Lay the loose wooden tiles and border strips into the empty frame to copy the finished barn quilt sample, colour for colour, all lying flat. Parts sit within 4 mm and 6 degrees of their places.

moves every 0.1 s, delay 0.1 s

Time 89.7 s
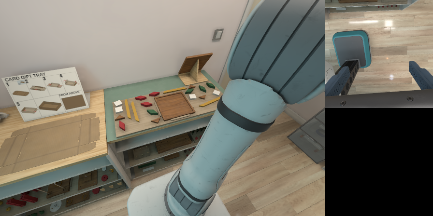C547 R595610343501600501593499537110e536512283

hold
B500500497
B501500487
B502500473
B503500456
R501500499 B503500440
B504500424
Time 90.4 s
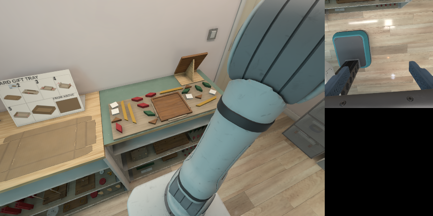C547 R595610343501600501593499537110e536512283

B505500410
R501500500 B506500397
B506500388
R501500499500501500500 B506500383
B506499381
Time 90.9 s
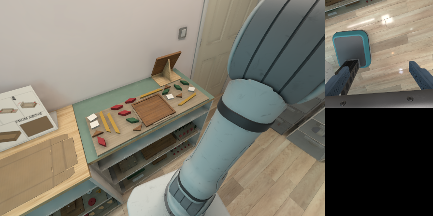C547 R595610343501600501593499537110e535512283

B506499384
B504501391
B505499399
R500500501 B506497412
B502500427
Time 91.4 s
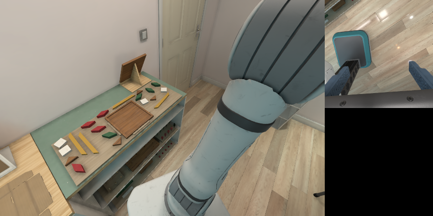C547 R596610343501600501593499536110e535512283

B500501444
R498498496 B501498464
R500502505 B502498481
R499501502500499500500 B505499499
R497498498 B512499519
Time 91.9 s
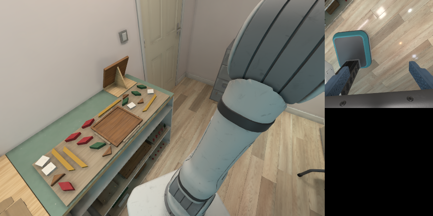C547 R595611343500600501593499536110e536512282

B519500540
B526500563
R498500501 B531500582
R499500500 B535502598
B537503609
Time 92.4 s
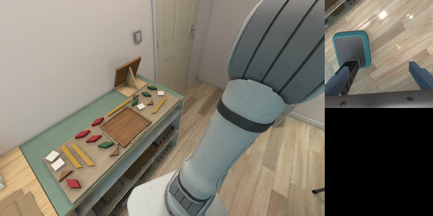C547 R595610343501600501593499537110e537512282

R498500502 B537503614
R500500500500499500500 B534502614
B534506610
B531507598
B522503581
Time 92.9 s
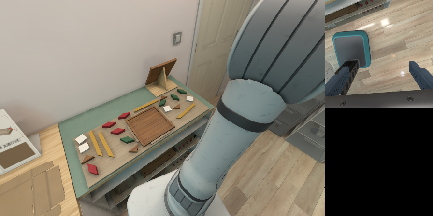C547 R594611344501600501593499538110e537512281

B515504561
R504499496 B509509531
R496498500500501500500
hold
R505501497
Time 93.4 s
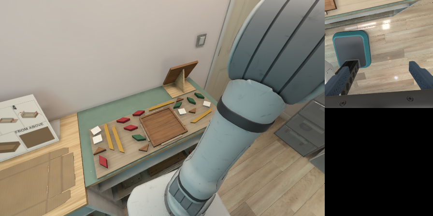C547 R595610343501600501593499537110e536512283

hold
hold
hold
hold
hold
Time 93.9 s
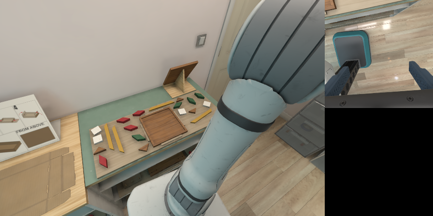C547 R595611343500600501593499537110e536512283

hold
hold
R498496503500502500500 B500500500
R494493508500504500500
R485488520499510501500
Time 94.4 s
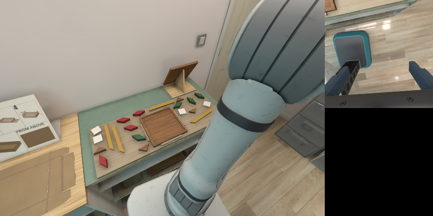C547 R594610344500600501594499535110e536512283

R477485532499517502500
R469484543499523503500
R464487550500526504500
R462491553500527504500
R461495553500528504500
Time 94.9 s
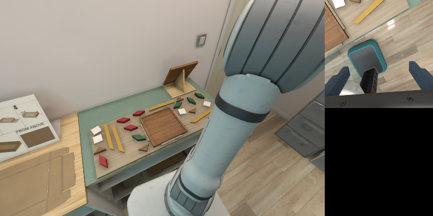C547 R580603363496600500600504501110e536513288

R461498553501528504500
R461500553502528504500
R462500554502528504500
R462500554502528504500
R462501555503528503500
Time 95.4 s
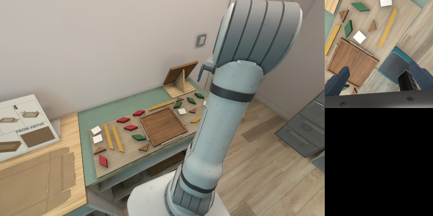C547 R560602390490599505588511453110e536516302

R462501554503528503500
R462500554504528503500
R463500555504528503500
R463500555504528502500
R463500555504528502500
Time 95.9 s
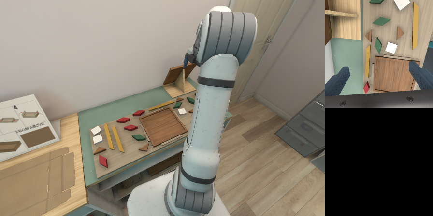C547 R540602417490598514554517418110e533523318

R463501555505528501500
R464501554505528501500
R464500554505528501500
R465500554505527500500
R469500549504525500500
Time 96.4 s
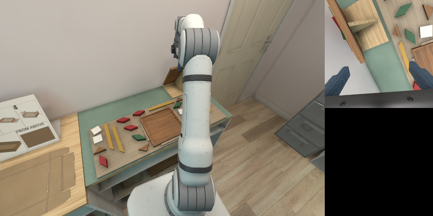C547 R521602445498597524509524403110e525534336

R474500541504521500500
R483500527503514500500
R491500515502508500500
hold
hold
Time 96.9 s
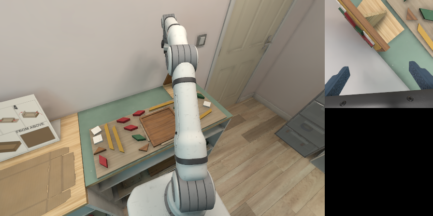C547 R511602460505596527482528406110e518550351

R500500500
hold
R500500500500500499460
R499500497500499499460
R498500493499498500460
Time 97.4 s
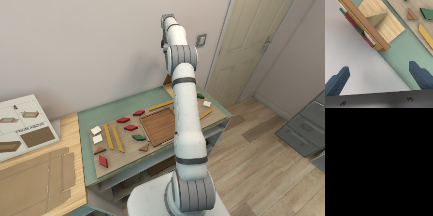C547 R511602460505596528482528406107e517551351

R495500483498495500460
R492502474497492500460
R487510464495489499460
R485521459494487499460
R485534457493486499465
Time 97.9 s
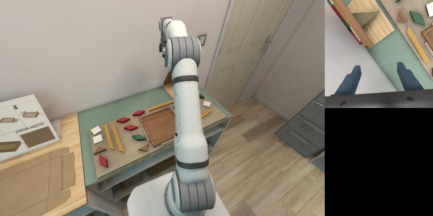C547 R507605448503597523495523403062e517542344

R486543457493485500500
R486549457493485499500
R487552460493485499500
R490552468493485499500
R493553477493485500500
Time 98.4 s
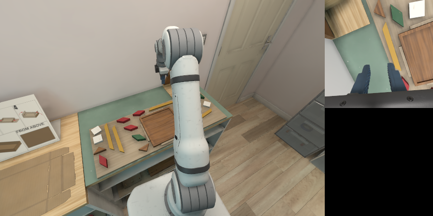C547 R500628427500599512521512403031e514534336

R496553487493486500500
R499553494494488499500
R500552498496491499500
R500550499497493500500
R500542499
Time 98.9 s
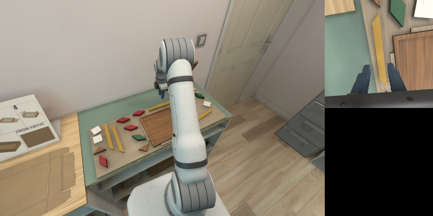C547 R499656422500600502541502409031e512543344

R501534499
R500521499
R500511500
R500503500
hold
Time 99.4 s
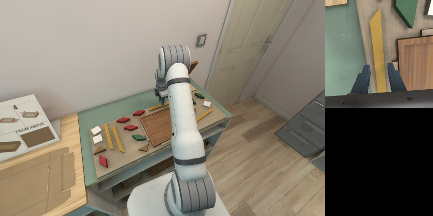C547 R499669422500600501543501410031e511551351

hold
hold
R500504500
R500509500
R500514500
R500515500
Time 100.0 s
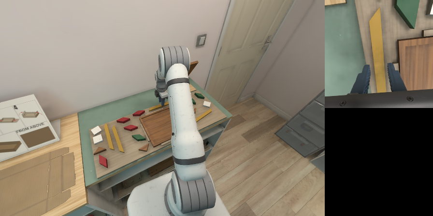C547 R499671422500600501543501410031e511552351

R500512499
R500507500
hold
R500500500
R500500499500500500482
hold
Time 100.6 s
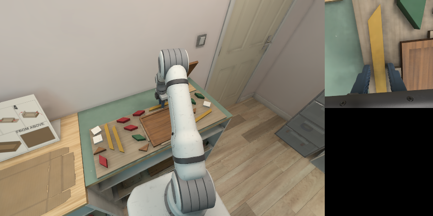C547 R499675422500600501543501410031e511555353

R500500500
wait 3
R500500500500500500492
hold
hold
R500495500
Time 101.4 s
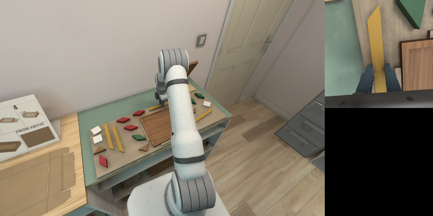C547 R499676422500600501543501410020e511555353

R500489500
R500481499
R501476497
R502475489
R504478479
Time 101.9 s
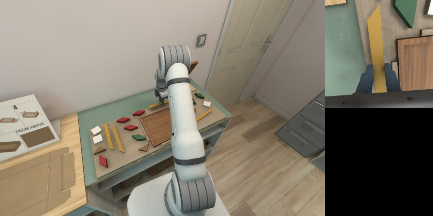C547 R499668421500600502543501410020e511551350

R507485465500499499500
R510492453
R511497445500499499500
R512498443500499499500
R512499442500499498500
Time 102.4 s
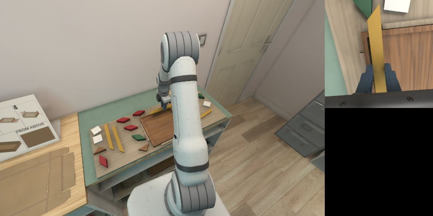C547 R503662400501600502544502410020e513537338

R512501442
R512503442500500499500
R512506443500500499500
R511508446500499499500
R510510451
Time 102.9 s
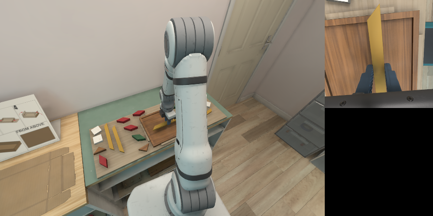C547 R510664370503600503545502411020e516526324

R508510464
R505510478
R502508490500500499500
R500505496
R500502499
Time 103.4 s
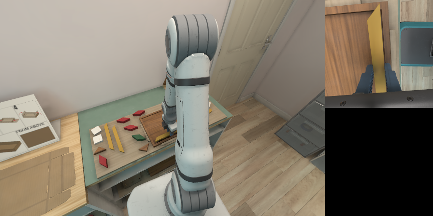C547 R513669357504600503546501411020e516524321

hold
hold
hold
R500502501
R500505501
R500506501
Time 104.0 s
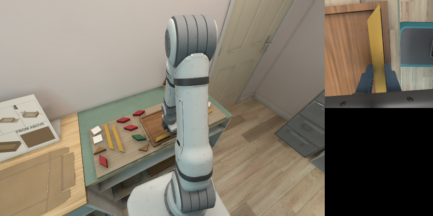C547 R513670357504600503546501411020e516525322

R500505499
R499504498
R498502497
R498501497
R498500497
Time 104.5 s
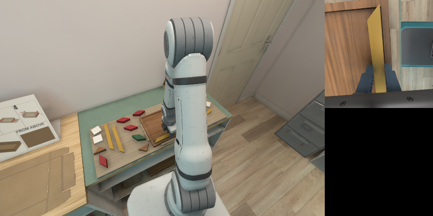C547 R512672357504600503546501411020e515526324

R499501499499500501500
R500502500498500502500
R500503500498500503500
R500502500
R500501500
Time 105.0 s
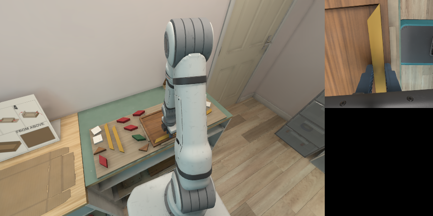C547 R512673356502600501546500411020e516527325

R501501500500500501500
hold
hold
hold
R500500500500500500510
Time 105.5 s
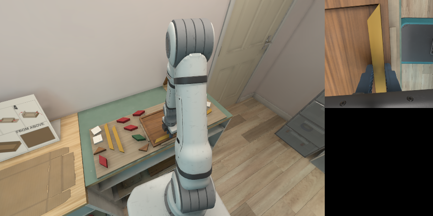C547 R512674356500600501546501411020e516527326

R500500500500500500506
hold
hold
R500499500
R500495500
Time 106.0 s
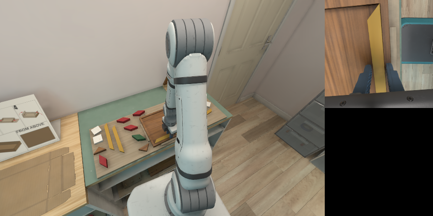C547 R512674356500600501546501411026e517527326

R500490500
R501484500
R505480503500499500506
R514479509
R524481517499498500500
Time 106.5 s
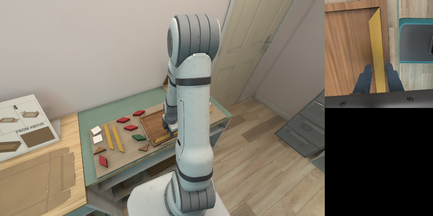C547 R513668357500600501546501411026e518524320

R536487525499497500500
R544494531500496500500
R549498533500496500500
R550500534500496500500
R550501534500496500500
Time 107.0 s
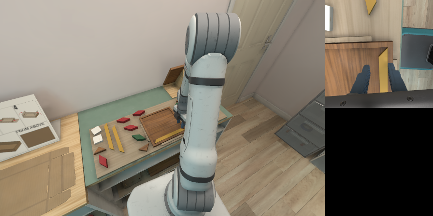C547 R531662369500600501551501414032e528524321

R550502534500496500500
R549504534501496499500
R549507534501496499500
R547510532500496499500
R542511529500496500500
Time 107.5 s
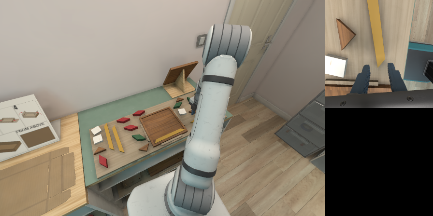C547 R556663387500600501557501418032e541532331

R531511522
R519510514
R508508506
R503505502
hold
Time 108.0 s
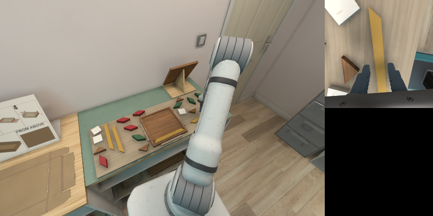C547 R570669397499600501560501420032e550541338

R500501499
R499500499500499500500
R499500500
R500500500
hold
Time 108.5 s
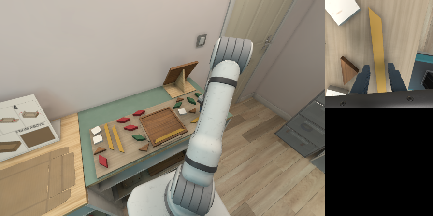C547 R570669397500600501561501421032e550541339

R501504500
R501509500
R501513500
R501514500
R500510500
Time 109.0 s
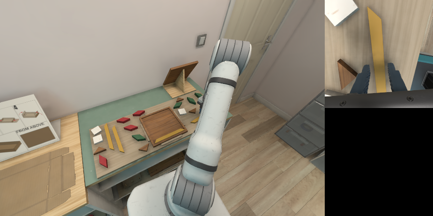C547 R571673397500600501561501420032e550543340

R500507500
hold
hold
hold
R500499500500500500481
R500500500
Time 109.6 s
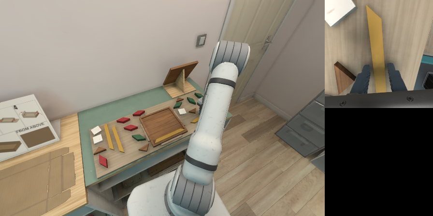C547 R571676397500600501561501420032e551545342

hold
hold
hold
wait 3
R500494500
R500488500
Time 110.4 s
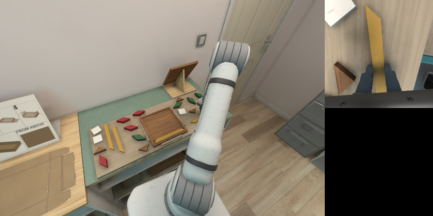C547 R571676397500600501561501420020e551545342

R500481500
R497477498500499500500
R489475496500495500500
R478477493500491499500
R463484489500484499500
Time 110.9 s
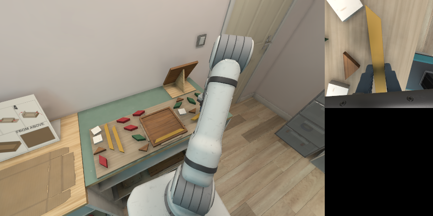C547 R568665396500600501564501423020e548539337

R451492485500479500500
R444497482500475500500
R442499482501474500500
R441499482501474500500
R441499481500474500500
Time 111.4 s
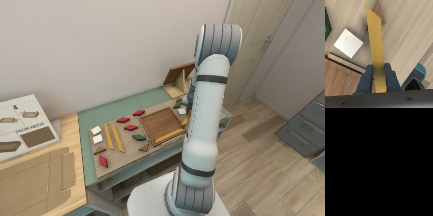C547 R542662388501600502589500454020e535531331

R441499481500474500500
R440500482500474500500
R440500482501474501500
R440501482501474501500
R441503482500474501500
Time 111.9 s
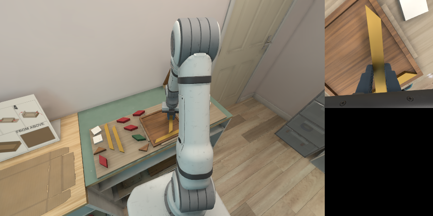C547 R512662378500600504600500499020e519526325

R441505482500474501500
R444508483500476501500
R449509484501478501500
R462509489501484501500
R477509493500490500500
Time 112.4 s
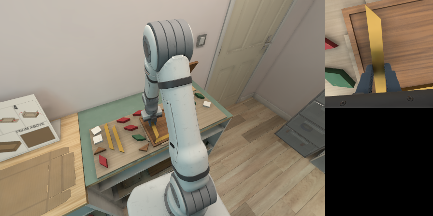C547 R484665369499600505592499540020e504527323

R490507498500495500500
R496505500
R499502500500500501500
hold
hold
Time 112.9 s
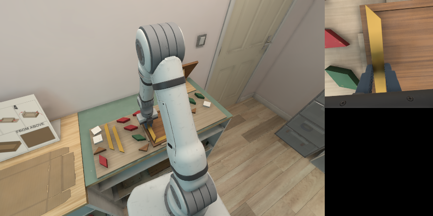C547 R479668368498600505589500546020e500529324

hold
R500503500
R501507499
R501509499
R500509499
R500506498
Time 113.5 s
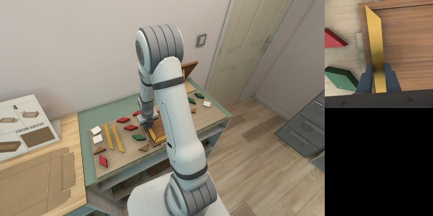C547 R480670367498600504589500546020e500530325

R500504497
R500501496
R500500497
R500501498
R500502499498500499500
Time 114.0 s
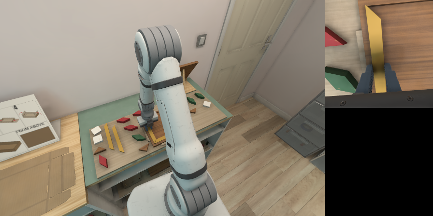C547 R479672366498600505589500546020e499531326

R500503500
R500502501498500499500
R500501500498500499500
R500501500
hold
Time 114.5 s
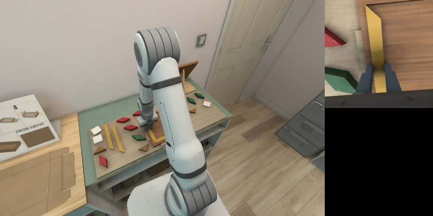C547 R479673366499600501589500546020e498532328

hold
hold
R500500500500500500510
R500500500500500500506
hold
hold
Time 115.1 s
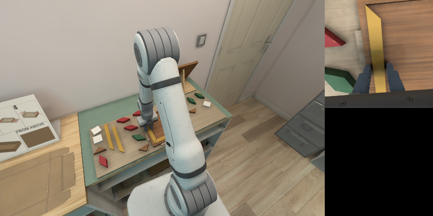C547 R479674366499600501589500546031e498532328

R500498500
R500494500
R499489500
R498485499
R490483497500500500506
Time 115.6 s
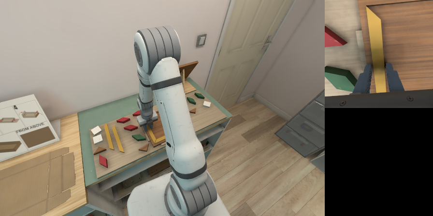C547 R479672366499600501589500546026e499531326

R477483492
R462487488500499500500
R450493484
R443498482500499500500
R440503480
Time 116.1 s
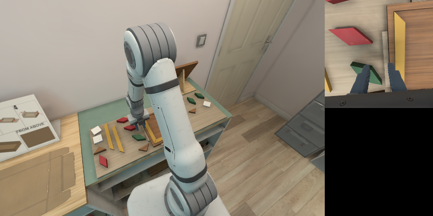C547 R465665362500600501589500546032e493528319

R441507481500499500500
R445509482
R455509486
R469509490
R483507495
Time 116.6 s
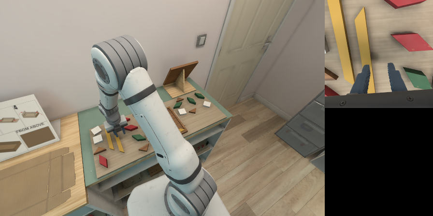C547 R437668352500600501588499547032e477534315

R494506498
hold
hold
R500500500
hold
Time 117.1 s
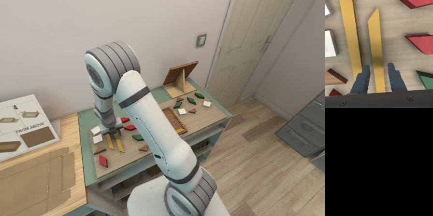C547 R433670351500600501588500547032e474536315

hold
R499504500
R499508500
R499511500
R500512499
R500510499
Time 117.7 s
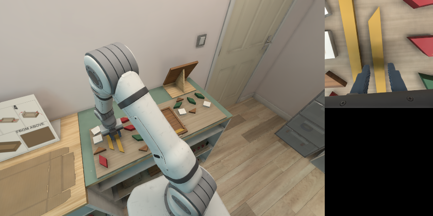C547 R432673351500600501588500547032e472538316

R500506500
hold
hold
R501500500500500500481
hold
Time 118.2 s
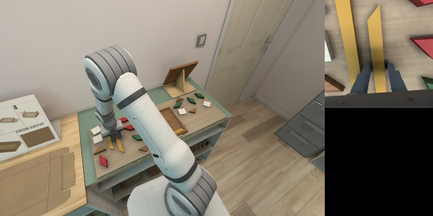C547 R432676351500600501588500547032e471539317

hold
R500500499
hold
hold
R500500500500500500493
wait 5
R500495500
R500488500
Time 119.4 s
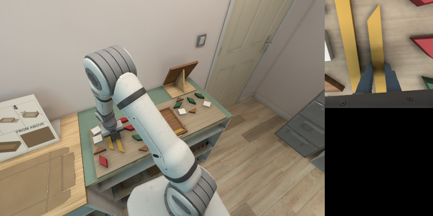C547 R432676351500600501588500547020e471539318

R500480500500499501500
R502475501500498500500
R508474507499494500500
R516477513499488500500
R527485522499480500500
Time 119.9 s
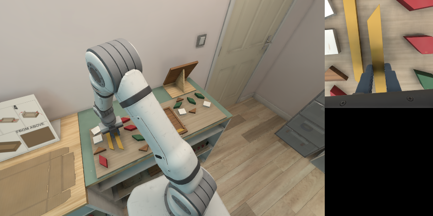C547 R434666352499600501586500551020e476534314

R536492529499473499500
R542497534499469499500
R544499536500467499500
R544500535500466499500
R544500535500466498500
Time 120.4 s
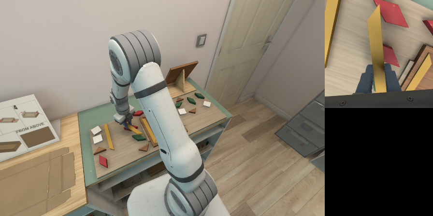C547 R451662366500600499554501584020e487532320

R544500536500467498500
R544501536500467499500
R544503536501466499500
R544506535501466499500
R541508534501468499500
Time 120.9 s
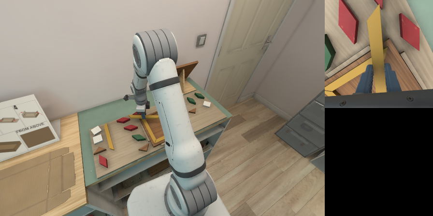C547 R474662385503600500498500600020e498534330

R537509530501472499500
R528509523501479499500
R517508514500487499500
R508506507500494499500
R502504502
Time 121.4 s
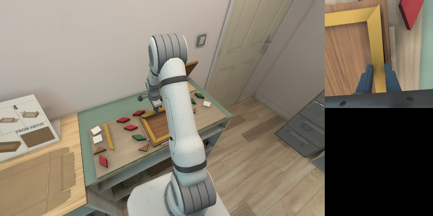C547 R490667398504600502456500590020e505539338

R500502500501499500500
hold
hold
R500503499
R500507499
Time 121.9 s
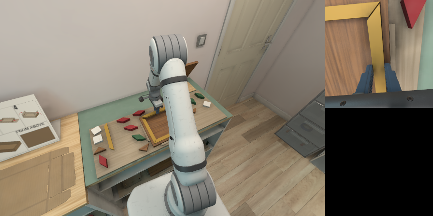C547 R491668399504600503454499589020e505539339

R500510499
R499509499
R498507499
R497504500
R496501500
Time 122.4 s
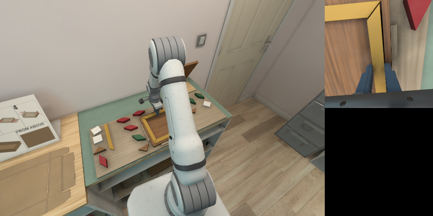C547 R491672399504600503454499589020e505541341

R497500500
R498501500500500501500
R500502500499500502500
R500502500499500502500
R500501500499500502500
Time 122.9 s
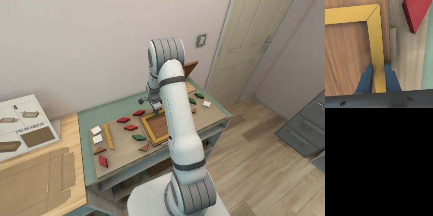C547 R489673399503600502454499589020e504542342

R500501500
R501501501500500501500
hold
hold
hold
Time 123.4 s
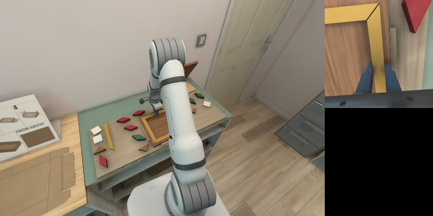C547 R490673399500600502454499589020e505543342

R500500500500500500510
R500500500500500500506
hold
hold
R500498500
R500494500
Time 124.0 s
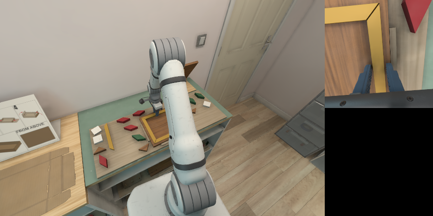C547 R490673399500600501454499589026e505543342

R499487499
R498481498500501500500
R491479494500506500506
R481480488499513500500
R468484481499520500500
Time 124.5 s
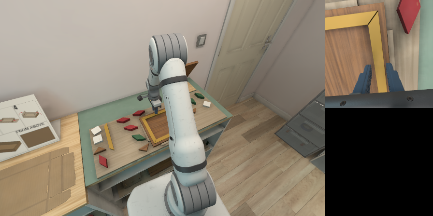C547 R487666397500600502459499591028e505539338

R458490474500526500500
R451496470500530500500
R448499469500532500500
R448500469500533500500
R448500468500533501500
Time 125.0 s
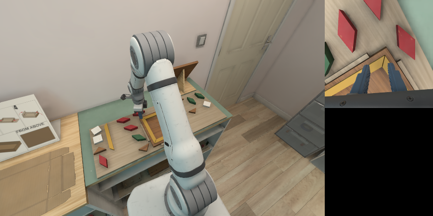C547 R464662383501600501507499600032e495535329

R448500468500533501500
R448501468499533501500
R448503469499533501500
R447506469500533501500
R449508470500532500500
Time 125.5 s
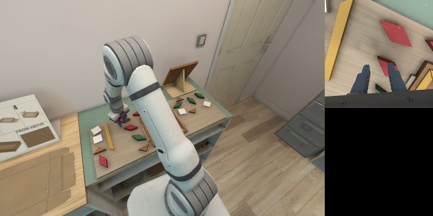C547 R438663367500600500561500579032e481535321

R452510471500530500500
R462512477500525501500
R474512484500517501500
R486510492500509501500
R494507497500504501500
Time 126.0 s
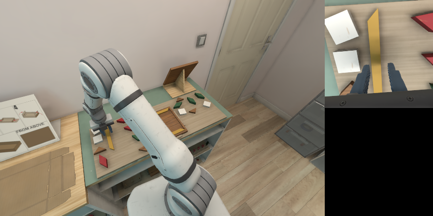C547 R418668355500600501588500547032e468541317

R499504499
R501501500500500500500
R501500500
R500500500
hold
R500502500
R500505500
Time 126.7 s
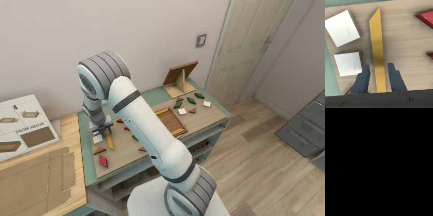C547 R417670355499600501589500545032e467542317

R500509500
R500512500
R501512500
R500508500
R500504500
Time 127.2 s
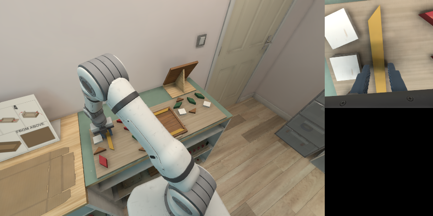C547 R417675355499600501589500545032e465545318

hold
hold
R500499500500500500481
hold
R500500500
hold
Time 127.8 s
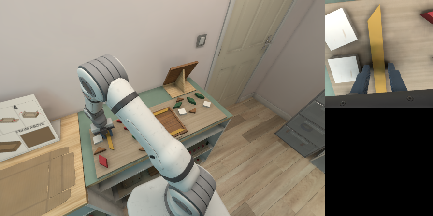C547 R417676355499600501589500545029e464546318

hold
hold
R501500499500500500492
hold
hold
R500500500
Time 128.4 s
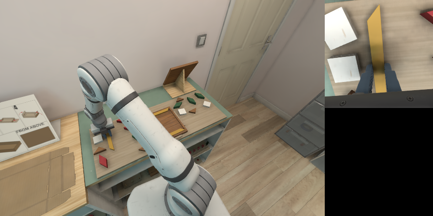C547 R417676355500600501589500545020e464545318

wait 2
R500495500
R500489500
R500480500
R502475501
R511474504
R522477507
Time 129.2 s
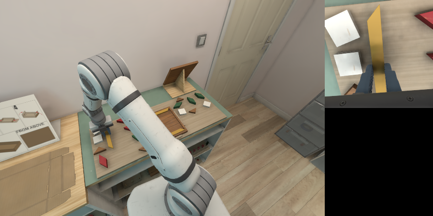C547 R418669355499600501589500545020e467542316

R537484512
R549492516501500500500
R557497518
R559499519501500500500
R559499519501500500500
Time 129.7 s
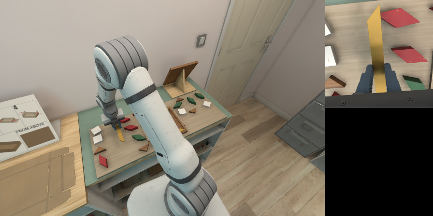C547 R437662361499600502589500545020e480533317

R560500519501500500500
R560500519501500500500
R560500519501500500500
R559499519501500500500
R560500519501500500500
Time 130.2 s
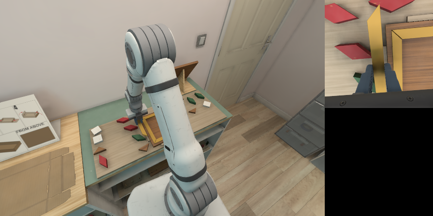C547 R468662371498600503589501546020e496529322

R560500519501500500500
R560501520502500500500
R559502520
R559505519
R556507519501500500500
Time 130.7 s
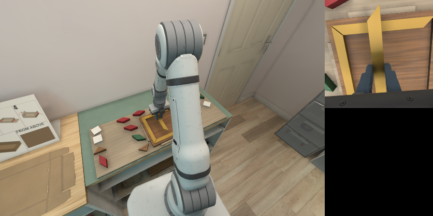C547 R498662381497600505589501546020e512528327

R550508517
R537508512
R523508508
R511507504
R504504502
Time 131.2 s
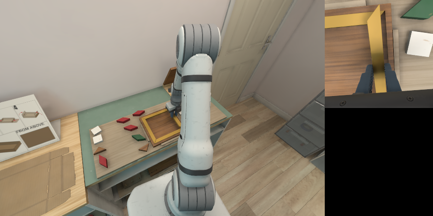C547 R520666389497600506589500546020e523532333

hold
hold
R499504500501500500500
R500507500
R500510499
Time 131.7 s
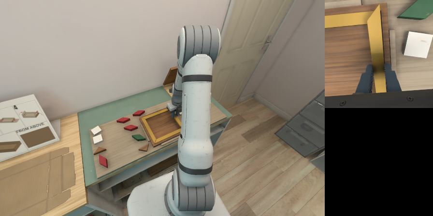C547 R521668389497600507589500546020e524532334

R501509499
R501507498
R503503498
R503501498
R503500498
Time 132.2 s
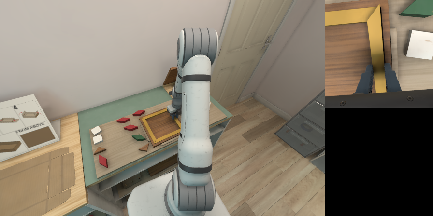C547 R522672389497600507589500546020e524534336

R501501499499500499500
R501503499497500499500
R500504500496500498500
R500504500
R500502501498499499500
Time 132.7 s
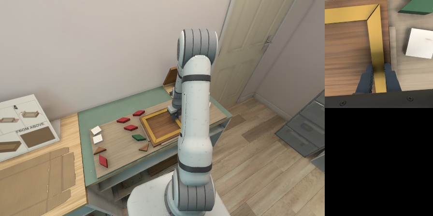C547 R523673388498600504589500545020e524535337

R500501501
hold
hold
R500500500500500500510
R500500500500500500506
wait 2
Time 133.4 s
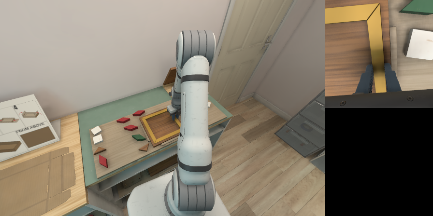C547 R522674389500600502589500546020e524536339

hold
hold
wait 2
R500499500
R500496500
R500491500
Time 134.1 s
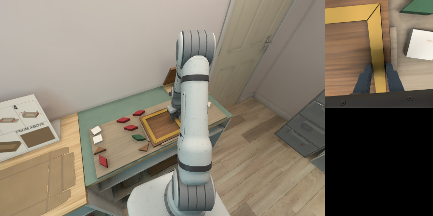C547 R522673389499600502589500546026e524536338

R502484501500501500500
R505479502500502500534
R514478508500506500500
R525480515500510500500
R538487523500515500500
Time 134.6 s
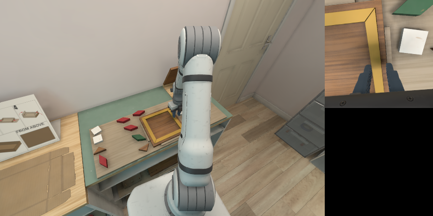C547 R525665390500600502590500543026e525532334

R548494528499519500500
R552498530499521500500
R553500531500522500500
R553501531500522499500
R553502531500521499500
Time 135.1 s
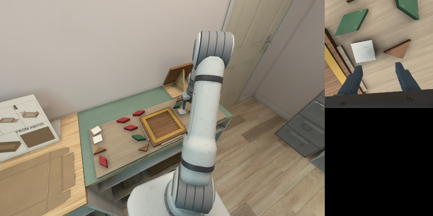C547 R548662404499600501599501511060e537538339

R553504531500521499500
R552507530501521500500
R550510528501520500500
R545512526500518500500
R533512519500513499500
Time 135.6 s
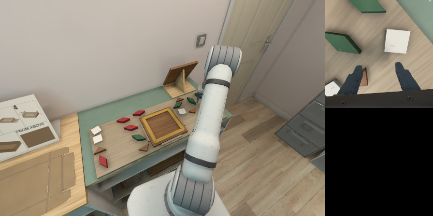C547 R575664419499600501597501474060e551552348

R520511512501508499500
R509508505501504499500
R503506502
hold
hold
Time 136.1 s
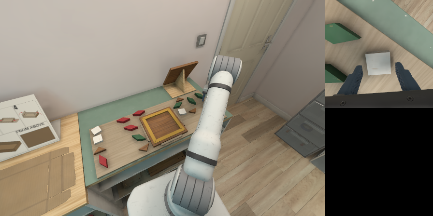C547 R585669425500600501592500461060e557561352

hold
hold
R499503500
R499507500
R500510499
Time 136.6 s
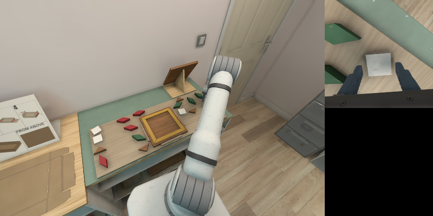C547 R585670426500600501592500461060e556561352

R500510499
R500508499
R500505500
hold
hold
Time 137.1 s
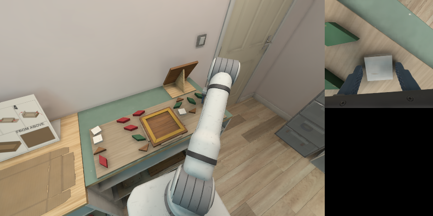C547 R585675425500600501592500461060e557563353

R500500500500500500481
hold
hold
hold
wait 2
R500495500500500500492
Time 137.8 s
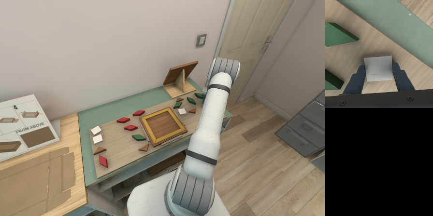C547 R585675425500600501592500461048e557563353

R500489500
R500480500
R498476498500501500500
R491475492500503500500
R483477485500505500500
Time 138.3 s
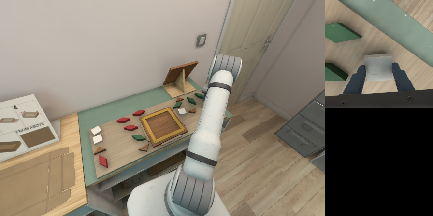C547 R584667425500600501592500460048e556560351

R471484475500509500500
R461492467500512501500
R454497461499514501500
R452498459499515500500
R452499459499515500500
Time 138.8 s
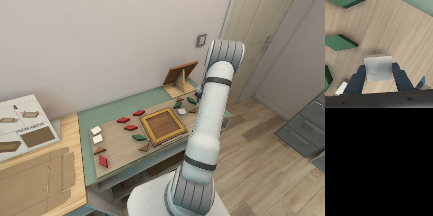C547 R566661410500600501582501443048e547544342

R452500460500515501500
R452500460500515501500
R452500459500515500500
R452503459499515500500
R453506460499514501500
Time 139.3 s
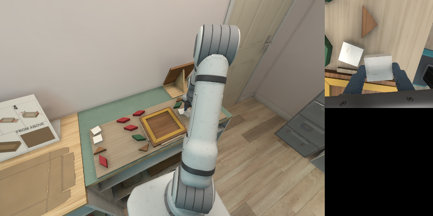C547 R542661389501600502564501423048e535531332

R456508462500514501500
R460509465500513501500
R470509474500509500500
R481509485499505500500
R492507494
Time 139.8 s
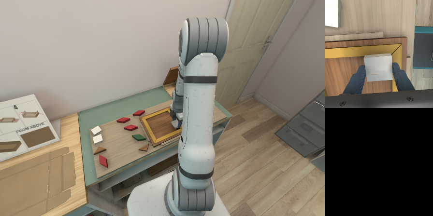C547 R522666372501600502547501412048e524527326

R498505498500501501500
R500502499
hold
hold
R500502500
R500505500
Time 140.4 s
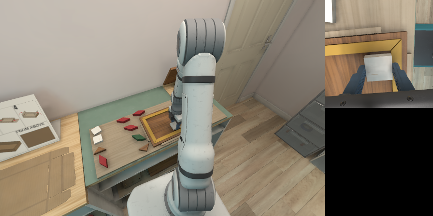C547 R521668371500600501546501411048e523527327

R500506500
R500506500
R500506500
R500506500
R500505500
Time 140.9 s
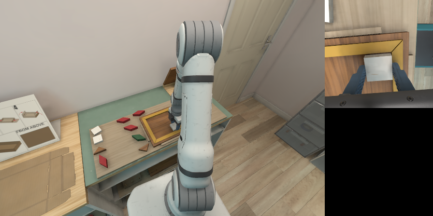C547 R521671371500600501546501411048e523529329

R500504500
R502503499
R503502499
hold
hold
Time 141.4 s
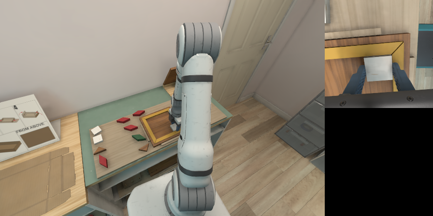C547 R522673371500600501546501411048e523530331

hold
R500500500500500500510
R500500500500500500506
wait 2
R500498500
R500496500
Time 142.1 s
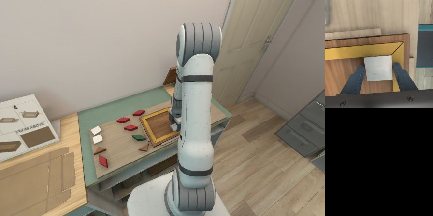C547 R522673371500600501546501411054e523530331

R501492501
R501488502
R505487510500502500506
R510488523500505500500
R516492539500507500500
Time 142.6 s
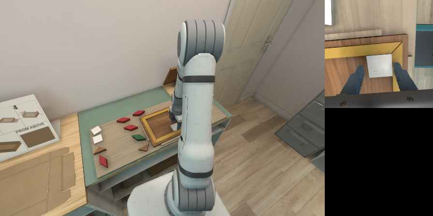C547 R523668372500600501545501411054e524528328

R521498551500509500500
R523503557500510500500
R523506556500511500500
R519507546500509499500
R513507531501506499500
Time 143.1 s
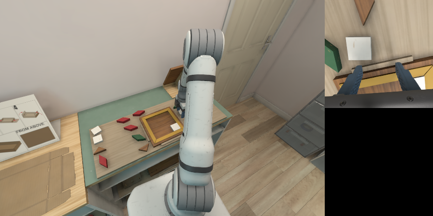C547 R532667397500600501530501405060e529537338

R507505517501503500500
R503503507
R501502502
hold
hold
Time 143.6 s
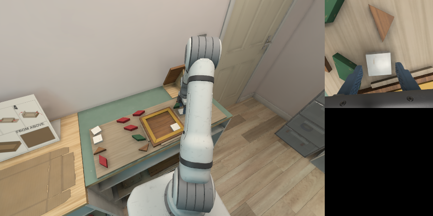C547 R536670406500600501525501403060e531542344

hold
R500503500
R499507500
R500510500
R500510500
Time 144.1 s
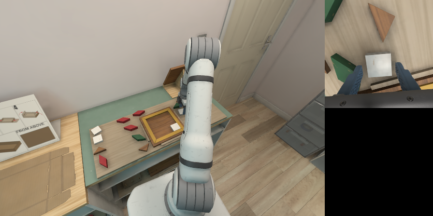C547 R536672406500600501525501403060e531543345

R500507499
R500504499
R500502500
R500501500
hold
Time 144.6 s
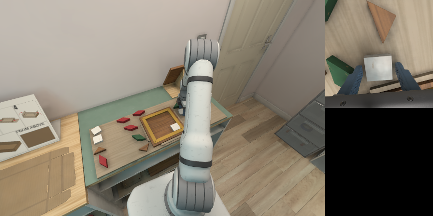C547 R536675406500600501525501403060e531545346

R500499500500500500481
hold
R500500500
hold
hold
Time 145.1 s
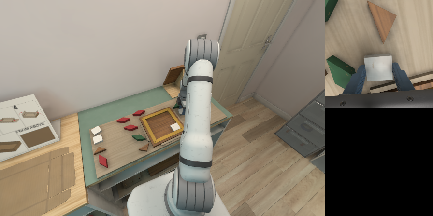C547 R536675406500600501525501403048e531545346

R500500500500500500492
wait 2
R500496500
R500491499
R500484499
R497480499
R489480497500498500500
R477484494500495500500
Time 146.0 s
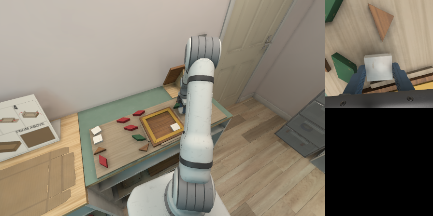C547 R536669406500600501525501403048e531541343

R462492489500491500500
R450499485499489500500
R448503485500488500500
R454504486500489500500
R469503490500493500500
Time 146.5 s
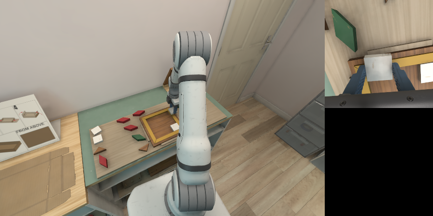C547 R516666400500600501539501408048e520537339

R483502495500496500500
R494501498
R498501499
hold
hold
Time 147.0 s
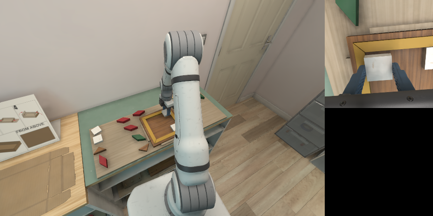C547 R507667397500600501546501411048e515537338

R501502500
R501504500
R500505500499500501500
R500505500
R500506500500500500500
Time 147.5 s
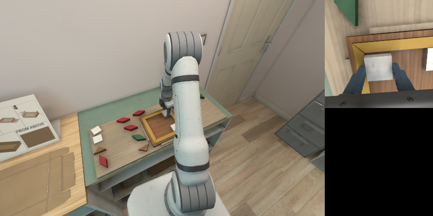C547 R507668397500600501546501411048e515537339

R500508500
R500508500
R500507500
R501504501
R501502502
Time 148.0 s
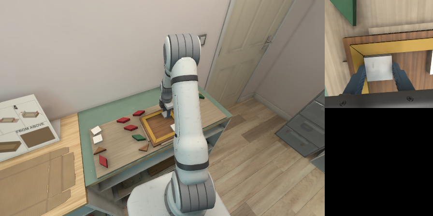C547 R507672397500600501546501411048e515540341

hold
R500500501
hold
hold
R500500500500500500510
R500500500500500500506
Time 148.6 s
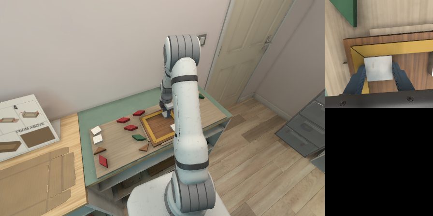C547 R507673398500600501546501411048e515540342

hold
hold
R500497500
R500494500
R499488500
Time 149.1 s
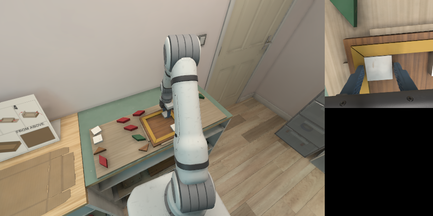C547 R507672398500600501546501411054e515540342

R498483499
R489481497500499500504
R477481493500498500500
R462486488500497500500
R449491485500496500500
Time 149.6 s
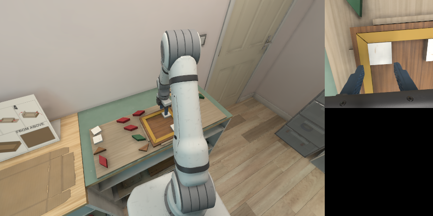C547 R501664396500600501547501412058e513536337

R441497483500496500500
R438499482500496500500
R438500482500495500500
R438499482499495501500
R438500482499495501500
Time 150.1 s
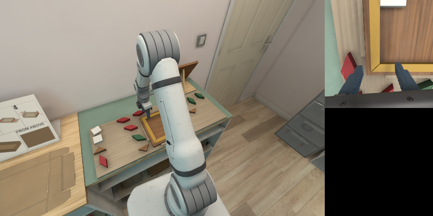C547 R471662387500600501554501416058e499534331

R437500482500495501500
R437500481500495500500
R438500481500495500500
R438501482500495501500
R438501483500495501500
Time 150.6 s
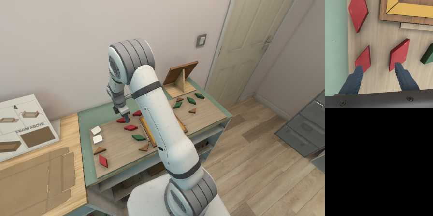C547 R439662377500600501561501421058e482538326

R438502482500495501500
R438505482500495500500
R439509483500496500500
R443512484500496501500
R454512486500496501500
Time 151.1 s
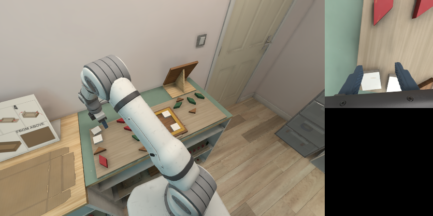C547 R407665368500600501567500426058e465548322

R469511490
R483509495
R494507499
R499504500
hold
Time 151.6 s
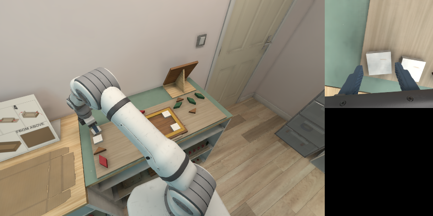C547 R395670365500600501570501428058e456556321

hold
hold
R500503500
R500506500
R500510500
R500510500
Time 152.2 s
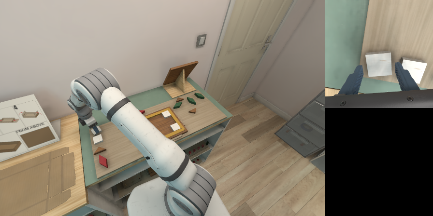C547 R395671365499600501570501428058e456557321

R501508500
R500504500
R500502500
hold
R500500500500500500483
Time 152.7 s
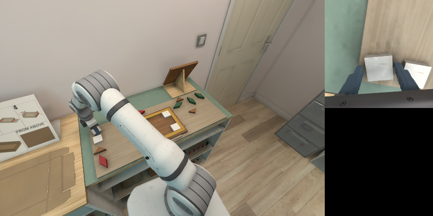C547 R395675365499600501570501428058e455559322

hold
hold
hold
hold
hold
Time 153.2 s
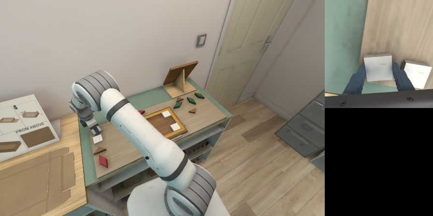C547 R395675365499600501570501428048e455559322

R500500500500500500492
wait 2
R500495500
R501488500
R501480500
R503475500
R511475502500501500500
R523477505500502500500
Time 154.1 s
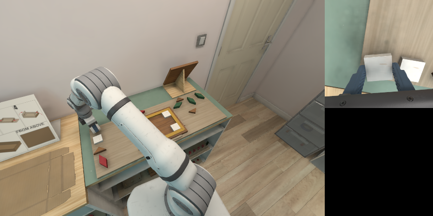C547 R396668365499600501570501428049e457555321

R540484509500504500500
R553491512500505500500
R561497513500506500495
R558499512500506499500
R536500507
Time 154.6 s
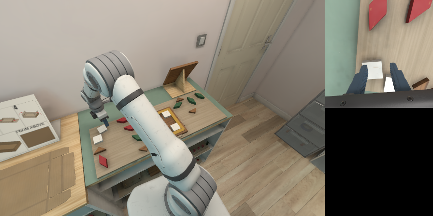C547 R417661370499600501564502423041e470543321

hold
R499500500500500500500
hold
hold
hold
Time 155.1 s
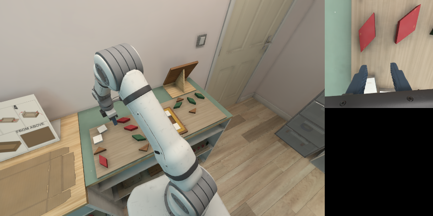C547 R426661372499600501562501421042e475540322

R496500499
R492501498500500500518
R480503496500499500500
R468506494500498500500
R460511493500497500500
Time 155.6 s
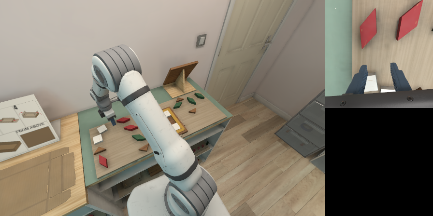C547 R422661371499600501562501422042e472541322

R459514493
R468515494500498500500
R479514496
R490510498
R497507499
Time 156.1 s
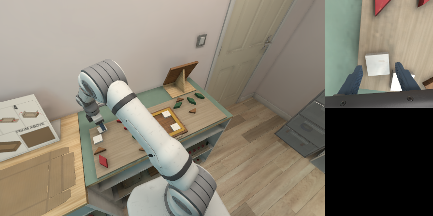C547 R405668368500600501565501424060e462551322

R500503500
hold
hold
R501503500
R501507499
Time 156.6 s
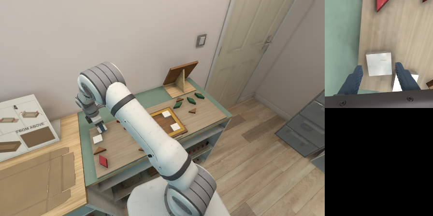C547 R404670367500600501565501424060e461553323

R500510499
R500510500
R500508500
R500505500
hold
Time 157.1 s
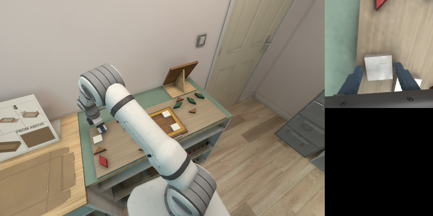C547 R404674367500600501565501424060e460555323

hold
R501499500500500500482
hold
R500500500
hold
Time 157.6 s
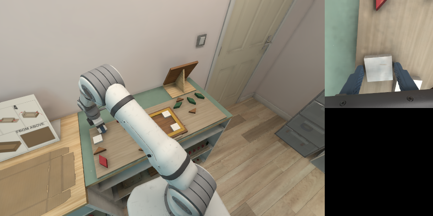C547 R404675367500600501565501424052e459555324

hold
hold
R500500500500500500492
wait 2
R500495500
R500489500
R501480500
R503475500
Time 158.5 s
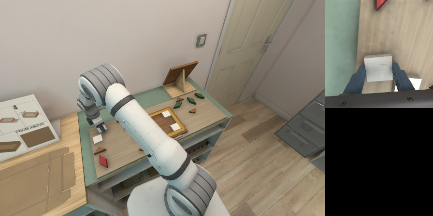C547 R404673367500600501565501424048e460554323

R511474502500501500500
R521477504500502500500
R535484508500503500500
R547492509500504500500
R555497511500505500500
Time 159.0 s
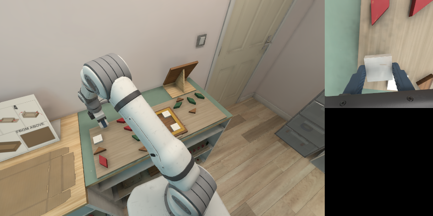C547 R412662369499600501563501423048e468545321

R557499512500505500500
R557500512500505499500
R558500511500505499500
R558500511500505499500
R558500512500505500500
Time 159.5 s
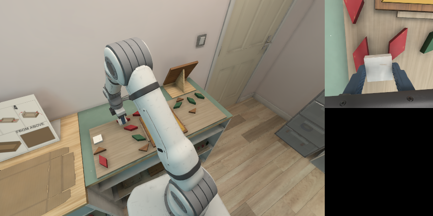C547 R441661375499600501556501417048e483536324

R557503512500505500500
R557505511500505499500
R554507511500505499500
R548508510500504499500
R535509507500503499500
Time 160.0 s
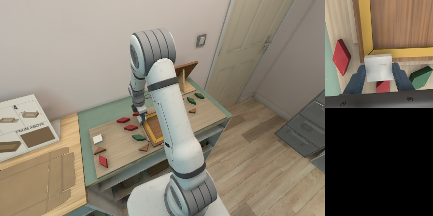C547 R470663382499600501549501413048e497533328

R523509504500502499500
R511506502
R503504501
hold
hold
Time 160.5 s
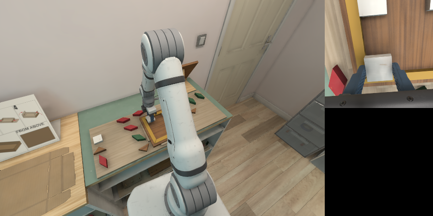C547 R481667384500600501546501411048e501534331

R500500500
hold
hold
R500502500500501501500
R501504500
R501505500
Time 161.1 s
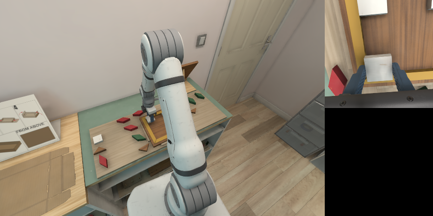C547 R481668384500600501545501411048e501534332

R500505499
R500506499
R500508500
R500508500
R500506500
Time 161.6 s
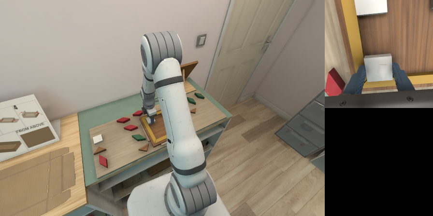C547 R481671384500600501545501411048e501536334

R498504500
R497502501
hold
hold
hold
R500500500500500500510
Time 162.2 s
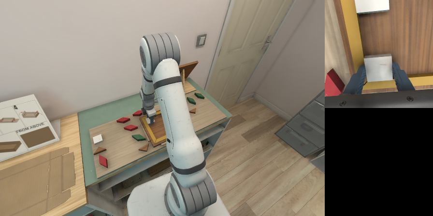C547 R480673384500600501545501411048e500537335

R500500500500500500506
hold
hold
R500498500
R500494500
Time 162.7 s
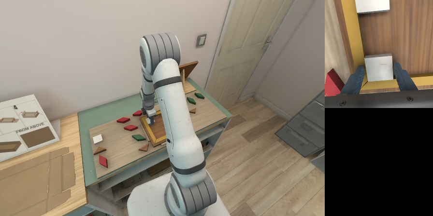C547 R480673384500600501545501411054e500537335

R499488499
R498483498
R491481496500500500506
R479481491
R465485485500499500500
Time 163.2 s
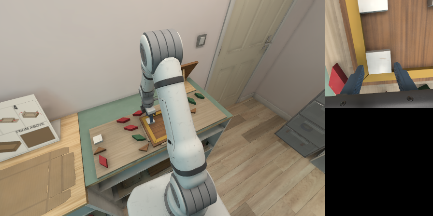C547 R479666383500600501545501411056e500534331

R454491479
R448496477
R445499476500499500500
R445500475
R445500475
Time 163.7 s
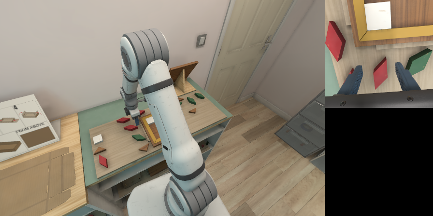C547 R456662373500600501546501411060e490532323

R444500475
R444501475500499501500
R445503475
R445506476
R446509477
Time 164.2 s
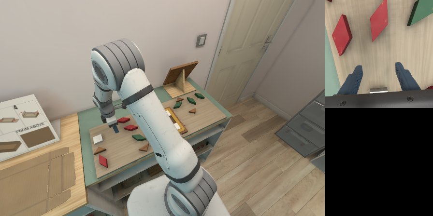C547 R428663360500600501547501412060e475536317

R449511477499499500500
R459512481
R472512487500499501500
R485510494
R494507498
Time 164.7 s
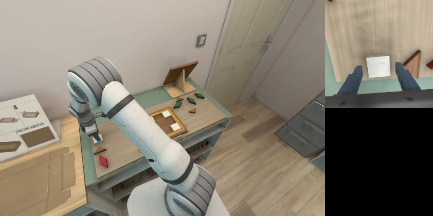C547 R405668350500600501548501412060e461545313

R499504499
hold
R501500500
hold
hold
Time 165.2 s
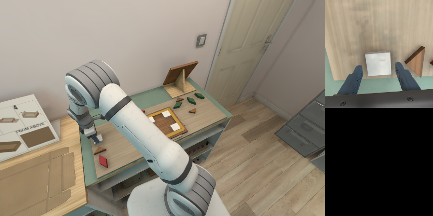C547 R403670349499600501549501413060e460546313

R500503500
R500506500
R500509500
R500510500
R500508500
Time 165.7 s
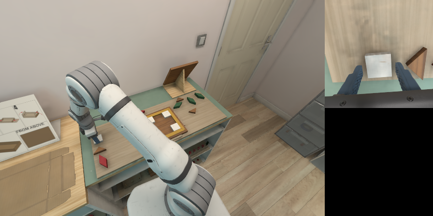C547 R403672349499600501549501413060e459548314

R500505500
hold
hold
R500500500500500500481
hold
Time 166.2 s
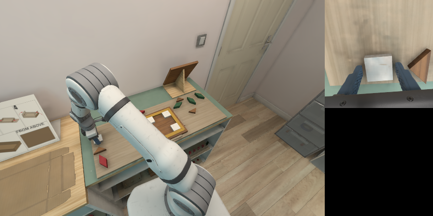C547 R403675349499600501549501413060e458549314

hold
hold
hold
R501499500500500500492
hold
hold
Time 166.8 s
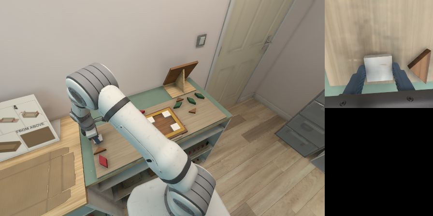C547 R403675349499600501549501413048e458549314

R500500500
R500499500
R500495500
R500489500
R500481500
R502476500
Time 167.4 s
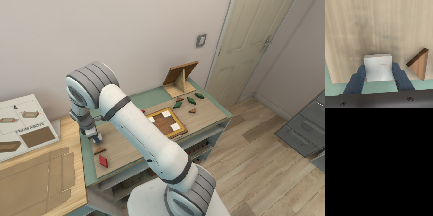C547 R403672349499600501549501413048e459548314

R511474501
R522477501
R537484503500501500500
R549492504
R556497504
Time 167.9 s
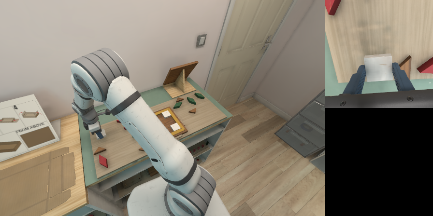C547 R414661350499600501548502412048e467539312

R558498505
R559499505500501499500
R560500505
R560500504
R560500504
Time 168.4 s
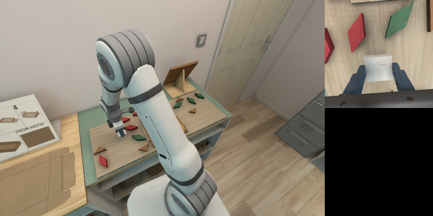C547 R445661353499600501547501412048e483529312

R559500504
R559501505500501499500
R559502505
R559505505500501500500
R556507504
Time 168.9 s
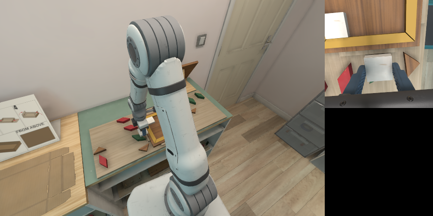C547 R475662356499600501546501411048e498524314

R550509504
R537509503
R523508503
R511506502
R504505501
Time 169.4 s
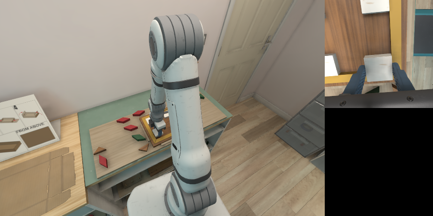C547 R494666357499600501546502411048e508524318

hold
hold
hold
R499502500
R499505500
R499506500
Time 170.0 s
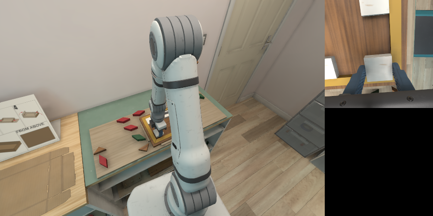C547 R495667358499600501546501411048e508525320

R500506499
R500506499
R500507500
R500507501
R500506500
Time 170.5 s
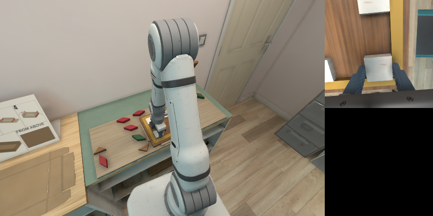C547 R495671357499600501546501411048e507527323

R500504498
R499502497
hold
hold
hold
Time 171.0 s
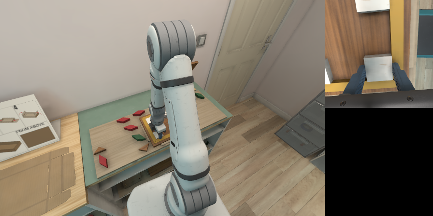C547 R494673357499600501546501411048e506528324

R500500499500501500510
R500500499500501500506
hold
R500500500
R500499501
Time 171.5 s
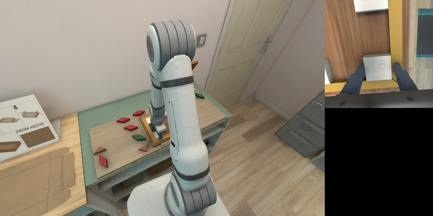C547 R494673356499600501545501411054e506528324

R500496501
R499493499
R499491498500499500500
R494491492500498500491
R487492484500497500500
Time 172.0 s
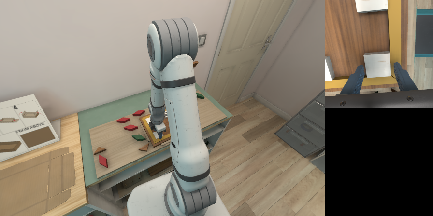C547 R494670356499600501546501411054e507526322

R478495473500496500500
R471499465500494500500
R469503462500493500500
R471504464499493500500
R478504473499495500500
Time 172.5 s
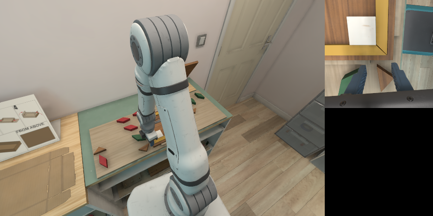C547 R481669341500600501554501416045e500523314

R487503483
R494502492500499500500
hold
hold
hold
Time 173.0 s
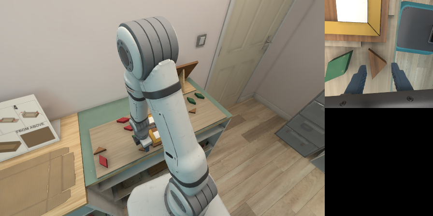C547 R476670334500600501557501418045e494524311

R500503501
R499507500
R499510500
R500510500
R500507500
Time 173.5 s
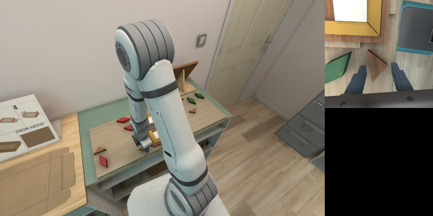C547 R476673334500600501557501418045e493525313

R500505500
hold
hold
hold
R501500500500500501482
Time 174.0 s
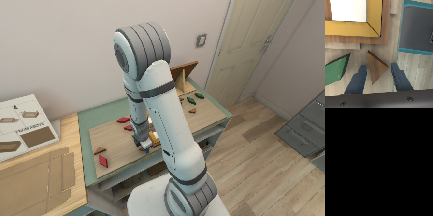C547 R476675334500600501557501418045e491527315

hold
hold
hold
hold
hold
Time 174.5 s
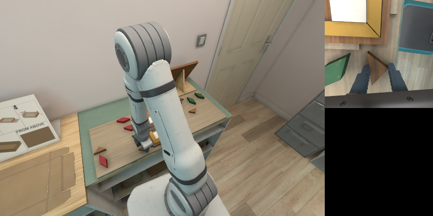C547 R476675335499600501557501418034e492527315

R500500500500500500493
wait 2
R500495500
R500490500
R500483500500499500500
R500478501500498500500
R501477506500493500500
R503480511500487500500
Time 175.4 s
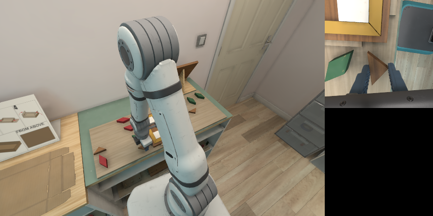C547 R476669335499600501558501418034e496523310

R506487519500478500500
R507493525500470499500
R508498530499466499500
R509500531499464500500
R509500531500464500500
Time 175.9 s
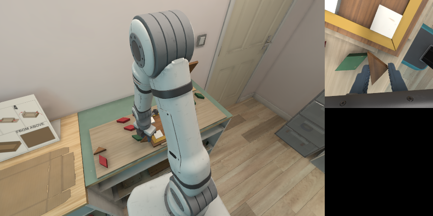C547 R479663345500600500586501449034e501521309

R509500531501463500500
R509502531500463500500
R509505531500463500500
R508506530500466500500
R507506526501469500500
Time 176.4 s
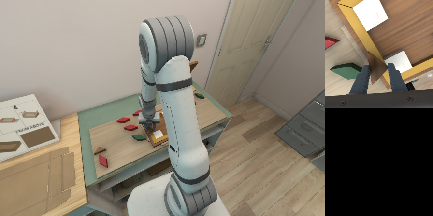C547 R484664361499600500599501511034e503525318

R506506519501477500500
R504506512501485500500
R502505505500493500500
R500503502
hold
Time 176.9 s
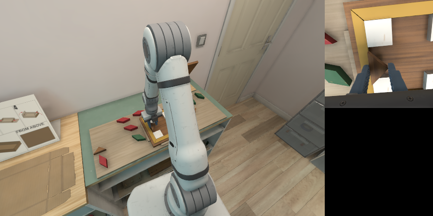C547 R486667370500600500589500546034e504529325

hold
hold
R500502499
R500505500
R500506500
R500505500
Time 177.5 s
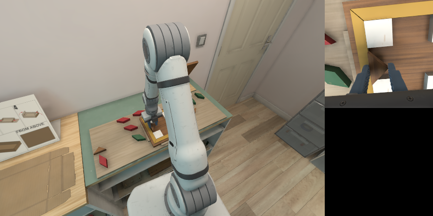C547 R486668370500600500589500545034e503529326

R500506500
R500507500
R500507500
R500506500
R499504499
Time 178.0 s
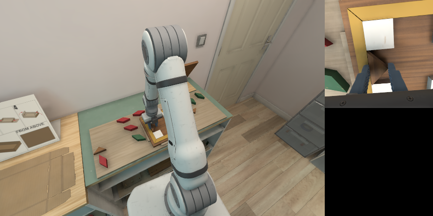C547 R486671370500600500589500545034e503531328

R498502499
hold
hold
hold
R500500500500500500510
R500500500500500500507
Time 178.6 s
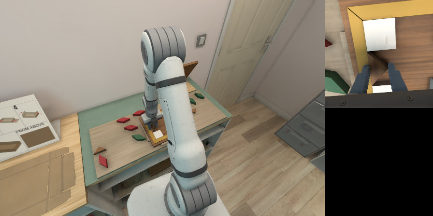C547 R486673369500600500589500545034e502532329

hold
hold
R500498500
R500494500
R499488499500501500500
R498483498500502500500
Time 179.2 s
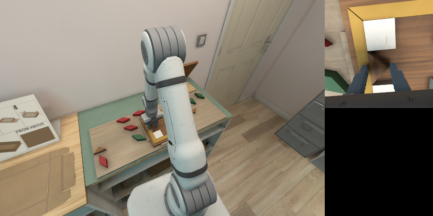C547 R486672370500600500589500545041e502532328

R491481495500506500505
R480481491500512500500
R467485484500519500500
R456491479500526500500
R449497475500531500500
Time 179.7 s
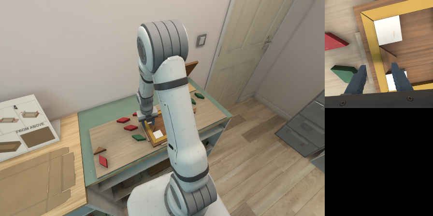C547 R478663366500600500595500530046e500527320

R446499475500533500500
R446500474500533500500
R447500473500533500500
R447501473500533500500
R446501474500533501500
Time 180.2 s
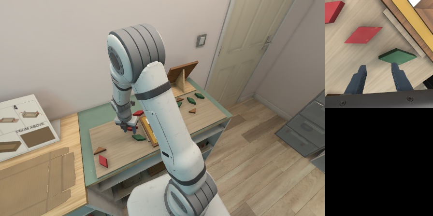C547 R451662352500600501597500474046e487528313

R445503475500532501500
R446506474500532501500
R448509475500532501500
R451512476500530501500
R460512481500525501500
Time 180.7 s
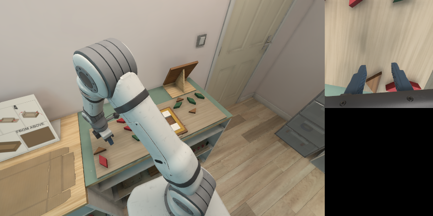C547 R424664339500600501567501426046e472533307

R472512487500517501500
R485510493500509500500
R494508497500504500500
hold
R501502500
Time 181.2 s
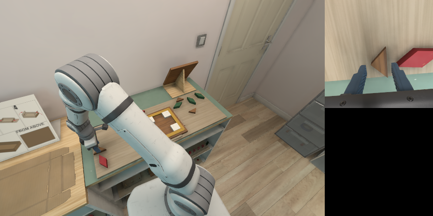C547 R411670333500600501545501411046e463539305

hold
hold
hold
R500503500
R500506501
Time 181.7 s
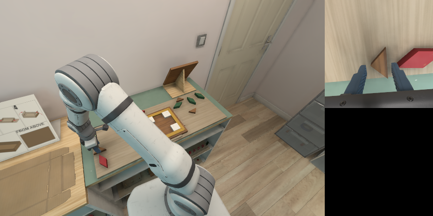C547 R411670333500600501544501410046e463539305

R500509501
R500509500
R500508499
R500505500
R500502500
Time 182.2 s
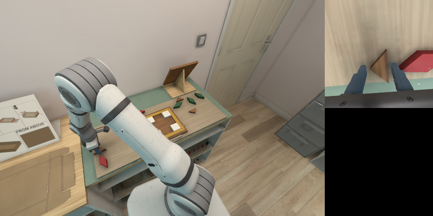C547 R411675333500600501544501410046e461542306

hold
R500500500500500500481
hold
R500500500
hold
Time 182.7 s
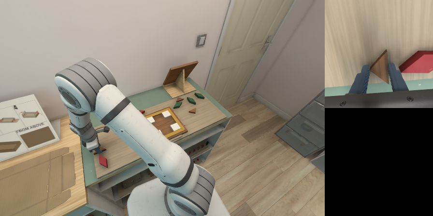C547 R411675333500600501544501410034e460542306

hold
hold
R500494500
R500488500500500500504
R501481500
R503477501
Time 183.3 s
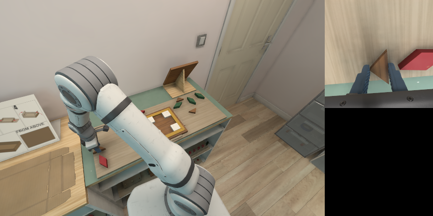C547 R411672333499600501545501410033e461541306

R510475503
R520477506
R535484510
R546492514
R553497515
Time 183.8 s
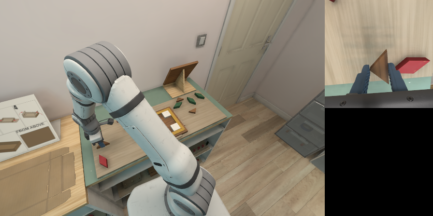C547 R422662336499600501545501410033e471533304

R555499516
R556500516
R556500517
R556500517
R557499516
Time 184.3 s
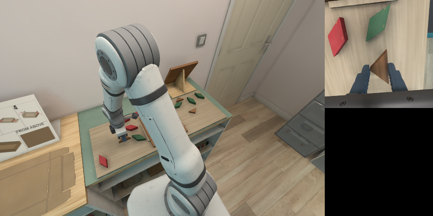C547 R450661345499600501545501410033e485526308

R556499516
R556500517500499500500
R556501517
R556501517
R556502517
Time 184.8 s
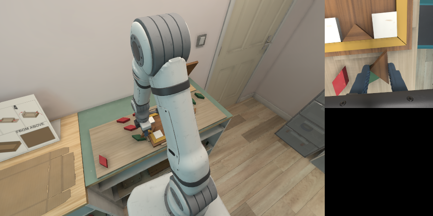C547 R478661353499600500545501411033e500523312

R556505516
R553508516
R547509514
R535509511
R522508507
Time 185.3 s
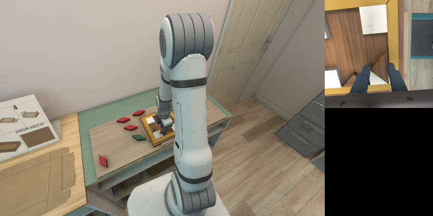C547 R505665361499600501545501411033e513523319

R510507504
R503505502
hold
hold
R500500500
hold
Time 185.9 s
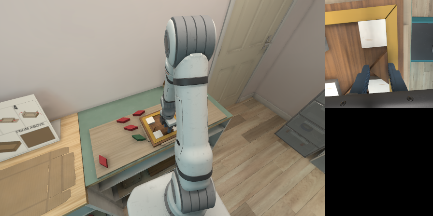C547 R509667363500600501545501411033e516525322

hold
R500502500
R500504500
R500506500500499500500
R500506500
R500506500
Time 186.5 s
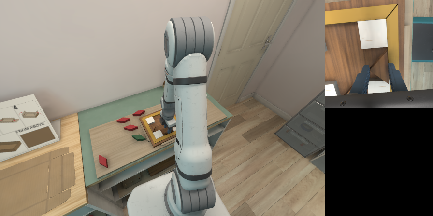C547 R509669363500600501546501411033e516526324

R500506500
R500507500
R500506499
R501504499
R501502498
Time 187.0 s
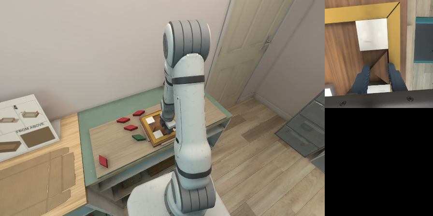C547 R509672363500600501546501411033e515528327

hold
hold
hold
R500500500500500500510
R500500500500500500507
hold
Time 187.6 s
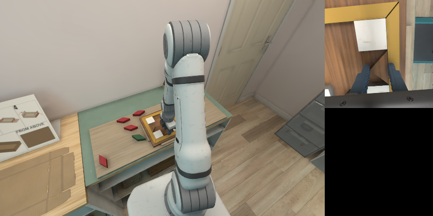C547 R509673362500600501546501411038e515528327

hold
R500499500
R500496500
R500491500
R501485501
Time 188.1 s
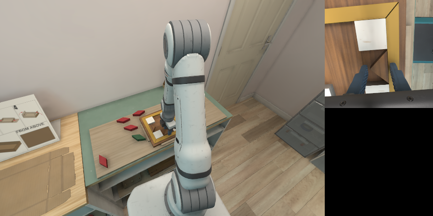C547 R509672362500600501546501411040e515528327

R504481503500500500505
R512481510
R520483518
R530488528500499500500
R537494534
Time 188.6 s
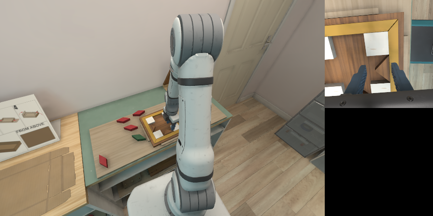C547 R515663368500600501546501411045e519524321

R541499537500498500500
R541500538
R541501537500498499500
R541502537
R542505538
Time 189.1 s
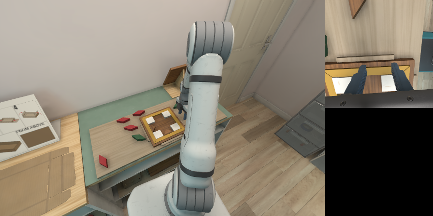C547 R535662386500600501549501413045e529529329

R541507537501499500500
R539510535501498500500
R535511532
R525512523
R516511514
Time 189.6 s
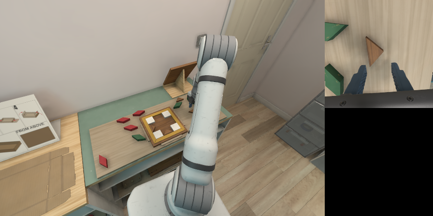C547 R555667404500600501551501414045e540540340

R507509506
R503505503
R500503500500499500500
hold
hold
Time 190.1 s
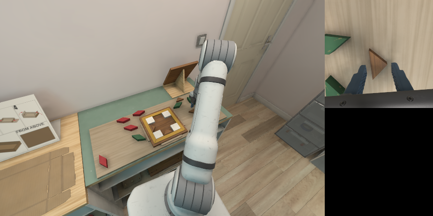C547 R558670407500600501551501414045e543544344

hold
R500503500
R500506500
R500509500
R500510500
R500508500
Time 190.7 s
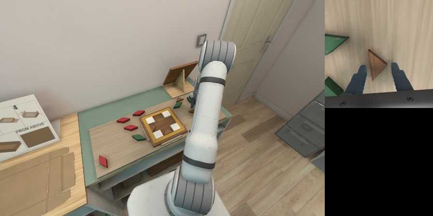C547 R558672407500600501551501414045e543546345

R500505500
hold
hold
R500500500500501500482
hold
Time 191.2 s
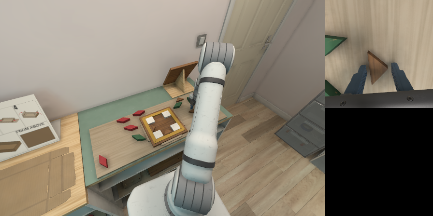C547 R558675407500600501551501414045e543547346

hold
hold
hold
hold
R500500500500500500493
R500499500500500500504
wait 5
R500495500
R500489499
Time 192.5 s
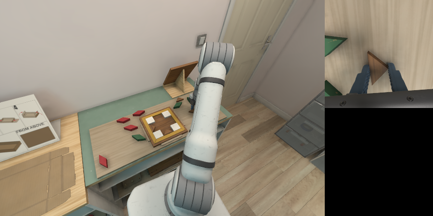C547 R558675407500600501551501414033e543547346

R499481499
R497476499
R490474498
R480477496
R465484493500501500500
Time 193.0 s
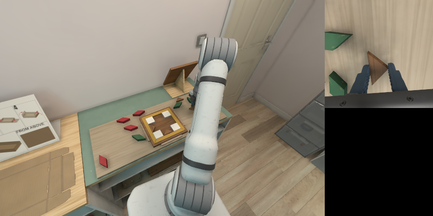C547 R556665406500600501551501414033e541541342

R453492490
R446497488500501500500
R444499487500502500500
R443500487
R443501487
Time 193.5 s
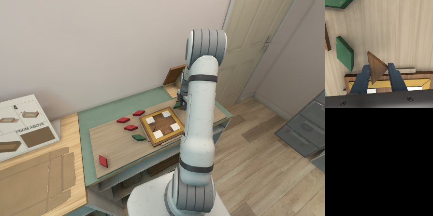C547 R533661401500600501549501413033e529535337

R443503488499501501500
R444505488500502501500
R447507488500502501500
R453508489
R465509492
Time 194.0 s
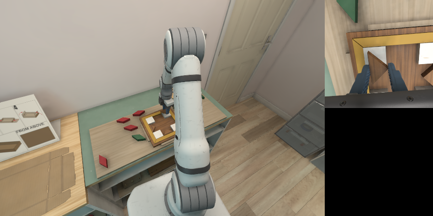C547 R504663395500600501546501411033e514534335

R478509495500501500500
R490507498
R497504499
hold
hold
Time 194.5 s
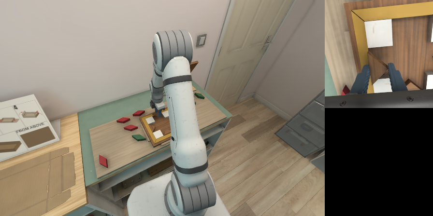C547 R493667392500600501545501411033e508536336

R500500500
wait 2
R500502500
R500504500
R500505500
R500505500
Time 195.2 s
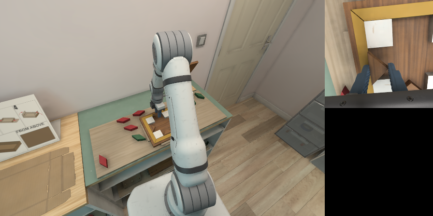C547 R493668392500600501545501411033e508536336

R500507499
R500508500
R500508500
R500506500
R500504500
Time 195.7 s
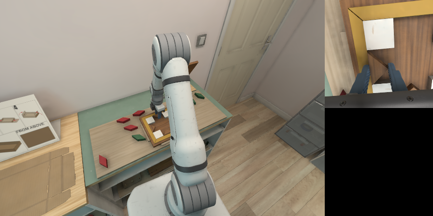C547 R493671392500600501545501411033e507538338

R499502501
hold
hold
hold
R500500500500500500510
R500500500500500500507
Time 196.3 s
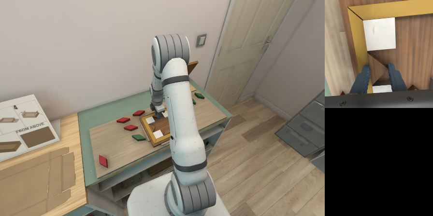C547 R493673393500600501545501411033e507539339

hold
hold
R500498500
R500494500
R501488501
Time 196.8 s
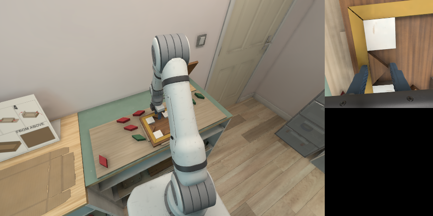C547 R493672393500600501545501411040e507539339

R502484502
R507481508500500500505
R515482517
R525486529
R534492539
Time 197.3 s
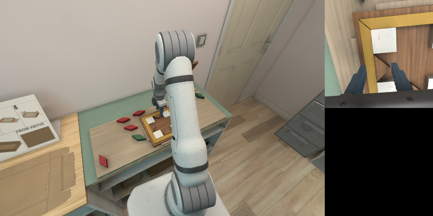C547 R497664398500600501545501411045e510536337

R539497545
R541500547
R541503547
R541506547
R540509546
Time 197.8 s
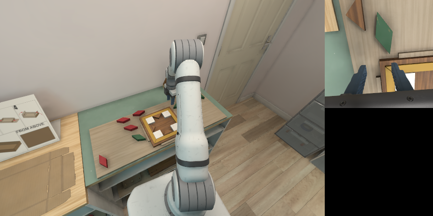C547 R517663421500600501545501411045e520545347

R538510543
R531511534
R521511523
R511509513
R504506506
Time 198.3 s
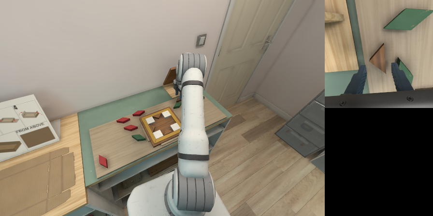C547 R532668438500600501545501411045e529561358

R501504501
hold
hold
hold
R500503500
R500506500
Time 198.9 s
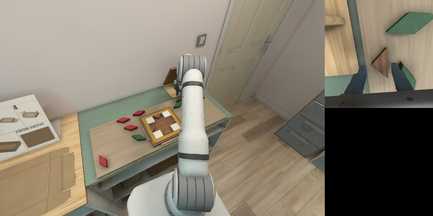C547 R533670439500600501545501411045e529563359

R500509500
R500510500
R500508499
R500505499
R500502500
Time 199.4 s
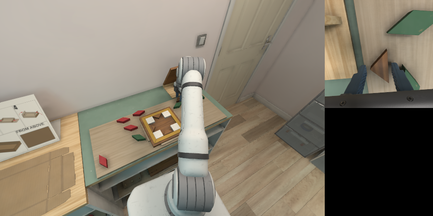C547 R533674439500600501545501411045e529565360

hold
hold
R500499500500500500482
hold
hold
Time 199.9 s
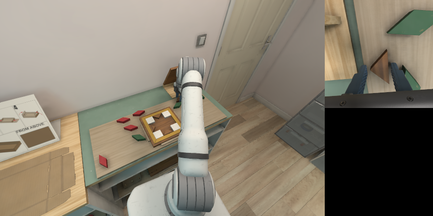C547 R533675439500600501545501411039e529566361

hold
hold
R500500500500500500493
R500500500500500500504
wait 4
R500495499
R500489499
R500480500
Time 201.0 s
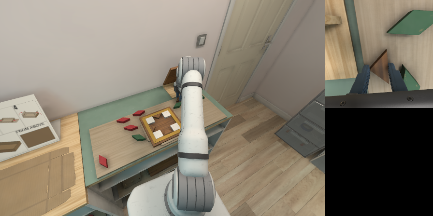C547 R533673439500600501545501411033e529565360

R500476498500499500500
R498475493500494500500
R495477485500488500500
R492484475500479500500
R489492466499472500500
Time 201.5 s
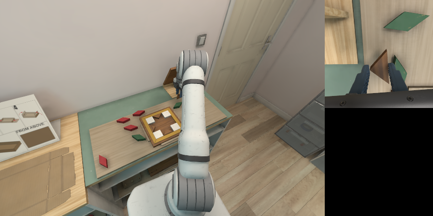C547 R531662435500600502555501417034e529557356

R488497461499468500500
R487499460499467500500
R487499459499466500500
R487499459499466500500
R487500459499466500500
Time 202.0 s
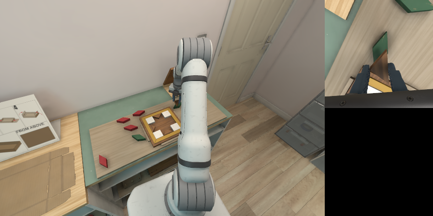C547 R525661415500600501592500461033e525543345

R487501459500466500500
R487503460500466501500
R487504460499467501500
R488507462499469500500
R489508466500471500500
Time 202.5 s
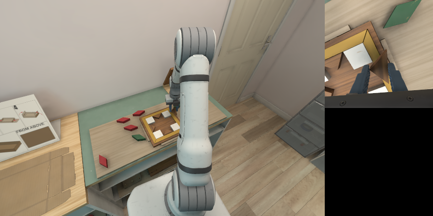C547 R519663394500600501598500519033e522534335

R492509475500479500500
R495508484500487500500
R498506492500494500500
R499504497
R500502500
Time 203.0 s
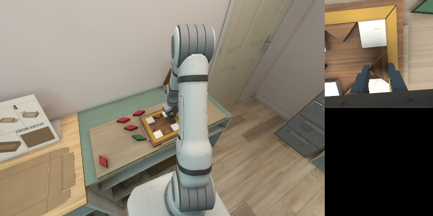C547 R516667385500600501589500545033e520531332

hold
hold
hold
R501502499
R501504499
R500505500500499500500
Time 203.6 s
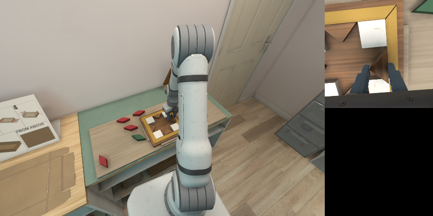C547 R516667385500600501589500545033e520532333

R500505500
R500506500
R500508500
R500508500
R500507500
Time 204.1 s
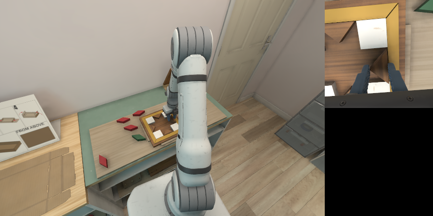C547 R516670385500600501589500546033e520533335

R501504500
R502502501
hold
hold
hold
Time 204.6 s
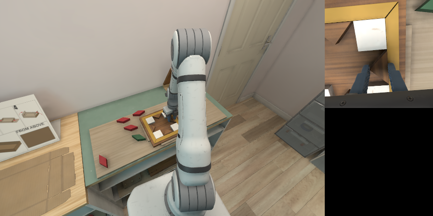C547 R516673385500600501589500546033e520535336

R500500499500500500510
R500500499500500500507
hold
hold
R500497500
R500494500
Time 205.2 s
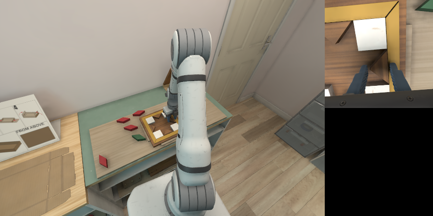C547 R516673385500600501589500546040e520535336

R501488501
R502483502
R507480509500501500505
R515481519500502500500
R525485532500503500500
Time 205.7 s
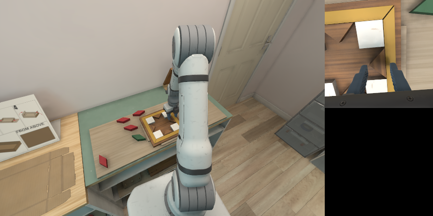C547 R518666387500600501589500546040e521532333

R534492542500504500500
R539497548500504500500
R541500550500504500500
R541503551500505500500
R541506551500505500500
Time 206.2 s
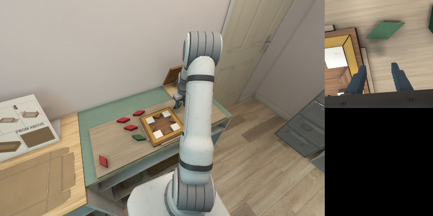C547 R534662407499600501592500540045e530539341

R540509549500504499500
R538511546501504499500
R530512537501503499500
R520512526501502500500
R511510514
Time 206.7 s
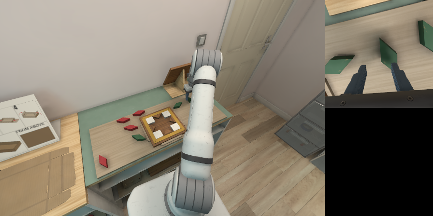C547 R553666431500600500594500533045e540557354

R504507505
R501504501
hold
hold
R500499500500501500500
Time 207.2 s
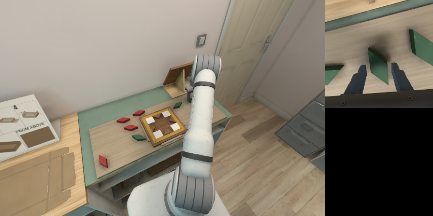C547 R556670435500600501595500532045e542562357

hold
hold
R500502500
R499505500
R499507500
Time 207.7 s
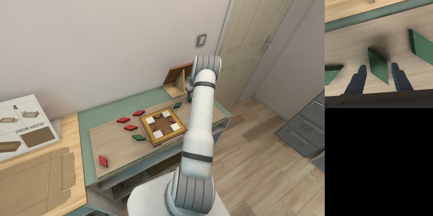C547 R556670435500600501595500531045e542562357

R500507500
R500505499
R500503499
R500502500
hold
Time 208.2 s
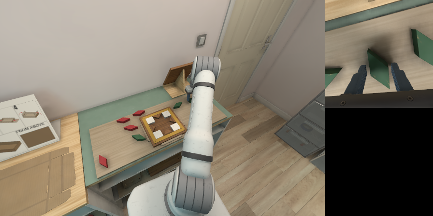C547 R556673435500600501595500531045e542563358

R500500500500500500482
hold
hold
hold
hold
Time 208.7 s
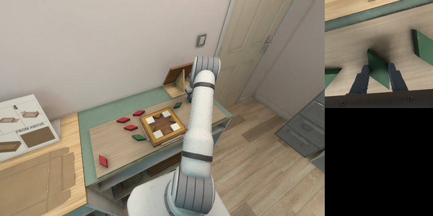C547 R556673435500600501595500531034e542564358

R500500500500500500492
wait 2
R500495500
R500489500
R500481500
R498475498
R491474492500503500500
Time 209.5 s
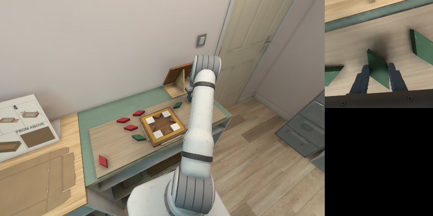C547 R556669435500600501595500531034e541562357

R482477485500506500500
R469485476499510500500
R460492468499513500500
R453497462499515500500
R451498460500516500500
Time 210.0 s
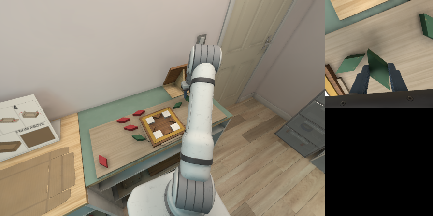C547 R544660426500600501598500519034e535549349

R451499460500516500500
R451501460500516500500
R450503460499516501500
R451505461499516501500
R454507463500515501500
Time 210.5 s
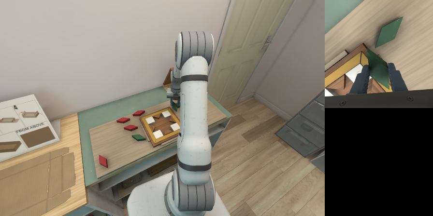C547 R519660405500600501600500490034e522537339

R458508466500513500500
R469508475500510500500
R481508485500506500500
R492507493499503501500
R497505497
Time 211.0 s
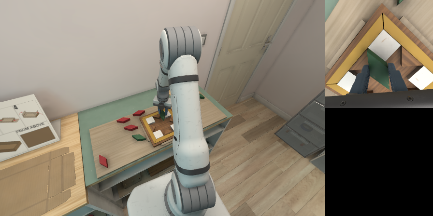C547 R501664391500600501595500470034e513533333

hold
hold
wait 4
R500501500
R500503500
R500505500
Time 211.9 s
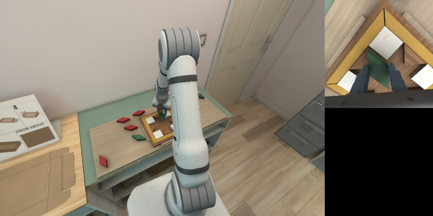C547 R500666390500600500595501469034e512534334

R500507500
R501509500
R501510500
R500509500
R500506500
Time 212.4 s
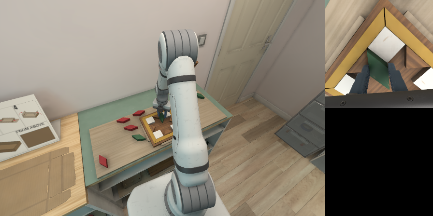C547 R500670390500600500595501469034e512536337

R500503501
hold
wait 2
R500500500500500500510
R500500500500500500506
hold
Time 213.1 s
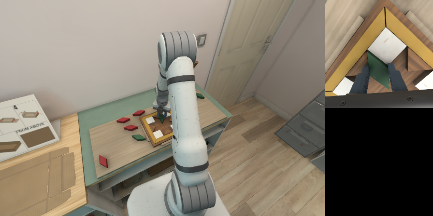C547 R500671390500600500595501469034e511537338

hold
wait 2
R500498500
R500494500
R499489500
R498485499
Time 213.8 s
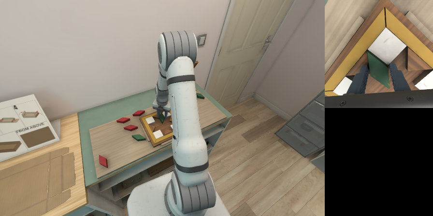C547 R500670390500600500595501469040e512536337

R490483499500503500506
R479483498500506500500
R465487497500510500500
R454492496500513500500
R447497496500515500500
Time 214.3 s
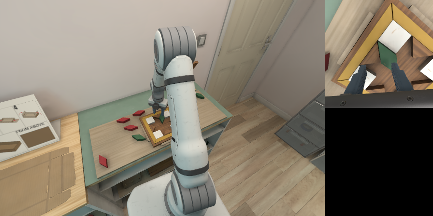C547 R492663390499600501592501462046e508533332

R444500496500515500500
R443501495500515500500
R444500495500516500500
R444502496500516500500
R444505496500516501500
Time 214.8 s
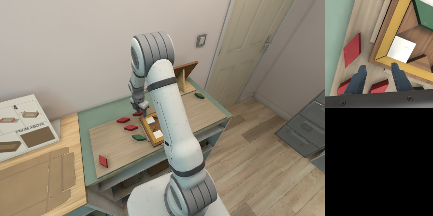C547 R464662387500600501579500439046e494536331

R445509495501515501500
R449511495501514501500
R458512496500511500500
R472512498500508500500
R485510499500505501500
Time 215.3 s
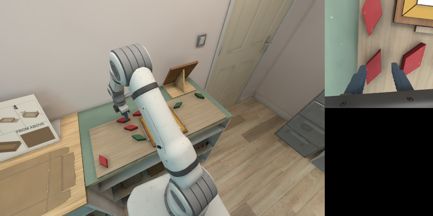C547 R438666385500600501561501421046e479544331

R495506499
R499503500
hold
hold
R500500500
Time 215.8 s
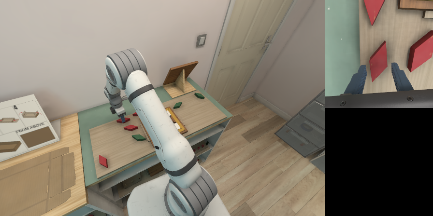C547 R434670384499600501557501418046e476547332

hold
R500501500
R500503500
R500505500
R500507500
R501507500
R501505500
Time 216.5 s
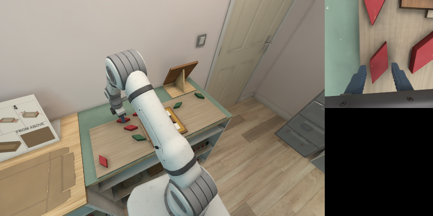C547 R433672384499600501557501418046e476548333

R500503500
hold
hold
R500499500500500500481
hold
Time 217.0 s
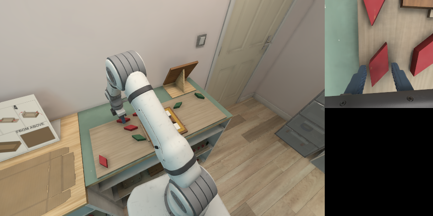C547 R434673384499600501557501418046e475549333

hold
hold
hold
hold
R500500500500500500492
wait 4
R500495500
R501488500
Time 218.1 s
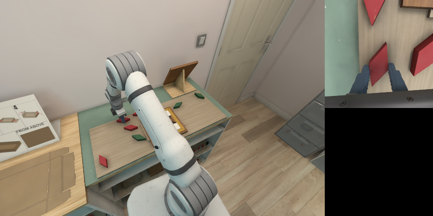C547 R434673384499600501557501418034e475549333

R501480499
R503476499500501500500
R511475500500505500500
R523477500500511500500
R539484500500518500500
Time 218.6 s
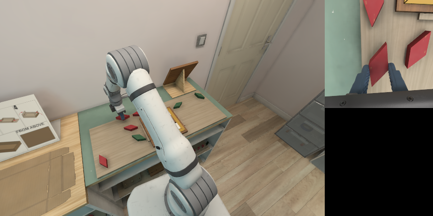C547 R435664384499600501555501417034e479543330

R551491500500523500500
R559498500500527499500
R561500500500528499500
R562502500500529500500
R562503500500528500500
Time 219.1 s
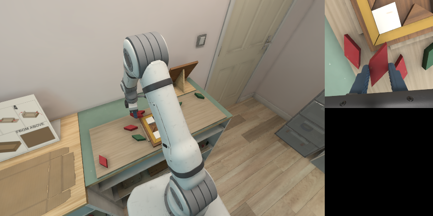C547 R461660385499600501518501402034e493534328

R559504500500527500500
R552505500500524499500
R538506500500518499500
R524506500500511499500
R511505499500505499500
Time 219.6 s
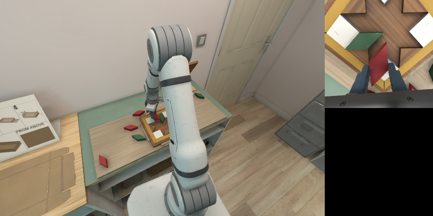C547 R488662385499600501474501403034e506531329

hold
R500501500500500500500
hold
hold
hold
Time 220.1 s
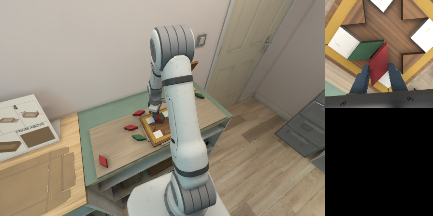C547 R491664385500600501469501405034e507532330

R499501500
R499504499
R499505499
R500506499
R501505500
R501506500500500501500
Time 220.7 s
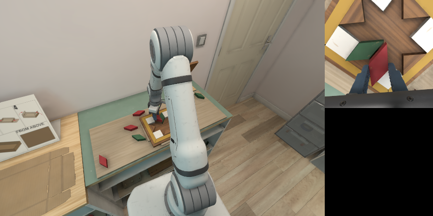C547 R491666385500600501469501405034e507532331

R501508501
R501510500
R500509501
R499508500
R499506500
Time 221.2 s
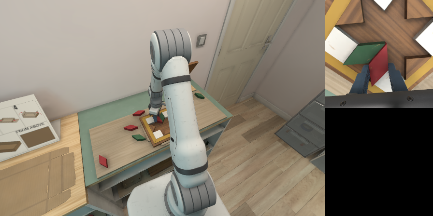C547 R491670385499600501469501405034e507535334

R499503501
hold
hold
hold
R500500500500500500510
R500500500500500500506
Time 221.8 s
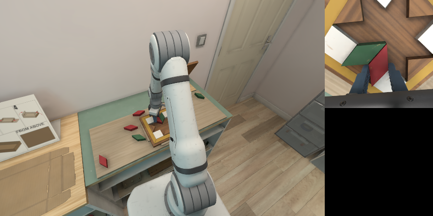C547 R491671385499600501469501405034e506536335

hold
hold
R500498500
R500496500
R499493500
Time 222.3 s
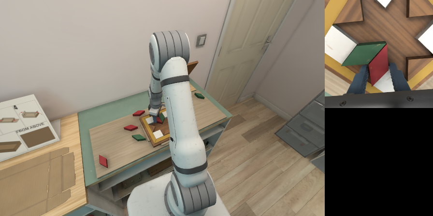C547 R491671385499600501469501405040e506536335

R498491500500499500500
R491490504500497500506
R480490511500493500500
R467493518500489499500
R456499523500486499500
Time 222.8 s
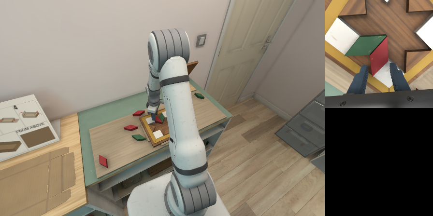C547 R487667387499600501474501403040e505535333

R451503526500485500500
R452506526500485500500
R461506521500487500500
R473506514500491500500
R485505508500495501500
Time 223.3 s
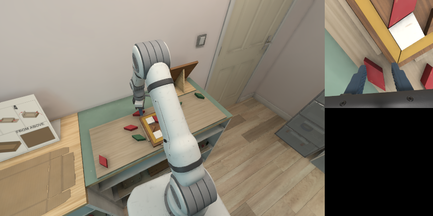C547 R464668399500600501499501400046e493544339

R494504503
hold
hold
hold
hold
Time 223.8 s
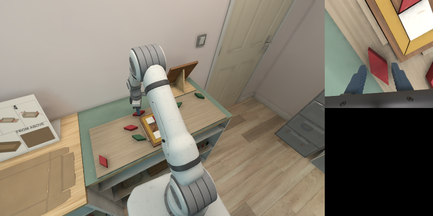C547 R460670401499600501503501400046e490547341

R500502500
R500505500
R500507500
R501507500
R501506500
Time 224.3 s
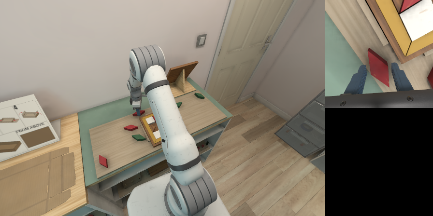C547 R460672401499600501503501400046e490548341

hold
R500501500
R500500500500500500481
hold
hold
hold
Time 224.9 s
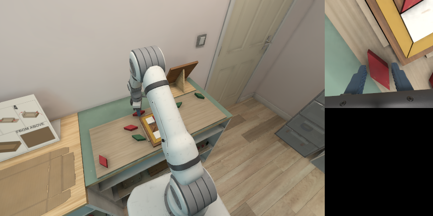C547 R460673401499600501503501400044e490549342

hold
hold
R500500500501500500492
hold
hold
R500495500
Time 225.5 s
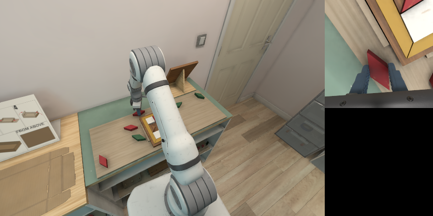C547 R460673401499600502503502400034e490549342

R500489500
R500480499
R502475499499499500500
R510474497499497500500
R520478494500495500500
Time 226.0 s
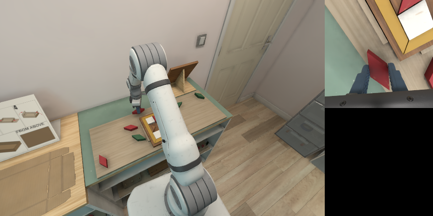C547 R460666401499600501504501400034e491545339

R533485490500492500500
R543491487500489499500
R551497485500487499500
R553499484500486500500
R554502483499486500500
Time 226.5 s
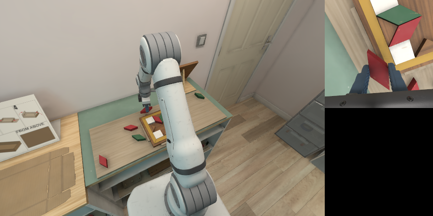C547 R478660396500600502519502402034e501536334

R553503484499487500500
R550505485500488499500
R545505486500489499500
R533506489500491499500
R521506494500494500500
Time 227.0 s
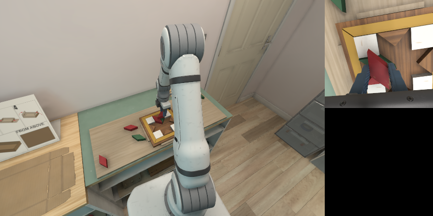C547 R504661389500600501541501409034e514531331

R509504497
R503503499
hold
hold
hold
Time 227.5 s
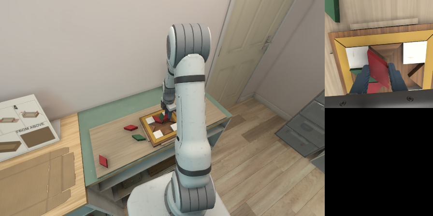C547 R510664387500600501546501411034e517531331

hold
R500501500
R501504500499499501500
R501505499
R501505499
R500505500
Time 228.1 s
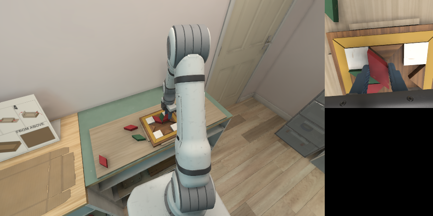C547 R510665387499600500546501411034e517532332

R499506500
R499507501
R500509500
R500510500
R500509500
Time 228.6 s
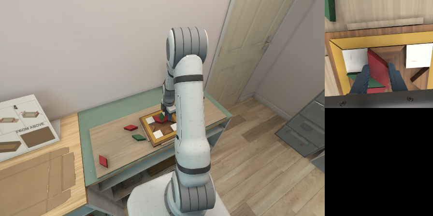C547 R510669387499600500546501411034e517533335

R500505500
R501502500
R501501500
hold
hold
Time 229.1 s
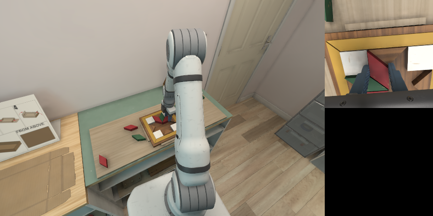C547 R510671387498600500546501411034e517535336

R500501500500500500510
R500501500500500500506
hold
hold
R500499500
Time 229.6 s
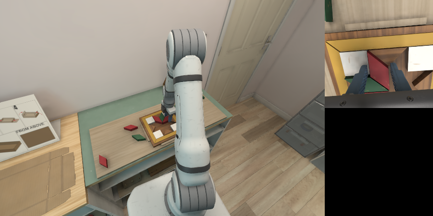C547 R510671387498600500546501411040e517535337

R500497500
R500494500
R501491501
R503489504500501500506
R508488513500502500500
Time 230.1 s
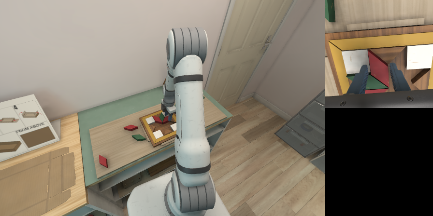C547 R510669387499600500546501411040e517534335

R513489522500503500500
R520493533500505500500
R524498540500506499500
R527502544500507499500
R527505544501507499500
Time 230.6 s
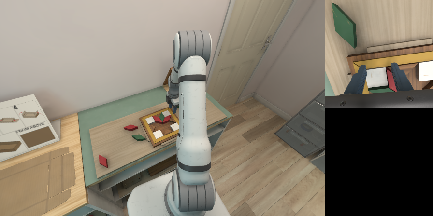C547 R519665402499600500539501408046e521537339

R526506542501506499500
R523507538501505499500
R516507528501504500500
R510507517501503500500
R505505508
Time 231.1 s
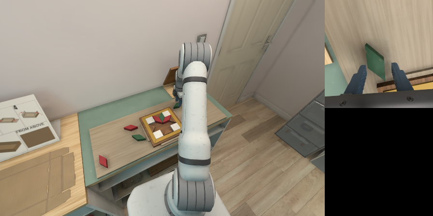C547 R530668420500600501530501405046e527548349

R502503503
hold
hold
R500500499
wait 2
R500502500
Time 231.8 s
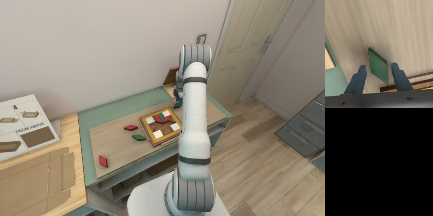C547 R531670422500600501530501405046e528550351

R500505500
R500507500
R500507500
R500506500
hold
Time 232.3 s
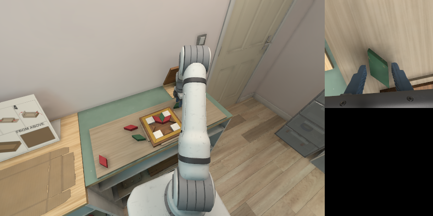C547 R531672422500600501530501405046e528552352

R500501500
R500500500500500500481
hold
hold
hold
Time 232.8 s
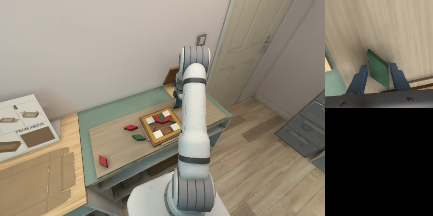C547 R531673422500600501530501405037e528552353

hold
hold
R500500500500500500492
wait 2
R500495500
R500488499
R500480499
R499476497500501500500
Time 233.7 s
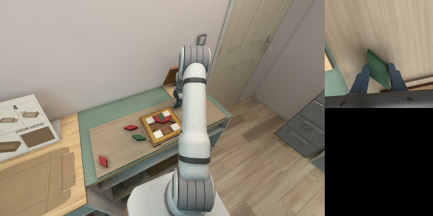C547 R531671422500600501530501405034e528551352

R495475489500504500500
R491477478500509500500
R485484462500515500500
R480492450499520500500
R477499442499523500500
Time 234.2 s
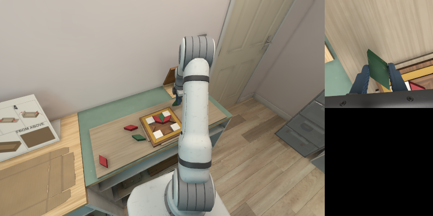C547 R527660413500600502518502402034e526540343

R477503440499524500500
R478505442500523500500
R480505448500521500500
R485505461499515500500
R491505476499510500500
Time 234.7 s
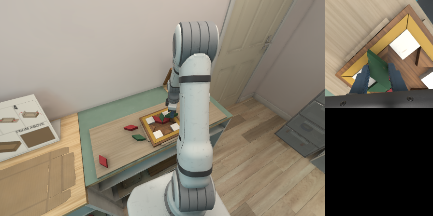C547 R516662384501600502478502402034e520529328

R496504490
R498503497
R500502499
hold
hold
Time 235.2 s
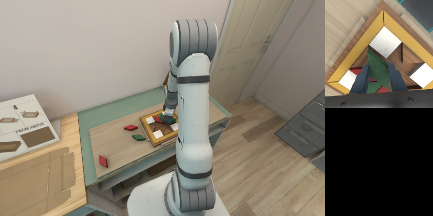C547 R514664378501600501469501405034e519527327

hold
R500502500
R500504499
R500505499
R500505499
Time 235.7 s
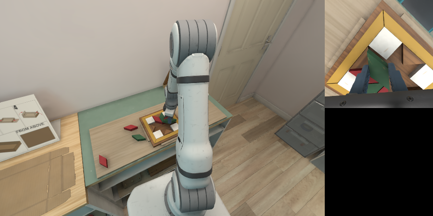C547 R514665378501600501469501405034e519528327

R500505500
R500506501
R500508501
R500509501
R500509500
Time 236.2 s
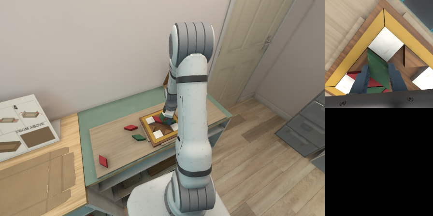C547 R514668378501600501470501405034e519530330

R501509500
R501506500
R501503500
hold
hold
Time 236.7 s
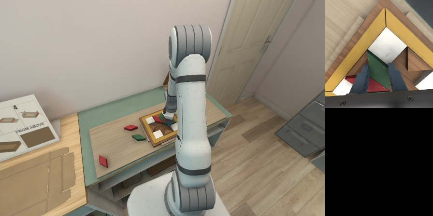C547 R514671378500600501469501405034e518532333

hold
R500500500500500500510
R500500500500500500506
hold
hold
R500499500
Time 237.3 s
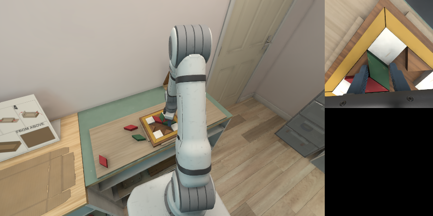C547 R514671378500600501469501405040e519532333

R500496500
R500493500
R499489499
R496486497500499500506
R486485493500497500500
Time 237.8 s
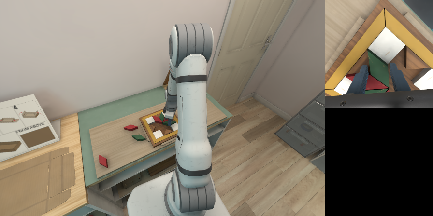C547 R514669378500600501469501405040e519530331

R475486487500493500500
R462490481500490500500
R454495477500488500500
R449499474500487500500
R448501474500486501500
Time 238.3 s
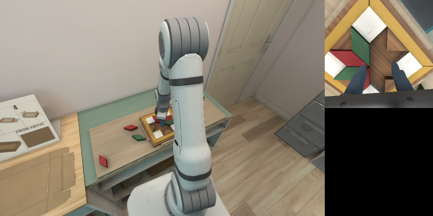C547 R499663371501600501482501402046e511526323

R448503473500486501500
R449506474499486501500
R451509475499487500500
R456511478500489500500
R467510483500492501500
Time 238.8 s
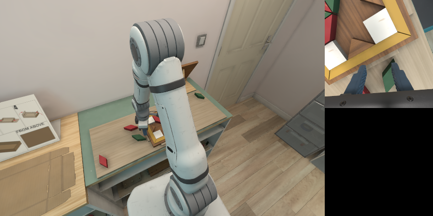C547 R473665357500600501506501400046e497526317

R480509489500494501500
R491508495
R497506499
hold
hold
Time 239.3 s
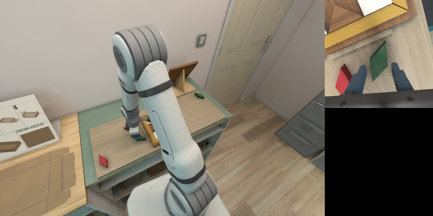C547 R464670352500600502516501401046e490529317

hold
hold
R500502500
R500505500
R500507500
R499507500
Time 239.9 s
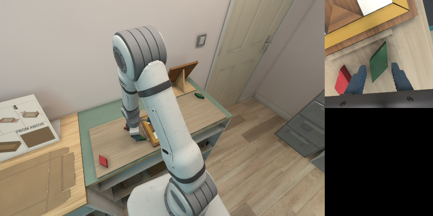C547 R464671352500600501515501401046e489529318

R500505500
R500503500
hold
R500501500
R500500500499500500481
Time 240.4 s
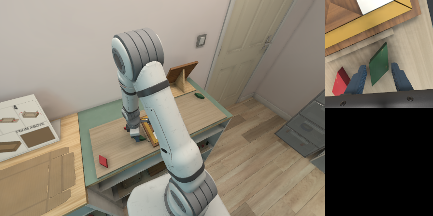C547 R463673352500600501515501401046e488531320

R500500500
hold
hold
hold
hold
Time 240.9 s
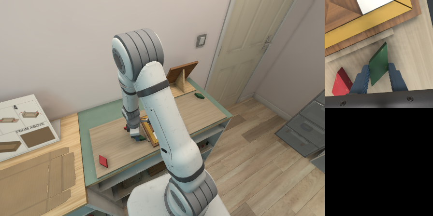C547 R463673352500600500515500401034e488531320

R500500500500500500492
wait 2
R500495500
R500488500
R501480500
R502475501
R509475508500497500500
R518478517500493500500
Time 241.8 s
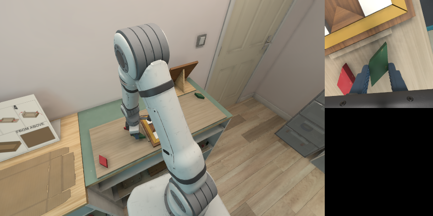C547 R464666352500600501515501401034e491527315

R530487529500489500500
R539496538500486500500
R543503541500484500500
R541505539500485499500
R531506528501489499500
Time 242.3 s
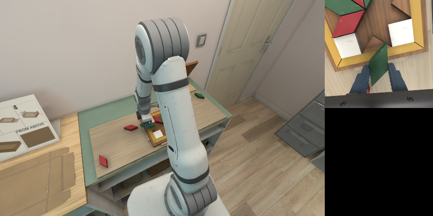C547 R479661367499600500535501406034e502526319

R519506518501493499500
R509505508
R503503503500498500500
hold
R500500500500500500500
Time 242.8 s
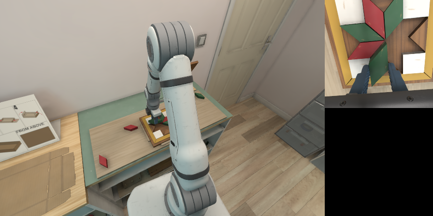C547 R488663376500600501546501411034e506529325

hold
hold
R499502499
R499504498500500501500
R499505498
R500505499
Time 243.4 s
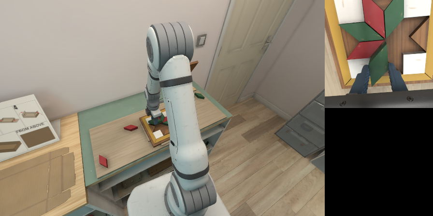C547 R488665375499600501546501411034e506529326

R500506500
R501506501
R501508501
R500509501
R500510500
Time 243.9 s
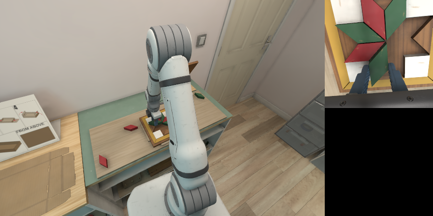C547 R488668376499600501546501411034e505531328

R499509500
hold
R499502500
hold
hold
hold
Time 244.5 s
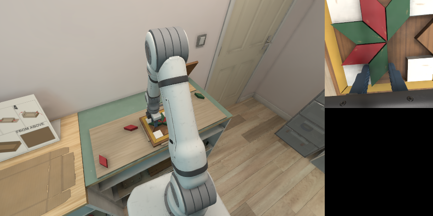C547 R488671376499600501546501411034e504533331

R500500500500500500510
R500500500500500500506
hold
hold
R500499500
R500496500
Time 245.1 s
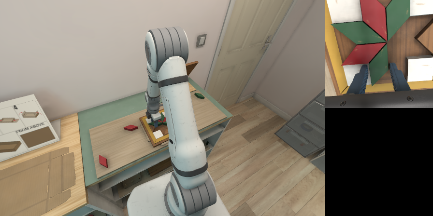C547 R488671376499600501546501411040e504533331

R500493500
R499490499
R492488498500500500506
R481488497
R468491495
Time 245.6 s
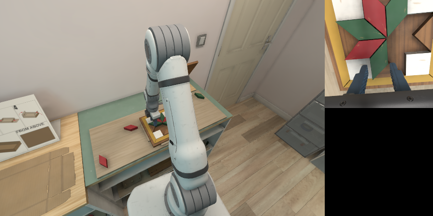C547 R486667375499600501546501411040e504531328

R458496494
R452500493
R449503492
R450505491500500500500
R453506492
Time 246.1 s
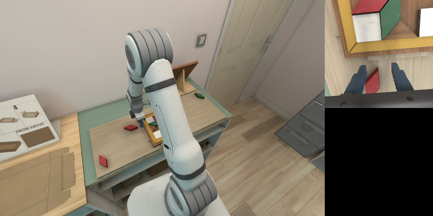C547 R463666372500600501546501411046e493532325

R463507494
R475507496
R487506498
R494504499
hold
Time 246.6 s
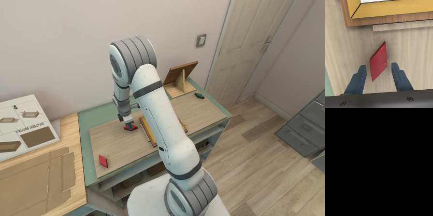C547 R449669369500600501546501411046e484536325

R500501500
hold
hold
hold
R500502500
R500505500
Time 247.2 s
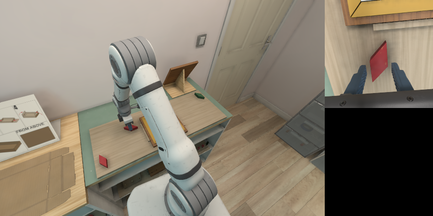C547 R449670369499600501546501411046e483537325

R500507500
R500507500
R500505500
R500503500
hold
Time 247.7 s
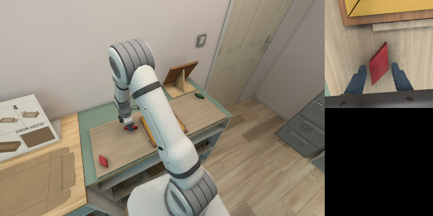C547 R449673369499600501546501411046e482539327

R500501499
R500500499500500500481
hold
R500500500
hold
hold
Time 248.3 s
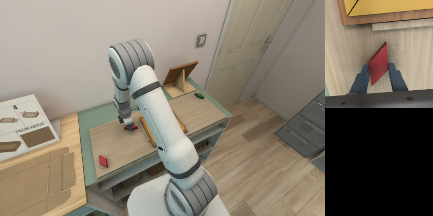C547 R449673369499600501546501411034e482539327

hold
R500500500500500500492
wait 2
R500495500
R500489500
R501480500
R503475500500499500500
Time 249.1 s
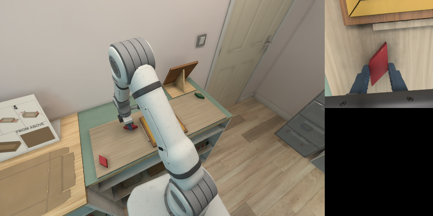C547 R449671369499600501546501411034e483538326

R512474499500494500500
R523477499500489500500
R538485498500481500500
R551493498499474499500
R559499497499470499500
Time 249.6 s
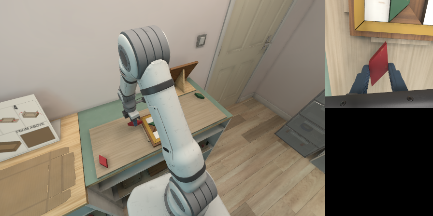C547 R460660369499600501563502422034e491530320

R561502497500470499500
R558504496500471500500
R552506497500473500500
R539506498500480499500
R524506499500487499500
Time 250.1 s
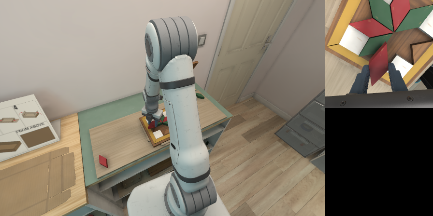C547 R489662368499600501592501462034e506525320

R511504499
R504503500500498500500
hold
hold
hold
R499502499
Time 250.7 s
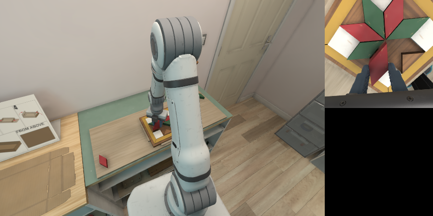C547 R493664367499600501595501469034e509525321

R500504498
R500506498
R500506499
R500506501
R500506502
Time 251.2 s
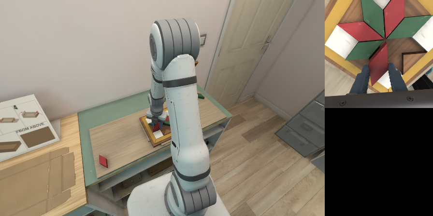C547 R493666367499600500595501469034e508526323

R500507501
R500509500
R500509500
R499509500
R499506499
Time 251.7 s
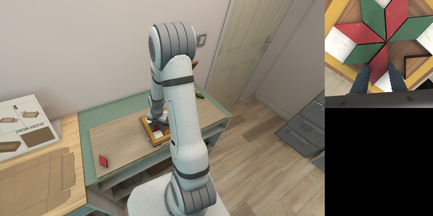C547 R493670367499600501595501469034e507529326

hold
hold
R500500500500500500510
R500500500500500500506
R500500500
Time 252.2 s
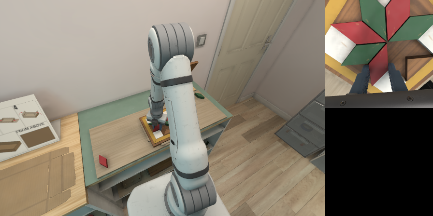C547 R493671367500600501595501469038e506530327

hold
R500499500
R500496500
R500492500
R499487499
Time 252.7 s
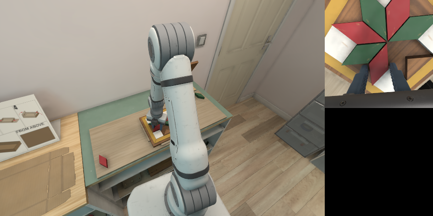C547 R493670367499600501595501469040e506529327

R496484496500499500506
R486483490500496500500
R475485481500493500500
R463490473500490500500
R455495466500488500500
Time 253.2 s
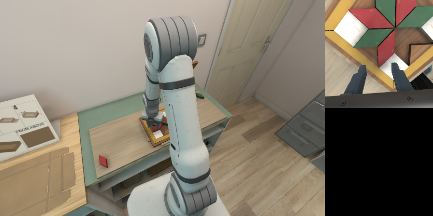C547 R486663362500600501597501476046e505525319

R450498463499486500500
R449499462499486500500
R449500463500486500500
R449500462500486501500
R448501462500486501500
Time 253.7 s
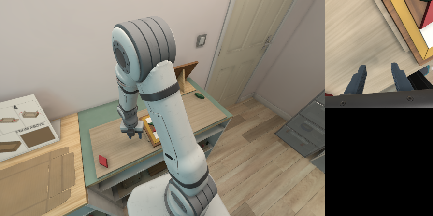C547 R460662343500600501600500500046e493523309

R448502462499486501500
R448505462499486500500
R449507463499486500500
R451510465500487501500
R456512468500488501500
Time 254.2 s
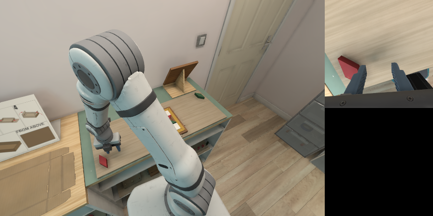C547 R434664323500600501597500524046e479526300

R468512476500491501500
R480511485499494500500
R491508494
R497506498
R499503500500500501500
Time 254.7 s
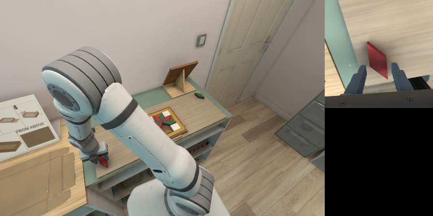C547 R422669314500600500594500535046e468532295

hold
hold
hold
R500502500
R500505500
R500507500
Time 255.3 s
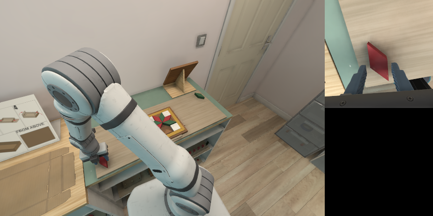C547 R422670314499600500594501535046e467532296

R500507500
R500506500
R500504500
hold
hold
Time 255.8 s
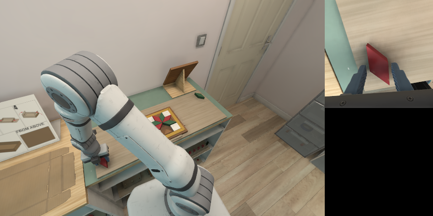C547 R422673314499600500594500535046e465534297

R500500500500499500481
hold
R500500500500500500500
hold
hold
hold
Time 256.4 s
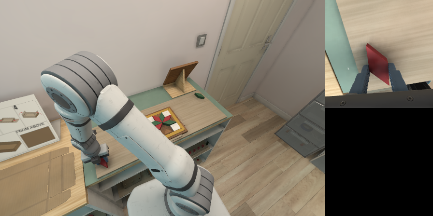C547 R422674314499600500593500535034e465534297

hold
R500500500500500500492
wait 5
R500494500
R500488500
R501480501
R503476501
R509475506
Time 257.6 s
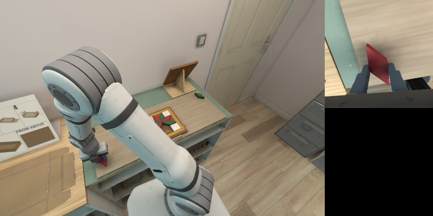C547 R422668314499600500593501536034e468532296

R518478511500499500500
R531485519
R542492525500499499500
R549497529500498499500
R550499530
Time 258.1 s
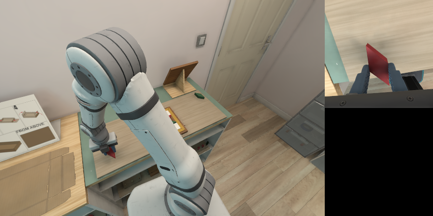C547 R437660323499600500593501537034e480525296

R551500530500498500500
R551500531
R551500531501498499500
R551500531501498499500
R551500531500498499500
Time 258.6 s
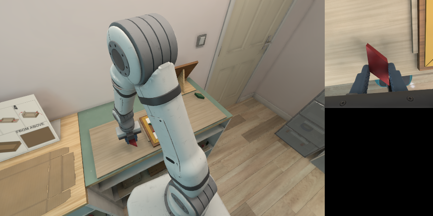C547 R462660339499600500592501540034e493521304

R551500531500498499500
R551500531
R551501531501498499500
R551502532501498500500
R551504532500498500500
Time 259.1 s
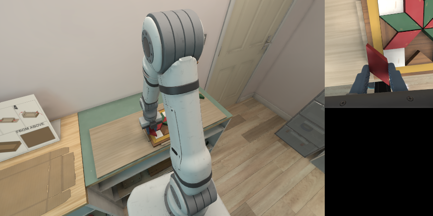C547 R488660355499600500590500543034e506521311

R548505530500498499500
R543506527
R532506519501499499500
R520506513
R509505506
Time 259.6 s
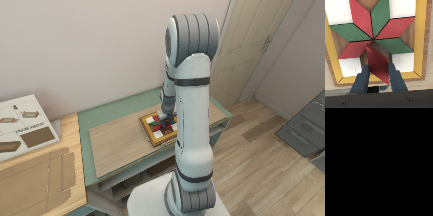C547 R509663368499600501589500545034e516524320

R503503503
hold
R500500500
hold
hold
R500502499
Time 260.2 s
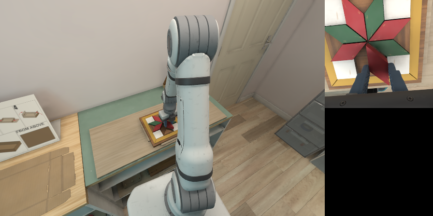C547 R510664369500600501589500545034e517525322

R500504498
R500505498
R500505499
R500506500
R500506502
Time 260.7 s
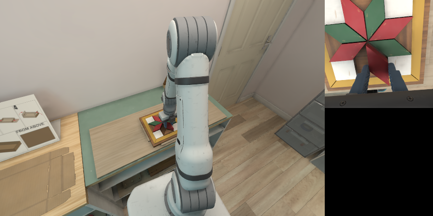C547 R510666368500600501589500545034e517526324

R500508502
R500509501
R500510499
R500509499
hold
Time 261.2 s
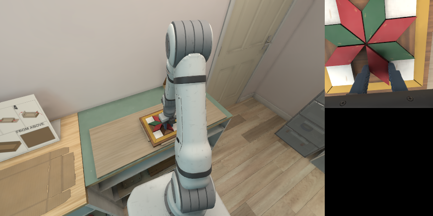C547 R510671369500600501589500545034e516528328

R501502500
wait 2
R500500500
hold
R500500500499499500510
R500500500499499500506
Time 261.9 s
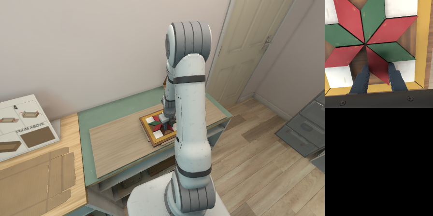C547 R511672369500600501589500545034e516529329

R500500500500500500500
hold
R500499499
R500496500
R500492500
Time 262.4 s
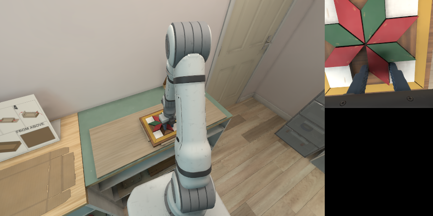C547 R511672369500600500589500545040e516529329

R501486501
R504482504500499500509
R511481514500498500500
R520484524500497500500
R529490536500495500500
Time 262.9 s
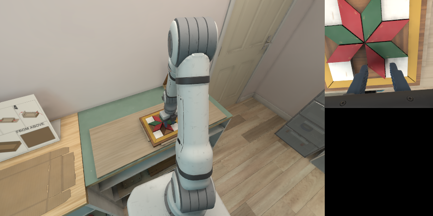C547 R513665371500600501588500547040e518526324

R536495544500493500500
R540499549500493500500
R541500550500493500500
R540500550500493499500
R540500550501493499500
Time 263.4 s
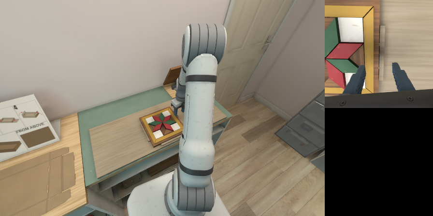C547 R530662393500600500583500556049e528532333

R540500550501493500500
R541501550501492500500
R541501550500492500500
R541502550500493499500
R541504550501493499500
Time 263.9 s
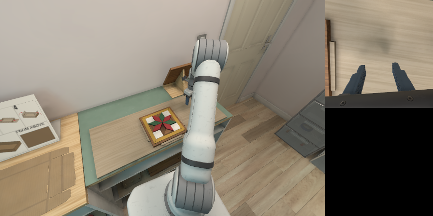C547 R551662419500600500574500567049e538546347

R540507549501493500500
R538509547501493500500
R534511543501494500500
R525511531501496500500
R515510519501498500500
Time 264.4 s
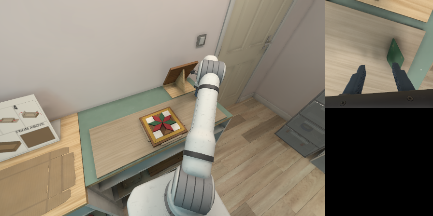C547 R571665443500600500566500575049e549571360

R507507509501499499500
R502505504
hold
hold
hold
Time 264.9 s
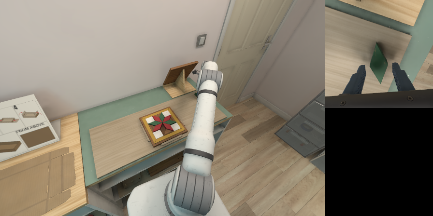C547 R575669448500600501564499577049e551580363

hold
R500502500
R500505499
R500508499
R500508500
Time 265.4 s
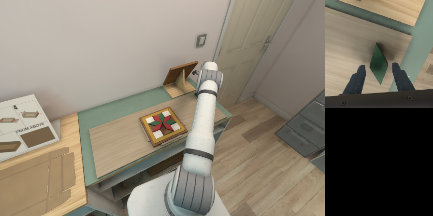C547 R575670448500600501564499577049e551581363

R500506500
R500504500
hold
hold
R500499500500500500481
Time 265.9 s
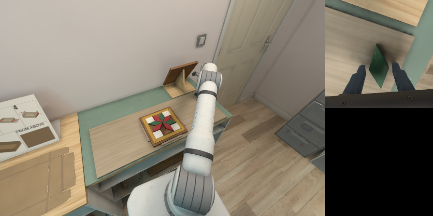C547 R575672448500600501564499577049e551582364

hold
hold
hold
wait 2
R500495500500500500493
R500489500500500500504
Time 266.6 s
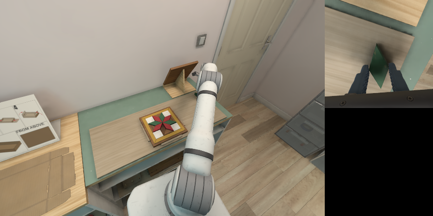C547 R575672448500600501564499577036e551582364

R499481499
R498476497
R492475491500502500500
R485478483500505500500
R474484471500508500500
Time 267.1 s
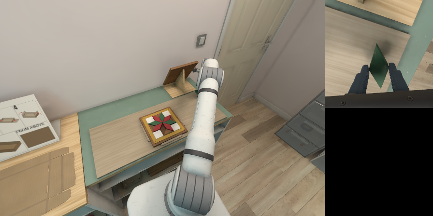C547 R573663447500600501565499576037e550575361

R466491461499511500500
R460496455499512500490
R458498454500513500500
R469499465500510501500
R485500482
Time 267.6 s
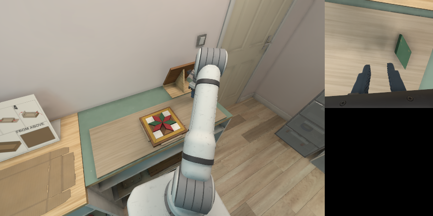C547 R556659428501600501578499563030e541551350

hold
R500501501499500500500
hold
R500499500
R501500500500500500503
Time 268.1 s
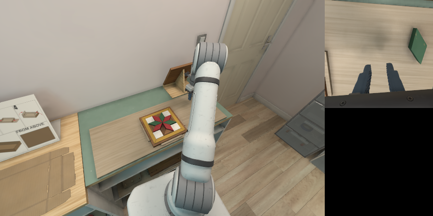C547 R553659423500600501581499559028e539548348

R501500501
R503500503500499500500
R510503510500497500518
R520507521500495500500
R528511530500493500500
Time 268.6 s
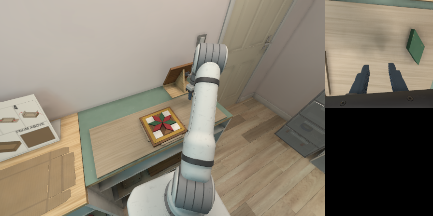C547 R554659425500600501580499561039e540549349

R532514534500492500500
R529516531500492500500
R521516523501494500500
R513513513501496500500
R505508505
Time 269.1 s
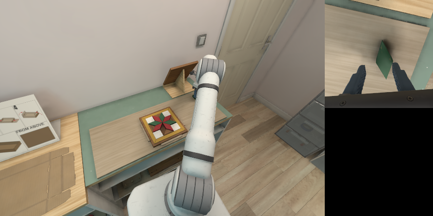C547 R568666440500600500571500570049e547567358

R501504501
R500502500
hold
hold
hold
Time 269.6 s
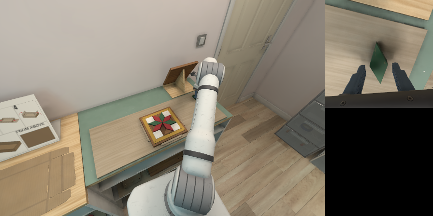C547 R569669441500600501570499571049e548570360

R499502500
R499505500
R499507500
R500507500
R500506499
hold
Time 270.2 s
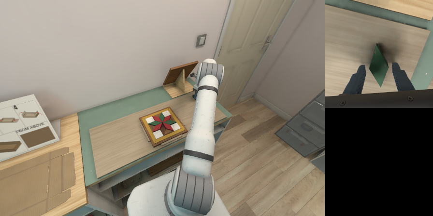C547 R569672442500600501570499571049e548571360

R500501500
R500500500
R500500500500500500481
hold
R500500500
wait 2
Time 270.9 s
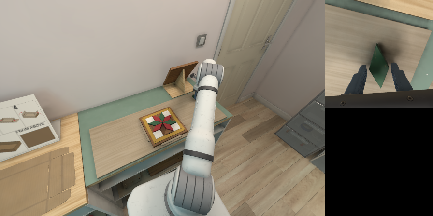C547 R569672441500600501570499571040e548572361

hold
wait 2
R500495500
R500489500
R500480499
R498475498500501500500
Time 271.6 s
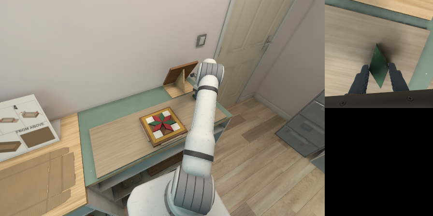C547 R569670441500600501570499571036e548571360

R493475492500503500500
R486478484500504500500
R476484473500507500500
R468491465500510500500
R463496459499511500500
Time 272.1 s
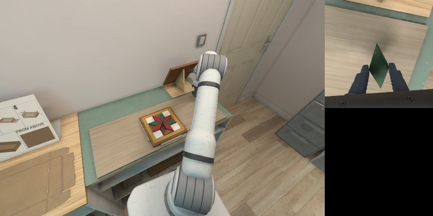C547 R564660435500600502574499567036e545558354

R462498457499511501500
R461499457499511501500
R461500457499512500500
R461500457499512500500
R461499457500512500500
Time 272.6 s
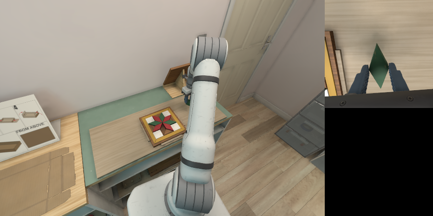C547 R544659414500600501586499550036e535541343

R461499456500511501500
R461499456500511501500
R462500457499512500500
R462500458499512500500
R461502457500512500500
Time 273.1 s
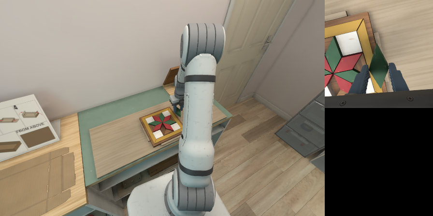C547 R524659391500600501595499531036e525530330

R462503457500511501500
R464504459500510501500
R468505464499510500500
R476506474499507500500
R485506484500504501500
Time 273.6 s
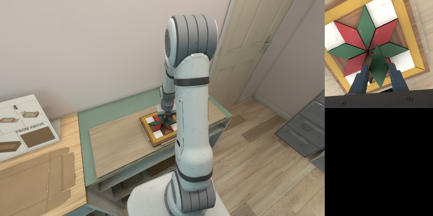C547 R506661370500600501599500512036e515524321

R493504493500502501500
R498503497
hold
hold
hold
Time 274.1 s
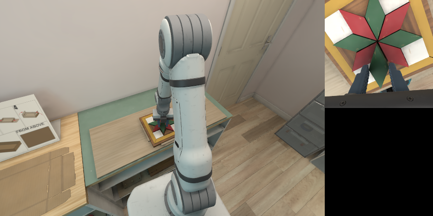C547 R502663366500600501600500508036e513524320

hold
R500502499
R500504498
R501505498
R501505499
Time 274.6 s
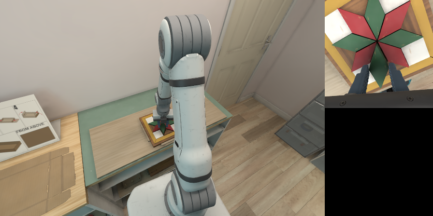C547 R502664366500600501600500508036e513524321

R500505501
R499506502
R499508502
R500509501
R501508500
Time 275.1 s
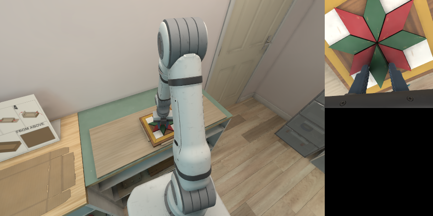C547 R502668366500600501600500508036e512526324

R501506499
R500504499
hold
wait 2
R500500499500500500510
R500500499500500500507
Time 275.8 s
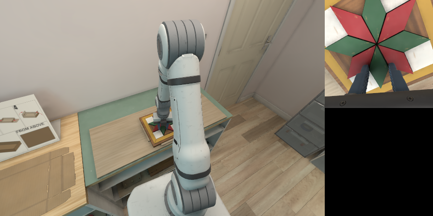C547 R502670366500600501600500508036e512528326

hold
hold
R500497500
R500491500
R501482500
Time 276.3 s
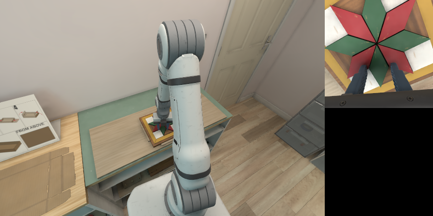C547 R502670366500600501600500508043e512528326

R501474500
R506467503500500500527
R515463506500499500500
R529463511500498500500
R543465517500497500500
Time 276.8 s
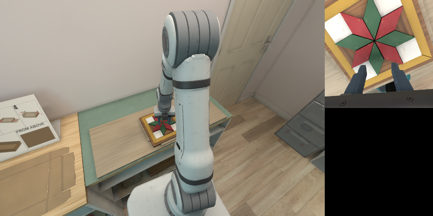C547 R505656367500600501600500508050e516521315

R553472521500496500500
R558481523500496499500
R556490521500496499500
R550496519500497499500
R538499515500498499500
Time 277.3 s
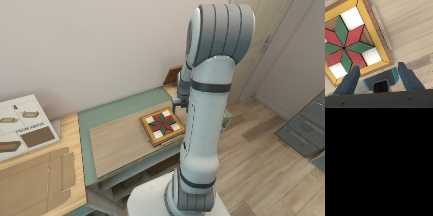C547 R530643377499600501599500515070e527519311

R523501509
R510501504500499499500
hold
hold
R500500500500500500500
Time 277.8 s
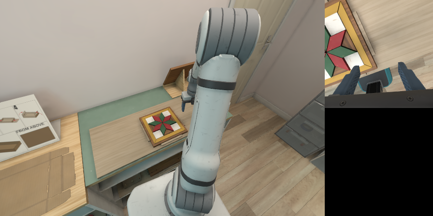C547 R541643381500600501599500517070e531520314

hold
hold
hold
hold
hold
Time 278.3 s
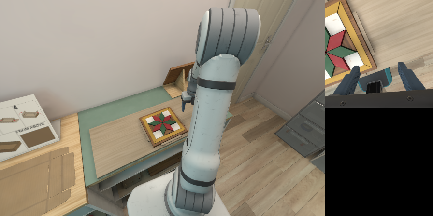C547 R541643381500600501599500517070e531520314

hold
hold
hold
hold
hold
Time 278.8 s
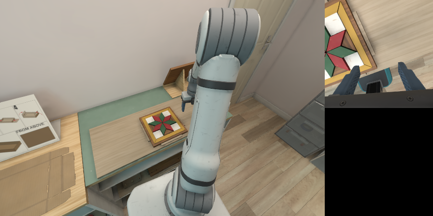C547 R541643381500600501599500517070e531520314

done
